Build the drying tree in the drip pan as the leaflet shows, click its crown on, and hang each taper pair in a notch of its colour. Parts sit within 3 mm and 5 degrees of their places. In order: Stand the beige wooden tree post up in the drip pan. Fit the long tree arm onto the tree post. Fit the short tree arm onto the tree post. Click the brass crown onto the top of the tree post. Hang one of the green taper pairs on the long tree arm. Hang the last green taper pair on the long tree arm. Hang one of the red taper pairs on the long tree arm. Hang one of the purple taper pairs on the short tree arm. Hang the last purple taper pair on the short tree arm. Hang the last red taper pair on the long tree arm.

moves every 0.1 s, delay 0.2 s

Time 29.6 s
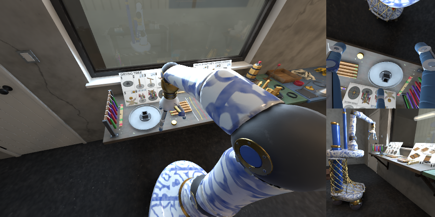C546 R508610340500600500400500498142t500418647i571541647m429541647e535530266

hold
R514501508500507501500t500506500i495497500m505497500
R535504521499518502500t500512500i490494500m510494500
R551506530499526502500t500511500i490494500m510494500
R555506532500527502500t500509499i491495499m509495499
R554505531501526501500t500506500i491495500m509495500
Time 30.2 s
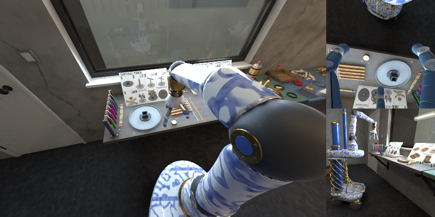C546 R517611346498600499401498516131t500427647i563537647m437537647e535530269

R555506531501525500500t500505500i490495500m510495500
R555506531502524500500t500506500i490494500m510494500
R554506531503523500500t500507500i490494500m510494500
R554506531503521499500t500508500i490494500m510494500
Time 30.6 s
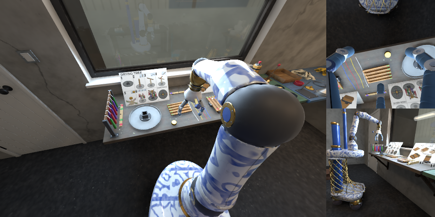C546 R540613359496600500414496551108t500435647i552531647m448531647e537532279

R554506531504520498500t500508500i491495500m509495500
R553506531504519498500t500508500i496498500m504498500
R554506531505518497500t500508500i496498500m504498500
R554506532505517497500t500508500i498499500m502499500
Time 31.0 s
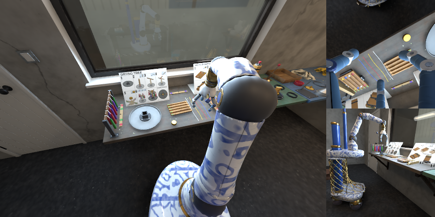C546 R562616372497600505433494574085t500444647i541524647m459524647e541536292

R553506531506516497500t500501500i493496499m507496499
R554506531507515496500t500512498i481489495m519489495
R553506531507514495500t500501500i499499500m501499500
R553506531507513495500t500502500i505503501m495503501
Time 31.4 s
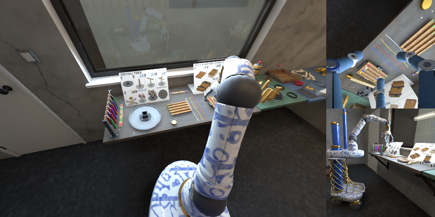C546 R583618384502599510451492587076t500452647i539523647m461522647e547543305

R552506532508512495500t500498501
R539504524507508496500
R518502511504504497500
hold
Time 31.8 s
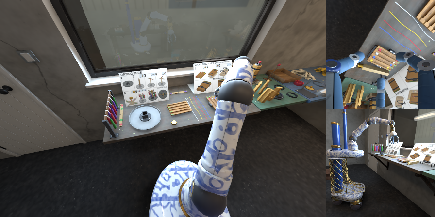C546 R605620397511598518468486594071t500455647i537521647m463521647e556554317

R499499501
R500500501
hold
B502499500
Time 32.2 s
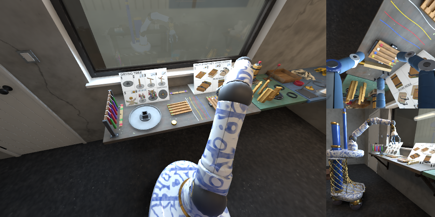C546 R610621400514597521471484594073t500455647i538522647m462522647e558556319

B506497500
B513493500
B519490500
B525486500
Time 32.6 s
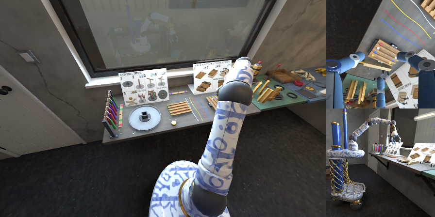C546 R610621400514597521471484594073t500455647i538522647m462522647e558556318

B530484499
B535481499
B538480499
B541478500
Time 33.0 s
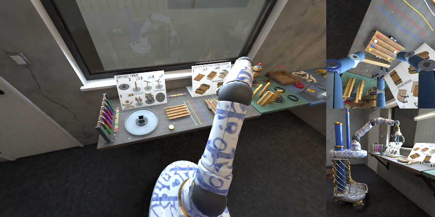C546 R610621400514597521471484594073t500455647i538522647m462522647e558556319

B544476500
B545476500
B544477499
B543477499
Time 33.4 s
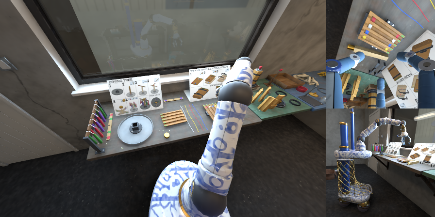C546 R610621400514597521471484594073t500455647i538522647m462522647e557556316

B541478500
B538479500
B534482499
B529484499
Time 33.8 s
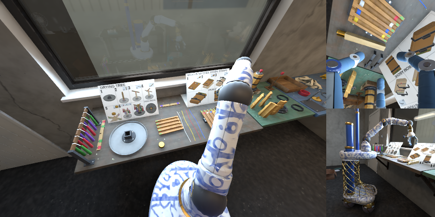C547 R610621400514597521471484594073t500455647i538522647m461522647e557556317

B524487500
B518490500
B511494500
hold
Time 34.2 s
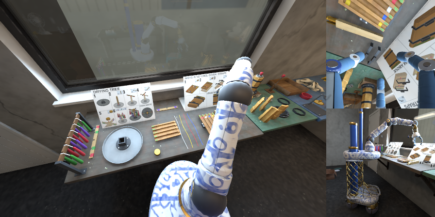C547 R610621400514597521471484594073t500455647i538522647m461522647e557556318

hold
hold
hold
hold
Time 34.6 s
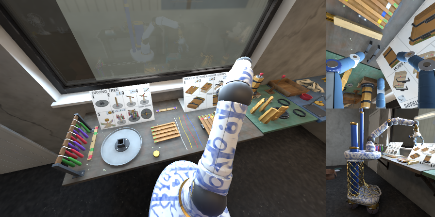C546 R610621400514597521471484594073t500455647i538522647m461522647e558556319

hold
R503508496497489498500t500503500i498498500m502498500
R506517492493477497500t500505500i496497500m504497500
R508520490492472497500t500505500
R508520490493472497500t500505500i495498500m505498500
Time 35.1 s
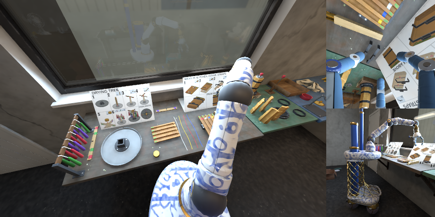C546 R610622400514597520465486593073t500456647i538522647m462522647e559556319

R507519490493472498500t500505500i495498500m505498500
R507520490493471498500t500509498i490494498m510494498
R508520491493471499500t500502500i498499500m502499500
R507520490494472499500
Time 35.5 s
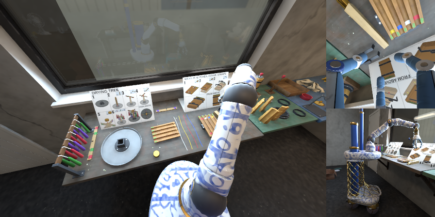C546 R613630396511598515434496575062t500461647i534520647m466520647e563558319

R507520490494472499500
R507520490495472500500t500499500
R508520491495471500500
R508520490495471501500
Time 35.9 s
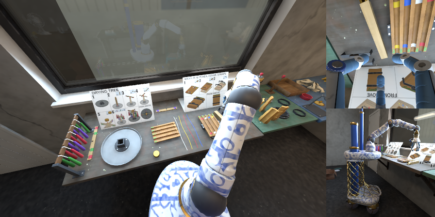C546 R616639391507599508407504536055t500464647i531518647m469518647e569561319

R507520490496471501500
R507520490497471501500
R508520490497471502500
R507518491497474502500
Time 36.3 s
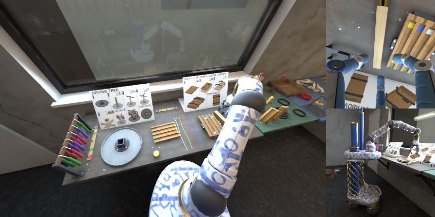C546 R620648387503600504400503494056t500464647i531518647m469518647e575565319

R505511494498484501500
R501504498
R500500500500499500500
hold
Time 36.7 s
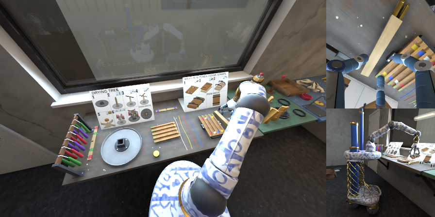C546 R622655383500600500409500460056t500464647i531518647m469518647e579569319

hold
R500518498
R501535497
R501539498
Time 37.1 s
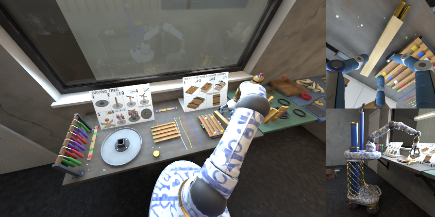C546 R622655383500600500409500459056t500464647i531518647m469518647e580569319

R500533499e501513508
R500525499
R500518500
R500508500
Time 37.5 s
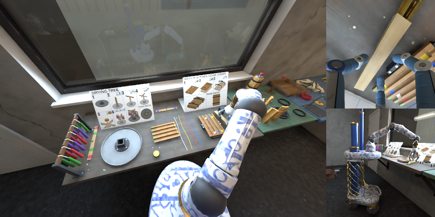C546 R623670383500600500409500459056t500464647i531518647m469518647e582574321

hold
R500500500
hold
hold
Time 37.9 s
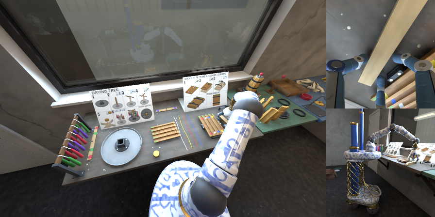C546 R623675383500600500409500459056t500464647i531518647m469518647e582576322

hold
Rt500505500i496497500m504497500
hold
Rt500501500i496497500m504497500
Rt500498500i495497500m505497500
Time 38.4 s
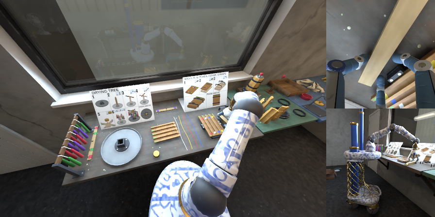C546 R623675383500600500409500459053t500466647i530517647m470517647e582576322

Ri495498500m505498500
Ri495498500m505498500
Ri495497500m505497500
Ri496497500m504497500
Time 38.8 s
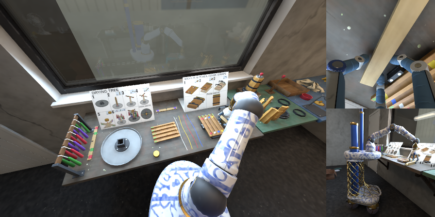C546 R623675383500600500409500459045t500465647i524514647m476514647e582576322

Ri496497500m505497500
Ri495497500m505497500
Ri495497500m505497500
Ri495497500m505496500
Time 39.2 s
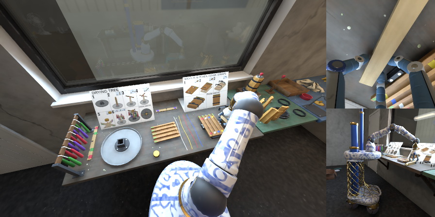C546 R623675383500600500409500459038t500465647i519511647m480512647e582576322

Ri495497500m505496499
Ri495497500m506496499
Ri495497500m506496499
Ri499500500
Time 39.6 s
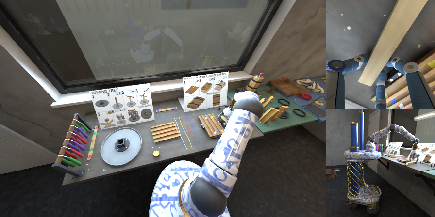C546 R623675383500600500409500459031t500464647i515508647m485510647e582576322

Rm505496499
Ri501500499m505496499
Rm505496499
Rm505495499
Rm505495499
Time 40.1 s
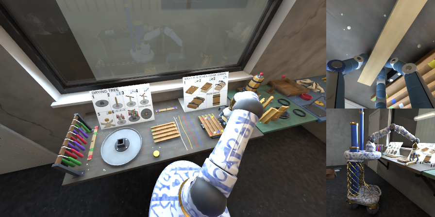C546 R623675383500600500409500459027t500464647i512508647m490507647e582576322

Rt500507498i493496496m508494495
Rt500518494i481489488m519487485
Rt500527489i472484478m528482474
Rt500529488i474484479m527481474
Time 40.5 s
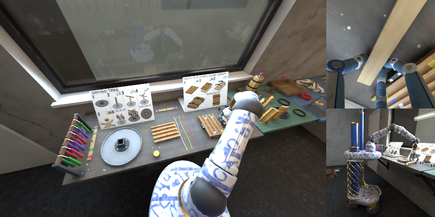C546 R623675383500600500409500459024t500463647i512507646m493506648e582576322

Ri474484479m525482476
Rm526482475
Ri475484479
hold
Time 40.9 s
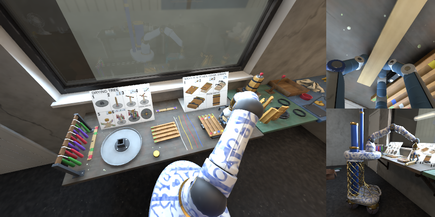C546 R623675383500600500409500459017t500465646i507505644m497505645e582576322

hold
R500494500
R500488500
R500477500
R498468499
R492461498498502501500
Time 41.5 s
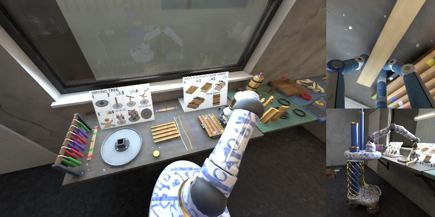C546 R623673383500600500409500459017t500465646i507505644m497505645e582575322

R481460497495504502500
R463468495491507504500
R446477491487510506500
R439482488484513507500
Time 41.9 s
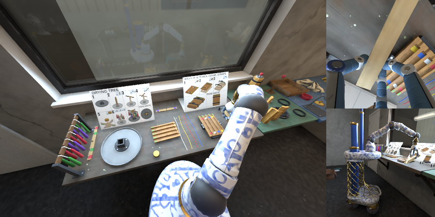C546 R620660382499600499408499461017t500465646i507505644m497505645e578568319

R438483487483514508500
R437484487482514509500
R437485486482514509500
R437486486482514509500
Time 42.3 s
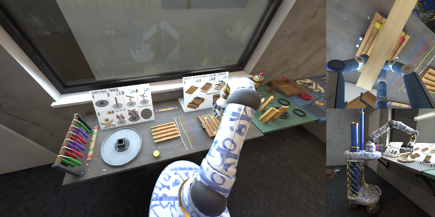C546 R595649377488597480403484480017t500465646i507505644m497505645e569563321

R438487485482515509500
R437489485482515509500
R437490485482515509500e484499505
R436491485482514509500
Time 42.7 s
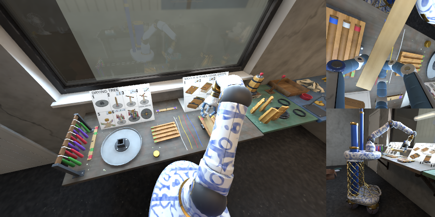C546 R569643370471587462405470506017t500465646i507505644m497505645e562561322

R436492485482514509500
R437493485483514509500
R436494485483514509500
R436495485483514508500
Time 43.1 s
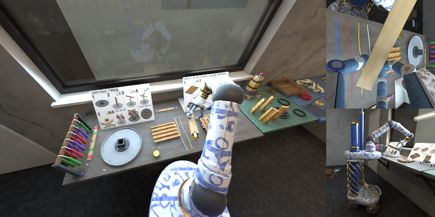C546 R542639364452572450412465533017t500465646i507505644m497505645e555560323

R436495485483514508500
R436496485484514508500
R436497485484514508500e485498501
R437498486485514508500
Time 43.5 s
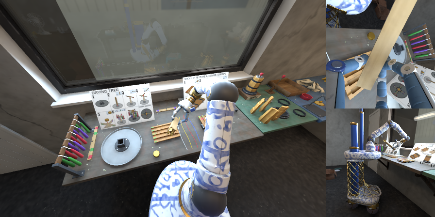C546 R515637357435554447425466557017t500465646i507505644m497505645e550558323

R435498486485514508500
R436498485485513507500
R437498485485513507500
R435499485485513507500
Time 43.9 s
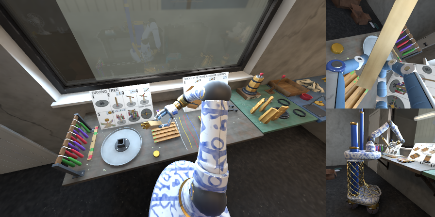C546 R487635351420535451442473577017t500465646i507505644m497505645e544558324

R436500486485513507500
R436501485486513507500e479508507
R436500485486513506500
R435501485486513506500
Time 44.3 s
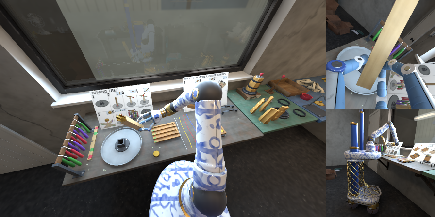C546 R460634346410517461458486590017t500466646i507505644m497505645e538560326

R440501486487512506500
R463501490491508504500
hold
R499500499
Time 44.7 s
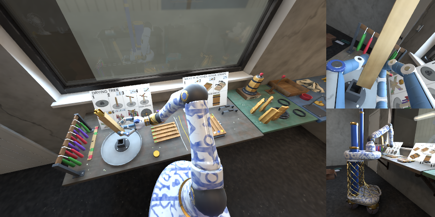C546 R433634341403502475475501597017t500466646i507505644m497505645e528565329

hold
hold
R500502499499500504500
R500506499498500508500
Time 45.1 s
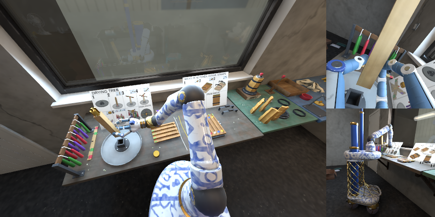C546 R429634340403500478478504597017t500466646i507505644m497505645e527566330

R499508500498500510500
R500508499498500510500
R500508499499500507500
R500508499499500504500
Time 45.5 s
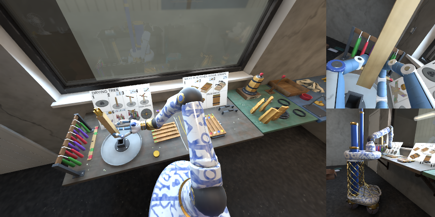C546 R429636339403491478477504597017t500466646i507505644m497505645e527573334

hold
R500501500
hold
hold
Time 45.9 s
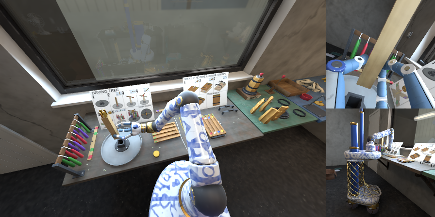C546 R429639339404483478477504597017t500466646i507505644m497505645e527579338

R501500500500500499500
R502500501501499498500
hold
hold
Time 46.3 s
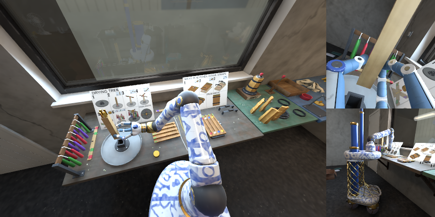C546 R429639339404484478477504597017t500466646i507505644m497505645e527579338

R500499499
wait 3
R499499500499500501500
R499498500499501502500
R499498500500501502500
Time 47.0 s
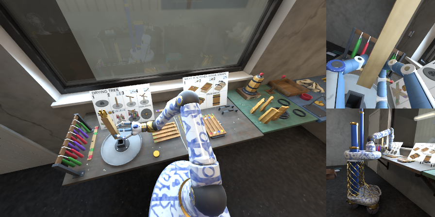C546 R429639339404485477476503597017t500466646i507505644m497505645e527578337

hold
hold
hold
R501500499500499499500
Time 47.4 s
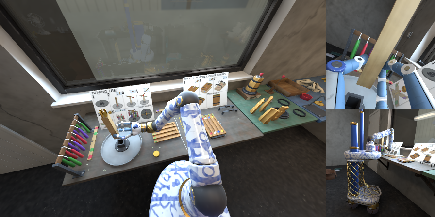C546 R429639339404483478477503597017t500466646i507505644m497505645e527579338

R501500499500499498500
R501500499
hold
hold
hold
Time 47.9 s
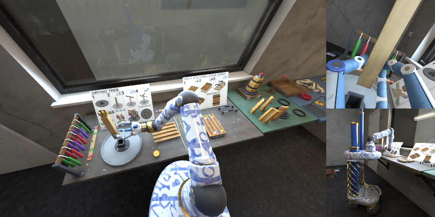C546 R429639339404485477476503597017t500466646i507505644m497505645e527579337

R500503501
R500506501500499499500
R500509500
R500511500
R500511500
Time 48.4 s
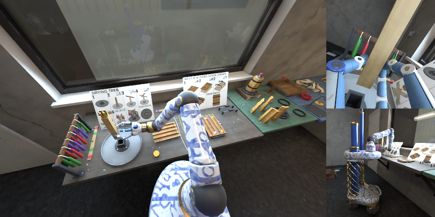C546 R429641339404485476476504597017t500466646i507505644m497505645e527580338

R500511500
R500510499
R500510500
R501510500
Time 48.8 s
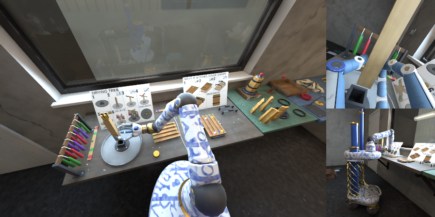C546 R429646339404486476475504597017t500466646i507505644m497505645e526584339

R501510500
R500506499
hold
hold
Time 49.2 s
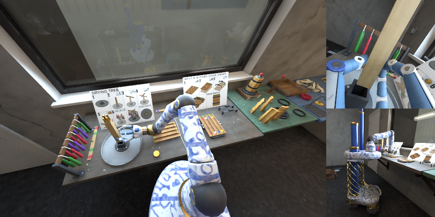C546 R429650339404486476475504597017t500466646i507505644m497505645e525587341

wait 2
Rt500521493i480488485m521485483
Rt500507498i493495496m508495495
Rt500499500i501500500m499500500
Rt500499500i501501500m499500500
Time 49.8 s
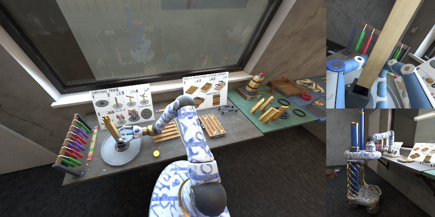C546 R429651339404486476475504597017t500465646i507505644m497506645e525588341

Rt500499500i502501500m499501499
Rt500499500m499501499
Rt500495500i507503501m495503500
Rt500488500i521510501m484507501
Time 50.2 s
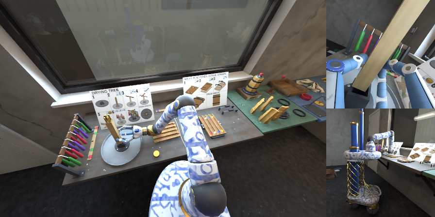C546 R429651339404486476475504597022t500463646i508507644m494507646e525588341

Rt500490500i527513501m479510501
Rt500495500i527512500m480509501
R501500500t500501500i520509499
R507501502t500504500i513505499
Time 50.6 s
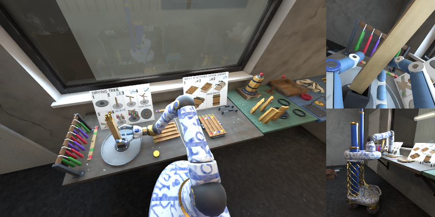C546 R429651339404486476475504597048t500453646i524515646m482512646e525588341

R514502504t500505501i506502500m497501500
R520502505t500505500i501499500
R524503505t500505500i497497501e510500501
R528504507t500504500i491495501e512500501
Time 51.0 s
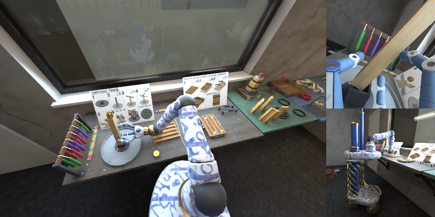C546 R432651340404486476475504597070t500456646i543524645m470518647e527588341

R528504507t500505500i489495501e513501501
R518502505t500504500
R506501501
hold
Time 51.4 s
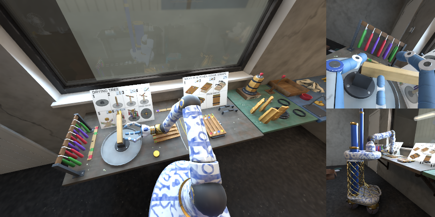C546 R442652342404486476476504597064t500460647i539521646m469518647e532587341

hold
R498501506488499495500
R496503511477498490500
R496503513472498488500
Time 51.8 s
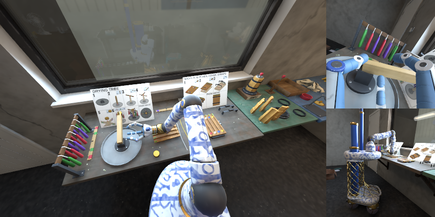C546 R445653343404486476475504597057t500464647i532518646m469518647e533587341

R496503512472498488500
R496503511472498488500
R496503510472499487500
R496503511471500487500
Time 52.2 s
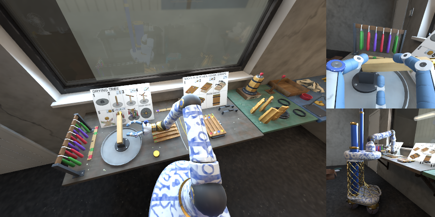C546 R443654348403492477476543587057t500464647i532518646m469518647e531586341

R496503512471501488500
R494504515472502488500
R493505518472503488500
R491508525472504487500e487502499
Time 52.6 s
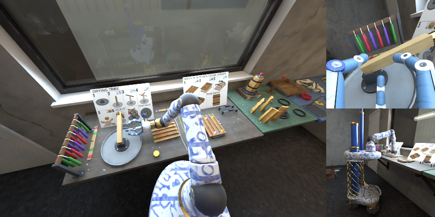C546 R441656353403500477486578561057t500464647i532518646m469518647e529584340

R490509528474505488500
R493506519484504493500
R498502507494502497500
hold
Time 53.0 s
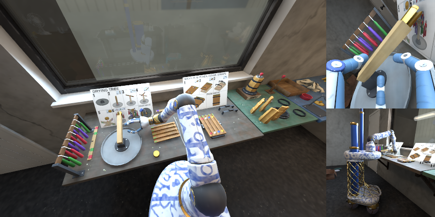C546 R438659363403509479503597526057t500464647i532518646m469518647e524585340

R500500500
R499500500t500497500i502502501m497501500
R494501498t500496500i503502501m496502500
R489501496500499500500t500497500i503502500
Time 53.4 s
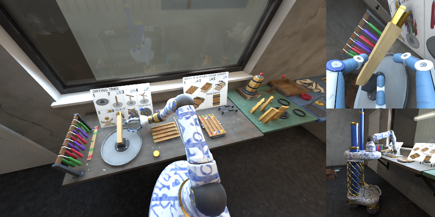C546 R437660364403511480506598520057t500464647i532518646m469518647e524586340

R486502496
R484502496
R483502496
R483501496
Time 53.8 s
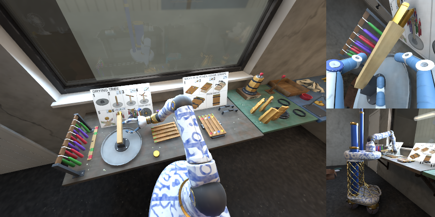C546 R433660363403511479506598520064t500460647i534520647m466520647e521587340

R486501496
R489501497
hold
hold
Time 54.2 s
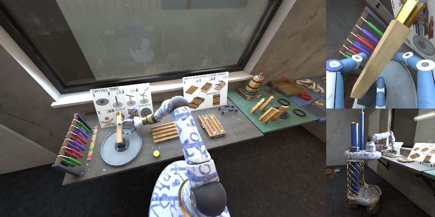C546 R426661362403511479506598520064t500460647i535520646m465520647e518589340

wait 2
Rt500503500i498499500m503498500
Rt500505500i496498500m505497500
Rt500505500
Rt500505500i496498500m505497500
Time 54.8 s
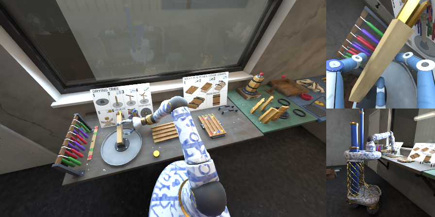C546 R425661361403511479506598520064t500461647i535520646m466520647e517589340

Rt500505500i496497500m505497500
Rt500505500i496497500m505497500
Rt500505500i496498500m505497500
Rt500502500i496498500m505497500
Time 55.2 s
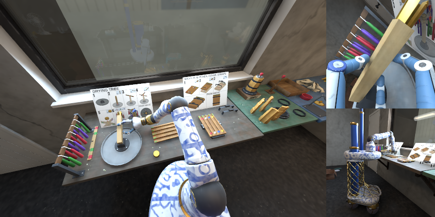C546 R425661361403511479506598520053t500466647i531518646m471517647e517589340

Rt500499500i496498500m505497500
Rt500499500i496498500m505497500
Ri496498500m505497499
Ri496498500m505496499
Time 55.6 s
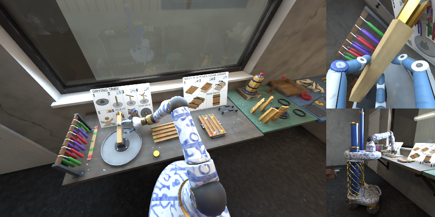C546 R425661361403511479506598520042t500469647i526515646m477514647e517589340

Ri496497500m505496499
Ri496497500m501499499
Ri496497500
Ri496497500
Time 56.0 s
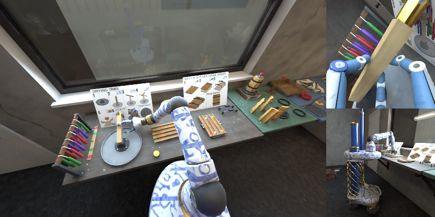C546 R425662361403511479506598520037t500468647i522513647m481512647e517589340

Ri495496500m500499500
Ri495496499m499499500
Ri494495499
Ri494495499
Rt500502499i498497499m501499500
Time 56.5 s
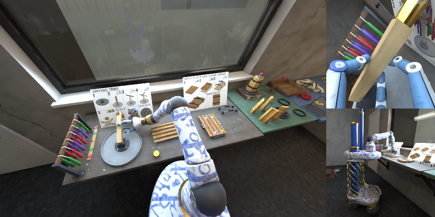C546 R425661361403511479506598520035t500468647i518512648m480513647e517589340

Rt500513496i487491492m513492494
Rt500523491i476484483m525485485
Rt500529486i470480475m530481478
Ri476481480m522483483
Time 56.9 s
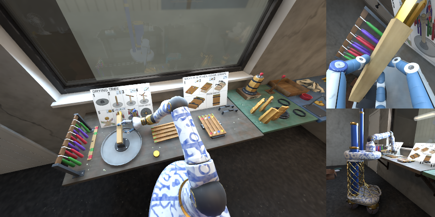C546 R425661361403511479506598520032t500469647i515511647m482512646e517589340

Rt500530486i482481484m516483487
Rt500528487i483480484m518483485
Ri484479485
hold
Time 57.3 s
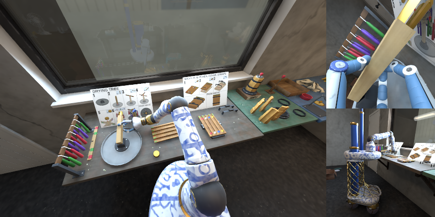C546 R425661361403511479506598520019t500470646i504510642m493510642e517589340

hold
R500495500i485478484m518483484
R500489500
R500481500
R500473499501499500500i486477485m518482484
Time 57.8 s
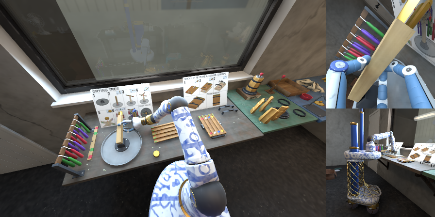C546 R425661361403511479506598520019t500470646i504510643m493510642e517588339

R501467493505498502500
R501464488511497504500
R503467482519496507500e503473487
R503472478525496508500i479481481m518484484
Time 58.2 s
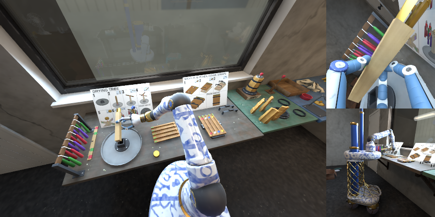C546 R425652361403511478506597522019t500470646i505510643m493510642e519580336

R503478477527496509500
R504482479528496509500
R504485482528496509500
R503488483528496509500
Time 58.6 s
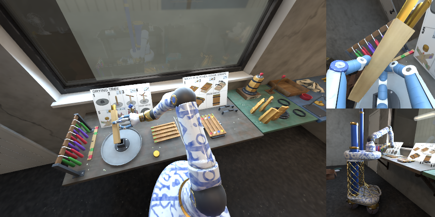C546 R426639352403508477494584554019t500470646i504510643m493510642e521569331

R503491485527496508500
R504492486528497508500
R504494487528498508500
R503495488528498509500
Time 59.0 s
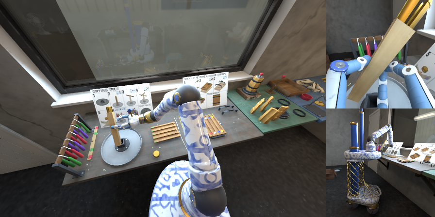C546 R427634344403505475482553582019t500470646i504510643m493510642e523564328

R502497489528498509500
R502498490526498508500
R502498494516498504500
R501499498506499502500
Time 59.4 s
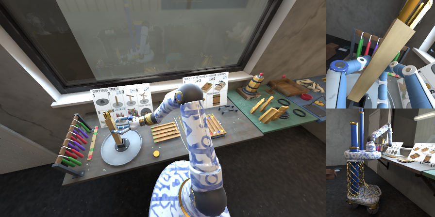C546 R429632339403504475475513596019t500470646i504510643m493510642e524562326

R500499500
hold
hold
hold
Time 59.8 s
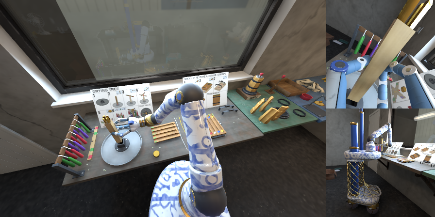C546 R429632338403503474474497597019t500470646i504510643m493510642e524561326

R500504501500499499500
R500508501
R500508500500499500500
R500506500
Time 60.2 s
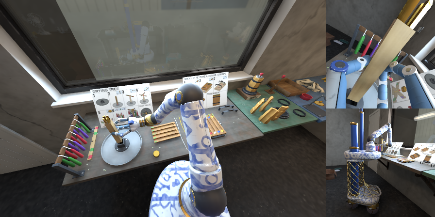C546 R429632338404504473473498596019t500470646i504510643m493510642e524562326

R501503500i481480481
hold
hold
hold
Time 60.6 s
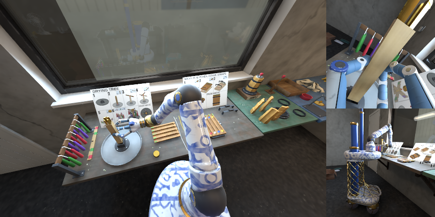C546 R429635338404503473473497596019t500470646i504510643m493510642e523564328

R499503500
R499506500
R500510500
R500511500
R500511500
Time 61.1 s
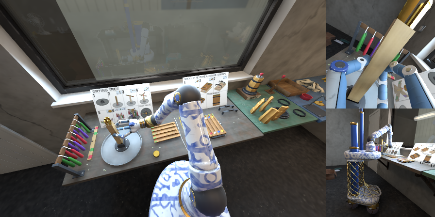C546 R429637338404503473473498596019t500470646i504510643m493510642e523565329

R500511500
R501510500e495507503
R501510499
R500510500
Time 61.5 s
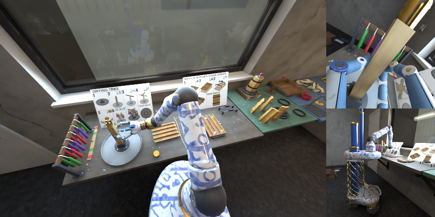C546 R429641338404503473473498596019t500470646i504510643m493510642e522569331

R500509500
R500506500
hold
hold
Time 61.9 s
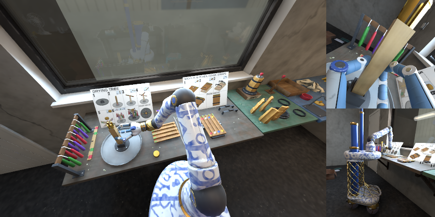C546 R429646338404503473473498596019t500470646i504510643m493510642e521572333

Rt500515495i489490492m510491493
Rt500499500i499500500m501500500
Ri501500500m499500500
Rt500499500i501501500m499501500
Rt500499499i501501499m498501499
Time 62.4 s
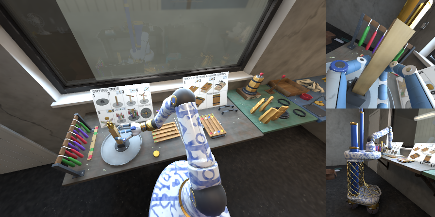C546 R429646338404503473473498596020t500470646i504510643m493510642e521572333

Rt500498500i502501500m498501500
R500500500t500492500i514505502m486506503
Rt500486500i527510503m478508504
R500500500500499500500t500486500i527510503m476509504
Rt500492500i519507501m483506502
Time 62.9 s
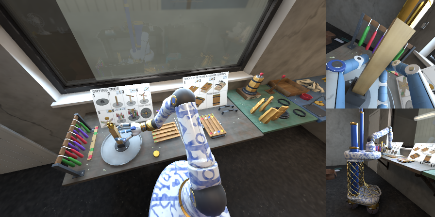C546 R429646338404503473473498596035t500463647i512514644m485514644e521572333

Rt500499500i510503500m490504500
Rt500503500m495501500
R504500500t500504500
R510499502t500504500
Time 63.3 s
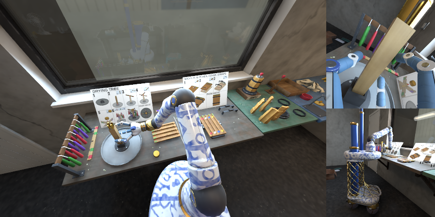C546 R429646338404503472472498596070t500452647i535522646m466521647e520573333

R517499505
R522498507
R526498508
R530499508
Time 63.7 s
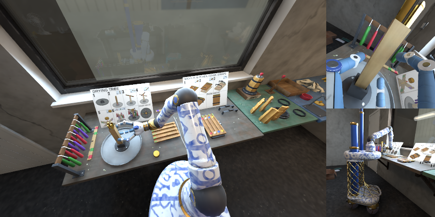C546 R434646339404503472472498596070t500457647i537522646m463521647e523572333

R524499506500500500500
R512499504
R502500501
hold
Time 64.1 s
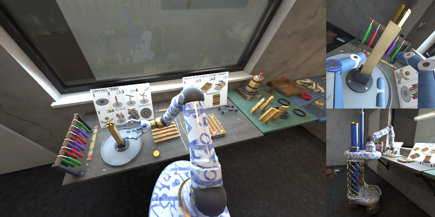C546 R444645342404504473473498596069t500457647i537522646m463521647e528570333

R500500500
R503497486
R509492462
R513488444
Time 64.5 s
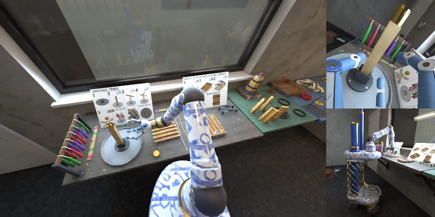C546 R445646342404504472472498596069t500457647i537522646m463521647e529570333

R514487438e502476483
R514488437
R514488438500498500500
R511490452
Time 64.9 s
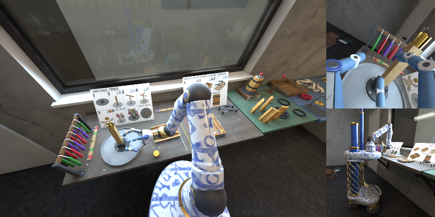C546 R449642323404504474474497596069t500457647i537522646m463521647e531562327

R506494475
hold
hold
hold
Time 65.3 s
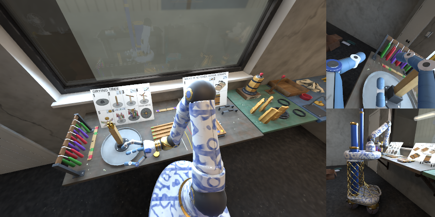C546 R454638304404504473473497596069t500457647i537522646m463521647e531556323

B500502500
B498509500
B496518500
B494527500
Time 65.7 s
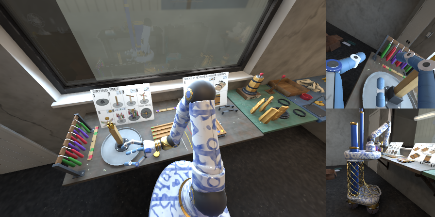C546 R453638304404504472472497596069t500457647i537522646m463521647e531557323

B493534500
B492539500
B492541501
B492541501
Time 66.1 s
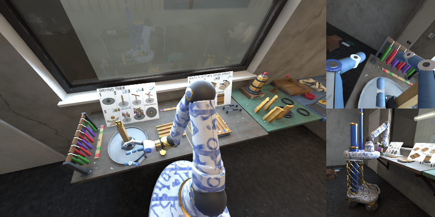C546 R454638304404504472472497596069t500457647i537522646m463521647e531557323

R500500500 B492538500
B493532500
B495525500
B497515500
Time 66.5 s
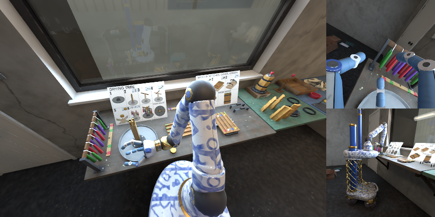C546 R454638304404504472472498596069t500457647i537522646m463521647e533557323

hold
hold
hold
hold
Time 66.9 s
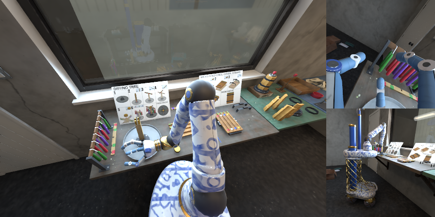C546 R454638304404504472472498596069t500457647i537522646m463521647e531557323

hold
hold
R482481504506496495500t500504500i497498500m503498500
R464462509513491490500t500509500i492495500m508495500
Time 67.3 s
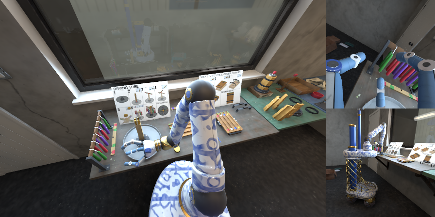C546 R454638304404504472472497596069t500457647i537522646m463521647e531557323

R456454515518488486500t500512500i490494500m510494500
R459457525519488485500t500512500i490494500m511494500
R466467538521487485500t500512500i490494500m511494500
R472479548522486485500t500512500i490494500m511494500
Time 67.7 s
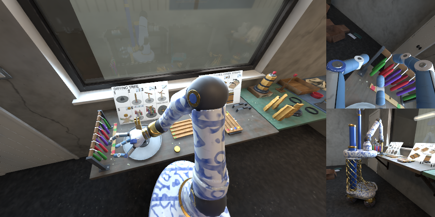C546 R442626307409521463460487591055t500465647i531518646m469517647e527542304

R480496556521487484500t500512500i490494500m511494500
R486511558520488485500i490494500m510495500
R490524556519488486500t500505500i496497500m505497500
R491535552518489487500t500503500i496497500m504498500
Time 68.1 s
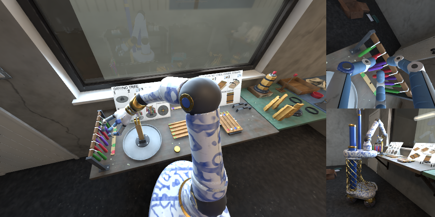C546 R430619328429556457435473571024t500481647i518511647m483510647e522542301

R490544543517490488500t500504499i496498498m504497498
R486550535516490488500t500508496i490494495m510494494
R479553523515491489500t500501499i498499499m502499499
R472555512514491490500t500498501i501501501m498501501
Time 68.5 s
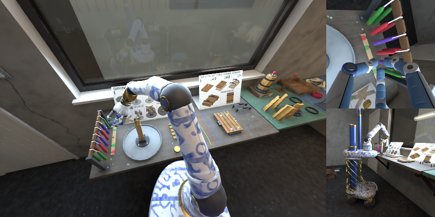C546 R426635349449578464419471552012t500486646i513507646m489507646e510554314

R466555500513492490500m495503503
R464549492511494492500i502501502
R476531491507496495500
R492513495
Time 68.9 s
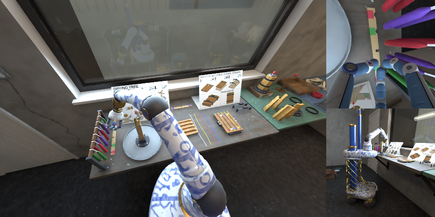C546 R416654354463589473411474537010t500486646i511507646m490506646e493570318

hold
hold
hold
hold
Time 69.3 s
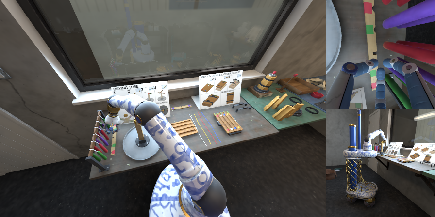C546 R410662352468592477408476532012t500486646i512507647m488507646e487575317

R499507499
R497514498
R496518498
R496517498
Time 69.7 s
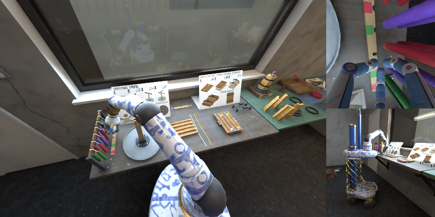C546 R409664352468592477408476532012t500486646i512507647m488507646e487576317

R496517498
R497516498
R498513498
R499509499
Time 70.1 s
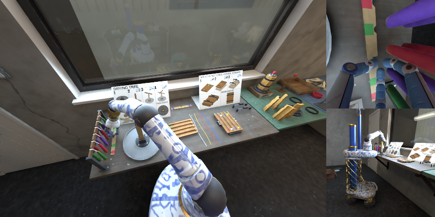C546 R408672351468592477408476532012t500486646i512507647m488507646e485580318

R500505500
hold
hold
R504502495t500497502e499494496
R508502490m498500502
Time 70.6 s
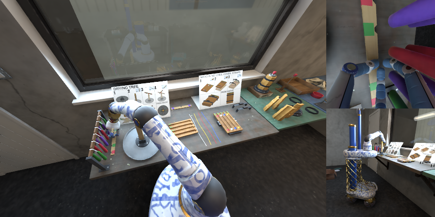C546 R407675351468592477408476532010t500488646i512507647m489507646e484582319

R510502486t500496502m497500502
R510502486t500495502
R509502487t500495502
R509502486t500494502m496500502
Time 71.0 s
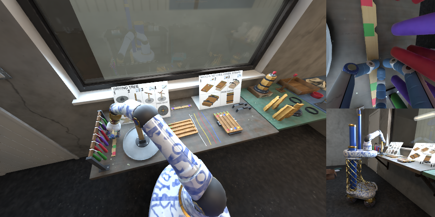C546 R409675348468592478409476532010t500488646i512507647m490507646e484578317

R510502486
R510502486m496500502
R510503486t500494503
R510503486m496500501
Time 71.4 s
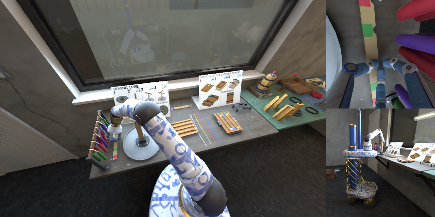C546 R413675342467592478409475532010t500487646i512507647m489507646e487572315

R510503486
R510503486
R510503486t500494502m496499501
R509503486
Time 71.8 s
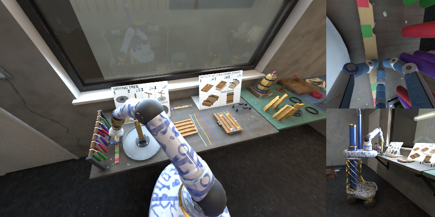C546 R416675338467592478409475532011t500487646i512507647m488507647e489568313

R509503486
R510503486t500494502
R510502486
R509502487
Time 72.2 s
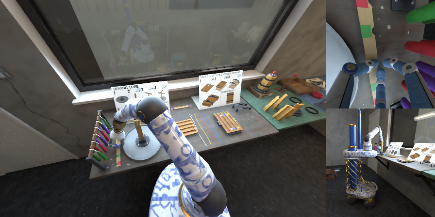C546 R420675332467592478409475533012t500487646i512507647m488507646e491564311

R506503491t500494502m497499502
R503502496m497500502
R501499498
R501494499t500494503
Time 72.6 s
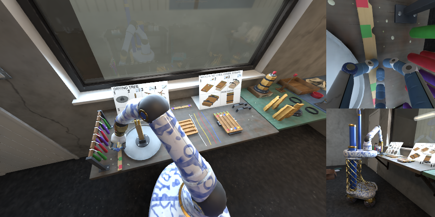C546 R423675327468592478409476532012t500486646i512507647m487507646e493561310

R502486501t500496502m501500500
R503480502t500502500m502500499
R504476503t500505498m503500499
R504477502t500505498m502500499
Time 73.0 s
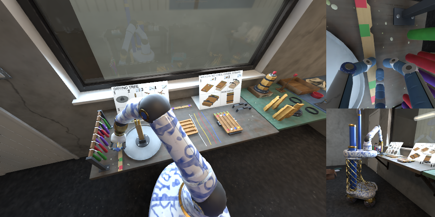C546 R424672327468592477408476532017t500480649i512507647m485507648e494559309

R502485502
hold
hold
hold
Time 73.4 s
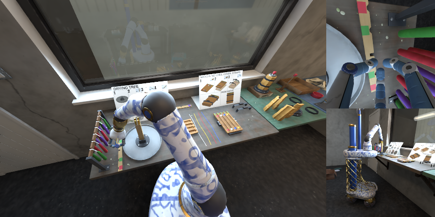C546 R425663328468592478409476533013t500485647i512507647m488507647e497555306

hold
hold
hold
hold
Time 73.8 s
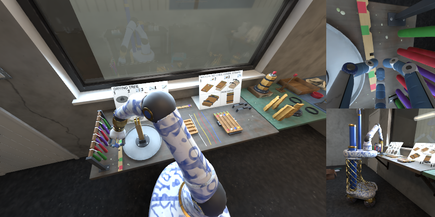C546 R425663328468592477408476532012t500485647i512507647m488507647e497555306

hold
hold
hold
hold
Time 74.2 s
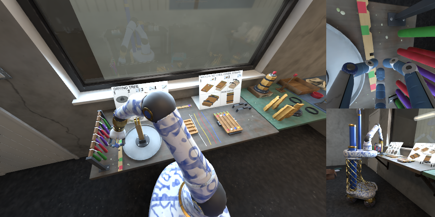C546 R425663328468592477408476532012t500485647i512507647m488507647e497555306

hold
hold
hold
hold
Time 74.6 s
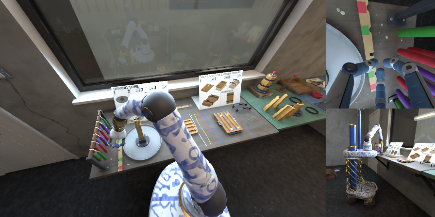C546 R425663328468592477408476532012t500485647i512507647m488507647e497555306

hold
hold
hold
hold
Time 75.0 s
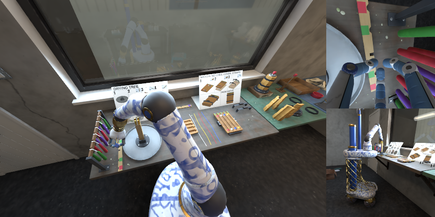C546 R425663328468592477408476532012t500485647i512507647m488507647e497555306

hold
hold
hold
R501497501
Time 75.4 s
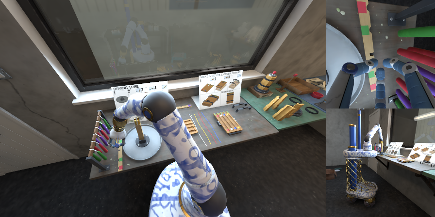C546 R425663328468592477408476532012t500485647i512507647m488507647e497555306

R505486503
R509474506
R511468508
R510470508
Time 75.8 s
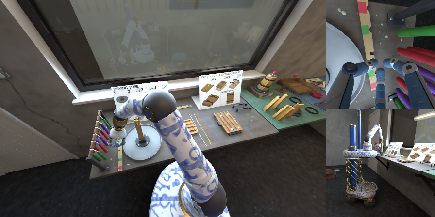C546 R426661328468592477408476532012t500485647i512507647m488507647e499554305

R507481505
hold
hold
hold
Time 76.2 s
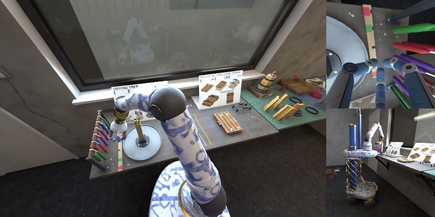C546 R430650331468592478409476533012t500485647i512507647m488507647e504549302

hold
Rt500491503i508505503m492505503
Rt500470506i527516506m473516506
Rt500445503i547527503m453527503
R500499500t500449499i550529497m450529497
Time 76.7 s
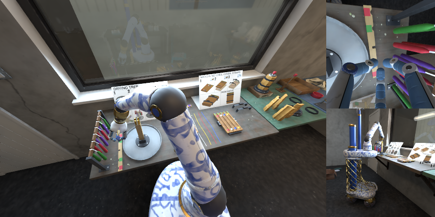C546 R430650331468592477408476532013t500485647i512507647m488507647e504549302

Rt500461494i537521494m464521494
Rt500481494m481511494
Rt500491497
hold
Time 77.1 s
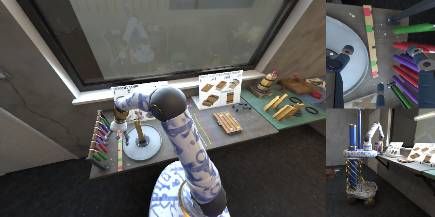C546 R430649331468592477408476532131t500427650i564537649m436537650e504549302

Ri500500499
R506504492504494495500t500514500i495497500m505497500
R515509480510485489500t500513500i490494500m510494500
R514513471514479486500t500511500i490494500m510494500
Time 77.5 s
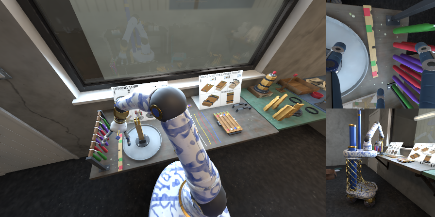C546 R430649331468592477408476532142t500418647i571541647m429541647e504549302

R507514467516475486500t500506499i491495499m509495499
R495517463515473488500t500505500i491495500m509495500
R485521457512472491500t500505500i490495500m510494500e472507473
R485519465508478494500t500505500i490494500m511494500e476508480
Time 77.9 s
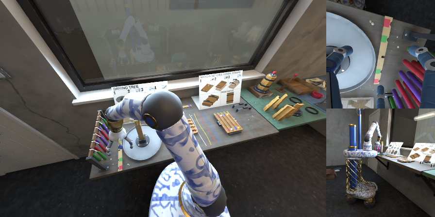C546 R435655321489599489401489503121t500432647i559534647m441534647e499546294

R492510482504489497500t500506500i490494500m510494500
R499501497t500507500i490494500m510494500
Rt500508500i490494500m510494499
Rt500508499i490494495m510494495
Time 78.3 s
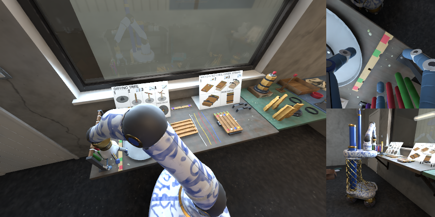C546 R431661309500600500404500473101t500438647i549528647m451528647e491549286

Rt500509499i490494491m510494491
R500500500t500509500i489494488m511494487
Rt500510497i496498494m504498494
Rt500512492i496498494m504498494
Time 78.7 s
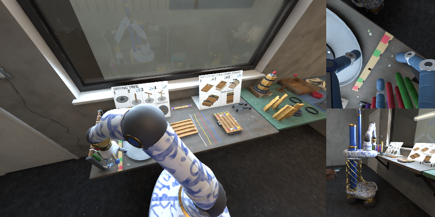C546 R431661309500600500404500473072t500449646i535520643m465520642e490549286

Rt500512489i497499497m502499498
Rt500511492i498499499m502499499
Rt500510498i491495495m509495495
Rt500498501i499499499m501500499
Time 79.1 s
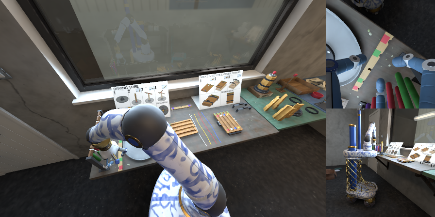C546 R431661309500600500404500473052t500463639i528516634m472516633e490549286

Rt500499497
Rt500501497i500499500m501500500
R500501500t500501498i502501501m498501501
R500504500t500501499
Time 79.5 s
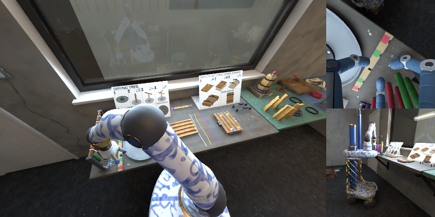C546 R431661309500600500404500473044t500467636i525514632m475515632e490549286

R500506500
R501507500
R501506500t500500499
R500506500
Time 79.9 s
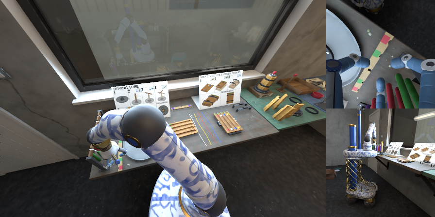C546 R431663309500600500404500473045t500469634i526515633m474515632e490549286

R500506500
R500506500
R500506500
R500506500
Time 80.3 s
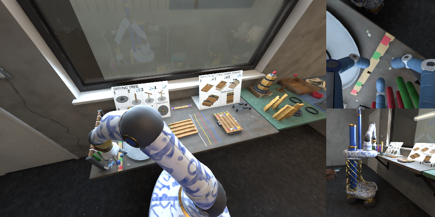C546 R431666309500600500404500473045t500469633i526515633m474516632e488551287

R500506501
R501507501
R501507500
R500507500
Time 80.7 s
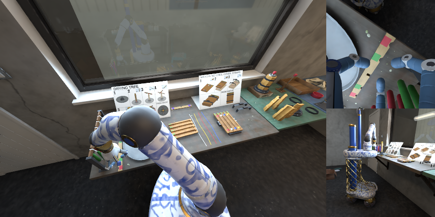C546 R431668309500600500404500473045t500469633i526515633m474516632e487552288

R500507500
R500508500
R500512500
R500517500
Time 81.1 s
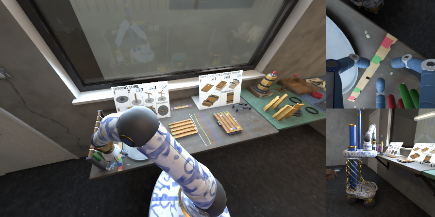C546 R431672309500600500404500473045t500469633i526515633m474516632e486553288

R500520500
R501518500
R500512500
hold
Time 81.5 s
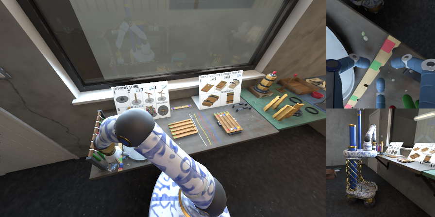C546 R431677309500600500404500473045t500469633i526515633m474516632e483557290

hold
R501502500500501500500t500502500i497499500m503498500
Rt500503500i496498500
Rm504498500
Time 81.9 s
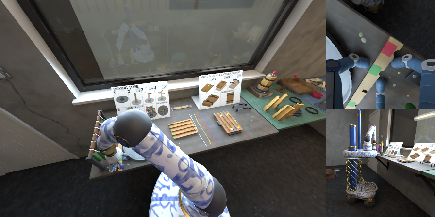C546 R431681309500600500404500473045t500469632i526515632m474515632e481558290

R500501500t500505501i496498501m504498501
Ri497498501
Rt500504501i496498501m503498501
Rt500498500i496498500m504498500
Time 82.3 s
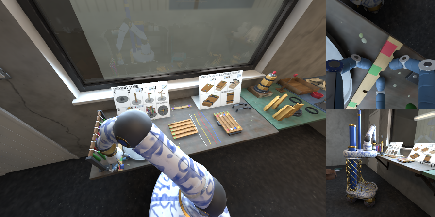C546 R431681309500600500404500474036t500474632i522513632m478513632e481558290

Ri501500500m504497500
Rm504497500
Ri502501500m504497500
Rm504497500
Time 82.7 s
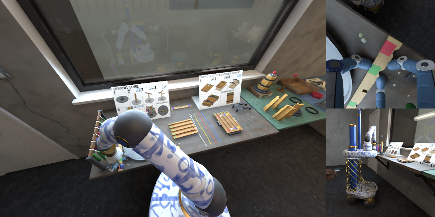C546 R431681309500600500404500474032t500473632i520512632m482511632e481558290

Rm504497500
Rm504497500
Rm504497500
R500501500500500500500m504497500
Rm504497500
Rm504497500
R501502499m504497500
Rt500496501m504497500
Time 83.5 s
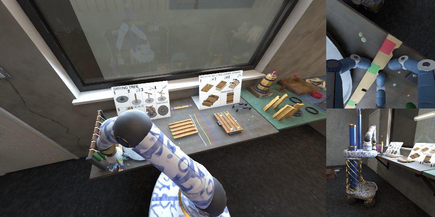C546 R431681309500600500404500473030t500471632i521512632m487508633e481558290

Rt500497501i499499500m501498499
Rt500500501i496498498m503497497
Rt500504499i493496496m506496495
Ri493496496m506495495
Rt500504498i494497497m506495496
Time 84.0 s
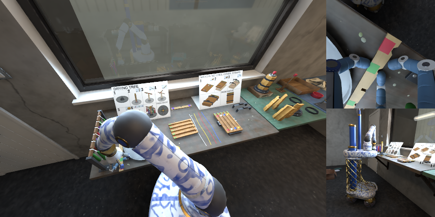C546 R431681309500600500404500473029t500470632i521512632m489507632e481558290

hold
hold
R497498499t500504499i498498500
R496496499i499498500
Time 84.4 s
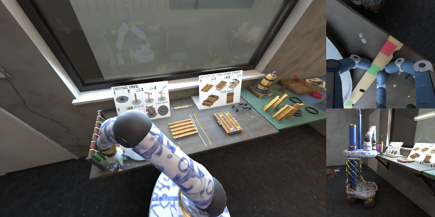C546 R431681309500600500404500473018t500472631i514509629m496504628e481558290

R497491497
R500486495i499497499m501497499
R502481491
R504477487
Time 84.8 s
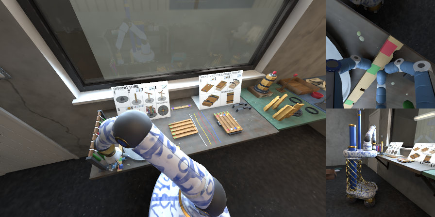C546 R430680308500600500404500474017t500472631i513509629m496504628e482557289

R505471481
R507469475m501497498
R509469468
R510472462
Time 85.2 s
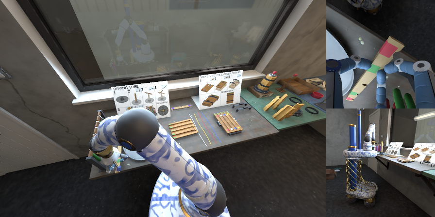C546 R431670303500600500404500474017t500472631i513509629m496504629e487551285

R510474457
R510475453
R511475451
R510477455
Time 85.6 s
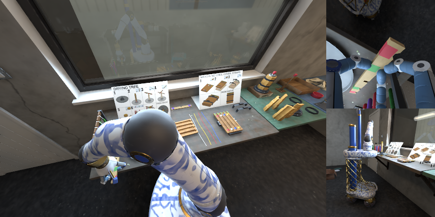C546 R435659290500600500404500474016t500472632i513509629m496504629e496542276

R506486472
R502495490
hold
hold
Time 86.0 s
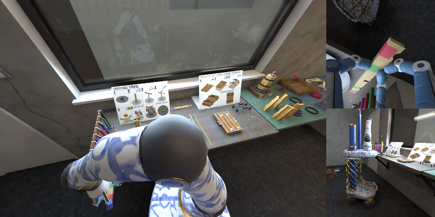C546 R439649270500600501404500474016t500472632i513509629m496504629e504537268

hold
B502492500
B505479500
B508464499
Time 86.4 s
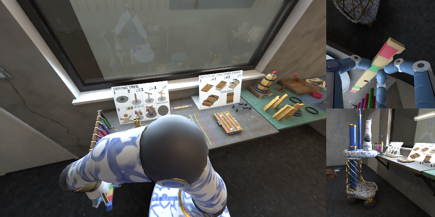C546 R439649270500600500404500474016t500472632i513509629m496504629e504537268

B510453499
B512446499
R501499500 B513444499
B513446499
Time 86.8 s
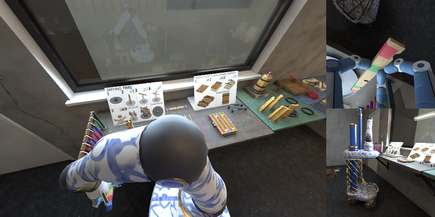C546 R439649270500600500404500474016t500472632i513509629m496504629e504537268

B511452499
B508463499
B505477500
Ri500498500m501496497
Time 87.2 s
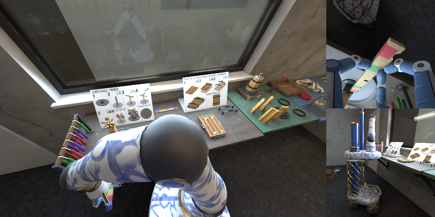C547 R439649270500600500404500474016t500472632i513509629m496504629e503537268

hold
hold
hold
hold
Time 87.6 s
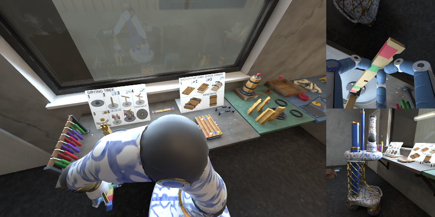C546 R439649270500600500404500474016t500472632i513509629m496504628e504537268

hold
R494488506507508508500
R488477512514516516500
R487471514516519520500i499498499m500498499
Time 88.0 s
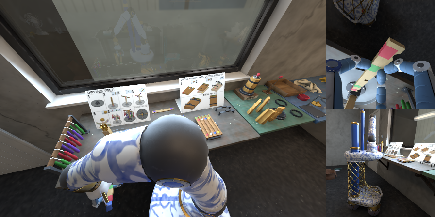C546 R439649270500600500404500474016t500472632i513508629m497504628e504537268

R486472516517519520500
R485472518517519521500
R485472517517519521500
R485472519517520521500m500500501
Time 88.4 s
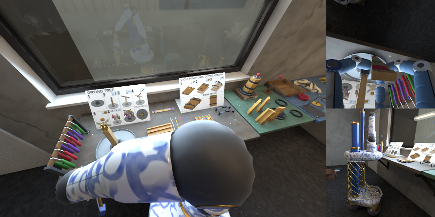C546 R433638277478595524402478496014t500473631i513509629m497501627e514533262

R485473521518520520500
R485474522518520520500i498498499
R484475523518519521500
R484476525518519521500
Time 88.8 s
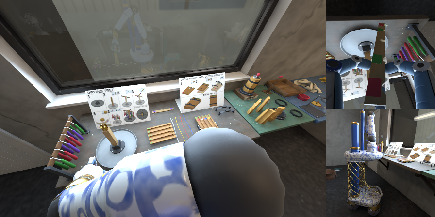C546 R426626286464576553414450514014t500474631i513508629m497502628e516533259

R484477527518519521500
R483479529518520521500
R483481531518520521500
R483485532518519521500i498498498
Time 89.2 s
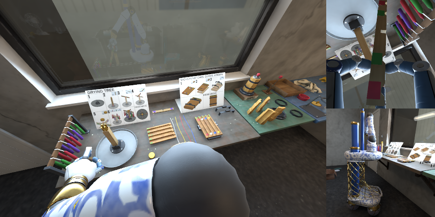C546 R421617295463553576435427519014t500474631i512509629m497502628e507536255

R482487534519519521500
R481491536519520521500t500502499i499499499
R481495538518520521500
R481499541518519520500t500493503i503501505m497502505
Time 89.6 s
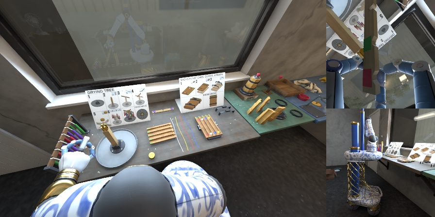C546 R414608309477522595465407513012t500475630i511507628m497502628e489546251

R481502540517517519500t500495503i501500505m500501505
R488503526512511512500m500500504
Ri497498501
R501500501i496497500
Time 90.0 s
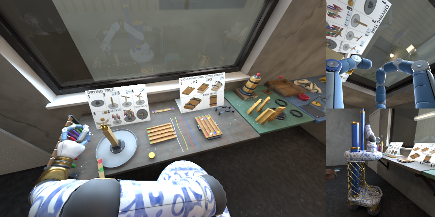C546 R406605327506492599498400492017t500472632i513508631m495503631e469566253

Ri496497500
Rt500496501i496497500
Ri495498500
Ri495497499
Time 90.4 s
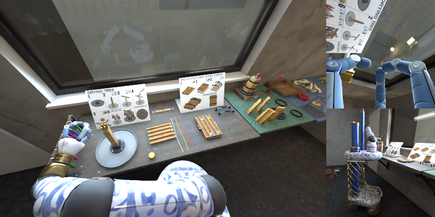C546 R405606329510488599501401488014t500471633i510505633m496502633e466571254

Rt500499500i498499498m503500498
Rt500503499i495497496m506498496
Rt500502499i496498499m502501499
Rt500504499
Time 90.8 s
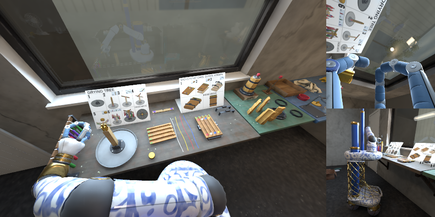C546 R405606329510488599501401487015t500467634i507504634m495501633e466571254

Rm501502500
hold
hold
Ri497499498m502501499
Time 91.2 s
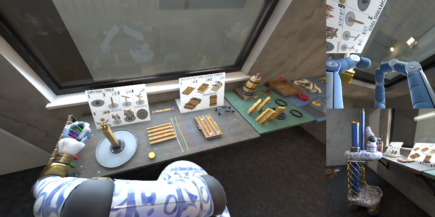C546 R405606329510488599501401487012t500471633i507503634m494501633e466571254

Rt500496501i497498497m503500498
Rt500499501i494497495m506498496
Rt500502499i491495492m509497493
Rt500504499m509497493
Ri491496493
Ri492497494
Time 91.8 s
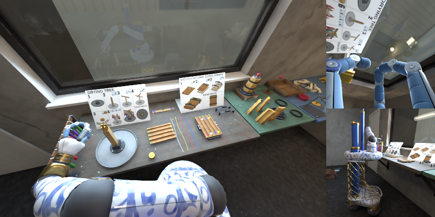C546 R405606329510488599501401487011t500471633i506501632m495499632e466571254

Rm507500495
Rm507500495
Ri493498494
hold
Rm506500496
Ri494498495m506500496
hold
Rm505500496
Ri495499496
hold
Rm505501497
Rm504501497
Ri496499496
hold
hold
Rm503501498
Ri496499497
Ri497499497
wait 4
R506495486493492492500i501500499m498500500
R512492472486485484500t500497501i513507504m486506504
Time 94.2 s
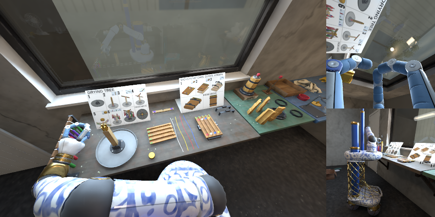C546 R405606329510488599501401487010t500473632i506499629m494497628e466571254

R517491465483482481500t500494502i526514506m472514506
R514495467483481480500t500493502i527517506m473519506
R513499468482481480500t500495502i518513503m482515503
R514502468482482480500i507507501m494509501
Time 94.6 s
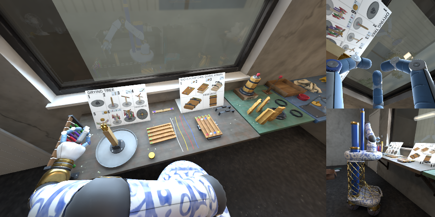C546 R408604320491503600484401501026t500471633i516504632m483501631e478555252

R514506468482482480500i501503500
R513509468483481480500i499501500m502501500
R512512469483482481500i498500500
R512516469482482480500
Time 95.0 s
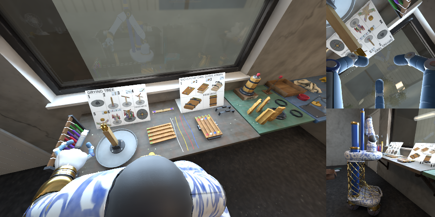C546 R413606306470533589453413516056t500466635i533517635m467516635e499540254

R512520469482482480500i498500500m501500500
R512523470482481480500m501500500
R511527470482481480500i499500500m501500500
R510530471482482480500m501500500
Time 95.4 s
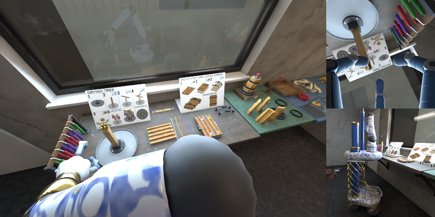C546 R418614292462562568426435518054t500466635i531517635m468517635e512534258

R511534470482482480500
R511538470481481480500i499500500m501500500
R510543471482481480500
R509547471482481479500
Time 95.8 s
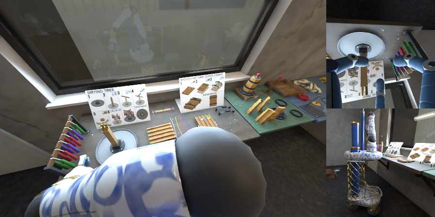C546 R424628279469586540407463507053t500466635i530517635m469517635e513534261

R510550470482482479500
R509549472482483481500e458522515
R506533482488489488500
hold
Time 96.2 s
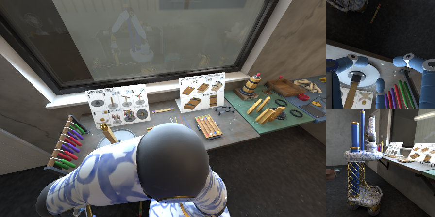C546 R429647265490599511401491486053t500466635i530517635m470517635e501538265

hold
R500500500499500500500
hold
hold
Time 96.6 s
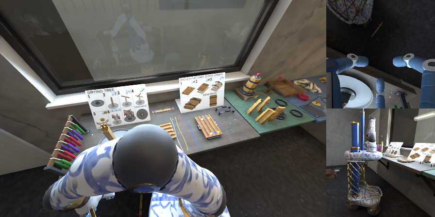C546 R430655260500600501403500477053t500466635i530517635m470517635e493542268

B495501500
B485502500
B474503500
B464504500
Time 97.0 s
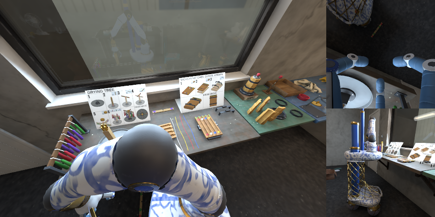C547 R430656260500600500403500477053t500466635i530517635m470517635e493543267

B456506499
B449507499
B444507500
B440507500
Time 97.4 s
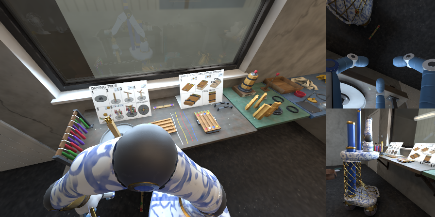C547 R430656260500600500403500477053t500466635i530517635m470517635e493543267

B439508499
B439508499
B442508500
B447507500
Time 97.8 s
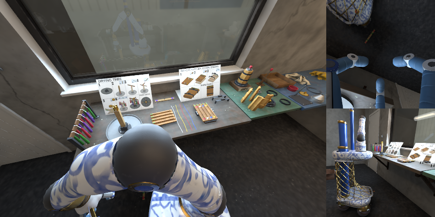C546 R430656260500600500403500477053t500466635i530517635m470517635e493543268

B454506500
B461505500
B471504500
B482502499
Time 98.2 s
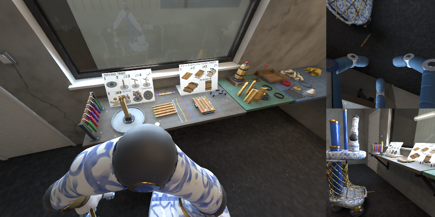C546 R430656260500600500403500477053t500466635i530517635m470517635e494543268

hold
hold
hold
hold
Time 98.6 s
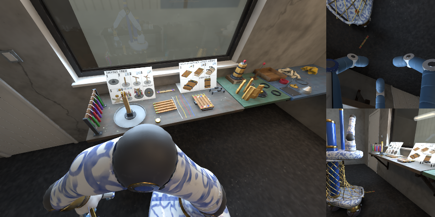C546 R430656260500600500403500477053t500466635i530517635m470517635e493543268

hold
hold
hold
R500502500
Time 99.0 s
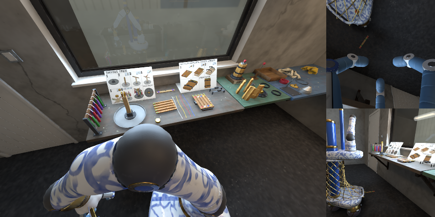C546 R430656260500600500403500477053t500466635i530517635m470517635e493543268

R500505500e500505500
R500508500e501509500
R500511500e501512500
R500514500e501515500
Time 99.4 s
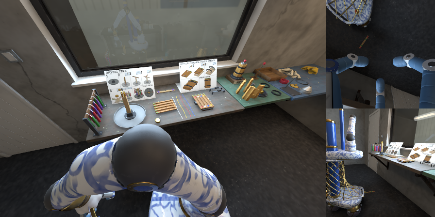C546 R430656260500600500403500477053t500466635i530517635m470517635e493543268

R500518500e500518500
R500521500e500520500
R500523500e499522500
R501526500e498523500
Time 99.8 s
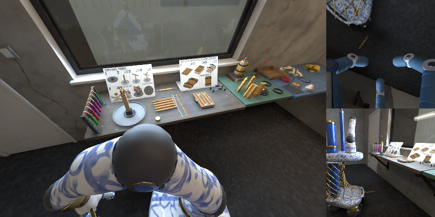C546 R430656260500600500403500477053t500466635i530517635m470517635e493543268

R501524500e498522500
R500521500e499521500
R500519500e500521500
R500521500e500522500
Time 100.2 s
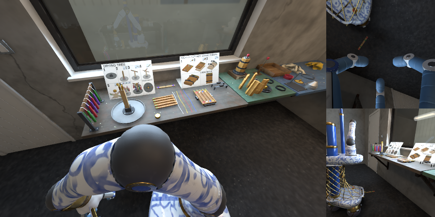C546 R430657260500600500403500477053t500466635i530517635m470517635e493543268

R500522500e500522500
R500522500e500522500
R500522500e500522500
R500521500e501522500
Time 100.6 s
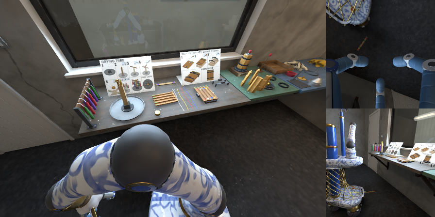C546 R430657260500600500403500477053t500466635i530517635m470517635e493543268

R500520500e501521500
R500522500e500522500
R500522500e500522500
R500522500e500522500
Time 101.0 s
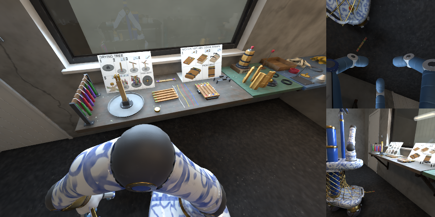C546 R430657260500600500403500477053t500466635i530517635m470517635e493543268

R500521500e500521500
R500521500e500521500
R501520500e501521500
R501521500e500521500
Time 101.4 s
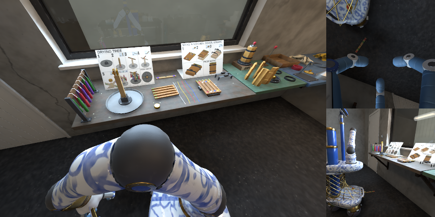C546 R430657260500600500403500477053t500466635i530517635m470517635e492543268

R500521500e499521500
R500521500e500521500
R500520500e501521500
R500521500e500521500
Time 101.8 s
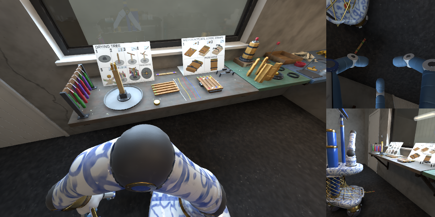C546 R430658260500600500403500477053t500466635i530517635m470517635e492543268

R500521500e500521500
R500520500e501521500
R500520500e501521500
R500521500e500521500
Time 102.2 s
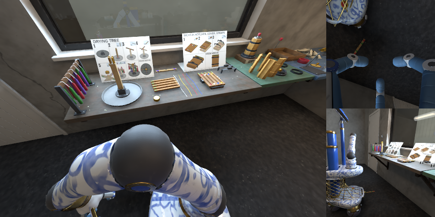C546 R430658260500600500403500477053t500466635i530517635m470517635e492543268

R500522500e499521500
R500520500e500520500
R500519500e501520500
R500521500e500521500
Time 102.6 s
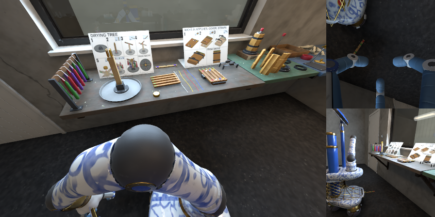C546 R430657260500600500403500477053t500466635i530517635m470517635e492543268

R500521500e500521500
R501521500e500521500
R501520500e501520500
R500520500e500521500
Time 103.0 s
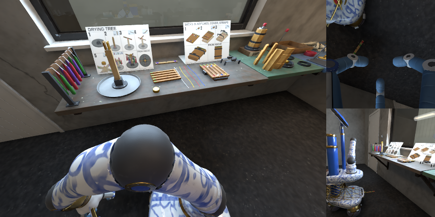C546 R430657260500600500403500477053t500466635i530517635m470517635e492543268

R500521500e500522500
R500521500e500522500
R500520500e501521500
R500517500e502520500
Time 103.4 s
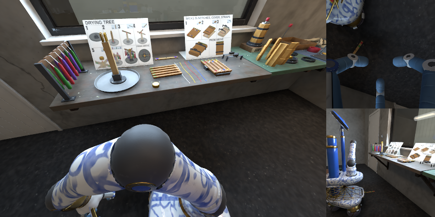C546 R430657260500600500403500477053t500466635i530517635m470517635e493543268

R500514500e503518500
R500511500e502514500
R500508500e500508500
Re499504500
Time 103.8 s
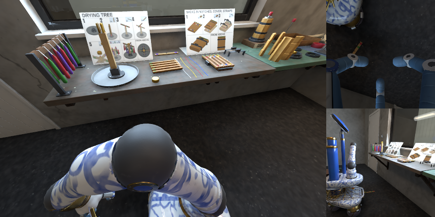C546 R430656260500600500403500477053t500466635i530517635m470517635e493543268

hold
hold
hold
R500503501
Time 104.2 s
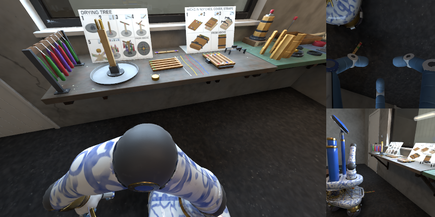C546 R430655260500600500403500477053t500466635i530517635m470517635e494543268

R500508501e500508500
R500516500e501516500
R500522499e500522500
R500526500e497523500
R500525500e498522500
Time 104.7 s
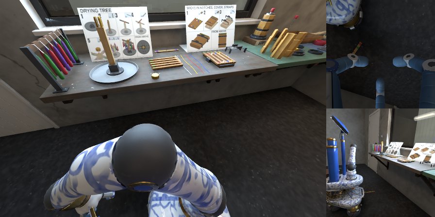C546 R430656260500600500403500477053t500466635i530517635m470517635e493543268

R500522500e499521500
R500520500e501520500
R500520500e501521500
R500521500e501521500
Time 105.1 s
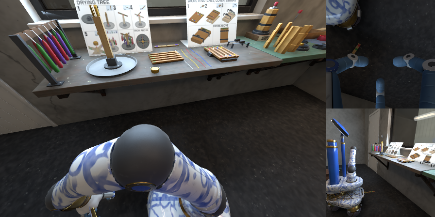C546 R430657260500600500403500477053t500466635i530517635m470517635e492543268

R500520500e501521500
R500516500e503520500
R500508500e503512500
hold
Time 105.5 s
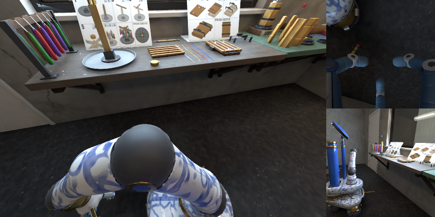C546 R430657260500600500403500477053t500466635i530517635m470517635e493543268

hold
hold
hold
R494512512497516499500t500501499i499499499m502500499
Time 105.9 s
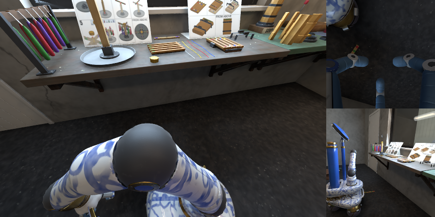C546 R430655260500600500403500477053t500466635i530517635m470517635e494543268

R488524524495533497500t500502499i498499499m502499499
R487530531495540496500t500504499i495497498m505497498
R488530532495540497500t500502499i499499500m501500500
R489531535496540497500t500502500i497498499m503498499
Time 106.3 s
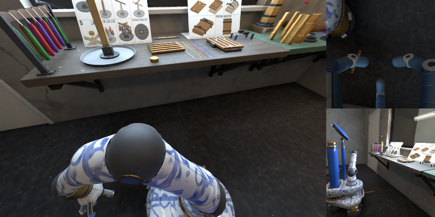C546 R427662266502600495400503507050t500467634i529517634m472516634e489546270

R491531536497539497500t500499499i500500499m500501499
R493532538498539497500t500499501i497499498m503499498
R495532539498539497500t500500499i501501499m499501500
R498533540499539497500
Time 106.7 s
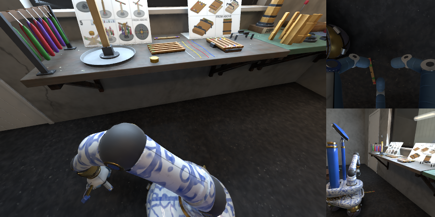C546 R423675281503599488421509561045t500469634i526515633m474515633e479555277

R500533540499538496500
R503534541500538496500m499500500
R505535542501538497500
R508535543501537497500
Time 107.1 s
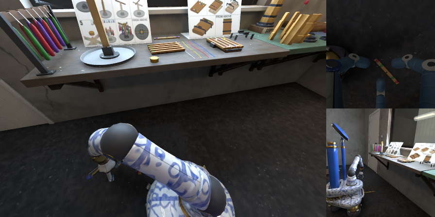C546 R422689298502599485467515593046t500469633i527516632m473516633e472566285

R511534543501537497500
R513534543502537497500
R515534543503536497500
R518535543503536496500
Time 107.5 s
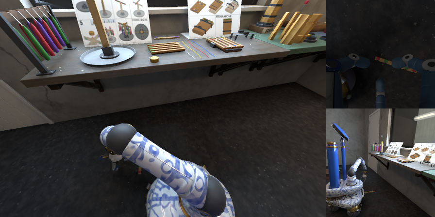C546 R425704316499599486522514596046t500469633i527516632m473515633e468578293

R520534541503535497500
R523534540504535497500
R526534540504535497500
R528533539504534498500
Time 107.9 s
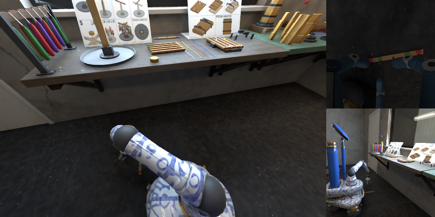C546 R433719334498599490569508572046t500469633i527516632m473515633e466591301

R529532538505533498500
R530531536505532498500
R530529532505530498500
R520518520504519499500
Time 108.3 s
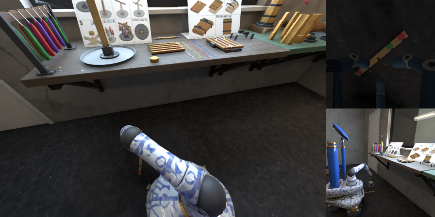C546 R445733351499600496595502530046t500469633i527516632m473515633e468605308

hold
hold
R500500499
R499502499500500500500
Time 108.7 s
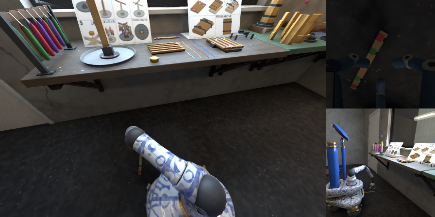C546 R451739358500600500600500507046t500469633i527516632m473515633e470613312

R496514497
R494527494
R494533493500499500500
R494532494
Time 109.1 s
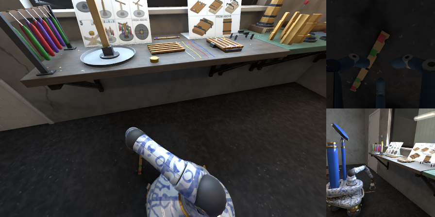C546 R450743357500600500600500507046t500469633i527516632m473515633e469615312

R496529496
R498525498
R499519500
R500513500
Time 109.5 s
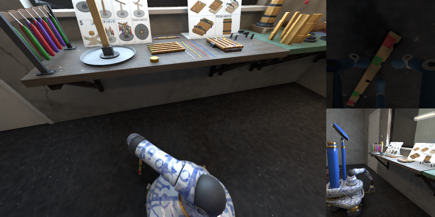C546 R448756355501600500600499508046t500469633i527516632m473515633e470629311

R500506500
R500502500
Rt500499501i500499500
Rt500501500i497498499m504498499
Rt500503499i494496498m507496498
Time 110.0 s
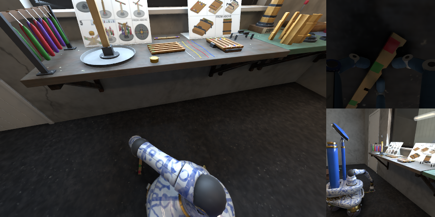C546 R448761355500600500600500508046t500469632i527516632m473516632e471635311

R500501501t500505499i492496497m508495497
R501501502t500499501i502501501m498501501
Rm495503502
Rt500495501
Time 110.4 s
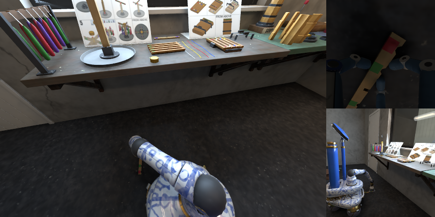C546 R448761355500600500600500508035t500472631i521513630m479512630e472635311

Rt500496501
R500501500t500496501m497502501
Rt500497502i502501502m497502502
R500500500i503501502m497502502
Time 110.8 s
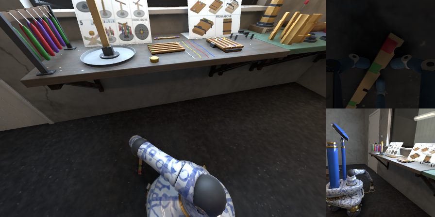C546 R448761356500600500600500508044t500469632i525515632m475515632e472635311

Rt500498502m496502502
Ri503501501
Rt500499501
Ri503501501
Ri501500501m499500501
Rt500504500i496498500m504498500
R500502500
Ri495497500m504497500
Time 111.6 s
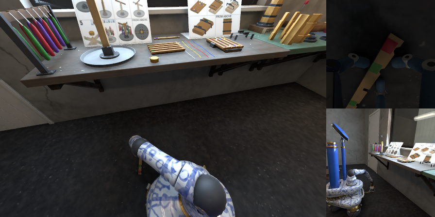C546 R448761356500600500600500508047t500468633i527515633m473516632e472635311

R501502499t500504500i495497500m504497500
Rt500506500m504497500
Ri496497500m504498500
Ri496497500m504498500
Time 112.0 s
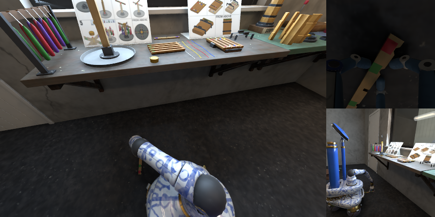C546 R448761356500600500600500508037t500472633i522513633m477513632e472635311

Rt500498500i500499500m504498500
Rm504497500
Ri501500500m504497500
Rm504497500
Ri500501500m504497500
Rm504497500
Rm504497500
Rm504497500
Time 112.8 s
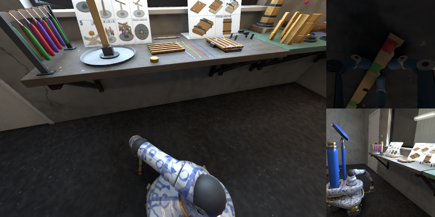C546 R448761355500600500600500508032t500473633i521512632m482510633e472635311

Rm505497500
hold
R500500500
R500497500m505497500
R500494501m505497499
R499491501m505496499
R499487500m505496499
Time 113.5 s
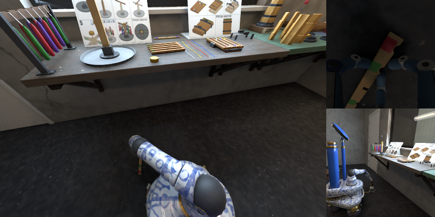C546 R448760355500600500600500508030t500472633i521512633m486509634e472634311

R500483499m505496499
R500479500t500496500m505495499
R500477500m505495499
R500483500m505495499
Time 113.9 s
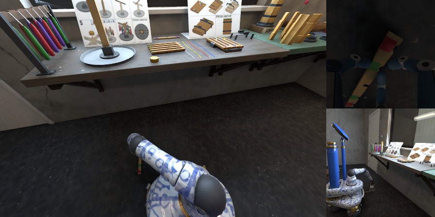C546 R448755355500600500600500508028t500471633i521512633m490508634e470629311

R500492500t500501499i498499499m502498497
Rt500505498i494497497m504497495
Rt500507497i491495496m506497494
Rt500501500i499499501m501500502
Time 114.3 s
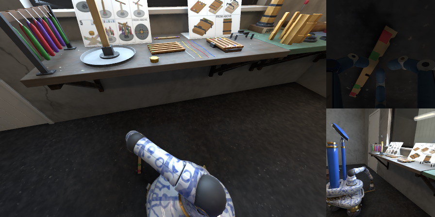C546 R448749355500600500600500508025t500468633i520512632m495503632e469622311

Rt500500501i498499502
Ri499499503m498501504
Ri497498501
Ri496498500
Ri496498500
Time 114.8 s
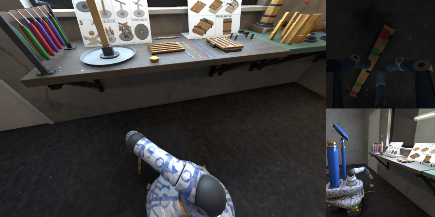C546 R448749355500600500600500508017t500471633i515509632m497502632e469622311

Rt500496501i496498500
Ri496498500
Rt500496501i496497500
Ri495497500
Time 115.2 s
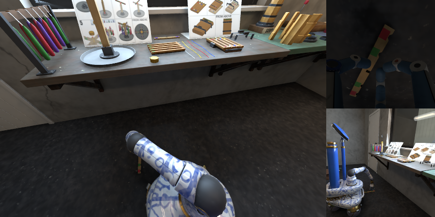C546 R448749355500600500600500508015t500471633i511507633m497502633e469622311

Ri495497500
Ri497498499
Rt500503499i496498496m505499496
Rt500502499i496498498m502501499
Rt500504499i496498499
hold
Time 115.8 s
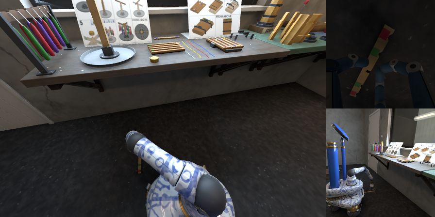C546 R448749355500600500600500508015t500467634i507504634m495501633e469622311

hold
Rm502501499
hold
Rt500496501i496498497m503500498
Rt500499501i493497495m507498496
Rt500502499i491495492m509497493
R500501500i493496493m507498494
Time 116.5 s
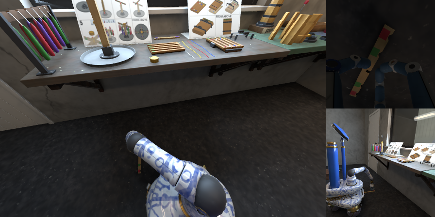C546 R448749355500600500600500508012t500471633i506503634m494501634e469622311

R499503501500499500500t500501499i504503497m495505498
R497505502t500498500i517511500m482513501
R497505502500499500500t500497501i522514501m477515502
R497505501m481512502
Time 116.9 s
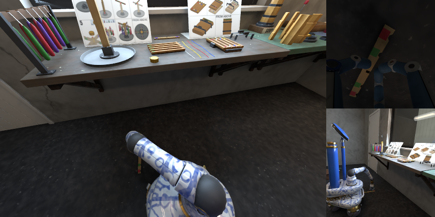C546 R448749356500600500600500509011t500472632i506501632m494499631e469623311

R497505502500499501500
R497506502i504503500m497504500
R497505502500499500500i501501500
R498505501500499500500
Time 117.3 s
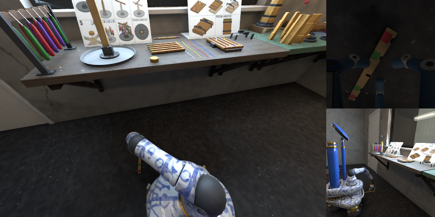C546 R447752356500600500600500510045t500469633i527514633m473514633e470626311

R498505501i499500500
R498506501
R499506500
R500505500
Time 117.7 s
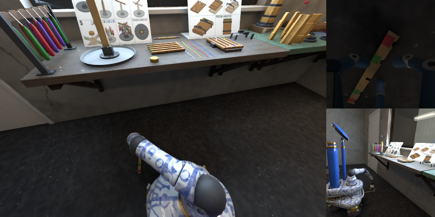C546 R445754357500600500599500511047t500469633i528515633m473516633e470629311

R500504500t500500499
R500505500
R500506500
R500506500500499500500
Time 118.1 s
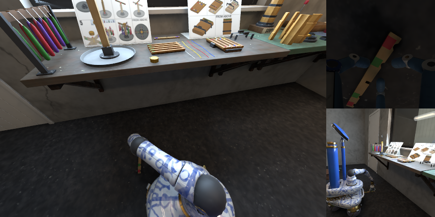C546 R445756357500600500599500511046t500469633i527515633m473516633e471632311

R500506500
R500507500
R500508500
R500506500
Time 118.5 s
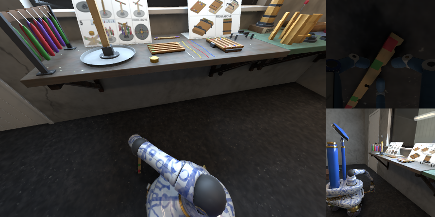C546 R445759357500600500599500512046t500469632i527515633m473516633e472635311

R500503500
hold
hold
Rt500503500i496498500m504498500
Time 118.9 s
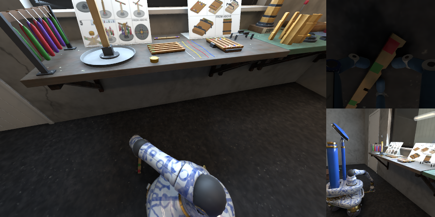C546 R445761357500600500599500512046t500469632i527516632m473516632e473638311

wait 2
Rt500505501i496498501m504498501
Ri496498501m504498501
Ri496497501m504498501
Rt500504500i496497500m504497500
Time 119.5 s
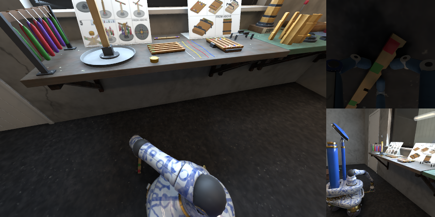C546 R445761357500600500599500512040t500472632i523514632m475514632e473638311

Rt500498500i496497500m504497500
Rt500499499i499499499m501499499
Rt500501498i497497498m503498498
Rt500505498i494496497m505497497
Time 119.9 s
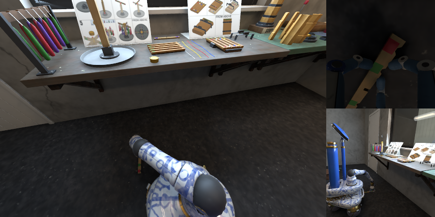C546 R445761357500600500599500512033t500475633i520513633m479513633e473638311

Rt500507497i493495496m507496496
Rt500506498m505496497
Rt500507497m504496498
Rt500506498i497495498
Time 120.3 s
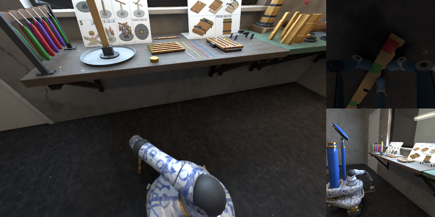C546 R445761357500600500599500512030t500475632i518511631m481512631e473638311

Rm502495499
Rt500506498
R501500500
R501497500
R501494500
R500492500t500507497i498494498m501494498
R500489500
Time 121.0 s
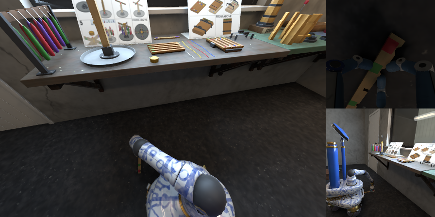C546 R445761357500600500599500512027t500475632i516511631m483511631e473637311

R500484500
R500480500i496496497m505496497
R500477500
R500481500
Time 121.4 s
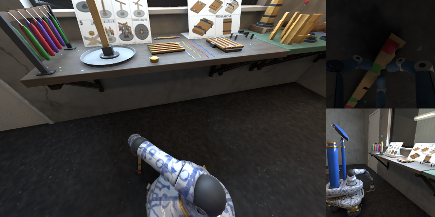C546 R445756357500600500599500512027t500475632i515511631m483511631e471632311

R500490500
hold
hold
R500500499507500500500
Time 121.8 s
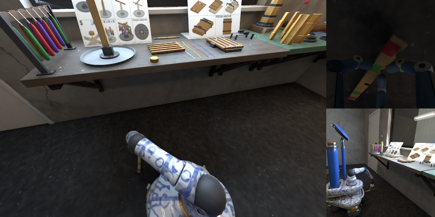C546 R445749357499600500599501512025t500475632i514511630m486511631e470624311

R500501499513500501500
R500500500516500502500
R500498501517500502500i498495498m501496498
R500489501517500502500
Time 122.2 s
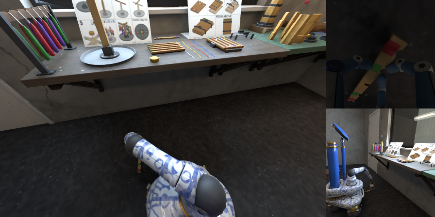C546 R445749357499600509599500512024t500475632i514511630m486511630e467622308

R500481502516500502500
R500476503517500501500
R500475503517500501500
R500476504516500501500
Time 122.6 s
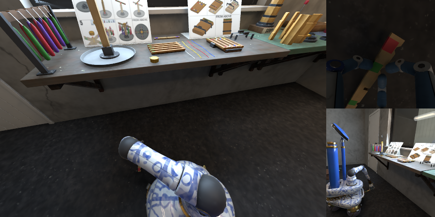C546 R445745359495595532599501512024t500475632i513511630m486511630e463615302

R499477505516500501500
R499479505517500501500
R500479505517500502500
R500480505517500502500
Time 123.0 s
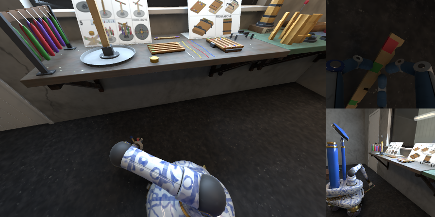C546 R445735361493584553599500512024t500475632i513511630m486511630e459610292

R500481506517500501500
R499483506517500501500
R500484506517500502500
R500485505517500502500
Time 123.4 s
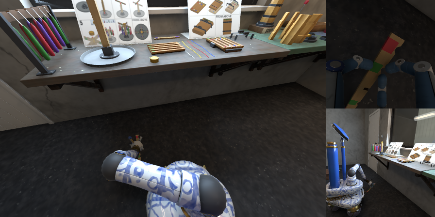C546 R444726364491569572599500512024t500475632i513511630m486511630e455611281

R500487505517500501500
R500488505517500501500
R500489505517500502500
R500491504516500502500
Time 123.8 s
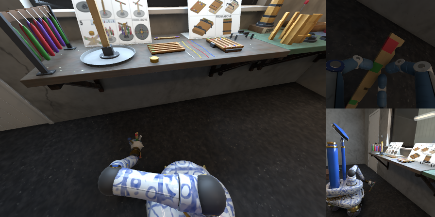C546 R444720366490552585599500512024t500475632i513511630m486511630e453618272

R499493503515500502500e503526488
R500492503515500502500
R500490503516500502500
R500487501515500501500
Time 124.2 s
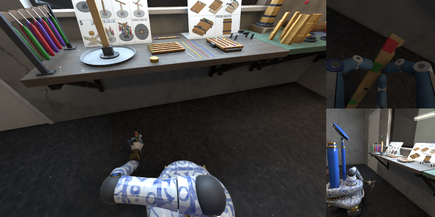C546 R444715369489531594599500512024t500475632i513511630m486511630e454628267

R500484500513500501500
R500480500511500501500
R500479500509500501500
R500486500
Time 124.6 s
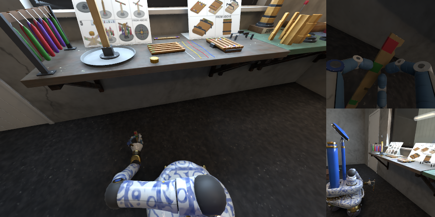C546 R444709369488508599599500512024t500475632i513511630m486511630e455636265

hold
R500499500501500500500
hold
hold
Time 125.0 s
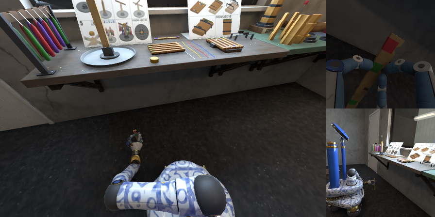C546 R444703370488501599599500512024t500475632i513511630m486511630e455635263

hold
R500498500
R500495500e500497498
R500492500e500493499
R500489500e500489500
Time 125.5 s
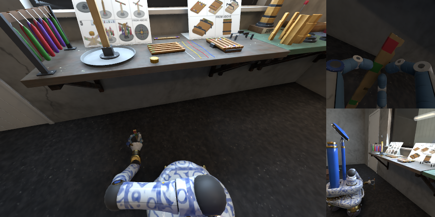C546 R444703370488500599599500512024t500475632i513511630m486511630e455635263

R500485500e500485500
R500482500e500482500
R500479500e500479500
R500477500e500477500
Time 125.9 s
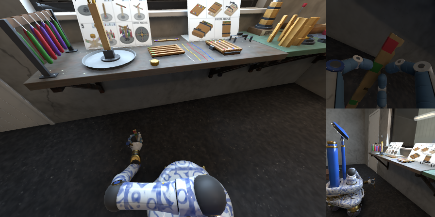C546 R444702370488500599599500512024t500475632i513511630m486511630e455635263

R500473500e499474499
R500475500e499476499
R500479500e500479499
R501479500e500480500
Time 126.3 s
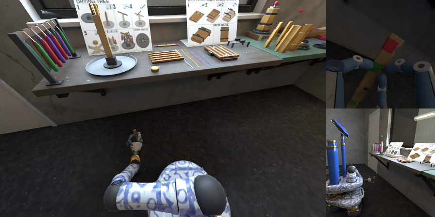C546 R444701370488500599599500512024t500475632i513511630m486511630e455634263

R501478500e500479500
R500478500e500479500
R500479500e500479500
R500480500e500480501
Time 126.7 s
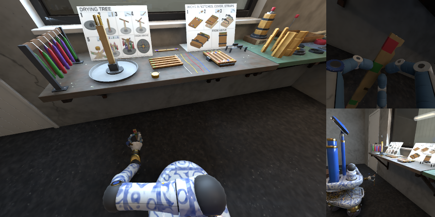C546 R444701369488500599599500512024t500475632i513511630m486511630e455633262

R500480500e500481501
R500481500e500481500
R500481500e500481500
R500480500e500481500
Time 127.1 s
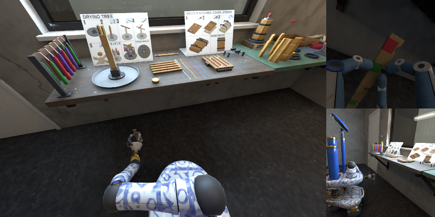C546 R444701369488500599599500512024t500475632i513511630m486511630e455634263

R500480500e500480500
R500480500e500480500
R500480500e500480500
R500479500e500480500
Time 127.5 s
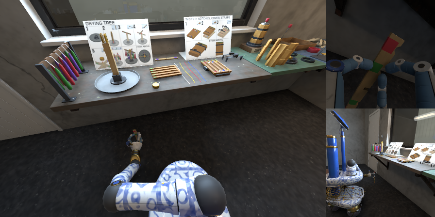C546 R444701369488500599599500512024t500475632i513511630m486511630e455634263

R500479500e500480500
R500479500e500480500
R500480500e500480500
R500482500e500482501
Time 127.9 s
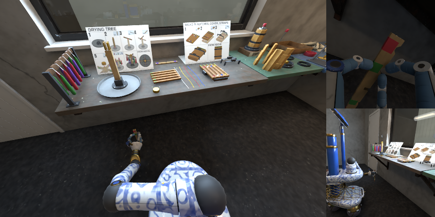C546 R444701369488500599599500512024t500475632i513511630m486511630e455634263

R500481500e500482500
R501482500e500482500
R501481500e500482500
R500481501e500481500
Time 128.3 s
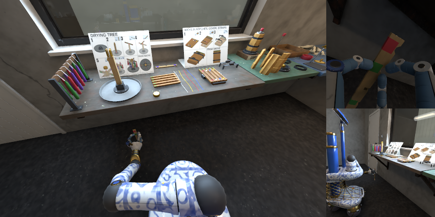C546 R444701369488500599599500512024t500475632i513511630m486511630e455634263

R500482500e500482500
R500482500e500482500
R500481500e500482500
R500481500e500481500
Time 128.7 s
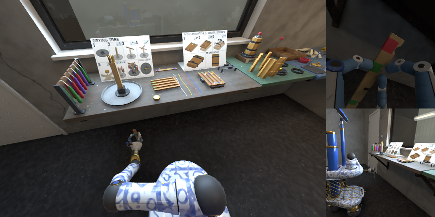C546 R444701370488500599599500512024t500475632i513511630m486511630e455634263

R500482500e500482500
R500482500e500482500
R500482500e500482500
R500483500e500483500
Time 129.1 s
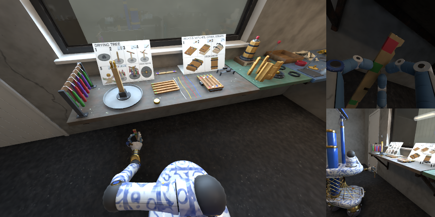C546 R444701370488500599599500512024t500475632i513511630m486511630e455634263

R500483500e500483500
R500482500e500482500
R500482500e500482500
R500482500e500483500
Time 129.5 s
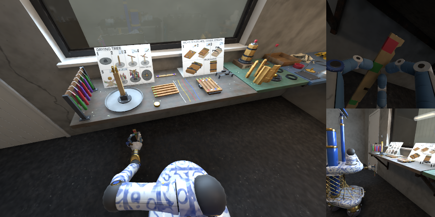C546 R444701370488500599599500512024t500475632i513511630m486511630e455634263

R500483500e501484500
R500480500e500480500
R501480500e500480500
R501480500e500481500
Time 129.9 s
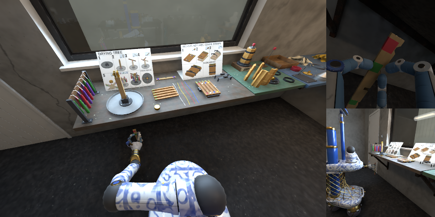C546 R444701370488500599599500512024t500475632i513511630m486511630e455634263

R500482500e501483500
R500485500e501484502
R500489500e501488502
R500492500t500506497i499496498m502495497
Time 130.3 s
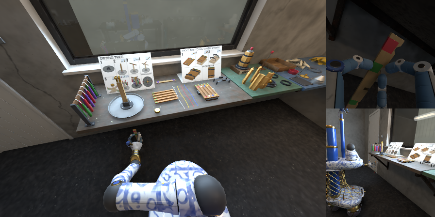C546 R444701370488500599599500512024t500475632i513511630m486511630e455634263

R500495500e500495499
hold
hold
hold
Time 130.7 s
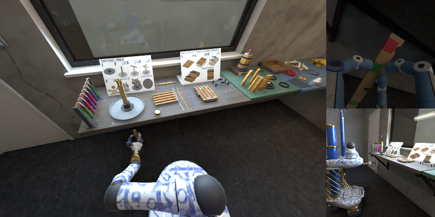C546 R444703370488500599599500512024t500475632i513511630m486511630e455635263

R500494486
R500489472
R500487466
R500488468
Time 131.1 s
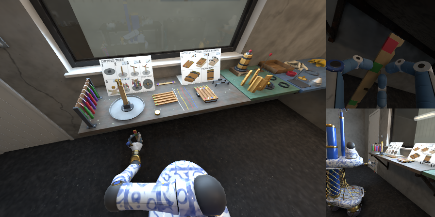C547 R444702367488500599599500512024t500475632i513511630m486511630e455634261

R500486468e500483475
R500484469e501483475
R499479472
R498474476
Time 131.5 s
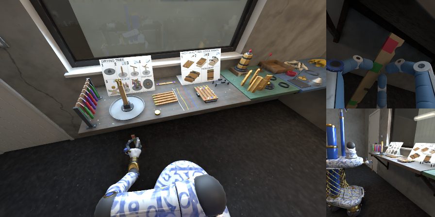C546 R444697353488500599599500512024t500475632i513511630m486511630e454627251

R496465480
R494457485
R493448491e504447502
R492441495
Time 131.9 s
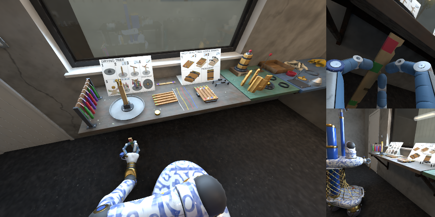C546 R443686343488501599599500512024t500475632i513511630m486511630e455615243

R492437498
R492436498
R492437498e523443505
R491437497e528443510
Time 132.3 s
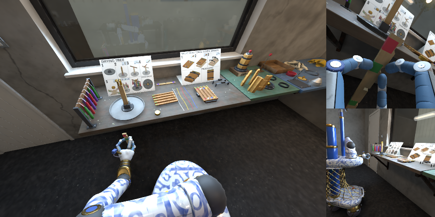C546 R440662340488501599599500512024t500475632i513511630m486511630e459590242

R492437498
R492437498
R491440499501501500500
R491444502501501499500e532466512
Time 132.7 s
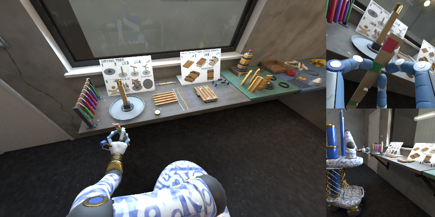C546 R437635339488501599599500512024t500475632i513511630m486511630e471565245

R491449509502500496500e527472517
R491456515503500494500e519481516
R489464521503500492500e511489512
R488469525503500489500
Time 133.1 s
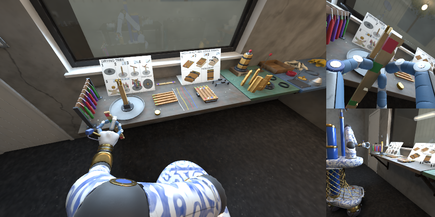C546 R433611340488501599599497512024t500475632i513511630m486511629e485549250

R488474529503499488500
R488477531503499487500
R488479532503499486500
R489481530503499485500
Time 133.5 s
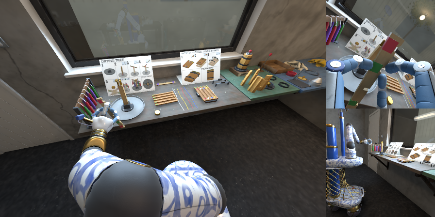C546 R428597350488498599598482511024t500475632i513511630m486511629e488546255

R491484526504499483500
R493488521504499482500
R495490517504499480500
R496491515505499479500
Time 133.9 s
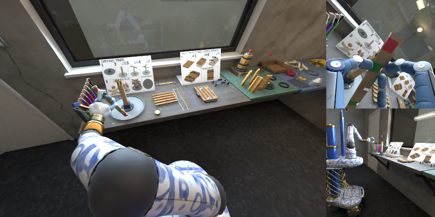C546 R423589363487496599591460510024t500475632i513511630m486511629e486548260

R498492513505499478500e496503501
R497493512505499478500
R497493510505499478500
R498493512505499478500
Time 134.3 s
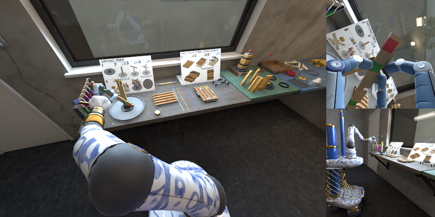C546 R422585370485493599574434507024t500475632i513511630m486511629e484549262

R499493512505499478500
R498493511505500478500
R498493511504500478500i498495498m501496499
R498494512504499478500
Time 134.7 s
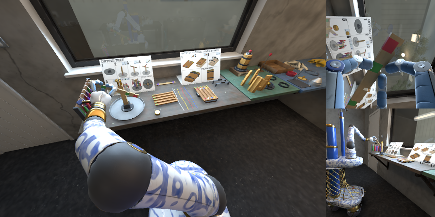C546 R420582375481491598549413502024t500475632i513511630m486511629e483550263

R498494515504499481500
R496496517504499485500
R495500520502500489500e490510507
R495502523501500492500
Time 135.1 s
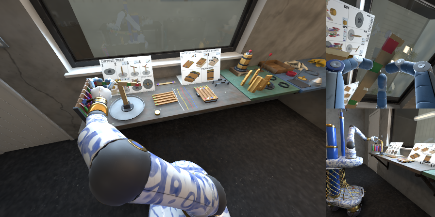C546 R419579380478491597520402496024t500475632i513511630m486511630e482550265

R495503525501500495500
R495504527501499497500
R494504527501499497500
R494504525
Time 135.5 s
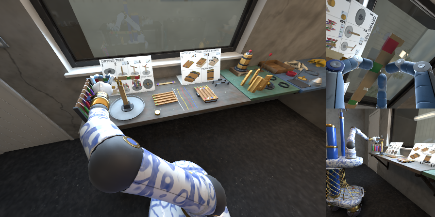C546 R417579388477491597507401493024t500475632i513511630m486511630e478555270

R497503515500500499500
R499501505
R500499500
hold
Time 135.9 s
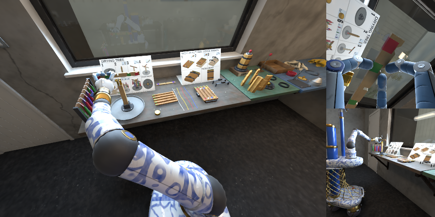C547 R415581399477491597504400492024t500475632i513511630m486511630e474560276

hold
hold
R496504498502499498500
R493509497503499497500
R493511498503499497500
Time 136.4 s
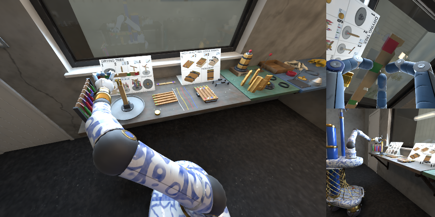C546 R415581399476491597504400492024t500475632i513511630m486511630e474561277

R497509499
hold
R500501500
hold
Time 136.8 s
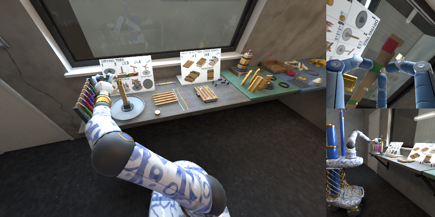C546 R412585399475489596500401488024t500475632i513511630m486511630e472563277

R500500500
hold
R500501499
R500502500500501500500
R500505500
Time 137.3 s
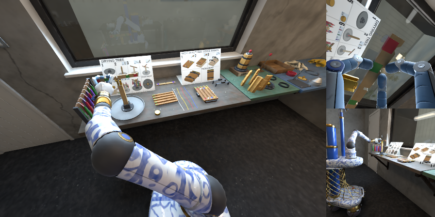C546 R412586398475489596500401488024t500475632i513511630m486511630e472564277

R500506500
R500507500
R500508500
hold
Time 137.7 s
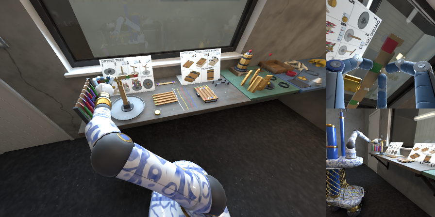C546 R412587398476489596500401488024t500475632i513511630m486512630e471565277

hold
Ri498496498m499493499
hold
hold
R500497500i497497497m498492498
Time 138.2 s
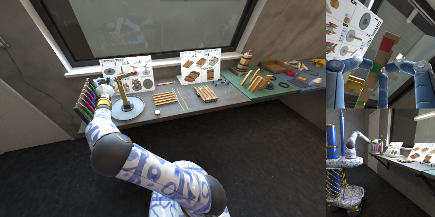C546 R412589398476489596500401488024t500475633i513510630m488513630e470566277

R500494500
R500491500
R500491500i500496499m501495498
hold
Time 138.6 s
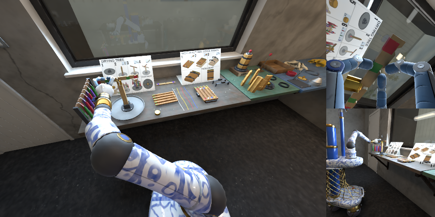C546 R412588398476489596500401489023t500475633i511511630m486511630e471565277

hold
R501499500
hold
hold
hold
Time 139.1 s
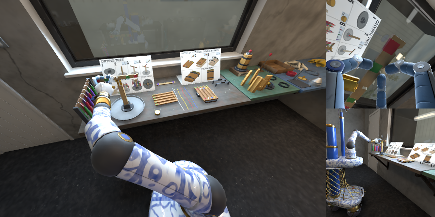C546 R412586398476489596500401489023t500475633i511511630m485511630e471564277

R500500501499500500500
R500500501498501499500i501495500
R501500501498502498500
hold
R500501500499501499500
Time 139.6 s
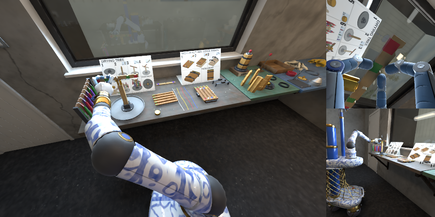C546 R412586399476490596500401489023t500475633i511511630m485511630e472564277

R500503500
R500504500
R501504501
R501503500i500496498m502496498
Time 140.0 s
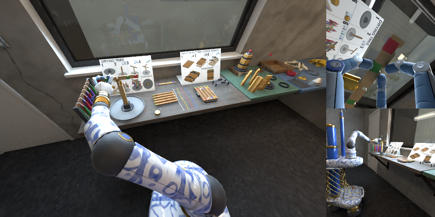C546 R412587399477492597498400491023t500475633i511511630m486511630e471564277

R500502500
hold
hold
R500496500
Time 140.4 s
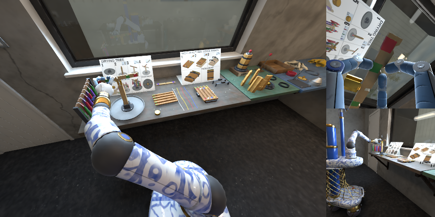C546 R412588399477492597498400491023t500475632i512511630m487512630e471564277

R500493500
R501491500e500498497
R501492500
R500494500
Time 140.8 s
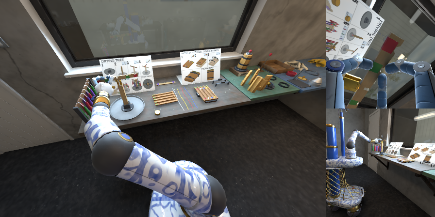C546 R412587399477492597497400491023t500475632i512511630m486511630e471564277

hold
hold
hold
R501500499500500501500
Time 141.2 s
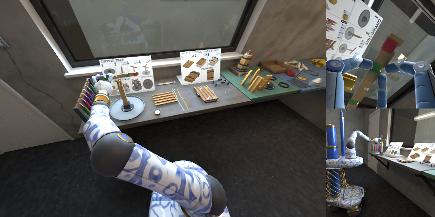C546 R412585399477492597498400491023t500475632i512511630m486511630e471564276

R501501499500499502500
R501501500500498503500
R501501500500498503500
R501501500500499503500
R501500500500499502500
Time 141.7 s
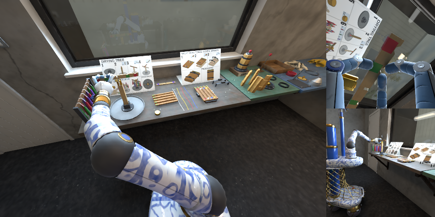C546 R413585399476491597501400491023t500475632i512511630m486511630e472563276

hold
hold
R500500500500500501500
hold
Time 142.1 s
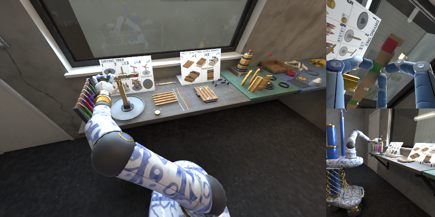C546 R413586399475491596504400492023t500475632i512511630m486511630e472563276

hold
R500501500500500499500
R500503500
R500504500
R500504500i499496498m500495498
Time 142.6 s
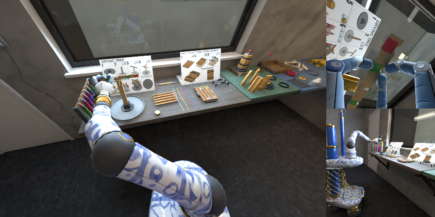C546 R413586399475491596504400492023t500475632i512511630m486511630e472563277

R501503500
R501503500
Rm501496498
hold
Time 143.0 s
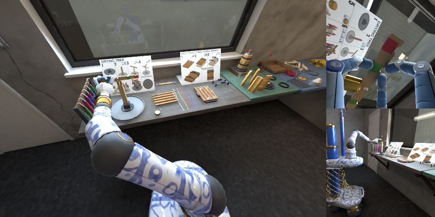C546 R413588399475491596504400492023t500475632i512511630m486511630e471564277

hold
R500502500500500499500
R499505500
R499506501500501499500
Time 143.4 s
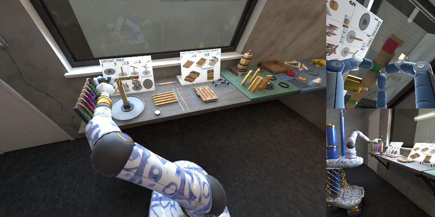C546 R413588399475491596504400492023t500475632i512511630m486511630e471564277

R500506501500501499500
R500507500
R501508500499500499500
R500507500
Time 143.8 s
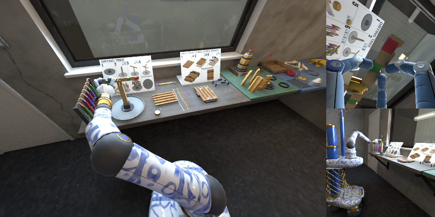C546 R413591399476491597502400492023t500475632i512511630m486511630e470565277

R500507500
R500507500
R500507500
R500505500
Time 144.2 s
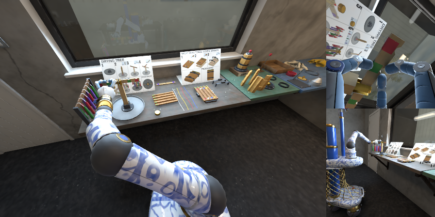C546 R412594399476492597501400493023t500475632i512511630m486511630e470567277

hold
R501500500
hold
Rt500505498i500497499m501497499
Rt500502500i500499500m500499500
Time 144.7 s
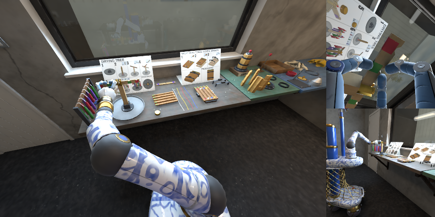C546 R412596399476492597501400493023t500475632i512511630m486511630e469567278

Rt500499500i501500500m499500500
Rt500498500i501501500m499501500
Rt500498500i502501500m498501500
Rt500497500i503501500m497502500
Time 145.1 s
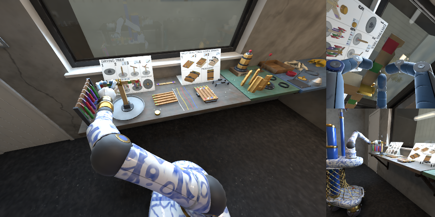C546 R413596399476492597501400493025t500474633i512512630m486511630e469567278

Rt500495500i508503501m494503501
Rt500494500i511504502m491503502
Rt500497500i510503502m492502502
Ri507501502m494501502
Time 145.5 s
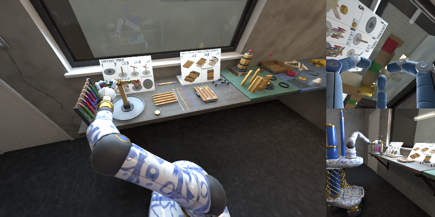C546 R413596399476492597501400493034t500470633i517513630m482514630e469567278

R500500499t500501500i504500501m496501501
R502500493
R503500486i502500500
R505501480
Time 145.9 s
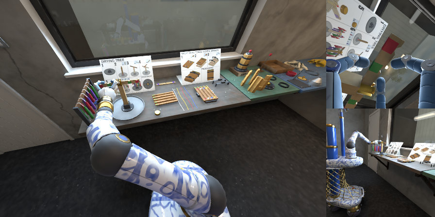C546 R413596399476492597501400493045t500468633i525515632m474515632e469567277

R506501476
R507502472
R507501471
R505501481
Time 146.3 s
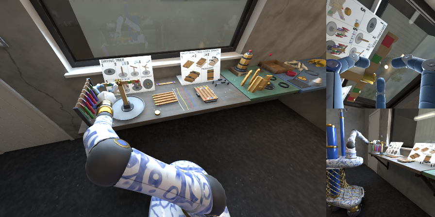C546 R415597390476493597501400493046t500469633i527515632m473516632e471564272

hold
hold
R500500500501500500500
hold
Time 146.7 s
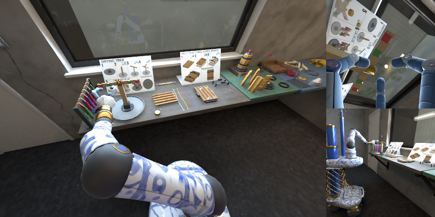C546 R416597383476493597501400493046t500469633i527515632m473516632e473560267

hold
R500485500e504495496
R500473500
R501478500
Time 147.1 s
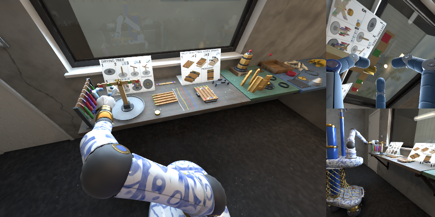C546 R416597383476492597501400492046t500469633i527515632m473516632e473560267

hold
R499498500
hold
hold
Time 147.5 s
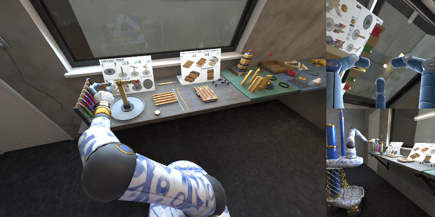C546 R417590383476492597501400492046t500469633i527515632m473516632e475557266

hold
R500496500e500497500
R500490500e500490500
R501483500e500483500
R501477500e501478500
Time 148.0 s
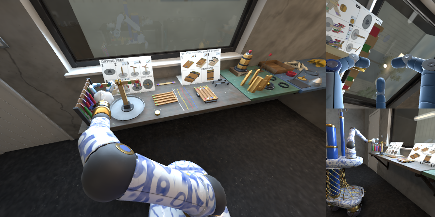C546 R416589383476492597501400492046t500469633i527515632m473516632e476557266

R500472500e503476500
R500476500e501478500
R500478500e500479500
R500479500e500479500
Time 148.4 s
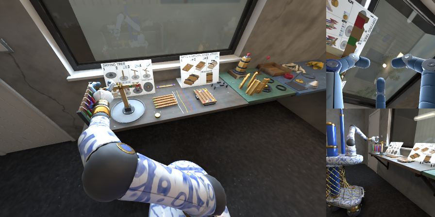C546 R416588383476492597501400492046t500469633i527515632m473516632e476557266

R500479500e500480500
R500480500e500480500
R500480500e500480500
R501480500e500480500
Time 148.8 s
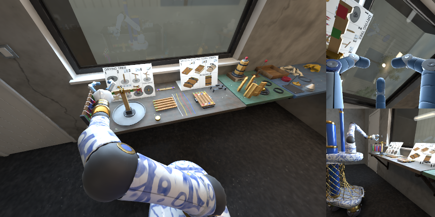C546 R416588383476492597501400492046t500469633i527515632m473516632e476557266

R501480500e499480500
R500480500e499480500
R500482500e499481500
R500487500e497484500
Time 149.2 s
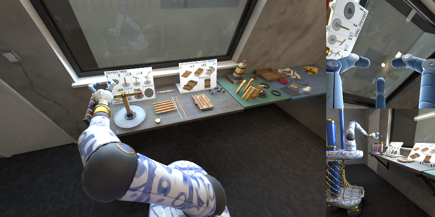C546 R416588383476492597501400492046t500469633i527515632m473516632e476556266

Re498491500
hold
hold
hold
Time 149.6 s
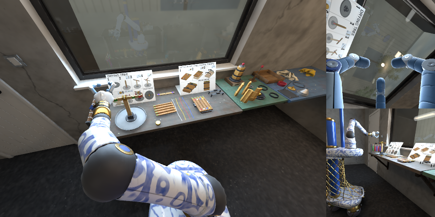C546 R416590383476492597501400492046t500469633i527515632m473516632e475557266

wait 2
B503500500
B509499500
B517498500
B523497500
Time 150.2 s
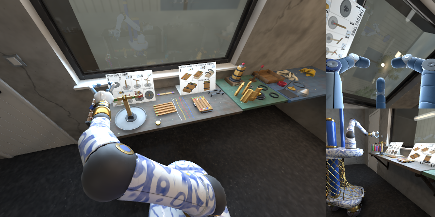C546 R416589383476492597501400492046t500469633i527515632m473516632e475557267

B528497500
B534496500
B539496500
B543495500
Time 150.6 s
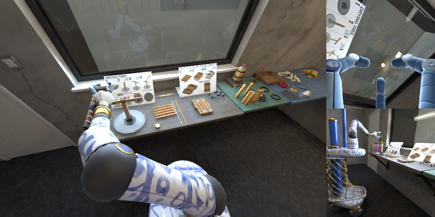C546 R416589383476492597501400492046t500469633i527515632m473516632e475557267

B546495500
B548495500
B548495500
B548495500
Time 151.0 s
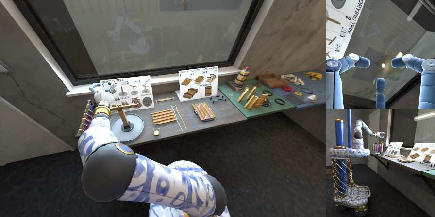C546 R416590383476492597501400492046t500469633i527515632m473516632e476557269

B547495500
B545495500
B542495500
B538495500
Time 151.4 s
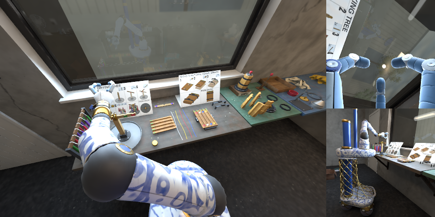C546 R416590383476492597501400492046t500469633i527515632m473516632e476557269

B532496500
B528497500
B521498500
B515499500
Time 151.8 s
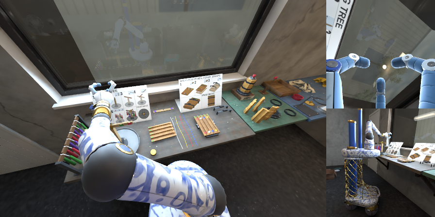C546 R416590383476492597501400492046t500469633i527515632m473516632e475557266

B508499500
hold
hold
hold
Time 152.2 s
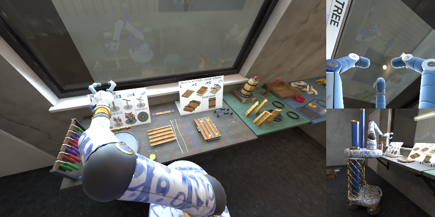C547 R416590383476492597501400492046t500469633i527515632m473516632e476557266

hold
hold
hold
hold
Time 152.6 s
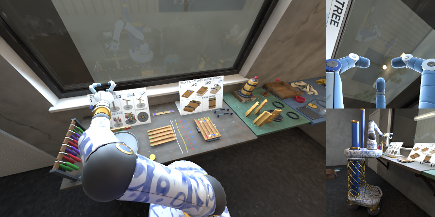C546 R416590383476492597501400492046t500469633i527515632m473516632e475557266

R523505506504500488500
R546510512507499475500
R555513514508496470500
R552514512507494470500
R547517511506493470500
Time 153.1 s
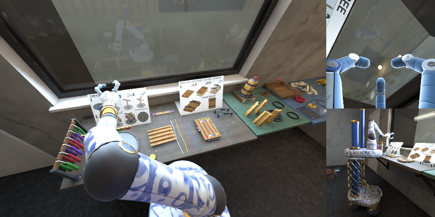C546 R426592386474491596484402487046t500469633i527515632m473516632e478555267

R545520511505491470500
R543523512504489471500
R542525512503488471500
R541528513501487472500
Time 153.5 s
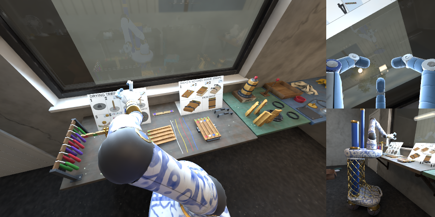C546 R446599391461496592446420474046t500469633i527515632m473516632e484550272

R540531513500485472500
R539533514499483472500
R537533515498482473500e507510536
R536533515496481474500e505514538
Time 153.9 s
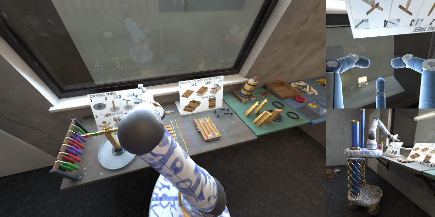C546 R463611396446513583424449459046t500469633i527515632m473516632e489549284

R534534514495481475500
R531533513496480475500
R529532513496479476500
R526530512495479477500
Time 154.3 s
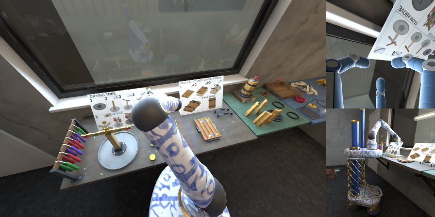C546 R478626402436538567424477440046t500469633i527515632m473516632e492555300

R525529512495479477500e504529532
R524528511496478477500e503531530
R522527511496478477500e504531527
R521526511496479477500e504531525
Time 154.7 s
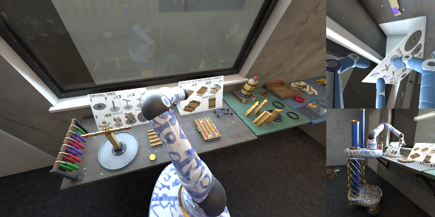C546 R490640406437564544441497419046t500469633i527515632m473516632e494565315

R519526511496479477500
R518525511497479477500
R518525511497479477500
R518526510496479477500
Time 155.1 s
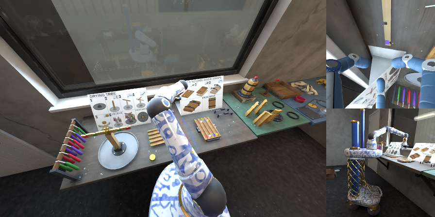C546 R499652411452585521471507405046t500469633i527515632m473516632e497579326

R517527510496480477500
R517527510497479477500
R516525510497480479500
R510516506498488487500
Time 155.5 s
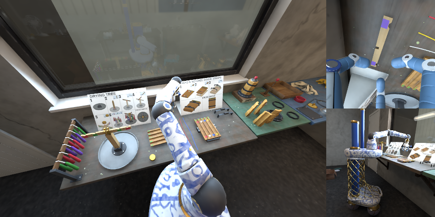C546 R507663415480598504504505400046t500469633i527515632m473516632e500593334

R504505502500496495500
R500499500
hold
hold
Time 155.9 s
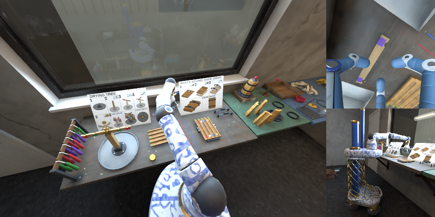C547 R512671417500600499523499403046t500469633i527515632m473516632e502602338

hold
hold
hold
R500499500
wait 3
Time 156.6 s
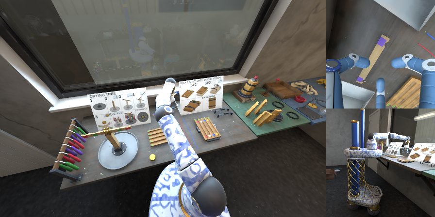C546 R512670417500600500523500403046t500469633i527515632m473516632e502602337

R500517502
R501534504500499500500
R502540504
R502534502
R500525500
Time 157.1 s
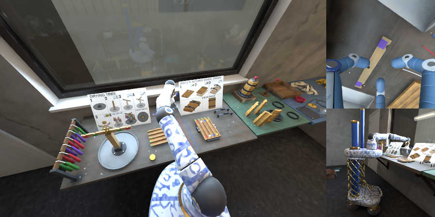C546 R512677418500600500523500403046t500469633i527515632m473516632e503606339

R500517500
R500509500
hold
hold
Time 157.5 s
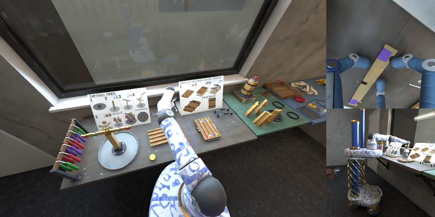C546 R512689419500600500524500403046t500469633i527515632m473516632e505612340

Rt500503501i496498501m504498501
hold
hold
Rt500505500i496498500m504497500
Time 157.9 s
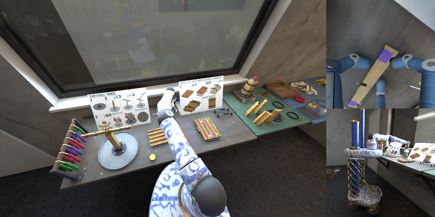C546 R512689419500600500524500403043t500470632i526514632m475515632e505612340

Ri496498500m504497500
Rt500504500i496498500m504497500
Rt500498500i496498500m504498500
Ri501500500m504497500
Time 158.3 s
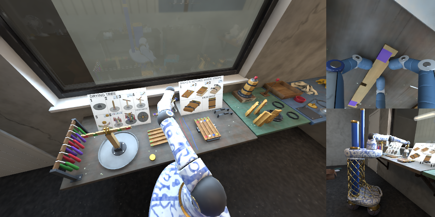C546 R512689419500600500524500403034t500474632i521512632m479512632e505612340

Rm504497500
Rt500499501m504497500
Rm504497500
Rt500502501i499500500m501499500
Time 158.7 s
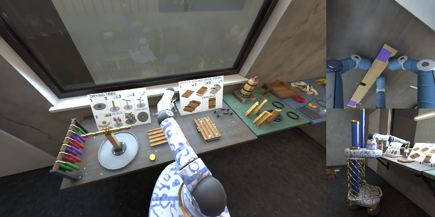C546 R512689419500600500524500403032t500473631i521512632m482511632e505612340

Rt500504499i495498498m503498498
Rt500506498i492496496m505497496
Rt500507498i492495496m506496496
Rt500507498m506495496
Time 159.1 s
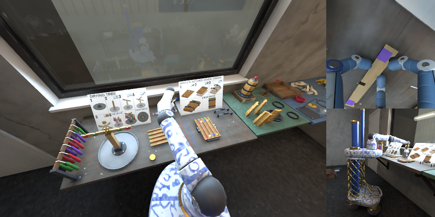C546 R512689419500600500524500403029t500474631i519512631m484510632e505612340

Ri497496499m505494497
Ri499495499m504494497
Rt500507498m503494497
R501499499
R501495500
R500491500m502493497
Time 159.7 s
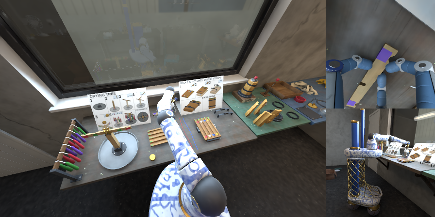C546 R512689419500600500524500403024t500475632i515511630m487510631e505612340

R500487500
R500485499
R500482500
R500484500i500495499m501492497
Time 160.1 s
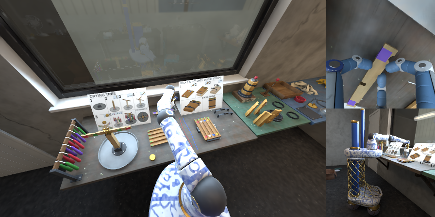C546 R513686419500600500524500403024t500475632i515510630m487510631e504611339

hold
R500498500
hold
Rt500508496i501495499
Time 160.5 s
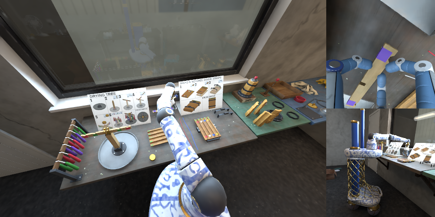C546 R513680419500600500524500403024t500474632i515510630m487510631e504608339

R500489498499501501500
R501470495498502502500
R502455486494505504500
R502451475489509507500i502495500m500492498
R502453466485512509500
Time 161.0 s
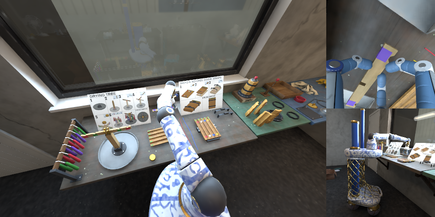C547 R513675418499600499522499403024t500474632i515510630m487510631e504604339

R501454462483513510500
R498454459482513510500
R495455458481513511500e510468491
R491457458481513511500e515461489
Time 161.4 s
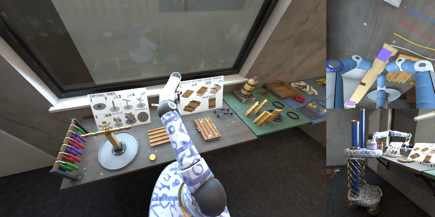C546 R513655405485597482508483402024t500474632i516510631m487510632e506592337

R488458458482513511500e517456485
R485460457482513510500e519455481
R481462456482513510500e521455477
R478464456482513510500e520459475
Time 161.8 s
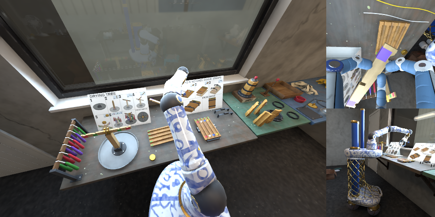C546 R509637387465587464494460409025t500474632i516510631m487510632e510575331

R474466457483512510500e516464474
R471469457483512510500e512468472
R467472457483512510500e511470471
R464476458483512510500e507474470
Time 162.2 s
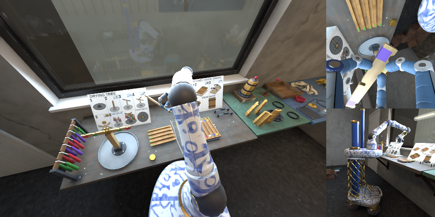C546 R499622368446570454485438423025t500474632i516510631m487510632e517557320

R461479459484512509500
R458482461484512509500
R455485461485512510500
R453490464485512509500
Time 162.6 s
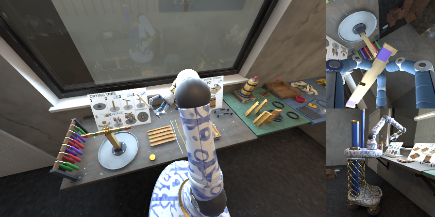C546 R484611350428550452483420443025t500474632i516510631m487510632e520546307

R450495466485511509500
R448499469486511509500
R447503472486512509500
R445507475486512508500
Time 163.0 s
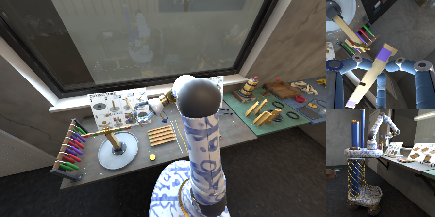C546 R463606334415529456487407464025t500474632i516510631m487510632e519540297

R444512479487511508500
R444517483487511508500e471512505
R444522486487512507500e465517508
R456519491490510505500e472516507
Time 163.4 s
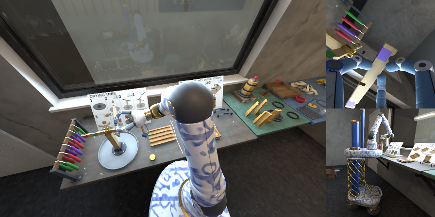C546 R440608324406510466495401485025t500474632i516510631m487510632e514540295

R478510496
hold
hold
hold
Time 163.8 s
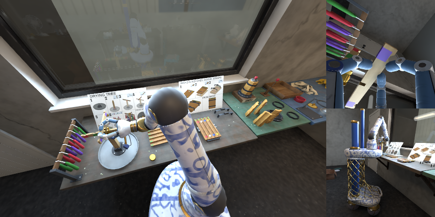C546 R423614320403499476502400499025t500474632i516510631m487510632e503546297

hold
hold
R500501500
hold
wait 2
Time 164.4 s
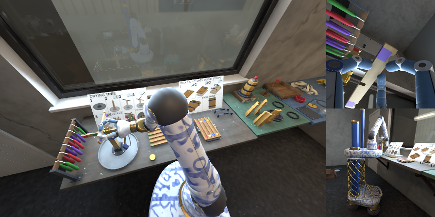C546 R422615320403499477501400499025t500474632i516510631m487510632e503546297

R503504500500499502500
R505508500500498503500
R503508501499498502500
R501507500
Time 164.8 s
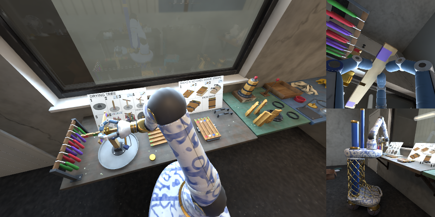C546 R423616320403497476503400499025t500474632i516510631m487510632e502547298

hold
hold
R500500500
hold
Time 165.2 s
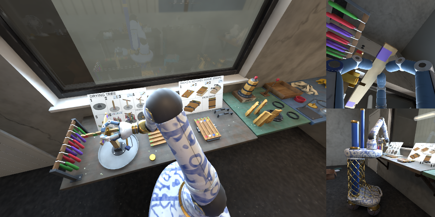C546 R424618320403496475504400499025t500474632i516510631m487510632e501549301

hold
R500502500501500500500
R501504499
R501505499
R500505500
R500506500
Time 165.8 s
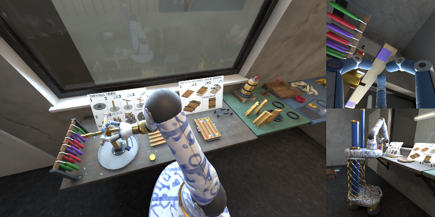C546 R424620320403496475504400499025t500474632i516510631m487510632e500550302

R500506500
R500504500
hold
hold
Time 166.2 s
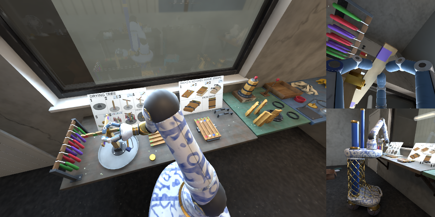C546 R424622320403496475504400499025t500474632i516510631m487510632e499552303

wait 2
R500502500
R500505500501499501500
R500507501
R501508501500500500500
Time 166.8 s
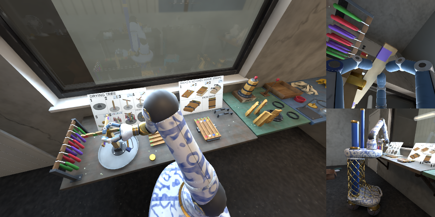C546 R424623320403496475504400498025t500474632i516510631m487510632e499552304

R501508500
R500509499
R500509500
R500508500
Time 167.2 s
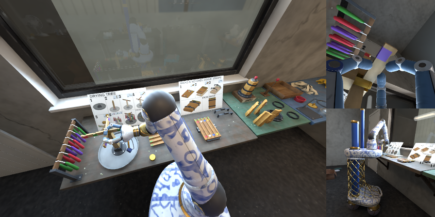C546 R424626320403496474505400498025t500474632i516510631m487510632e497555306

R500505500
hold
hold
hold
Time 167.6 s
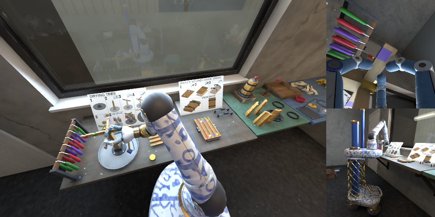C546 R424629320403496474505400498025t500474632i516510631m487510632e496557308

Rt500504498i500497500m500497499
Rt500501500i500499500m501500500
Rt500499500i501501500m499501500
Rt500498500i502501500m498501500
Rt500498500i503501500m497501500
Rt500497500i503501500m497501500
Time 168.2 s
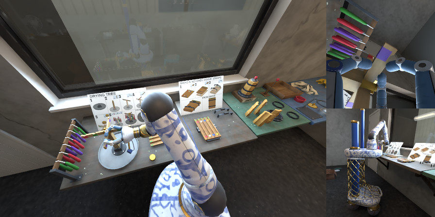C546 R424629320403496474505400498026t500473633i516511632m487511632e496557308

Rt500493501i508504500m489505500
Rt500495501i508504501m489504501
Rt500499500
hold
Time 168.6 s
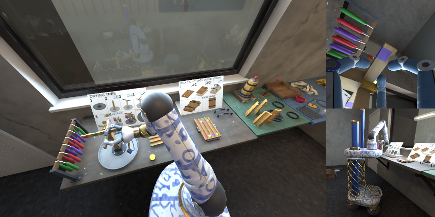C546 R424629320403496474505400498038t500468633i521513632m480513632e496557308

R504500501i502501500
R510500503t500501500
R517500505i501500500m499500500
R522500506e505500505
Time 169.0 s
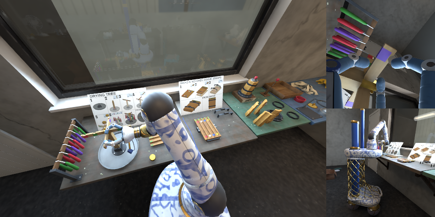C546 R424629320403496474505400498045t500468633i526515632m474515633e496557308

R526501507e506501506
R529501507e509501508
R524501506e508501507
R512500503
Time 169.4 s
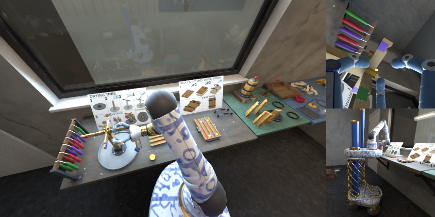C546 R435630323403496474504400498046t500469633i527515632m473515633e499557310

R503500501
hold
hold
Rt500498502i502501502m498501502
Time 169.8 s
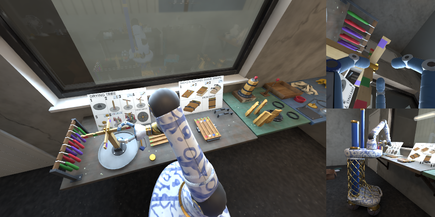C546 R439630324403496474504400498046t500469633i527515632m473515633e501557311

Rt500488509i511507510m489507509
Rt500474514i527516515m473516515
Rt500457511i536521512m464521512
Rt500465506i533519505m467519505
Rt500476500i521512499m479512499
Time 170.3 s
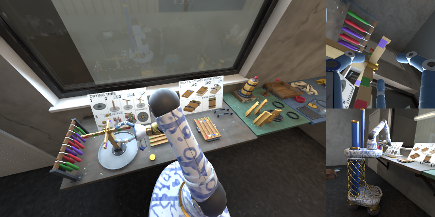C546 R439630324403496474504400498084t500451645i544525645m456525645e501557311

Rt500489499
hold
hold
R513492517503512496500t500510500i495497500m505497500
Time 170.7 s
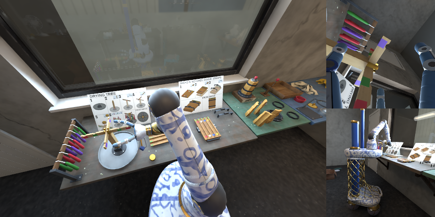C546 R439630324403496474504400498142t500420647i570541647m430541647e501557311

R526485534507523491500t500513500i490494500m510494500
R533481540508528489500i490494500m510494500
R532484541507529488500t500508500i490494500m509494500
R531487540506529487500t500506500i490494500m510494500
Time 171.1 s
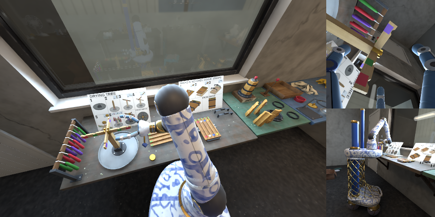C546 R445627332401503490498400493134t500426647i566538647m434538647e506551307

R533488538505529486500i490494500m510494500
R533493533502528485500t500505500i490494500m510495500
R533498529498528484500t500506500i490494500m510495500
R532505520494527483500t500507500i490494500m510494500
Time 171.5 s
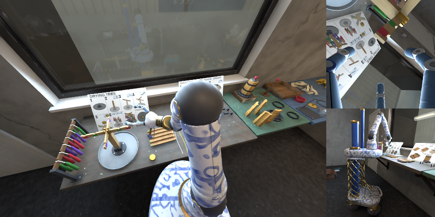C546 R458622350407519532476403489109t500435647i553531647m446531647e518538292

R530512511489526482500t500508499i490494500m510494500
R525520498484523482500t500508500i490494500m510494500
R520527486481519482500t500509500i491495500m509495500
R515534474477515482500t500509500i495498500m505497500
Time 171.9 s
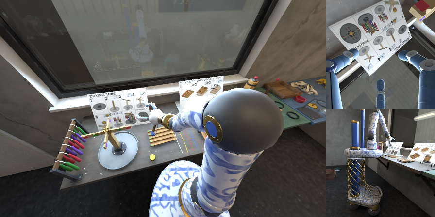C546 R474625360436546562452413514084t500444647i541523647m459523647e528532277

R510535468476512483500t500510500i496498500m504498500
R505525475483507488500i499500500m501499500
R501514485490503493500t500503500i494496499m507496499
R500508491494502495500t500502500i499499500m501499500
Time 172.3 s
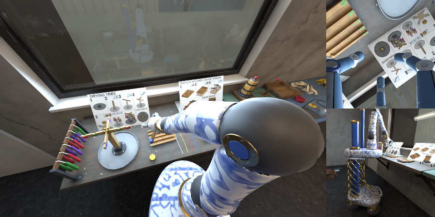C546 R481638350460573555441433546068t500454647i534520647m465520647e532531270

R500506493496501496500t500502500i499499500m502499500
R500507493496501497500t500507499i496497499m504498499
R500507492495501498500t500504500i502501500m498501500e501501504
R500506492495500498500i502501500m498501500
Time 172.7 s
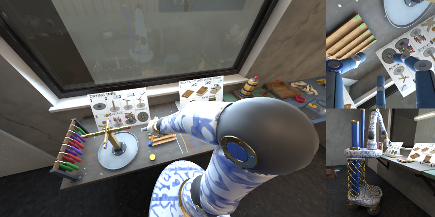C546 R482643345468582548438444554060t500459647i531518647m469518647e531531270

R501506492495501498500
R499507491495501498500
R498507492495500497500
R499507493495500497500
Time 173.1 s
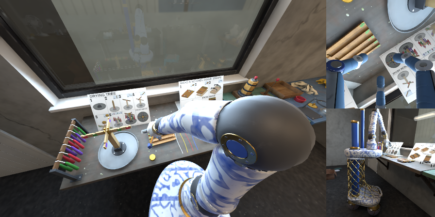C546 R482645342472586543437449559059t500462647i532518646m468518647e531531271

R500507493496501498500
R500511488493501496500
R500523473485501491500
R498534459478502486500
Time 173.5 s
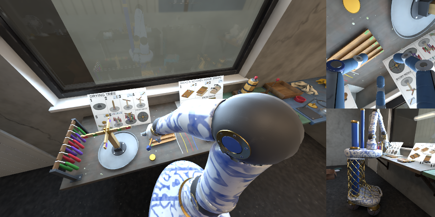C546 R482649338475589538436456563059t500462647i533519646m468519647e530531273

R497538453474501484500
R497533457476501485500e472514535
R498520474485500491500
hold
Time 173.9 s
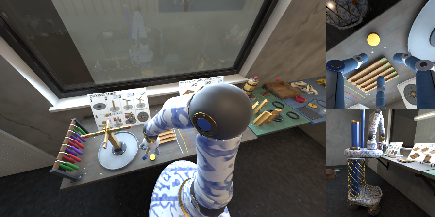C546 R482661323492599513432485572059t500462647i533519646m467519647e524534283

hold
hold
R501517500
R503534500
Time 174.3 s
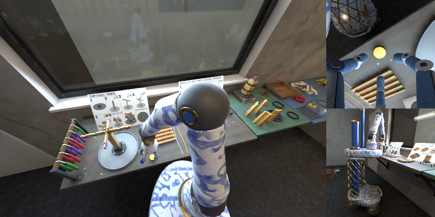C546 R482666316500600500431500573059t500462647i533519646m467519647e519537289

R503538500
R502532500
R501524499
R501517499
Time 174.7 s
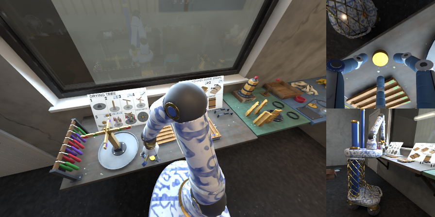C547 R483679316500600499431500573059t500462647i533519646m467519647e513542296

R501509499
hold
hold
hold
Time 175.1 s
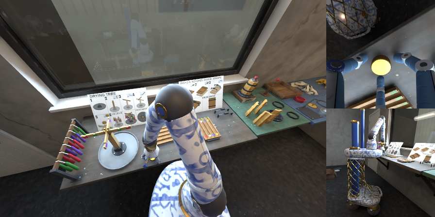C546 R483685316500600500431500573059t500462647i533519646m467519647e507546301

Rt500506500i496498500m504498500
hold
Rt500506500i496498500m504498500
Rt500506500i496498500m504498500
Rt500506500i496498500m504498500
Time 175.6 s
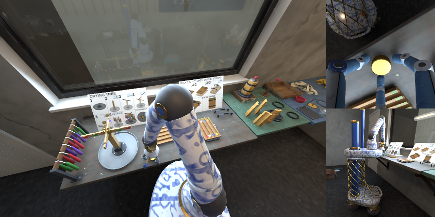C546 R483685316500600500431500573052t500467647i530517646m470517647e507546301

R500500500500501500500t500506500i496498500m504498500
Rt500506500i496498500m504498500
Rt500506500i496498500m504497500
Rt500500499i496498500m504497500
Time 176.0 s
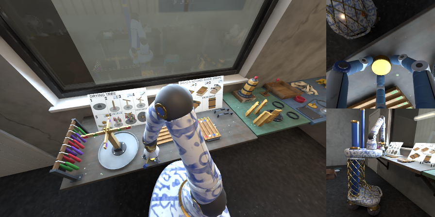C546 R483685316500600500432500573042t500473647i526515646m474515647e507546301

Rt500505498i495496498m505497498
Rt500514494i485491493m516491493
Rt500522490i476486487m524486487
Rt500523489i474485485m526485485
hold
Rt500521490i475484486
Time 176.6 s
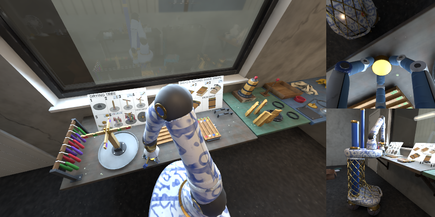C546 R483685316500600500432500573036t500476647i524514646m477514646e507546301

hold
hold
R500494500
R500488501
R500478500
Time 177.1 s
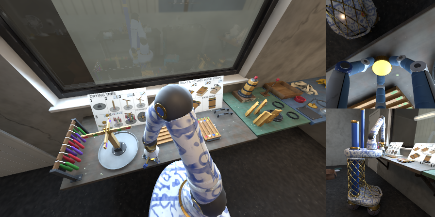C546 R483685316500600500432500573035t500477646i523514646m477513646e507546301

R499468500
R495459500501501500500
R488452501502503500500
R476449501502506499500
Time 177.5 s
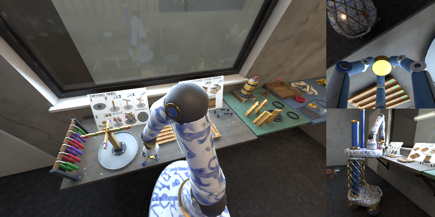C546 R483674316500600500432500574035t500477646i523514646m477513646e513541295

R466449502503510499500
R460449503504513500500
R460448504503515501500
R460448506502516501500
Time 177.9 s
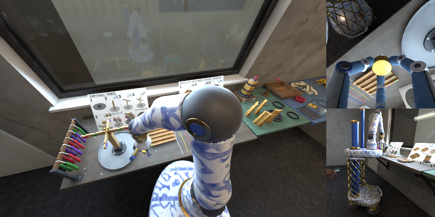C546 R472652317500600505441496580035t500477646i523514646m477513646e520534282

R460449509502518502500
R459450513501519502500
R458452516499520503500
R454459519498521503500
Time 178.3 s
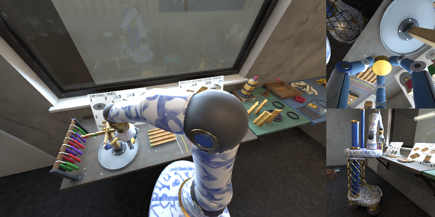C546 R455630320500600509462492592035t500477646i523514646m477513646e520534278

R449467521497521503500
R444483522495519502500
R445498521494516502500
R464505514496510501500
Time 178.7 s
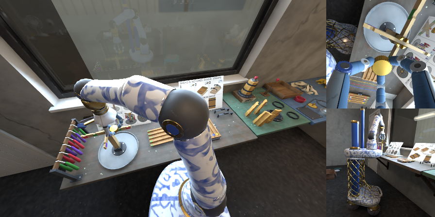C546 R435614327499600505491495599035t500477646i523514646m477513646e509538286

R486503505
R499500500
hold
R499501501
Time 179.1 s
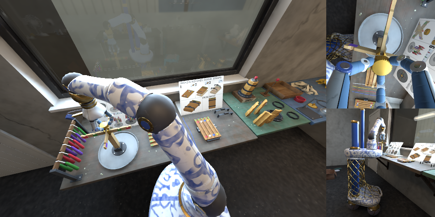C547 R423615332499600500503500600035t500477646i523514646m477513646e496549294

R499505499
R499510497
R499511498
R499508499i476483486m526486485
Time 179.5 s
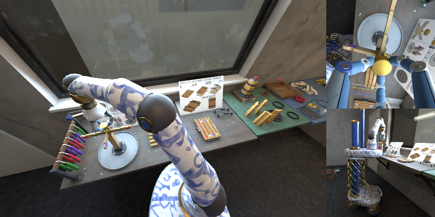C546 R423616332498600500503500600035t500477646i523514646m477513646e496549294

R500504500
hold
R501500500
hold
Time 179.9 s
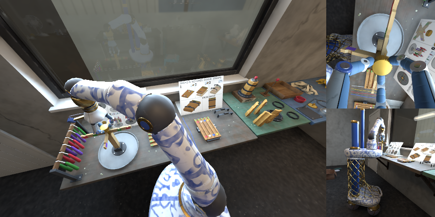C546 R423619331498600500503500600035t500477646i524513646m478514646e496549295

hold
R500501500
R501503499499500499500
R501506499
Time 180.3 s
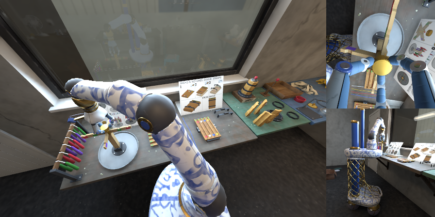C546 R423619331498600500503500600035t500477646i524513646m478514646e496549294

R500508500
R500508500i474485486m525484486
R501507500
R501506500
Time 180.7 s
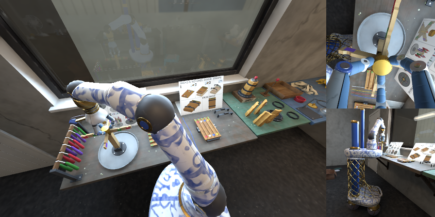C546 R423622331499600499503501600035t500477646i524513646m478514646e495549295

R501507500
R500507500
hold
R500503500
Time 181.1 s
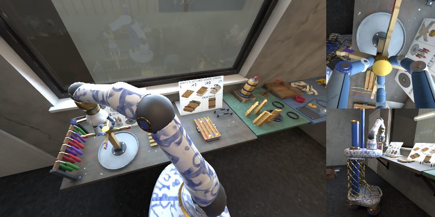C546 R423624331499600500503500600035t500477646i523514646m478514646e495549295

R500500500
R500497500
R500494500
hold
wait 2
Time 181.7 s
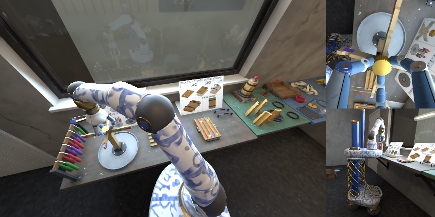C546 R423623331499600499503501600035t500477646i523514646m477513646e495549295

R501500500
R501502500
R500502500
R500502500t500516493i481488490m520488490
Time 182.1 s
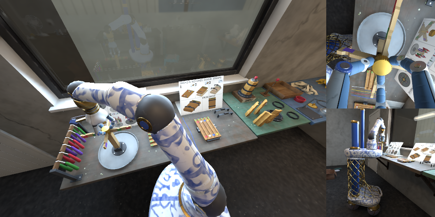C546 R423623331499600499503501600035t500477646i523514646m477513646e495549295

Rt500505498i493496497m507496497
Rt500499500i501500500m499500500
Rt500499500i501501500m499501500
Rt500498500i501501500m499501500
Rt500498500i501501500m499501500
Rt500493500i505502500m495502500
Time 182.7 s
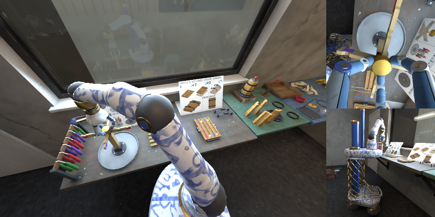C546 R423623331499600499503501600039t500475647i525515646m475515646e495549295

Rt500488500i511506500m491505500
Ri509505500m492504500
Ri504502500m496502500
hold
hold
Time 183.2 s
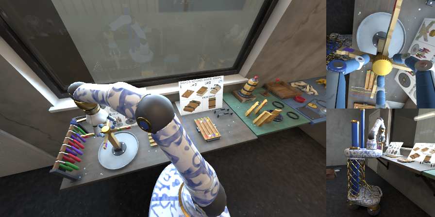C546 R423623331499600499503501600058t500464647i533519646m469518646e495549295

R500498500i499499500
R500491500
R500482500
R501472500
R501468500
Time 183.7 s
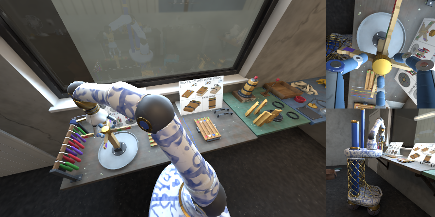C546 R423622331499600499503501600060t500462647i533519646m467519646e495549295

R500478500
R500492500
hold
hold
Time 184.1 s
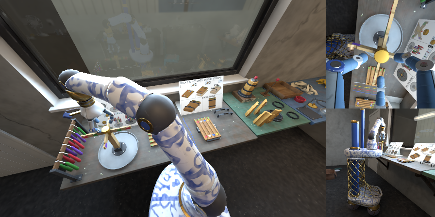C546 R423611331499600499503501600060t500462647i533519646m468519646e496549294

R501485500
R500473500
R500479500
hold
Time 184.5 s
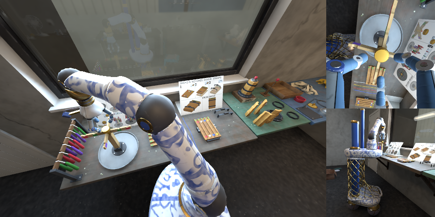C546 R423609331499600499503501600060t500462647i533519646m468519646e496549294

hold
hold
hold
B500501500
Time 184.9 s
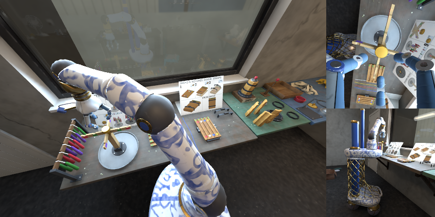C546 R423603331499600499503501600060t500462647i533519646m468519646e495549294

B499503500
R500499500 B498505500
B498507500
B497510500
B496512500
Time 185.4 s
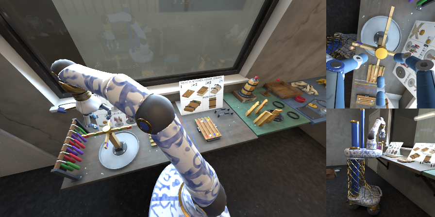C546 R423603331499600499503501600060t500462647i533519646m468519646e496549294

B495514500
B495516500
B494519500
B493520500
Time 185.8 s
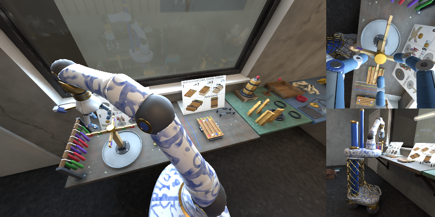C546 R423603331499600499503501600060t500462647i533519646m468519646e496549294

B492522500
B492524501
B492527500
B491528500
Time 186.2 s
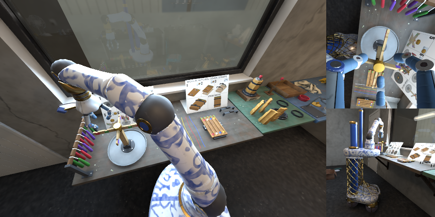C546 R423603331499600499503501600060t500462647i533519646m468519646e496549294

B490529500
B490531501
B489533501
B489534500
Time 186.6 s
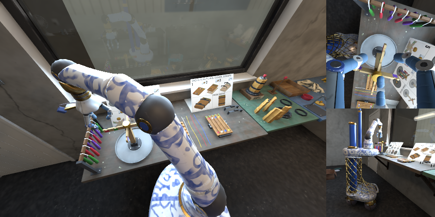C546 R423603331499600499503501600060t500462647i533519646m468519646e495549294

B488535500
B488537500
B487538500
B487539500
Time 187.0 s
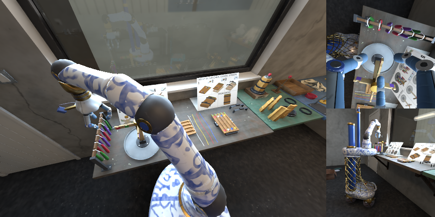C547 R423603331499600499503501600060t500462647i533519646m468519646e497549295

B487540500
B487541501
B486542501
B486542500
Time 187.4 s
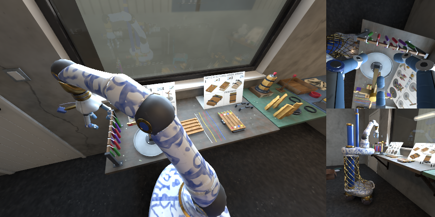C546 R423603331499600499503501600060t500462647i533519646m468519646e497549295

B486542500
B486543500
B485543500
B485544501
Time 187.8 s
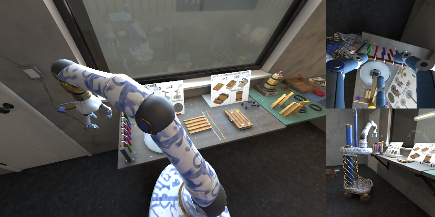C546 R423603331499600499503501600060t500462647i533519646m468519646e495549294

B486544501
B486544500
B485543500
B485543500
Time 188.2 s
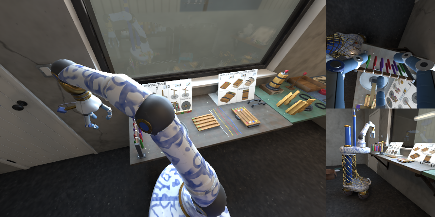C546 R423603331499600499503501600060t500462647i533519646m468519646e498549295

B486543500
B486543500
B486542501
B486542501
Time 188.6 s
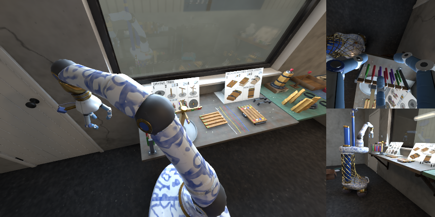C546 R423603331499600499503501600060t500462647i533519646m468519646e498549295

B487540500
B487539500
B487538500
B488537500
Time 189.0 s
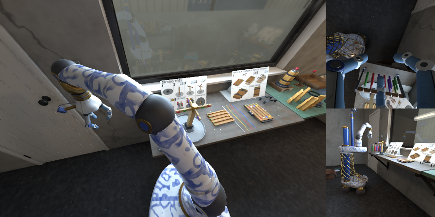C546 R423603331499600499503501600060t500462647i533519646m468519646e495549294

B488536500
B489535501
B489533501
R500500500 B490531500
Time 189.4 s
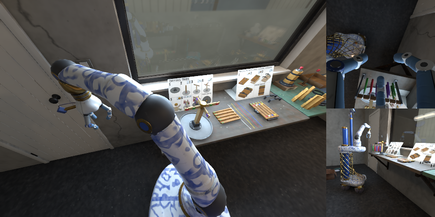C547 R423603331499600499503501600060t500462647i533519646m468519646e497549294

B490530500
B490529500
B491526500
B492525500
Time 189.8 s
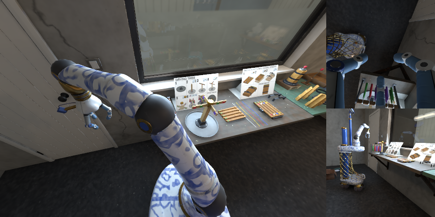C546 R423603331499600499503501600060t500462647i533519646m468519646e495549294

B493523500
B493521500
B494518501
B494516500
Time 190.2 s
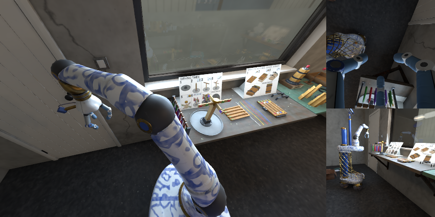C546 R423603331499600499503501600060t500462647i533519646m468519646e497549294

B495515500
B496513500
B497510500
B497508500
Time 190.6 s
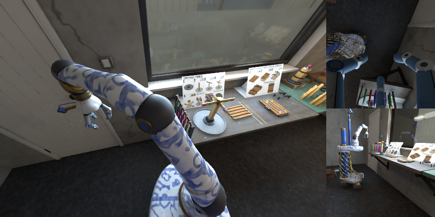C546 R423603331499600499503501600060t500462647i533519646m468519646e496549294

B498506500
B499504500
hold
hold
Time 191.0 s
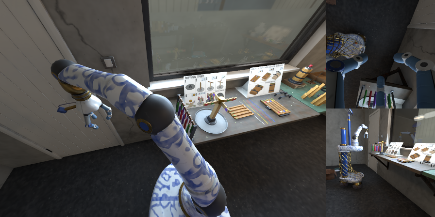C546 R423603331499600499503501600060t500462647i533519646m468519646e495549294

hold
R513508506497510508500t500503500i498499500m502499500
R525516511494520516500t500508500i493496500m507496500
R532516513494525519500t500503500i498499500m501499500
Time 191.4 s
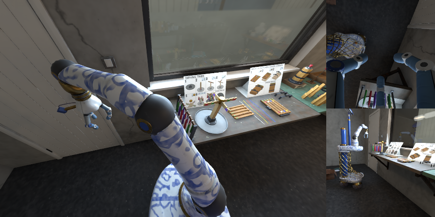C546 R423604331498600499504501600060t500462647i533519646m468519646e496549294

R529515513495527519500t500506498i492495498m508495498
R526515512495527518500t500502500i499499500m501499500
R526515512496528517500t500504500i496498500m503498500
R525514512497528516500t500503501i498499501m502499501
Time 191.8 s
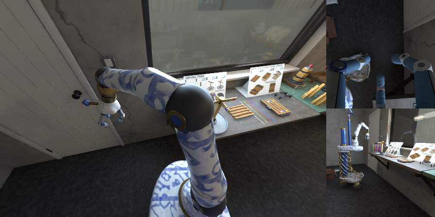C546 R434611337470595497538515591047t500469646i527516646m473515646e513539289

R524515511498529515500i497499501m503499501
R525515511499529514500t500505498i494497498m507497498
R525515511500529512500t500514495i483491493m517491493
R526515511501530511500t500502499i497498499m503498499
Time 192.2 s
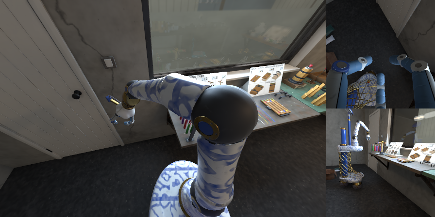C546 R444618342450586510566531568040t500472647i525514647m476514647e524533281

R527516511502531510500t500496502i504502502m496502502
R529517511503532508500
R529517510503531505500i505503502
R524515508503524503500
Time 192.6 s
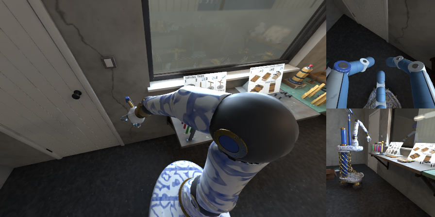C546 R454624347446577535583543535031t500475646i520512645m480512645e530531273

R518511506504518501500
R517511505503515499500
R516511504502514499500
R520512505503518498500
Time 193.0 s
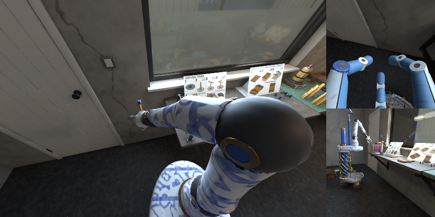C546 R464629351457572554588547508037t500473647i523513646m477513646e531531271

R529517506504524495500e487502506
R536520506506529492500
R539522504507530489500
R541522504507529486500
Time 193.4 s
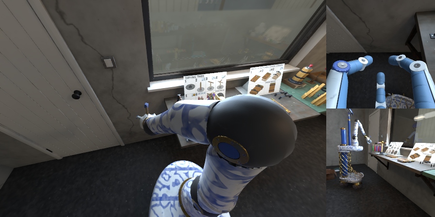C546 R475635354478571567589543483038t500473647i523513646m477513646e528531272

R540521502507527483500
R539520500507526480500
R538520498507525479500
R538520497507524478500
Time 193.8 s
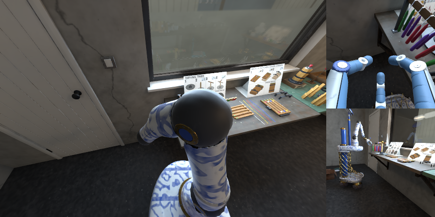C546 R494644356522564574582529451038t500473647i523513646m477513646e516535281

R538521497507523477500
R538521496506523477500
R539521495506524477500
R539521494506524478500
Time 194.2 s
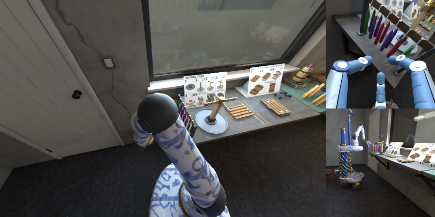C546 R512652354563543564567511427038t500473647i523513646m477513646e497548294

R540521494506524479500
R532516495504519484500
R516508497502510492500
hold
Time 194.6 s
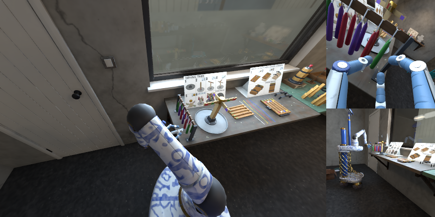C546 R527659352589518542543501410038t500473647i523513646m477513646e483570308

hold
hold
R508504507499498500500
R517508513
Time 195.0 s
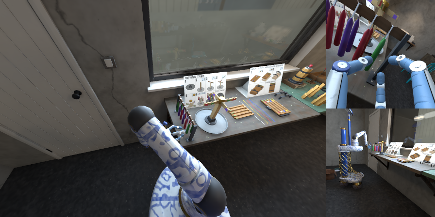C546 R532661351593510535535500406038t500473647i523513646m477513646e481576311

R520508514500498500500
R518504511
R516502507
R513501506
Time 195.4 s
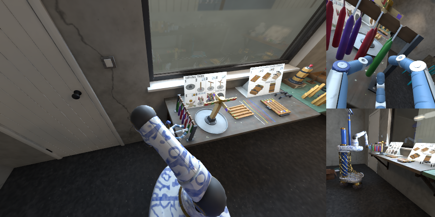C547 R538664355593510537537500407038t500473647i523513646m477513646e482578314

R507501504
hold
hold
Rt500503500i498499500m502499500
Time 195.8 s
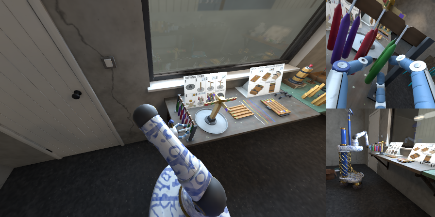C546 R542664358592510537537500407038t500473647i523513646m477513646e484579317

Rt500505500i496498500m504498500
Rt500505500
Rt500505500i496498500m504498500
Rt500505500i496498500m504497500
Rt500505500i496498500m504497500
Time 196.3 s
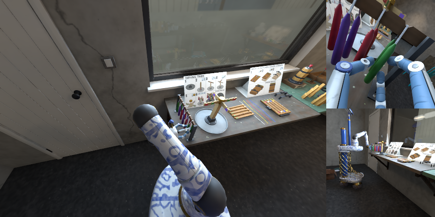C546 R542664358592510537537500407030t500478647i520512646m480512646e484579317

Rt500505500i496497500m504497500
Rt500500499i496497500m504497500
Ri496497500m500500499
Ri495496500m499500500
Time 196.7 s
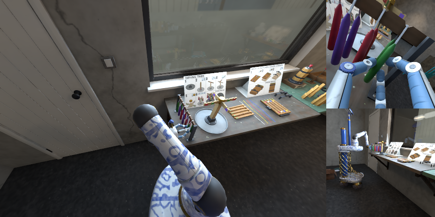C546 R542664358592510537537500407022t500482647i517510647m484510647e484579317

Ri495496500
Rt500499500i494496499
Ri493496499
Ri493495499
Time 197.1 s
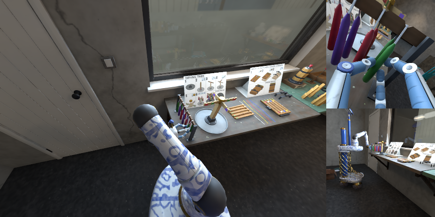C546 R542664358592510537537500407021t500480646i513508648m484509647e484579317

Ri494495499
Ri497497498m502499499
Rt500504499i495496496m505497498
Ri495496496
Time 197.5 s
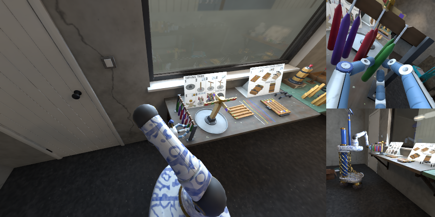C546 R542664358592510537537500407018t500478647i508506648m483509647e484579317

hold
Rm502499499
hold
hold
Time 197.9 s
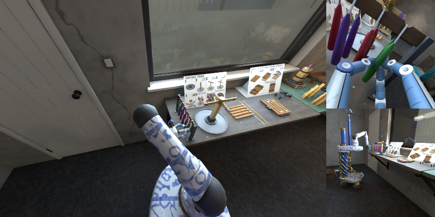C546 R542664358592510537537500407014t500479647i507506647m488507645e484579317

R501495499
R501489499
R501482499
R500479500
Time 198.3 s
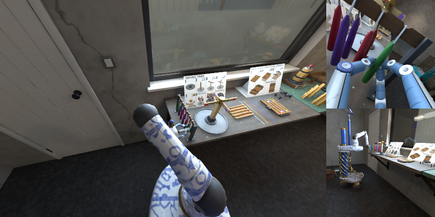C546 R542663357592511537537500407013t500478647i506506646m488507645e484578316

R500485500
R500494500500500500500
hold
hold
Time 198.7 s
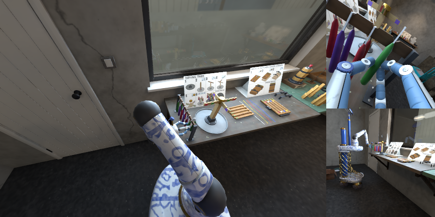C546 R542656357592511537537500407013t500478647i505506646m488507645e486572314

Rt500505498i496495497m502499499
Rt500507497i494494496m504498498
hold
Rt500507497i494493496m504498498
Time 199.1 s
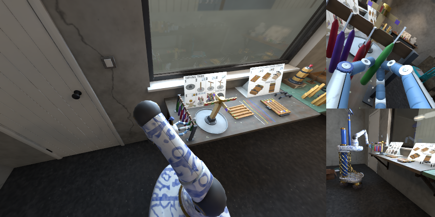C546 R542656357592511537537500407012t500479647i505506646m489506644e486571313

hold
hold
R500496500499500497500
R500493500498500494500
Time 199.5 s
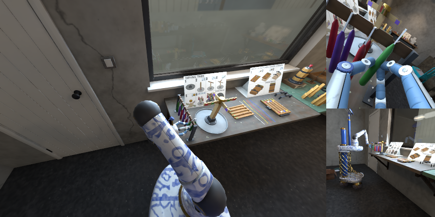C546 R542656357592511537537500407010t500479646i504506646m490506644e486571313

R500491500498500492500
R500490500498500492500
R500485499498500493500
R500480499499500495500
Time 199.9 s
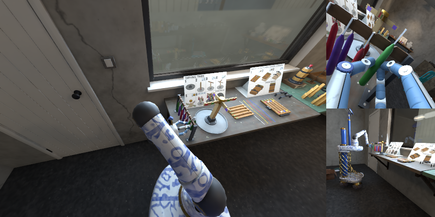C546 R542653357593504537537494407010t500479646i504506646m490506644e485573313

R501471500
R501463500
R502460500500501499500
R502460500
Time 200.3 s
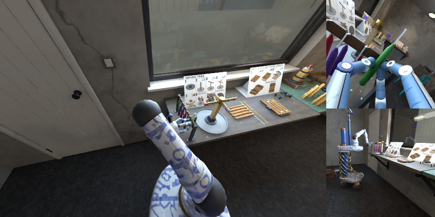C546 R543645357593499537537491407010t500479646i504506646m490506644e487568311

R502459501
R502462500
R501477500
R500491500
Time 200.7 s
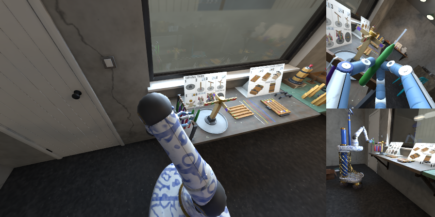C546 R543626357593499536536490407010t500479646i504506646m490506644e494555303

hold
hold
R520487512500497500500
R539474524500494500500
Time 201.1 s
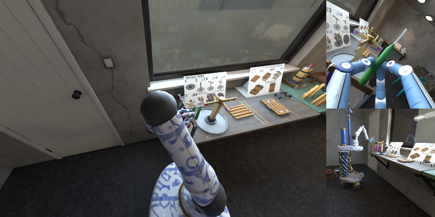C546 R544622357593499536536490407010t500479646i504506646m490506644e498551300

R551469527500493500500
R551471525500492500500
R554474523500491499500
R557478521501490500500
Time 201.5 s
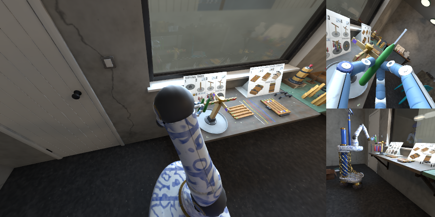C546 R559612367590498543543490410010t500479646i504506646m490506644e507545298

R559483518501488500500
R561488516500486500500
R563495513500484499500
R563503510500483499500
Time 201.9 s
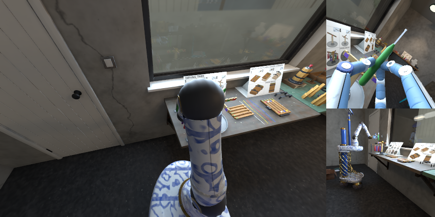C546 R583603376583497556555491417010t500479646i504506646m490506644e520539295

R563511507500481500500
R563518505500479500500
R561526503500476500500
R557534503500474500500
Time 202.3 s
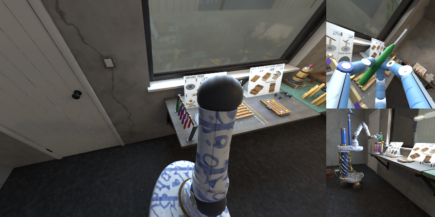C546 R609605381567495574573490433010t500479646i504506646m490506644e533540301

R553540503500471500500e569551544
R548544505499469500500e574562535
R540546508499468500500e574568523
R533545511500467500500e571572511
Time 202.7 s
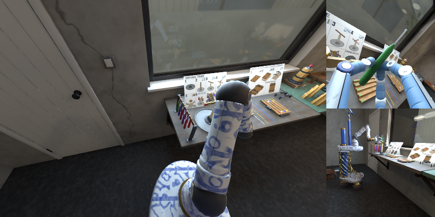C546 R629616383541494591590489459010t500479646i504506646m490506644e556555319

R525542516501467500500e563574501
R519539519500468500500e555576493
R511531519500474500500
R506523517500479500500
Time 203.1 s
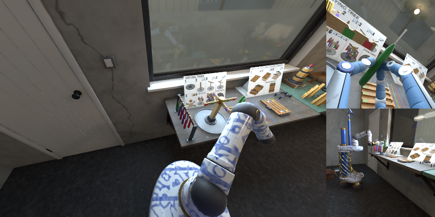C546 R643636390489494599599487510010t500479646i504506646m490506644e585584325

R504518517501482499500i495492496
R503515513501486500500
R501508506
R500502501500499500500
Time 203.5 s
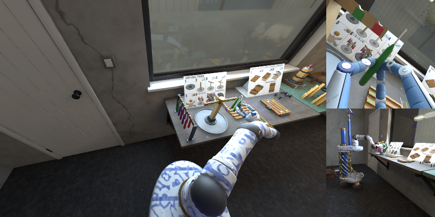C546 R645646398459494591591486540010t500479646i504506646m490506644e601611318

hold
R500500500
R497499500
R491497500500499500500
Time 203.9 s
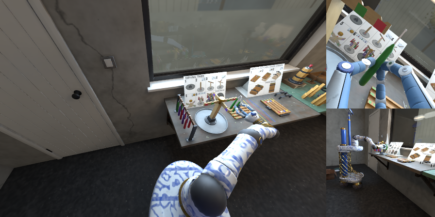C546 R645647399456494590589487543010t500479646i504506646m490506644e604619314

R485497499499498501500
R481498498499498500500
R479500497499497500500
R478500496500497500500
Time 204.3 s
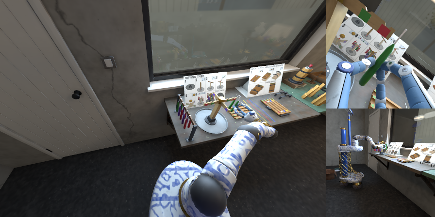C546 R640646398455495589589487544010t500479646i504506646m490506644e601615317

R477500496500496500500e491486508
R477500495500496500500e494484504
R477500495500496500500e496484502
R477500495500496500500e497485501
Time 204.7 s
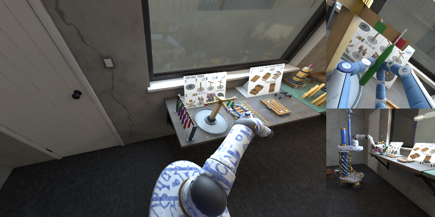C546 R631647397452495587587487548010t500479646i504506646m490506644e596608322

R481500496e498487500
R490500498500498500500
hold
hold
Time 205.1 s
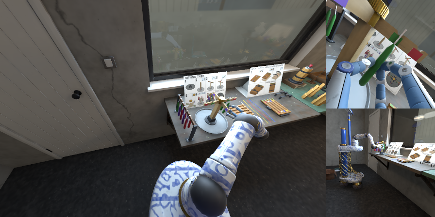C546 R623647395449495586585487550010t500479646i504506646m490506644e594601323

hold
hold
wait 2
R500499499
hold
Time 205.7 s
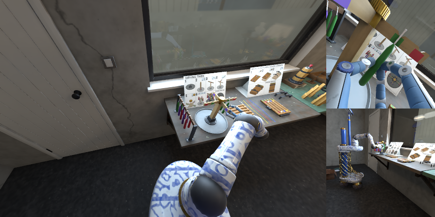C546 R622647395448495585585487551010t500479646i504506646m490506644e594600322

hold
R500500500
hold
R500502499
R500504499i496491496e503499496
R500505499500501499500e505498495
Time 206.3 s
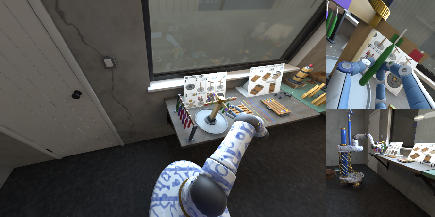C546 R622647394448495585585487551010t500479646i504506646m490506644e594600322

R500505499e504499496
R499506499e503501497
R499506500e505502496
R500504500
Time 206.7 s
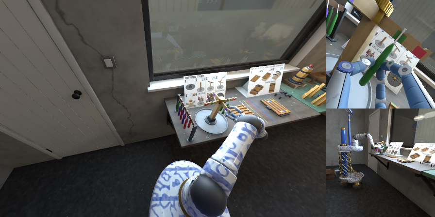C546 R622649394448495586585487551010t500479647i504505646m491505644e596600321

hold
hold
hold
Rt500505498i497493497m501500500
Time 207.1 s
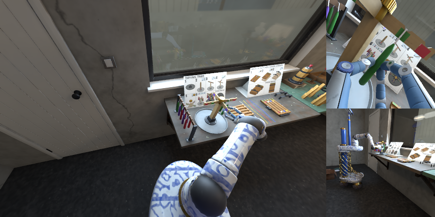C546 R622651394448495586585487551010t500479647i504505646m491505644e597601320

Rt500504499i499494498m499500501
Ri499496499m498501501
Rt500504499i499497499
Rt500503499i500497499m498501501
Ri500497499m498501501
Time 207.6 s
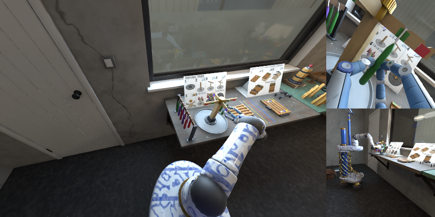C546 R622651394448495586585487551011t500478647i505505646m489506645e597601320

hold
R500499499498500500500i500497500m499501501
R501499499497501500500t500502499
Rm499501500
Ri501497499
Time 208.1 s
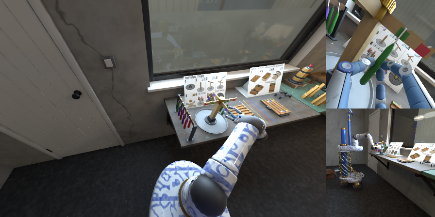C546 R622651394449497586585488551014t500478647i505506646m487507646e597600320

Rt500500499i505500500m497502500
Rt500497500i512504501m493504501
Rt500495500i517507501m491505501
Ri516507500m492505501
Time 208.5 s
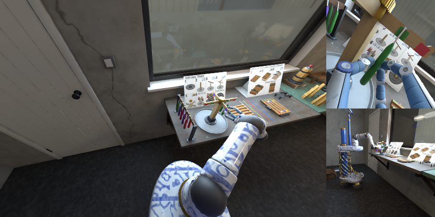C546 R623651394449498586586488550015t500478647i506506646m486508646e597599320

Rm495503500
Ri504502500
hold
hold
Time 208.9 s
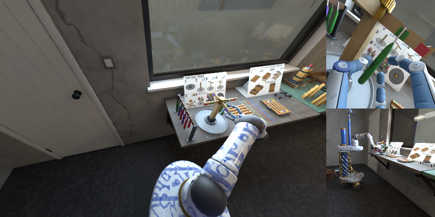C546 R623651394449498586586488550036t500473647i522513646m478513647e597600320

hold
R504500492e506499494
R510500482e513496485
R516500472e519495477
R518500470e520497475
R512500480e513499483
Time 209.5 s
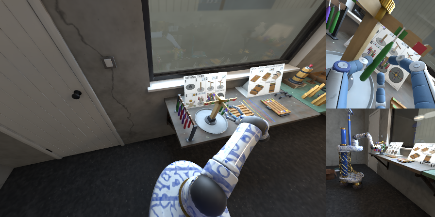C546 R624651390449498586586488550038t500473647i523513647m477514646e599599317

R504500492
hold
hold
R504500481e509495485
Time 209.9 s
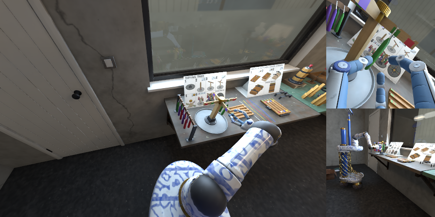C546 R629651382449498586586488550038t500473647i523513647m477514646e604598310

R508499466e516490472
R507498472e513492476
Re505498491
hold
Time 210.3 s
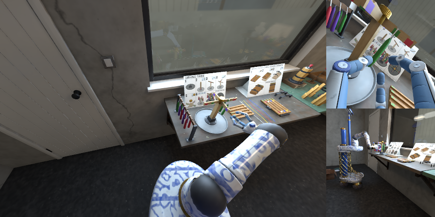C547 R630651377449498586586488550038t500473647i523513647m477514646e608595304

hold
hold
R500500499 B504505500
B510510500
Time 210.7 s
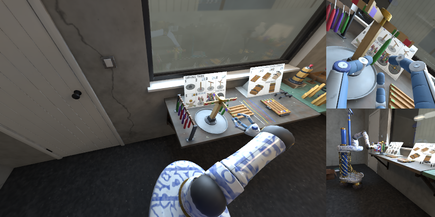C546 R631651372449498586586488550038t500473647i523513647m477514646e609595302

B511511500
hold
hold
R501499499
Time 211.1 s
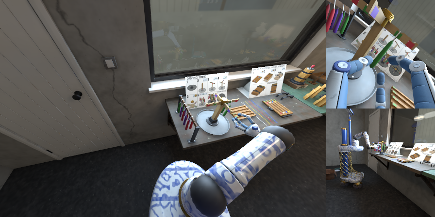C546 R632651372449498586586488550038t500473647i523513647m477514646e609595302

hold
hold
hold
R504476508500506501500
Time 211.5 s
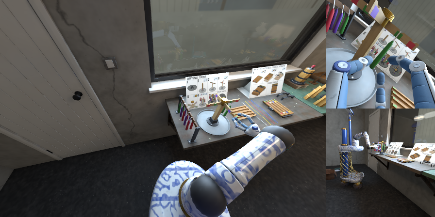C547 R632651372449498586586488550038t500473647i523513647m477514646e609595302

R506453516499512501500
R500442518499515501500
R493442518499517502500
R482444518499518502500
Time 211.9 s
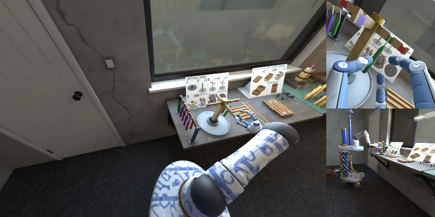C546 R633641376457498590590489543038t500473647i523513647m477514646e606586302

R472448516499519501500
R462455515499519501500
R454461513499519502500
R448469512499519502500
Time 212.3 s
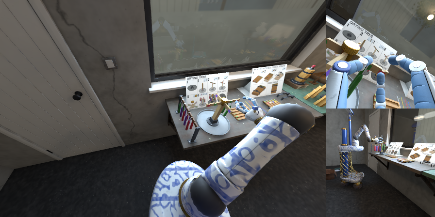C546 R627618383482498598598492518038t500473647i523513647m477514646e589559299

R444475510499519502500
R441483509499518502500
R439488509499518502500
R438495509499519501500
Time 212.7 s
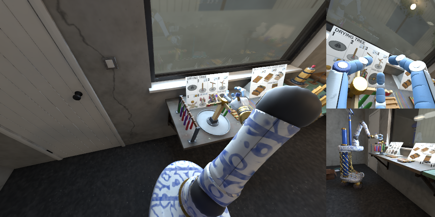C546 R607604388510499600599494490038t500473647i523513647m477514646e565541292

R439501508499519501500
R439507508499520502500
R441512508499520502500
R441518508499520502500
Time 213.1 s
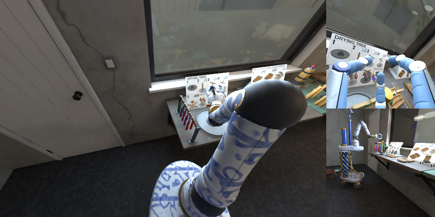C546 R581601392535500594594497465038t500473647i523513647m477514646e547535288

R442523509499520502500
R445529510499521501500
R448534511499521501500
R453540511499520501500
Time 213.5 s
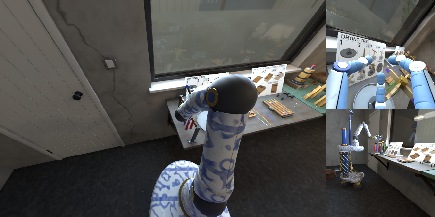C546 R556608394559503581581499441038t500473647i523513647m477514646e536540301

R457544510500520502500
R462547510500519502500
R467550511499519501500
R473554511499518501500
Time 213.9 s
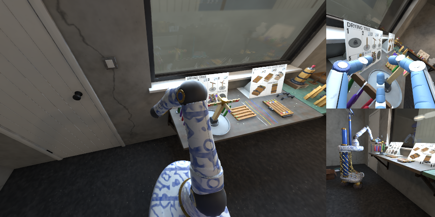C546 R536625398580506560560500420038t500473647i523513647m477514646e522558323

R477556512500517502500e464572520
R482556513500517502500
R485552512500515501500
R493535508500509501500
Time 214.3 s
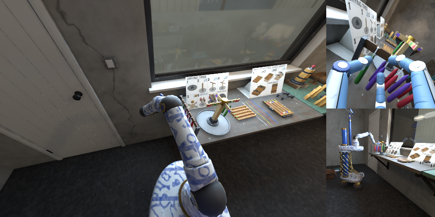C546 R526644402592509538539500408038t500473647i523513647m477514646e507587336

R498514503
hold
hold
hold
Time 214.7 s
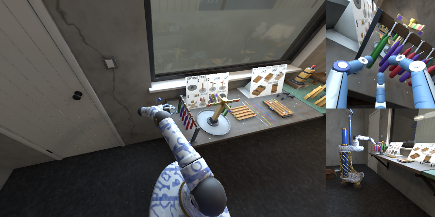C547 R520662405597510520521500402038t500473647i523513647m477514646e500612337

hold
R501499501
hold
hold
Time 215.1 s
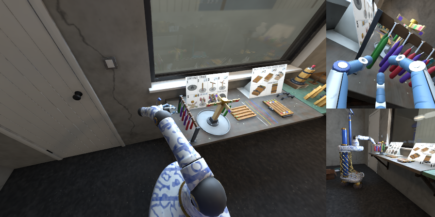C546 R520662405597510522522500402038t500473647i523513647m477514646e501611338

R500499500
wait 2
R508501503
R517501506500499500500
R521501507500498500500
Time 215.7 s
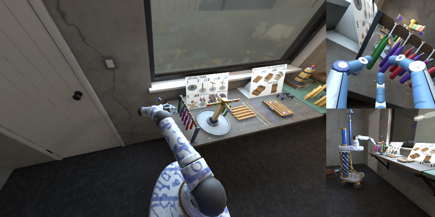C546 R521662406597510522522500402038t500473647i523513647m477514646e501611338

R519501506
R512501504
R505500502
hold
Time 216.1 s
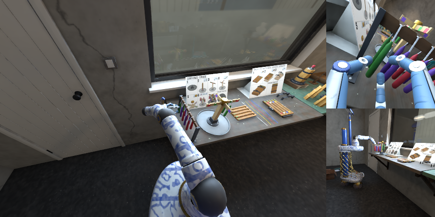C546 R528662408597510523523500403038t500473647i523513647m477514646e505609339

hold
R503500501
R507500501
R509501502500499500500
R509501502
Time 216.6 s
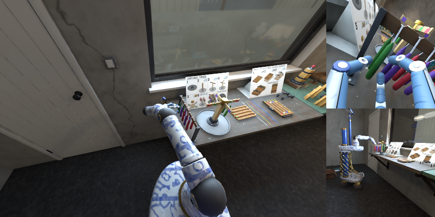C546 R530663409597510523523500403038t500473647i523513647m477514646e506608340

R505500501
hold
hold
Rt500506500i495497500m504498500
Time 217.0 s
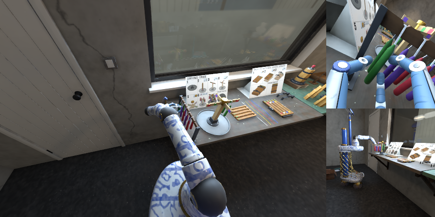C546 R533663409597510524524500403038t500473647i523513647m477514646e507607340

hold
Rt500506500i495497500m504498500
Rt500506500i495497500m504497500
Rt500506500i495497500m504497500
Rt500506500i495497500m504497500
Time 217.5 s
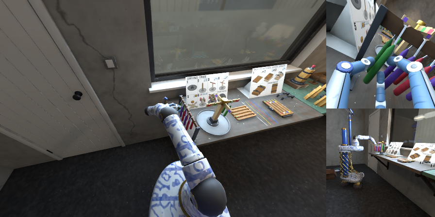C546 R533663410597510524524500403028t500479647i519511647m480512647e507607340

Rt500500499i499499499m504498500
Rt500504498i496497498m503498499
Rt500505498i495496497m504497498
Rt500506498m502498498
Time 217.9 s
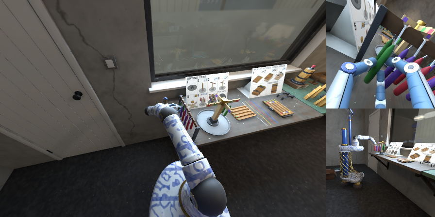C546 R533663409597510524524500403022t500482648i516510648m483510647e507607340

hold
Ri497496498
hold
hold
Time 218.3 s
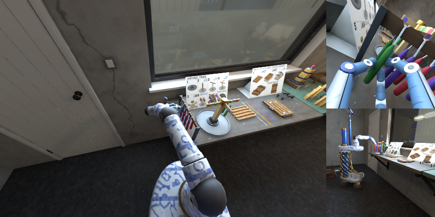C546 R533663410597510524524500403019t500482647i514509647m485510646e507607340

hold
hold
R500500499
hold
Ri498496499m501497499
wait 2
R500495500
R500489500
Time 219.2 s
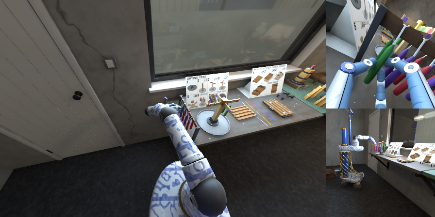C546 R533663409597510524524500403019t500482647i514509647m485510646e507607340

R500477500
R500465500
R500457500
R500453500
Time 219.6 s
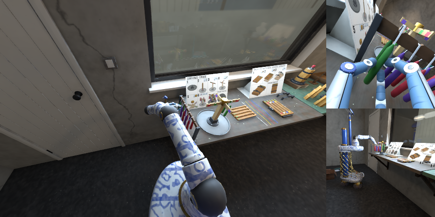C546 R533658409596510524524500403019t500482647i514509647m485510646e508603340

R500452500
R500452500
R500452500
R500455501
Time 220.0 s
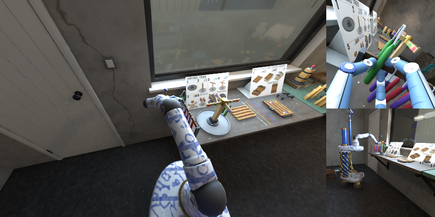C546 R533642409596510524525500403019t500482647i514509647m485509646e510588337

R500472500
hold
R500499500
hold
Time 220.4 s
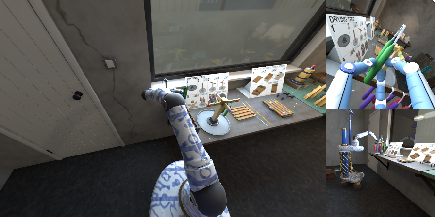C546 R533622409596511524524500403019t500482647i514509647m485509646e511578334

R501499499500498500500
R505497497500487500500
R510494494500475500500
R512492490500470500500
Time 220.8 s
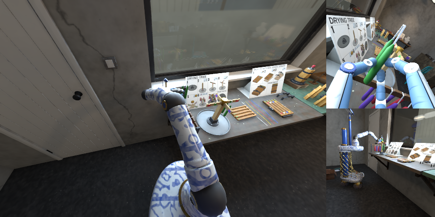C546 R533622409596510525525500403019t500482647i514509647m485509646e512578333

R512493490500469500500
R512494491500468500500
R513493490499468500500
R514493488499469500500
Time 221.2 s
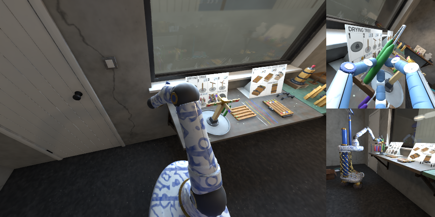C546 R537619407579509561561500421019t500482647i514509647m484509646e520557321

R514494488499468500500
R515496487500468500500
R517497485500468500500
R520502482500467500500
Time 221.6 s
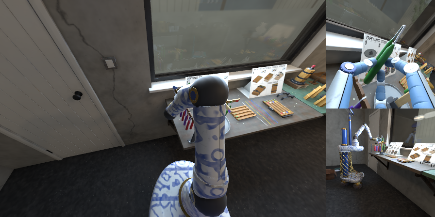C546 R541616404543509590590499457019t500482647i514509647m484509646e532543306

R524508479499468500500
R530520475499471500500
R535532471500475501500
R535541471501483501500
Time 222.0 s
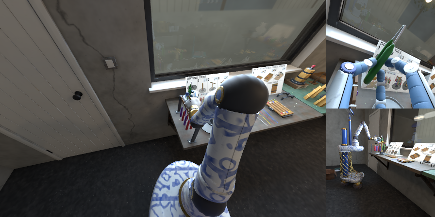C546 R547617397505509599600498495019t500482647i514509647m484509646e545539298

R534547474501489501500
R533550477501494500500
R531548481501497500500
R520531488
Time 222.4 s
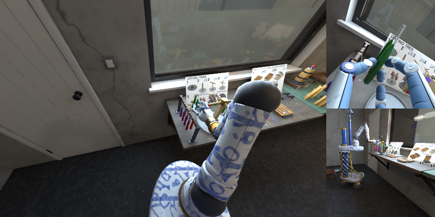C546 R561634384474510596596498526019t500482647i514509647m484509646e564549308

R507511496
hold
hold
hold
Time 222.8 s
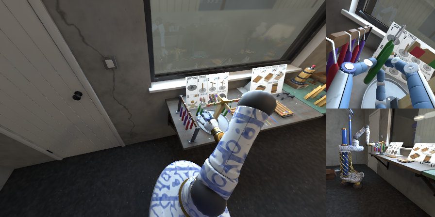C546 R569647378471509595596498529019t500482647i514509647m484509646e576561315

R500500500
R505500500500499500500
R514499500500498500500
R522498501
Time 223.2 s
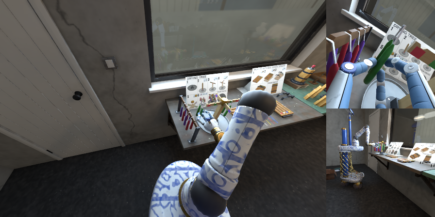C546 R569647378471509595596498529019t500482647i514509647m484509646e576561315

R526499504500499500500
R529500506
R531501507
R531501507
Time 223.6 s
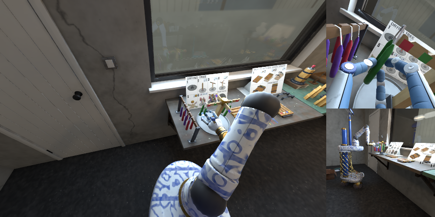C546 R578647379469509595595498531019t500482647i514509647m484509646e579562313

R530500507
R524500505
R512500502
hold
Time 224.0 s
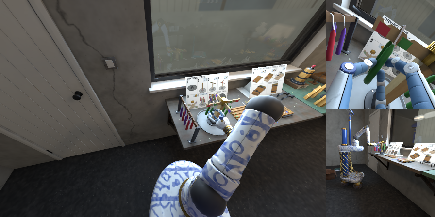C546 R591647382469509595595498531019t500482647i514509647m484509646e584565312

hold
R500503500500501500500
R500507500500502500500
R500509500
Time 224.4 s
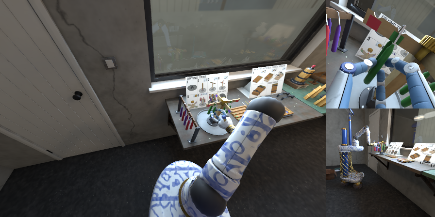C546 R594647382469509595595498531019t500482647i514509647m484509646e585566312

R499508500
R500504500
R500502500
hold
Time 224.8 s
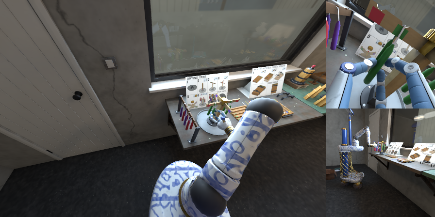C546 R594650383471509595596498530019t500482647i514509647m484509646e586569313

hold
Ri498496499m500497500
Rt500503499i499498499m500499500
Rt500499500i500500499m500501500
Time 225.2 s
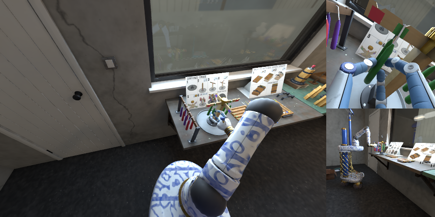C546 R594651383471509595596498530019t500482647i514509647m485509646e586569313

Ri501501500m499501500
Rt500498500i502501500m498501500
Rt500498500i502501500m497501500
Rt500497500i503501500m496501500
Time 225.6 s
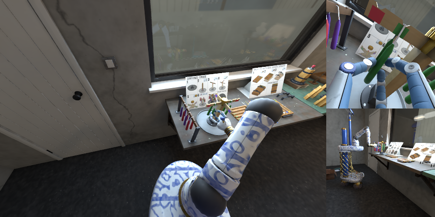C546 R594651383471509595596498530021t500481647i515509647m485510646e586569313

Rt500492499i507504500m493504500
Rt500494499m494503500
Ri505502500m496502500
hold
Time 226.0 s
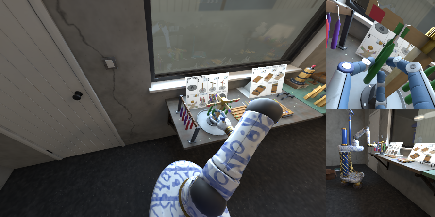C546 R594651383471510595596498530029t500477647i518511647m481512646e586569313

R502499494i501500500
R504498485
R507497475
R510496467
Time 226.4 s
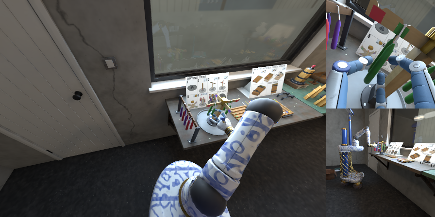C546 R594651382471509595596498530038t500473647i523513647m477514646e586569313

R509496473
R504498487
hold
hold
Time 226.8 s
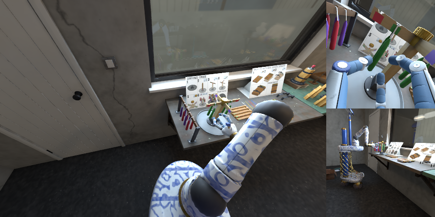C546 R597650370471510595596498529038t500473646i523513647m477514646e589567309

R499496500
R491477503
R481456506
R473445508500501500500
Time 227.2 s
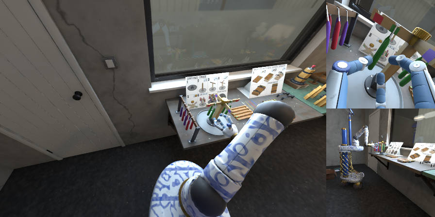C546 R598650370471510595596498529038t500473646i523513647m477514646e589567308

R471444510
R469447513500501500500
R466451516500502500500
R461456519501504500500
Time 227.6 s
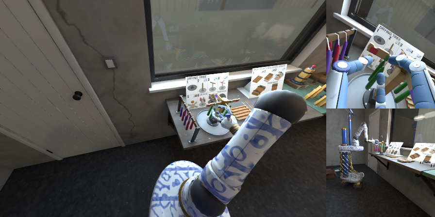C546 R588629373472510596596498528038t500473646i523513647m477514646e574549300

R458461522501505500500
R454468525500507500500
R451477527500509500500
R447488527500513500500
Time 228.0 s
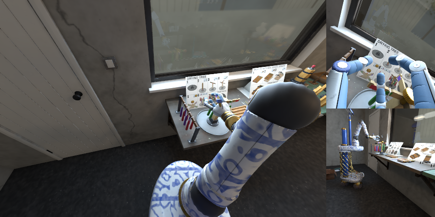C546 R572609381477509597597498523038t500473646i523513647m477514646e556536288

R446499526500517500500
R448514520500520500500
R452527513500523500500
R459540503499526500500
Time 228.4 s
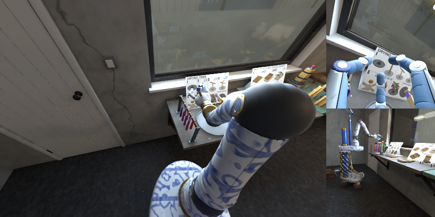C546 R551603392494509599600499506038t500473646i523513647m477514646e543533283

R464549493499530500500e460528559
R473554483499531499500
R480555474499531499500
R488553468499530499500
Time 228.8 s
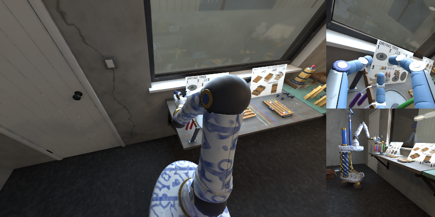C546 R533618394529509595596501471038t500473646i523513647m477514646e532540301

R494551464499529499500
R499549461500528499500
R503546459500527499500
R505545456500526499500e472544519
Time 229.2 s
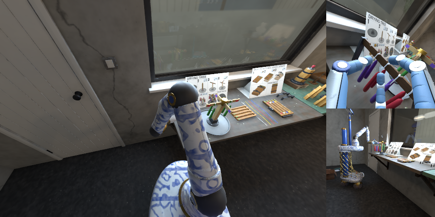C546 R528637383561511578579500439038t500473646i523513647m477514646e514558320

R507542457499525499500e474540513
R506528471499517499500e484527508
R503512488
R502503497500503500500
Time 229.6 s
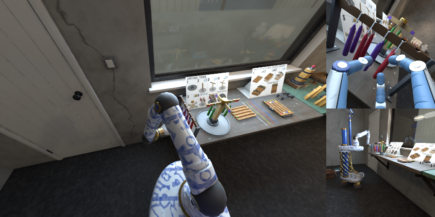C546 R530656365585510551551500414038t500473646i523513647m477514646e503576328

hold
hold
R508501503
R517503506500499500500
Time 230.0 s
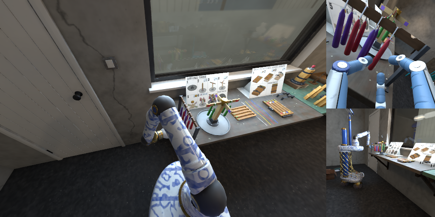C546 R531662359591510541541500409038t500473646i523513647m477514646e501579329

R522505508
R521505508
R515503505
R506501502500499500500
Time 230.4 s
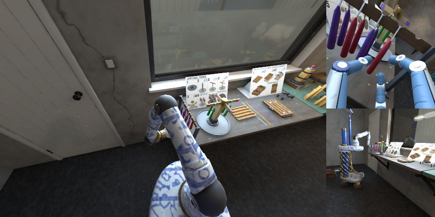C546 R537663362590510542542500409038t500473646i523513647m477514646e503579331

R501499500
hold
hold
R502500501
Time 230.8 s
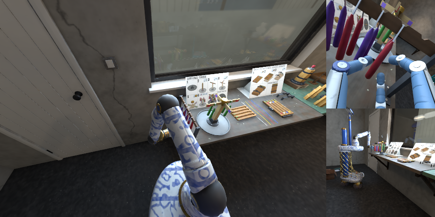C546 R540664363590510542543500410038t500473646i523513647m477514646e505579331

R506500503
R508500504
R508500504500499501500
R506500503
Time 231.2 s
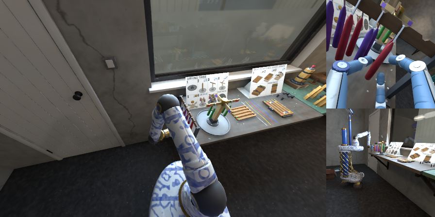C546 R542664364590510542543500410038t500473646i523513647m477514646e506579332

hold
hold
Rt500501500i498499500
Rt500505500i495497500m503498501
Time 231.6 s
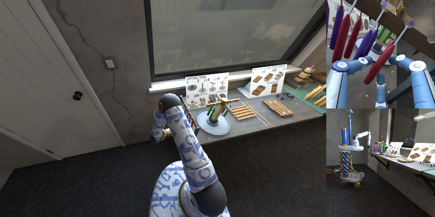C546 R544664365590511543543500410038t500473646i523513647m477514646e507579332

hold
Rt500505500i495497500m504498500
Rt500505500i495497500m505497500
Rt500505500i495497500m505497500
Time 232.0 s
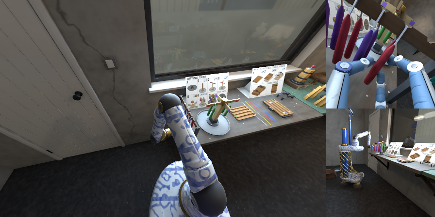C546 R544664365590511543543500410032t500477647i520512647m478513647e507579332

Rt500505500i495497500m504497500
Rt500499500i499499500m505497500
Rt500499500m505497500
Ri500500499m506497499
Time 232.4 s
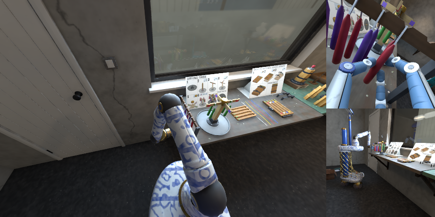C546 R544664365590511543543500410022t500481647i515509648m483510647e507579332

Rt500505498i495497497m502498498
Rt500507498i493496497m502498498
Ri495496498m500498499
Rt500505499m501498499
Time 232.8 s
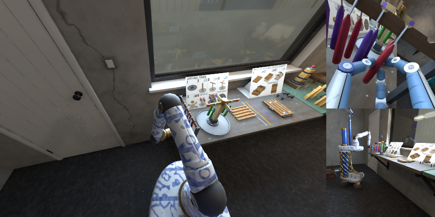C546 R544664365590511543543500410019t500480647i515509647m487508647e507579332

Ri498496499m501497499
Rt500504498
hold
hold
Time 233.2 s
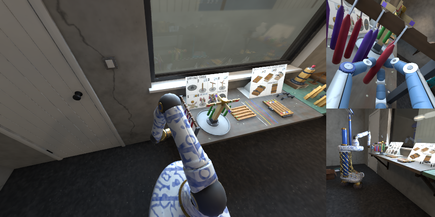C546 R544664365590511543543500410017t500481647i512508646m487509646e507579332

R500496500i499496499m500496499
R500491500
R500479500
R500467500
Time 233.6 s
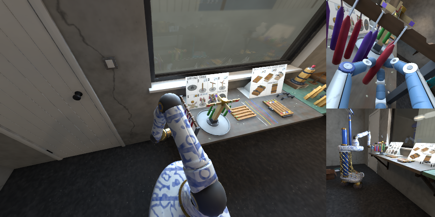C546 R544663365590511543543500410017t500481647i512508646m487508646e507578332

R500458500
R501454500
R501453500e515465476
R500453500500501499500e516467474
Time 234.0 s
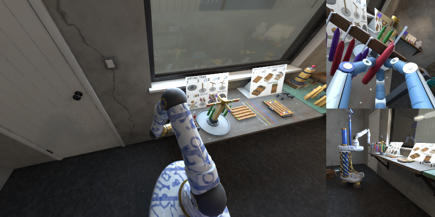C546 R544651365589511544544500410017t500481647i512508646m486508646e510567326

R500452500
R500454500
R501468500
R501487500
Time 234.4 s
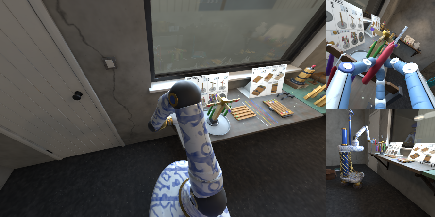C546 R544628365589511543543500410017t500481647i512508646m486507646e517552314

hold
hold
R525490503500498500500
R550480507500496500500
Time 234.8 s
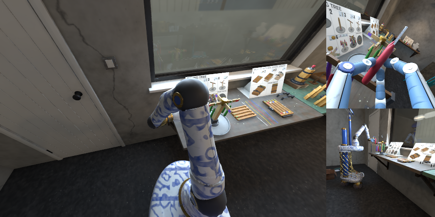C546 R544622365590511543543500410017t500481647i512508646m486507646e519547308

R563477507500494500500
R563478506500494500500
R562480506500493500500
R563482506500492500500
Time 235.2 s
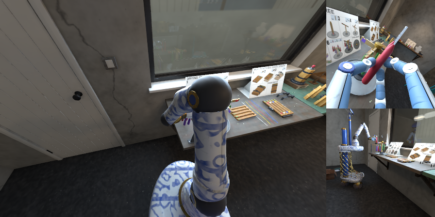C546 R564615368587510548549500413017t500480647i512508646m486507646e527541301

R564484506500491500500
R565487505501490500500
R566491505501488500500
R566495505500486500500
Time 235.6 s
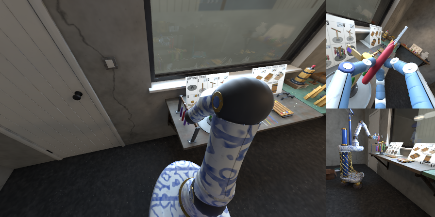C546 R587608371582510556556499417017t500480647i512508646m486507646e537535290

R566501506500484500500
R566507506500481500500
R564515508500477500500
R561524508500473500500
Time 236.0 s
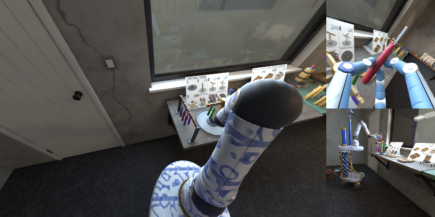C546 R618606374569508572573499431017t500480647i512508646m486507646e547535288

R553533510500470500500
R545540512500467500500
R534543515500466500500
R525544517500466499500
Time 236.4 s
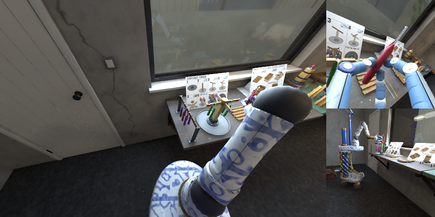C546 R641616379537508593593498463017t500480647i512508646m486507646e570545297

R516543519500466499500
R510542521500467500500
R505535518500473500500
R502527515500479499500
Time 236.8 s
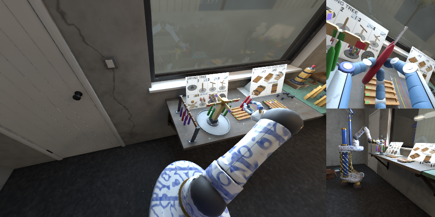C546 R650634388489508599599496511017t500480647i512508646m486507646e596572304

R501521514500483499500
R500519513500485500500
R499511507500492500500
hold
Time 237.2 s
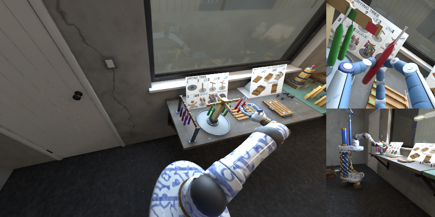C546 R650645395459510591591496541017t500480647i512508646m486507646e608602306

hold
hold
hold
R498500500
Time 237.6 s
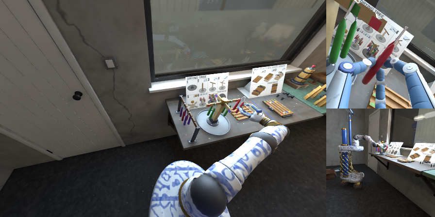C546 R650646396455509589589495545017t500480647i512508646m486507646e610612305

R490500500501499500500
R480500500501497500500
R472500498
R470501495
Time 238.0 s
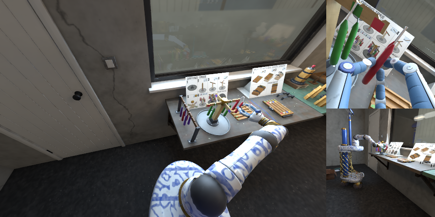C546 R647647396455509589589495546017t500480647i512508646m486507646e609610306

R480501495
R492500498
hold
R500500500
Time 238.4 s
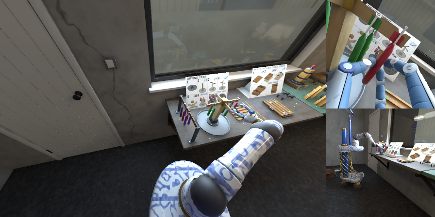C546 R638647394454508588588495547017t500480647i512508646m486507646e605598310

hold
R500502499
R500504499t500506498m500498500
R500505499
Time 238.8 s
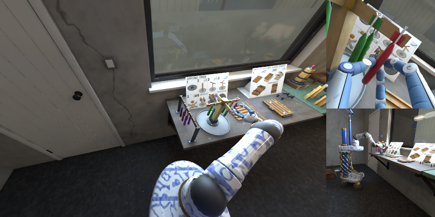C546 R637647394453509588588495547017t500480647i512508646m486507646e605598310

R500504499
hold
hold
R500500500
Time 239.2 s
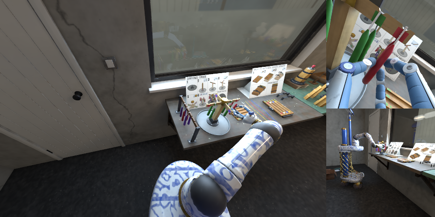C546 R637649394453509588588495547017t500481647i512508646m486508647e605599310

hold
R500500500500501500500
R499501500499502499500
R498502500499503499500
R499503499
R500503500
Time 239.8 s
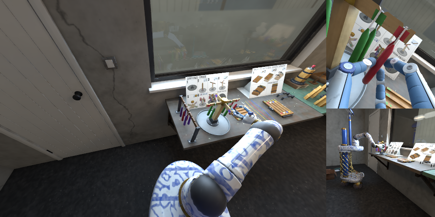C546 R637650394455510589589495546017t500481647i512508646m486508647e605598310

hold
R500501500
hold
hold
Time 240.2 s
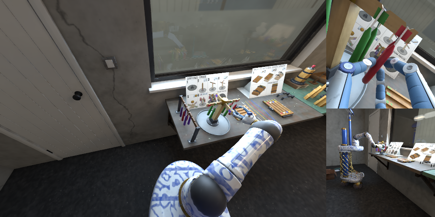C546 R637651394456510589589495545017t500481647i512508646m486508647e605598310

Rt500505498m501498499
Rt500502499i500498499m500499499
Rt500499500i501500500m499500500
Rm499501500
Rt500499500i502501500m498501500
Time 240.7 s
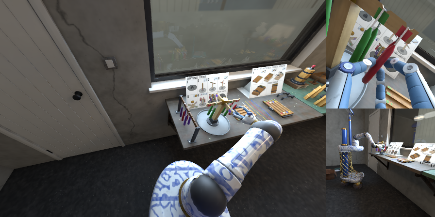C546 R637651394456510589589495545017t500481647i512508646m486508646e605598310

Rt500498500i503501500m497501500
Rt500497500i504502500m496502500
Rt500492499i509505500m492505500
Rt500495499i508504500
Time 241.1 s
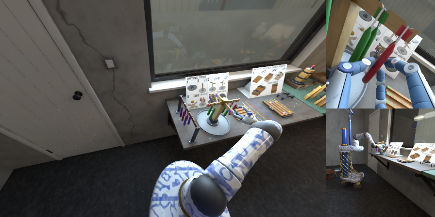C546 R637651394456510589589495545021t500479647i514509646m485509646e605598310

hold
hold
R502499495
R506498486
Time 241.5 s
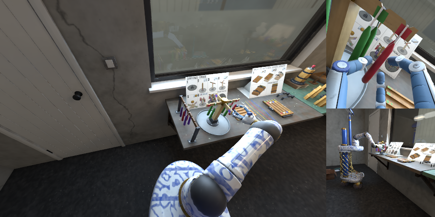C546 R637651394456510589589495545037t500473646i522513646m478513646e605598310

R512497476
R516496469
R513496474
R506498487
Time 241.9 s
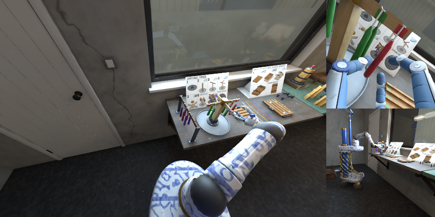C546 R639651390456510589589495544038t500473646i523514646m477514646e606597308

hold
hold
R499495501500502500500
R496475506498510501500
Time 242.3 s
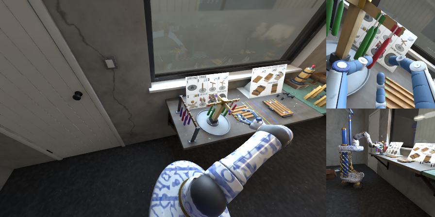C546 R643650381456510589589495544038t500473646i523514646m477514646e608597305

R490453511495520502500
R481443511494525503500
R474445510494526503500
R465449509494525503500
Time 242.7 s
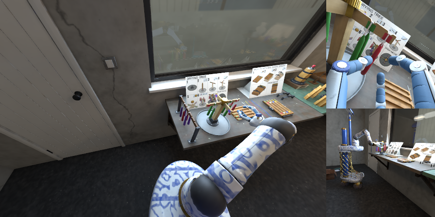C546 R642640384470512595595497531038t500473646i523514646m477514646e601581305

R457455506494524503500
R450462503494523502500
R446468502494522502500
R443476500495521502500
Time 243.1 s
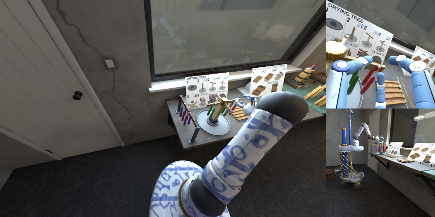C546 R631620387502518598600502498038t500473646i523514646m477514646e575549300

R441481498496520502500
R443488497496517502500
R446493496496515502500
R446498496496515501500
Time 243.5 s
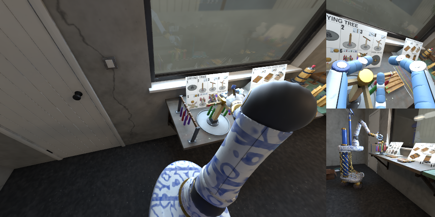C546 R609608387532524592594505466038t500473646i523514646m477514646e549534285

R443501495496515501500
R443507494496515501500
R443511493496515501500
R443516492496515501500
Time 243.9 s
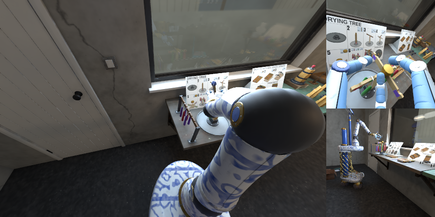C546 R582606384551531580583506445038t500473646i523514646m477514646e539531276

R443521491497515501500
R446526491497514500500
R449531491497513500500
R454536491497512500500
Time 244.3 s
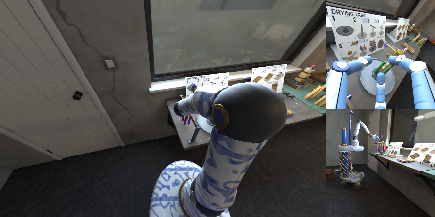C546 R558613380565536567571505429038t500473646i523514646m477514646e532533283

R459542491498512500500
R466548491498512501500
R472552491498511501500
R482555490498510501500
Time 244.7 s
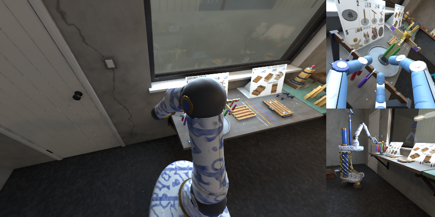C546 R538628375575539554557503418038t500473646i523514646m477514646e520541299

R490558491498509501500
R496544494498507501500
R499521497
hold
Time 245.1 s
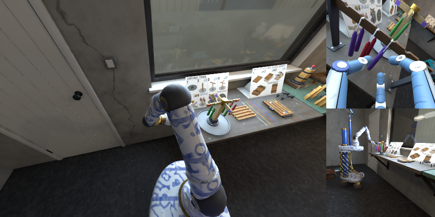C546 R530648371581541542546501411038t500473646i523514646m477514646e508556315

hold
hold
hold
R507504504
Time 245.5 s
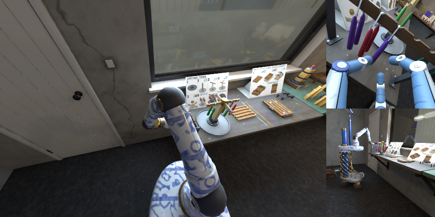C546 R529657370582542538541500409038t500473646i523514646m477514646e507560318

R515508509
R519510511
R518510510
R510506506
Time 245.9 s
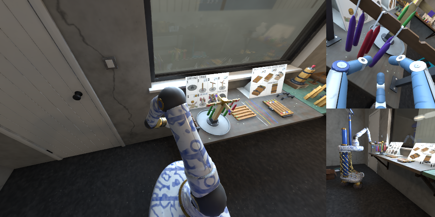C546 R534659373582542537541500409038t500473646i523514646m477514646e508561320

R504502502
hold
hold
R504501501
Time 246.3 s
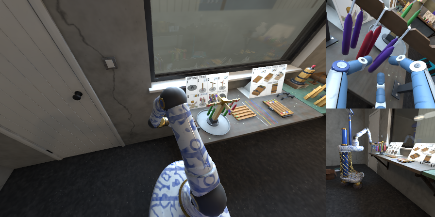C546 R537661375582542538541500409038t500473646i523514646m477514646e509563322

R507503503
R509504503
R508503503
hold
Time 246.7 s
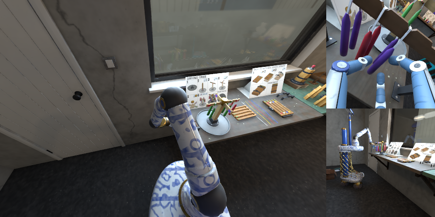C546 R539662376582542538541500409038t500473646i523514646m477514646e510563323

hold
R500500500
Rt500504500i497498500m504498500
hold
Rt500504500i497498500
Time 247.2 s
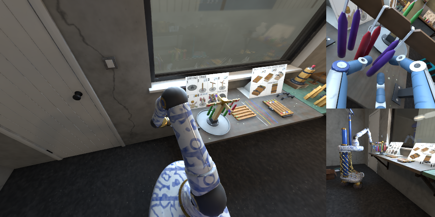C546 R541663376582542538542500409038t500473646i523514646m477514646e510564323

Rt500504500i496498500m504498500
Rt500504500i497498500m504498500
Rt500504500i497498500m504498500
Rt500504500i496498500m504497500
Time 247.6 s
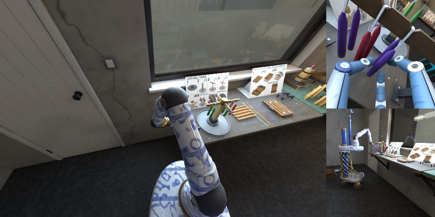C546 R541663376582542538542500409028t500478646i519511646m481511646e510564323

Rt500504500i496498500m504497500
Rt500504500i496498500m504497500
Rt500499500i500499500m504497500
Rt500503498i497497498m503498498
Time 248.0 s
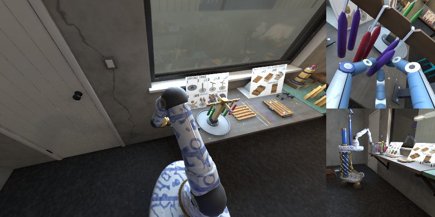C546 R541663376582542538542500409020t500482647i516510647m485509647e510564323

Rt500504498i496497498m503498498
Rt500506498
Rt500505499m502498499
Rt500504499i497497499
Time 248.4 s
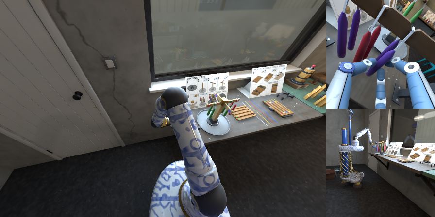C546 R541663376582542538542500409017t500482646i514509646m488508646e510564323

Rm502497499
hold
R500497500
R500493500
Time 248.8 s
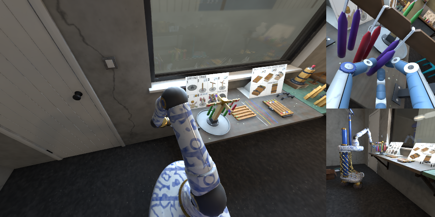C546 R541663376582542538542500409017t500483647i514509647m488508646e510564323

R500483500i498496498m501496499
R501471500
R501461500
R500456499
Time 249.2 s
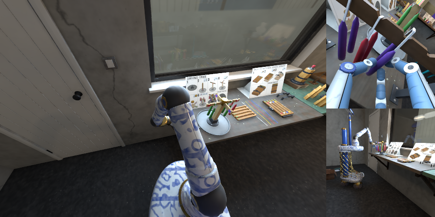C546 R541658376582542538542500409016t500482647i514509646m488508646e511561321

R500453500
R500452500i501496500m501498499
R500452500
R500452500
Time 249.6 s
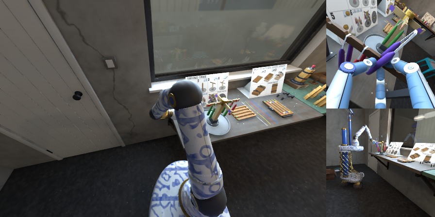C546 R541639376582543538542501409016t500482647i513509646m488507646e516550312

R500463500
R500482500
hold
hold
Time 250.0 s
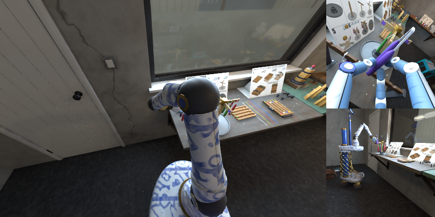C546 R541622376582543538542501409017t500482647i514508646m488508646e521542301

hold
R525496494
R550493487
R561494481
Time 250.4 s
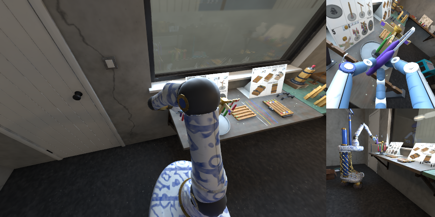C546 R542621376582542538542500409017t500482647i514508646m488508646e521541300

R559500480
R556507480499500500500
R557513479
R556518478500499500500
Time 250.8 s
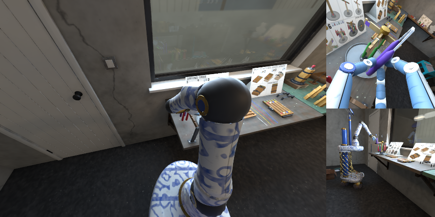C546 R566620369582542538542500409017t500482647i514508646m488508646e530536292

R554524480500499500500
R551530483499499500500
R548534487499499500500
R545539493499498500500
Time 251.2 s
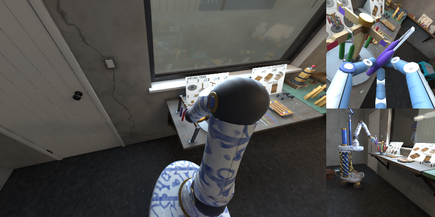C546 R590629360582542538543499410017t500482647i514508646m488508646e536535290

R540541499498498500500
R524527502499498500500
R508510501
hold
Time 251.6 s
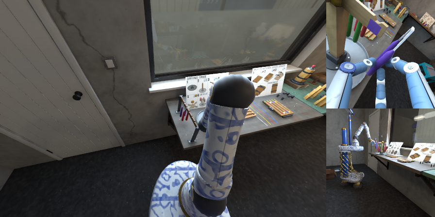C546 R608645357582543538544497410017t500482647i514508646m488508646e542542304

hold
Rt500505498i498497499m499497500
hold
hold
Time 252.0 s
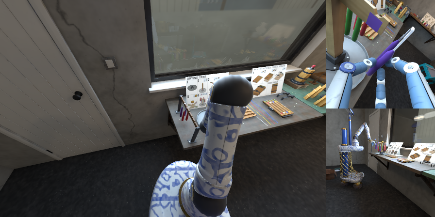C546 R609646357581543540545497411017t500482647i514508646m488508646e544544307

R500499501
hold
hold
hold
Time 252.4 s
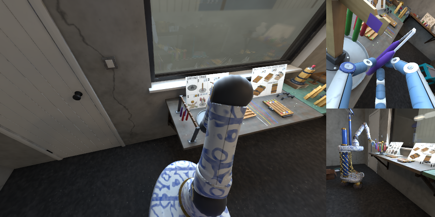C546 R609646358581543540545497411017t500482647i514509646m487507646e544544307

R498499509499499502500
R495499519498499503500
R493501527498499502500
R492502528
R495501518
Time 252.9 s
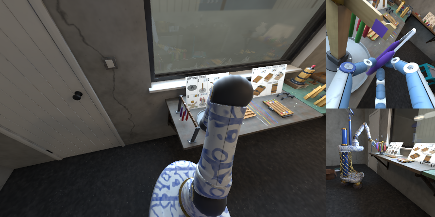C546 R608646362580545540546497411017t500482647i514509646m487507646e543544307

R498500506
hold
hold
R500503500
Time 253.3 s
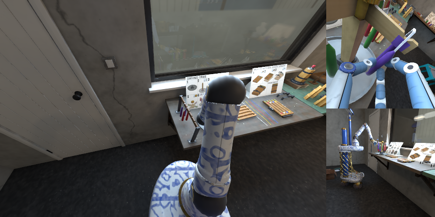C546 R606646369580546540546496411017t500482647i514509646m487507646e542546310

R500506500
R499508501501500500500
R499508501
R500505500
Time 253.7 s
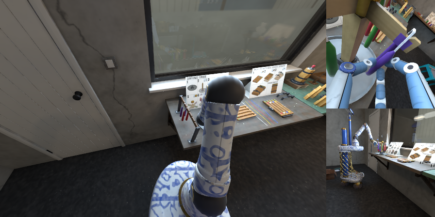C546 R606648369579546540546497411017t500482647i514509646m487507646e542546311

hold
hold
hold
hold
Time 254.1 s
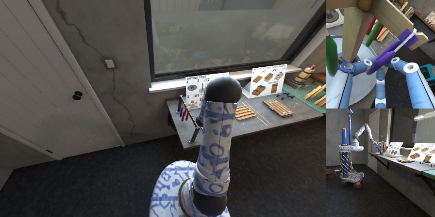C546 R606650370580546540546497411017t500482647i514509646m487507646e542548313

hold
R500501499
hold
hold
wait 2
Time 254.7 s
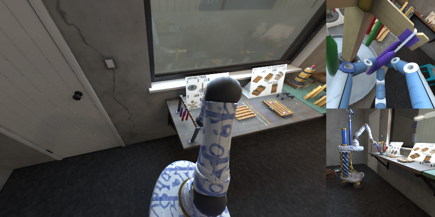C546 R606650369579546540546497411017t500482647i514509647m487507646e542548313

Rt500503498i499498499m500499499
Rt500501500i500499500m500499500
Rt500499500i501500500m499500500
Rt500498500i502501500m498501500
Rt500498500i502501500m497502500
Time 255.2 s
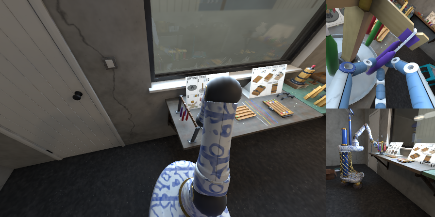C546 R606650369579546540546497411017t500482647i514509647m487507646e542548313

Rt500497500i502501500m497502500
Rt500493500i506503500m492504501
Ri507504500m492505501
Ri506503500
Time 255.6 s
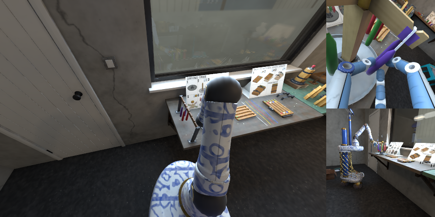C546 R605650369579546540546497411021t500480647i516510647m485508646e542548313

hold
hold
Ri501500500
R497498499
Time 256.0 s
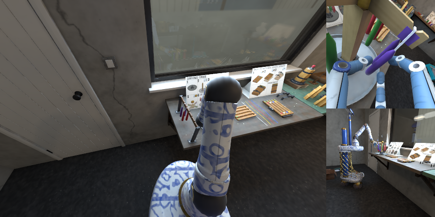C546 R606650369579546540546497411037t500473647i523514647m477513647e542548313

R490494495
R482489491
R474484487
R475485487
R485491492
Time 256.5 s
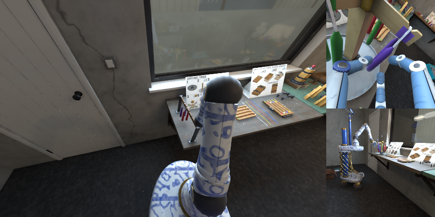C546 R601648367579546540547497412038t500473647i523514647m477513647e540546310

hold
hold
hold
R480484501500504499500
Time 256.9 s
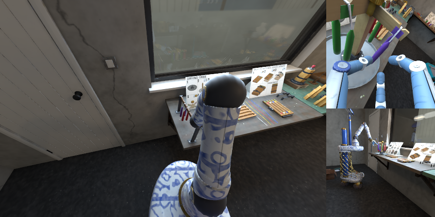C546 R595644364579546540547498412038t500473647i523514647m477513647e538542305

R460469502500507499500
R449464504500508499500
R447467506500509498500
R445473509501510498500
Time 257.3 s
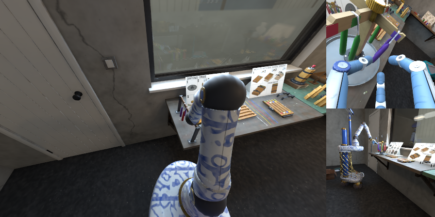C547 R589640364581545538543497410038t500473647i523514647m477514647e534540300

R442479512501510498500
R442488516501510498500
R442498519500510498500
R444509523500510498500
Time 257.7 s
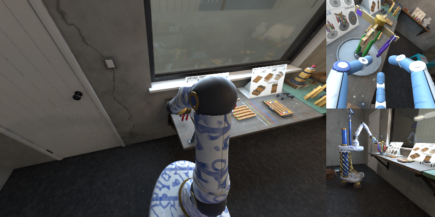C546 R564626368586543527530498405038t500473647i523513647m477514647e527539299

R448519526501509498500
R455529529501508498500
R461537531501508498500
R468543532501507498500
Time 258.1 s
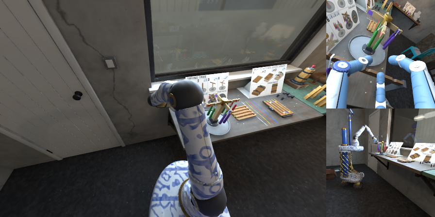C546 R541628376590541514516498401038t500473647i523513647m477514647e515551313

R475547533501506498500
R482549534501505499500
R487548532501504499500
R494531519
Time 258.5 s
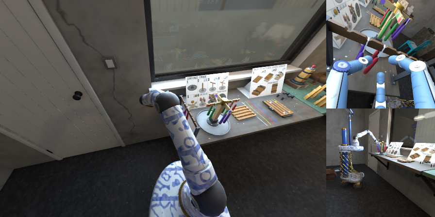C546 R526645389592538504505498400038t500473647i523513647m477514647e503577329

R498512507501500500500
hold
hold
hold
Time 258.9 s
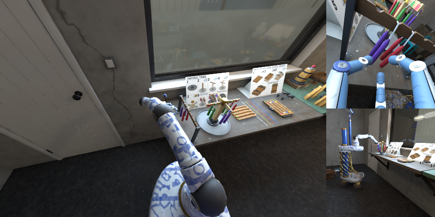C546 R523658398593537500500499400038t500473647i523513647m477514647e500597335

hold
R509502501501499500500
R517505502501498500500
R521506502
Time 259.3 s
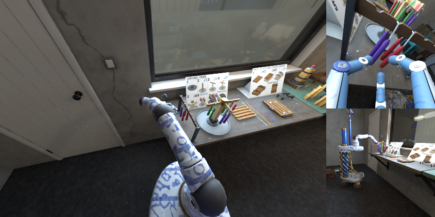C546 R523658398593538500501499400038t500473647i523513647m477514647e500597335

R519506502500498500500
R512504501
hold
hold
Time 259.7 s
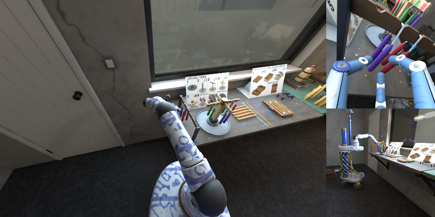C546 R530661399593537503503500400038t500473647i523513647m477514647e504594336

hold
R503501500
R507502499
R509503499
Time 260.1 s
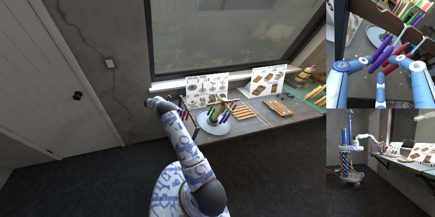C546 R532661399593537503504500400038t500473647i523513647m477514647e504593336

R508503499
R505502500
hold
hold
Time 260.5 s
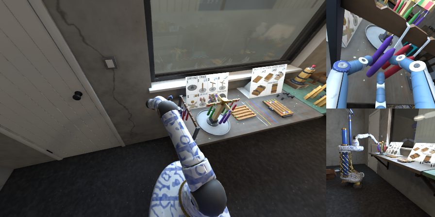C546 R535662399593537503504500400038t500473647i523513647m477514647e505593337

Rt500504500i497498500m503498500
Rt500506500i495497500m505497500
Rt500506500
Rt500506500i495497500m505497500
Rt500506500i495497500m505497500
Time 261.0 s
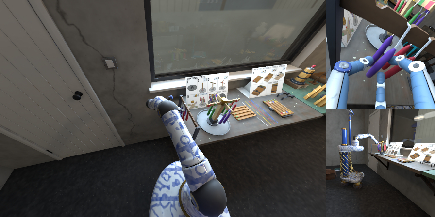C546 R535662399593537503504500400033t500476647i521512647m479512647e506593337

Rt500506500i495497500m505497500
Rt500506499i499499499m506497499
Rt500502499i498498499m502499499
Rt500505498i494496497m505496497
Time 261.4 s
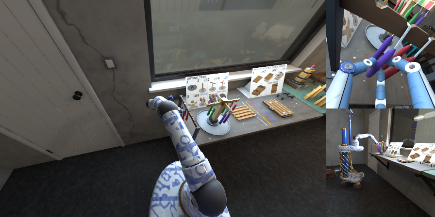C546 R535662399593537503503500400021t500482647i517510647m484509647e506593337

hold
Rt500505498m503496498
hold
hold
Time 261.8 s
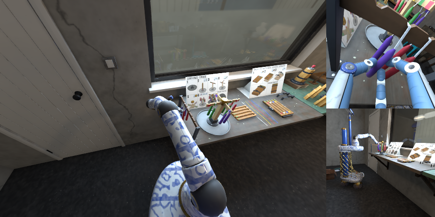C546 R535662399593537503503500400018t500483647i515510647m487509647e506593337

R500495500
R500488500
R500476499i497496498
R500466499
R500457500
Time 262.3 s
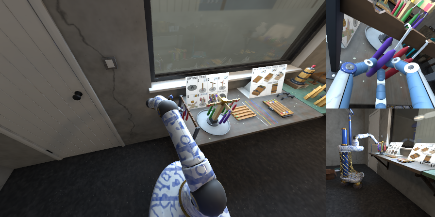C546 R535660399593537503504500400017t500483647i514510647m487509647e506591336

R500454500
R500453500
R500452500i498495499m501496499
R500452500
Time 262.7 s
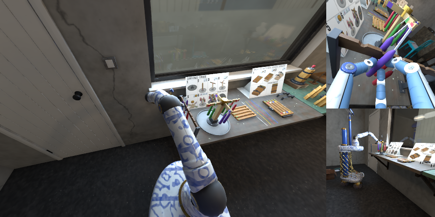C546 R535644399593538504504500400017t500483647i514510646m487509646e508580333

R500456500
R500472500
R500490500
hold
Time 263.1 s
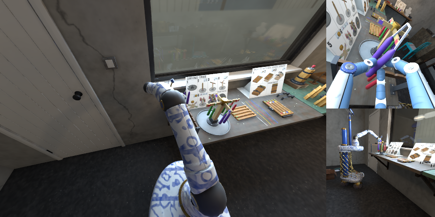C546 R535624399593538504504500400017t500483647i515509647m487508646e510571328

hold
R520494510
R539491520
R547500527499500501500
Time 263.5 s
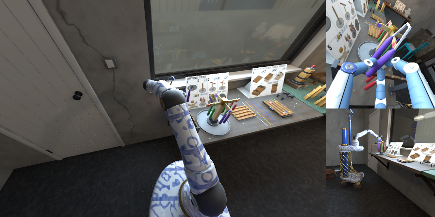C546 R535621399593537503504500400017t500483647i515509647m487508646e510570328

R544511528499500501500
R543521527
R543527524500500501500
R544530520
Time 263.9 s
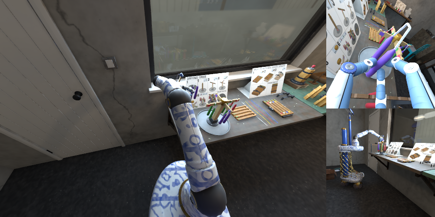C546 R552621409593538502503499400017t500483647i515509647m487508646e517574333

R545531517
R546530513
R547529510
R548527509500499501500
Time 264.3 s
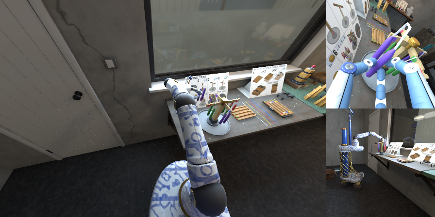C546 R568631417592539501502499400017t500483647i515509647m487508646e526585340

R545525507
R529516504
R511506501500499500500
hold
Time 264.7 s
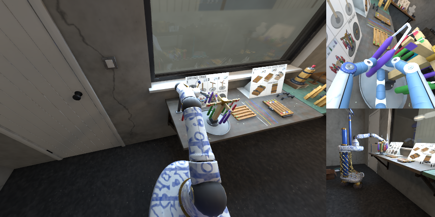C546 R590644421592539501502498400017t500483647i515509647m487508646e535594344

hold
R502498491501498500500
R504497481501497500500
R505498472501498500500
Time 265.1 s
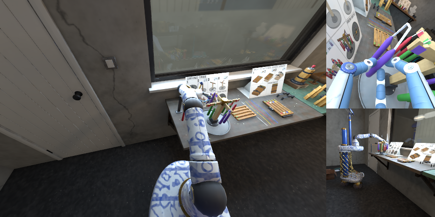C546 R593646422592539502503498400017t500483647i515509647m487508647e537595344

R506501471e497470488
R504501481
R502500492
hold
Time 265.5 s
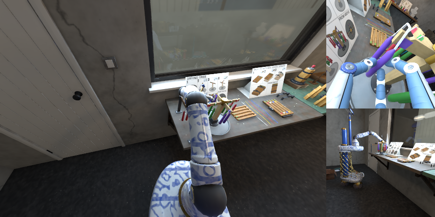C546 R595646412592539506506500400017t500483647i515509647m487508647e536580339

hold
R499503500499501500500
R499507500499502500500
R500509500
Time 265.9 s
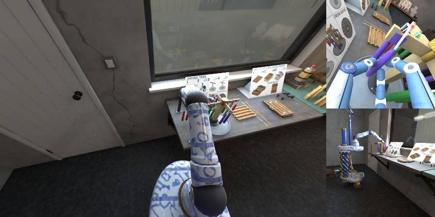C546 R596646410592539505506499400017t500483647i515509647m487508647e536579338

R500508500
R500505499
hold
R500500500
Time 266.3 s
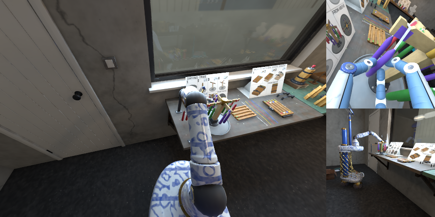C546 R596649410592539503504499400017t500483647i515509647m487508647e536582339

hold
Rm501497499
Rt500503499i499498499m500499500
Rt500499500i501500500m499500500
hold
Rt500498500i502501500m498501500
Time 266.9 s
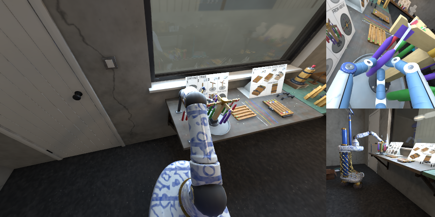C546 R596649410592539503504499400017t500483647i515509647m487508646e536582340

Rt500498500i502501500m497501500
Rt500497500i503502500m496502500
Rt500492499i507504499m492504500
hold
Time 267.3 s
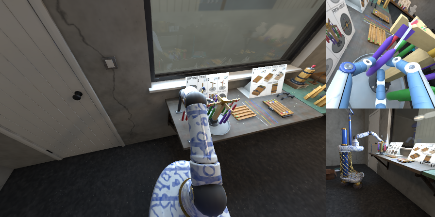C546 R596649410592539503504499400021t500481648i516510647m486509647e536582340

Ri505502500m494503500
hold
hold
hold
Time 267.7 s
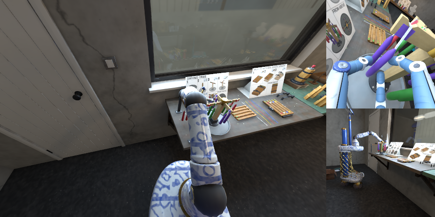C546 R596649410592539503504499400037t500473647i523514646m478513646e536582340

R495497500
R486494499
R476489499
R467486499
R473488499
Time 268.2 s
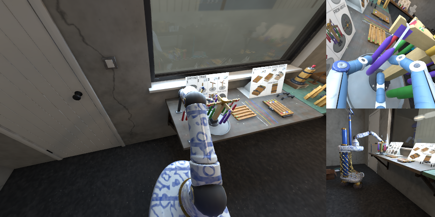C546 R594649410592539503504499400039t500472647i524514647m477513647e535581339

R487494500
Rt500501500
hold
hold
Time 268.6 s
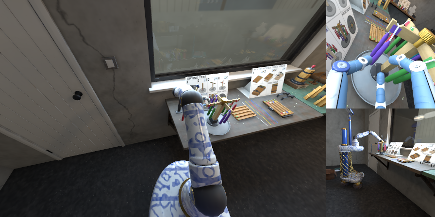C546 R583644410592539503504499400039t500472647i524514647m477513647e531579338

R491487496
R476466490500500499500
R461455485500499498500
R454457482500499498500
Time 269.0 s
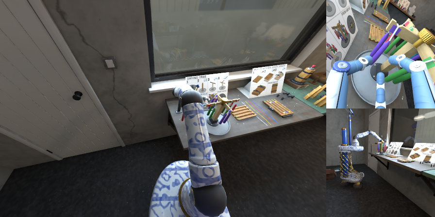C547 R582642409592539503504499400038t500473647i524514647m477513647e530577337

R448467481501499497500
R444476480501498496500
R441490478500498494500
R440504477501497493500
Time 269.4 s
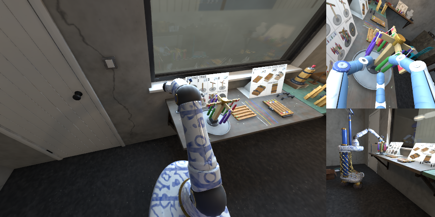C546 R563625402593537506506500400038t500473647i524514647m477513647e522565329

R445521478501496492500
R453536479501496492500
R464549482501496491500
R473557484501495491500
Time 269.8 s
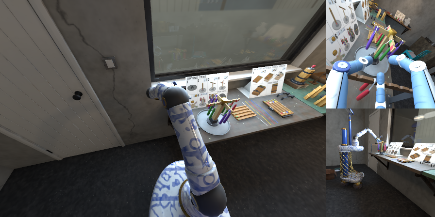C546 R539626393595528512512500401038t500473647i524514647m477513647e510565325

R482561486501495492500
R488564488502495493500
R493549492501496495500
R497522496
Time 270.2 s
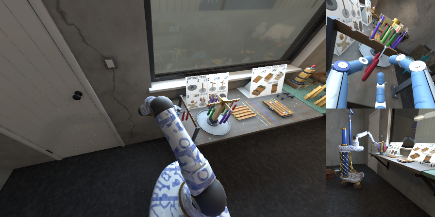C546 R527646387597517518518500402038t500473647i524514647m477513647e497581328

R500504499
hold
R501500500500500500500
R506500502500501500500
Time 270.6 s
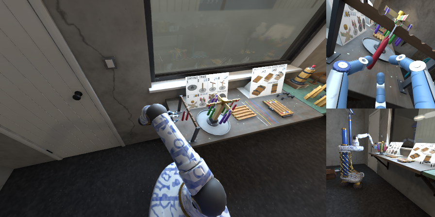C546 R525662384597510522522500402038t500473647i524514647m477513647e493591330

R514501505500503500500
R520503508500504500500
R522503509500505500500
R516502506
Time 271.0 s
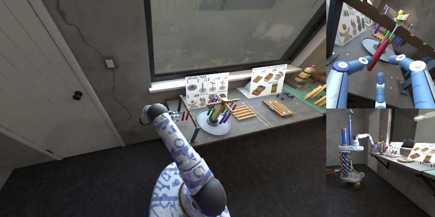C546 R528662385597510520520500402038t500473647i524514647m477513647e495592331

R508501502
R502500500500500500500
R500499500
hold
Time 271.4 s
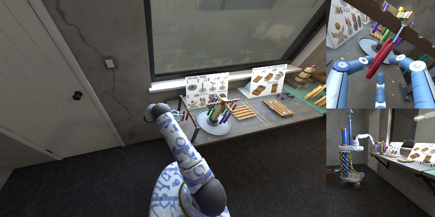C546 R534663387598510515516500401038t500473647i524514647m477513647e498594333

R502500500
R506500501
R509500501
R509500501500501500500
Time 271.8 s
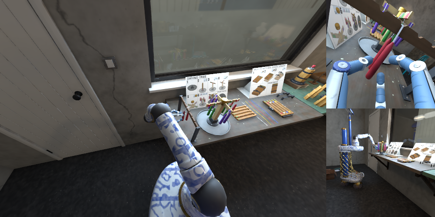C546 R534663387598510515515500401038t500473647i524514647m477513647e498594333

R507500500
hold
R501500500
Rt500501500i499499500
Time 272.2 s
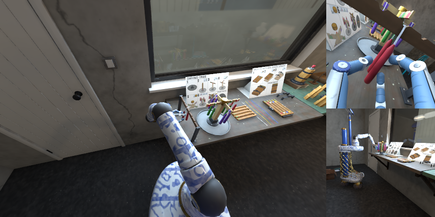C546 R538663388598510514515500401038t500473647i524514647m477513647e499593334

Rt500505500i495497500m504498500
Rt500505500
Rt500505500i495497500m504498500
Rt500505500i495497500m504498500
Rt500505500i495497500m504498500
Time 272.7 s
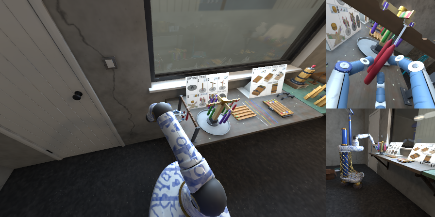C546 R538663388598510514515500401031t500477647i521512647m479512647e500593334

Rt500505500i495497500m504497500
Rt500500499i499500499m504497500
Rt500502499i497498499m501499500
Rt500505498i494496497m504497498
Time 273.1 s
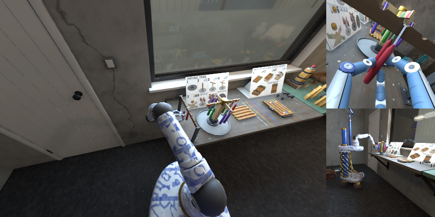C546 R538663388598510514515500401022t500482647i516510648m483510647e500593334

Rm503498498
Ri496496498
hold
hold
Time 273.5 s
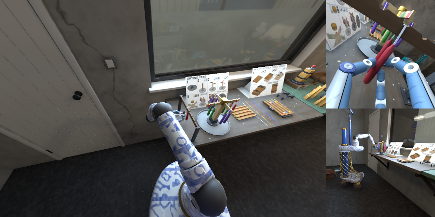C546 R538663388598510514515500401019t500482647i514509647m485509646e500593334

R500495500m501497499
R500488500
R500476500
R500465500i498496499
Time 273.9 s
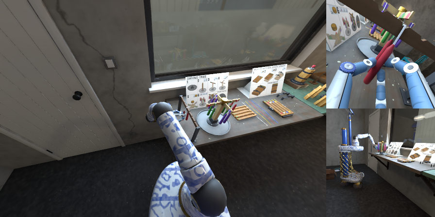C546 R538662388598510515515500401019t500482647i514509647m485509646e500593334

R500457500
R500454500
R500452500
R500452500
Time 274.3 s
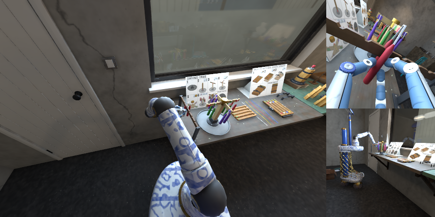C546 R538647388598511515515500401019t500482647i514509647m485509646e501582331

R500452500
R500456500
R500472501
R500490500
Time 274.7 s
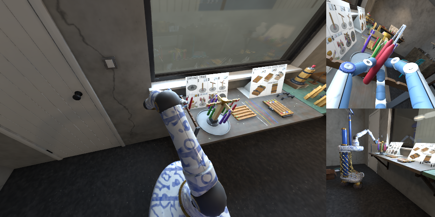C546 R538627388598511515515500401019t500482647i514509647m485509646e504569324

Rt500505498i499496498m500497499
R500500500
hold
Re506500504
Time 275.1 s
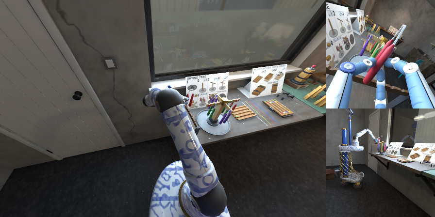C546 R538622388598510515515500401019t500482647i514509647m485509646e505565322

Re514500508
Re518501509
R501500500499500501500e519501509
R508495500494494506500e525483496
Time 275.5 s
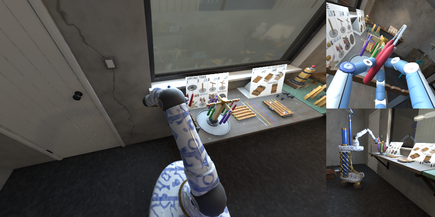C546 R538622388598510515515500401019t500482647i514509646m485509646e508565324

R518490500488487513500
R524487498484483518500
R524487498484481520500
R522488498487479520500
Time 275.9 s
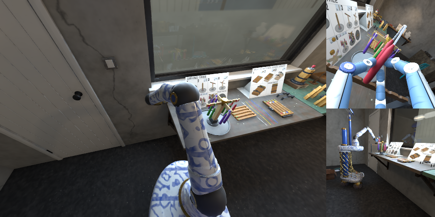C546 R543620388594524524527491404019t500482647i514509646m485509646e518558322

R522488496489478520500
R520490495491476518500
R519492495494474517500
R518494494497473515500
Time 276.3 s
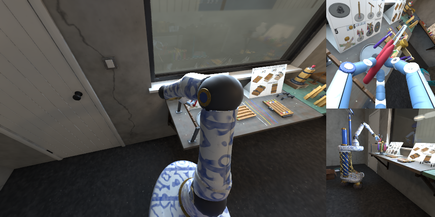C546 R551616388572554544559486420019t500482647i514509646m485509646e533540302

R517496493499471513500
R515499492502471511500
R513503492504471509500
R508506492503477506500
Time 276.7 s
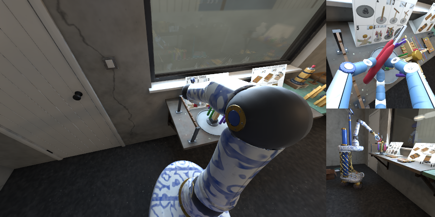C546 R557614386539566564587496451019t500482647i514509646m485509646e538532278

R504505495503486503500
R504503499504492501500
R504503499504493501500e501501501
R503505498503493501500
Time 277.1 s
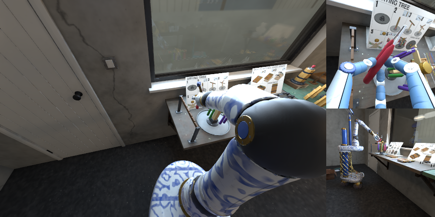C546 R560615383515564576597504478019t500482647i514509646m485509646e538530269

R504503498503493501500
R501505498503493501500
R502504498503494500500
R504510496506489501500
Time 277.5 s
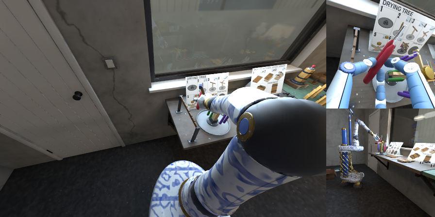C546 R561616382506560580599506488019t500482647i514509646m485509646e539530270

R506520493512481502500
R509532491519478502500e553513536
R512542492524480503500
R515549494528486503500
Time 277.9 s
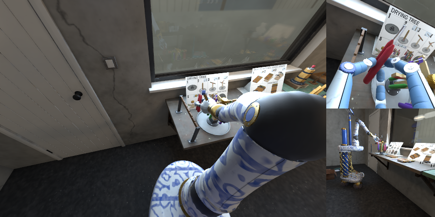C546 R562622381489549586599507509019t500482647i514509646m485509646e545531274

R516556496529491502500
R514549497524496501500
R508528498513499500500
hold
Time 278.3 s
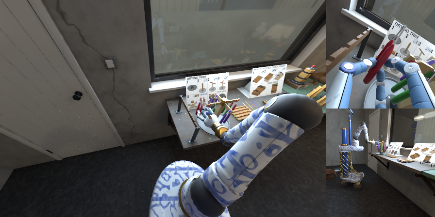C546 R568642378472514595596501528019t500482647i514509646m485509646e580550296

hold
hold
R510500501500498500500
R521499501500496499500
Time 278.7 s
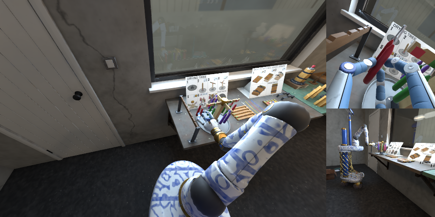C546 R570646378472507596596499528019t500482647i514509646m485509646e590562302

R530500504499496499500e509502491
R530501506
R520501504
hold
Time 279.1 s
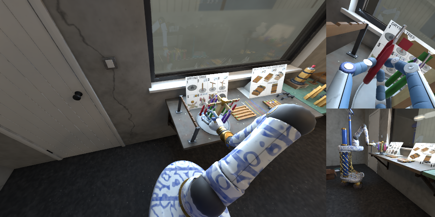C546 R579646379467508594594498533019t500482647i514509646m485509646e592563300

hold
hold
R500503500
R500506500501501499500
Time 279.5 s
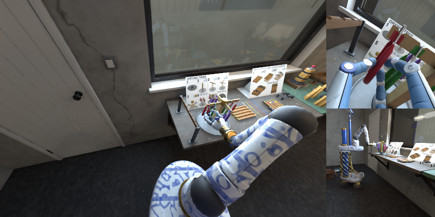C546 R582646380467508594594498533019t500482647i514509646m485509646e594564299

R500508500
R500508500
R500505500
hold
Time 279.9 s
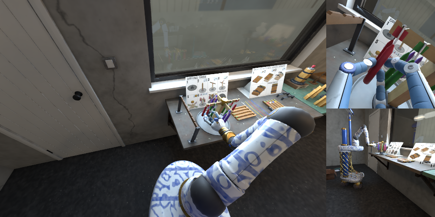C546 R582649380468508594595497532019t500482647i514509646m485509646e595566300

hold
R500500500t500504499i499498500m500498500
Rt500501500i500499500m500499500
Rt500499500i501500500m499500500
Ri501501500m499501500
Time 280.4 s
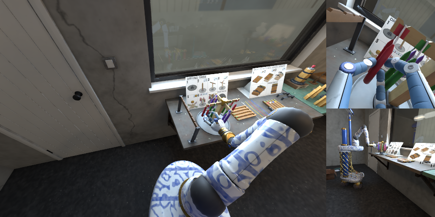C546 R582650380468507595595497532019t500482647i514509646m485509646e596567300

Rt500498500i502501500m498501500
Rt500498500i503501500m497502500
Rt500494499i506503500m494503500
Rt500493499i507504500m493503500
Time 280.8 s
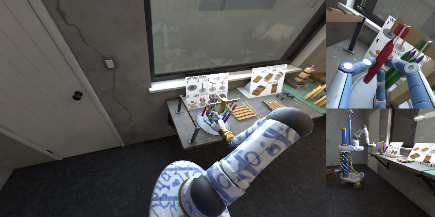C546 R582650380468507595595497532021t500480648i515509646m484509646e595567300

Rt500495499i506503500m495503501
Ri504502500
R501500498
R503499491
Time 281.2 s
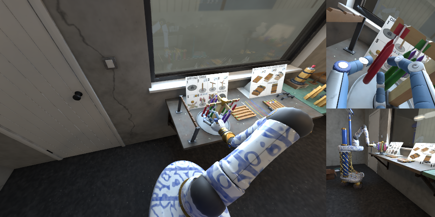C546 R582650380468507595595497532036t500473647i521513646m478513646e595567300

R506498482
R510497472
R511497467
R508498477500499500500
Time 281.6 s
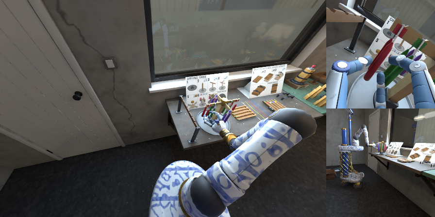C546 R583649376468508595595497532038t500473647i523514646m477514647e596566298

R502499492
hold
hold
R504500481t500497500i503501500m497501500
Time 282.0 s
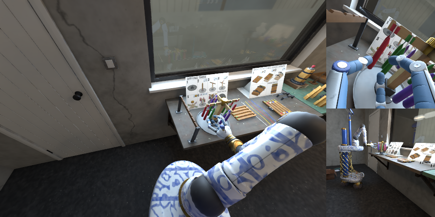C546 R586649367468508594595497532038t500473647i523514646m477514647e597565294

R508500465t500492500i508504500m492504500
R506499472t500488500i511506500m489506500
R502499490
R500500500
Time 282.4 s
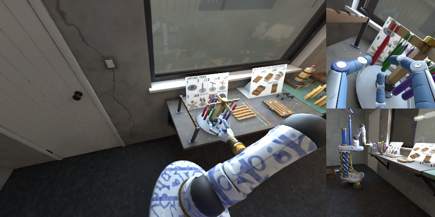C546 R588649360468508594595497532043t500470647i526514646m475515647e599564290

hold
Ri501501500
R500500500
hold
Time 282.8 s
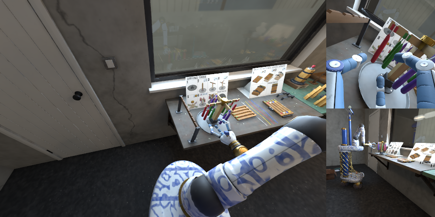C546 R588649357468508594594497533063t500460647i534519647m466520647e599564289

hold
hold
hold
hold
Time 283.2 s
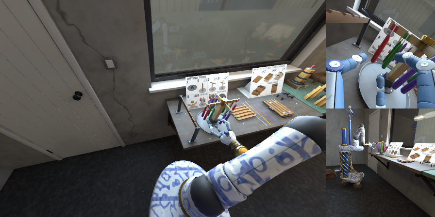C546 R588649357468508594594497533063t500460647i534520647m466520647e599564289

hold
hold
hold
hold
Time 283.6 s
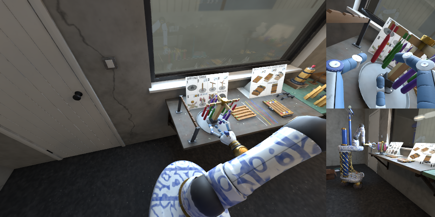C546 R588649357468508594594497533063t500460647i534520647m466520647e599564289

done
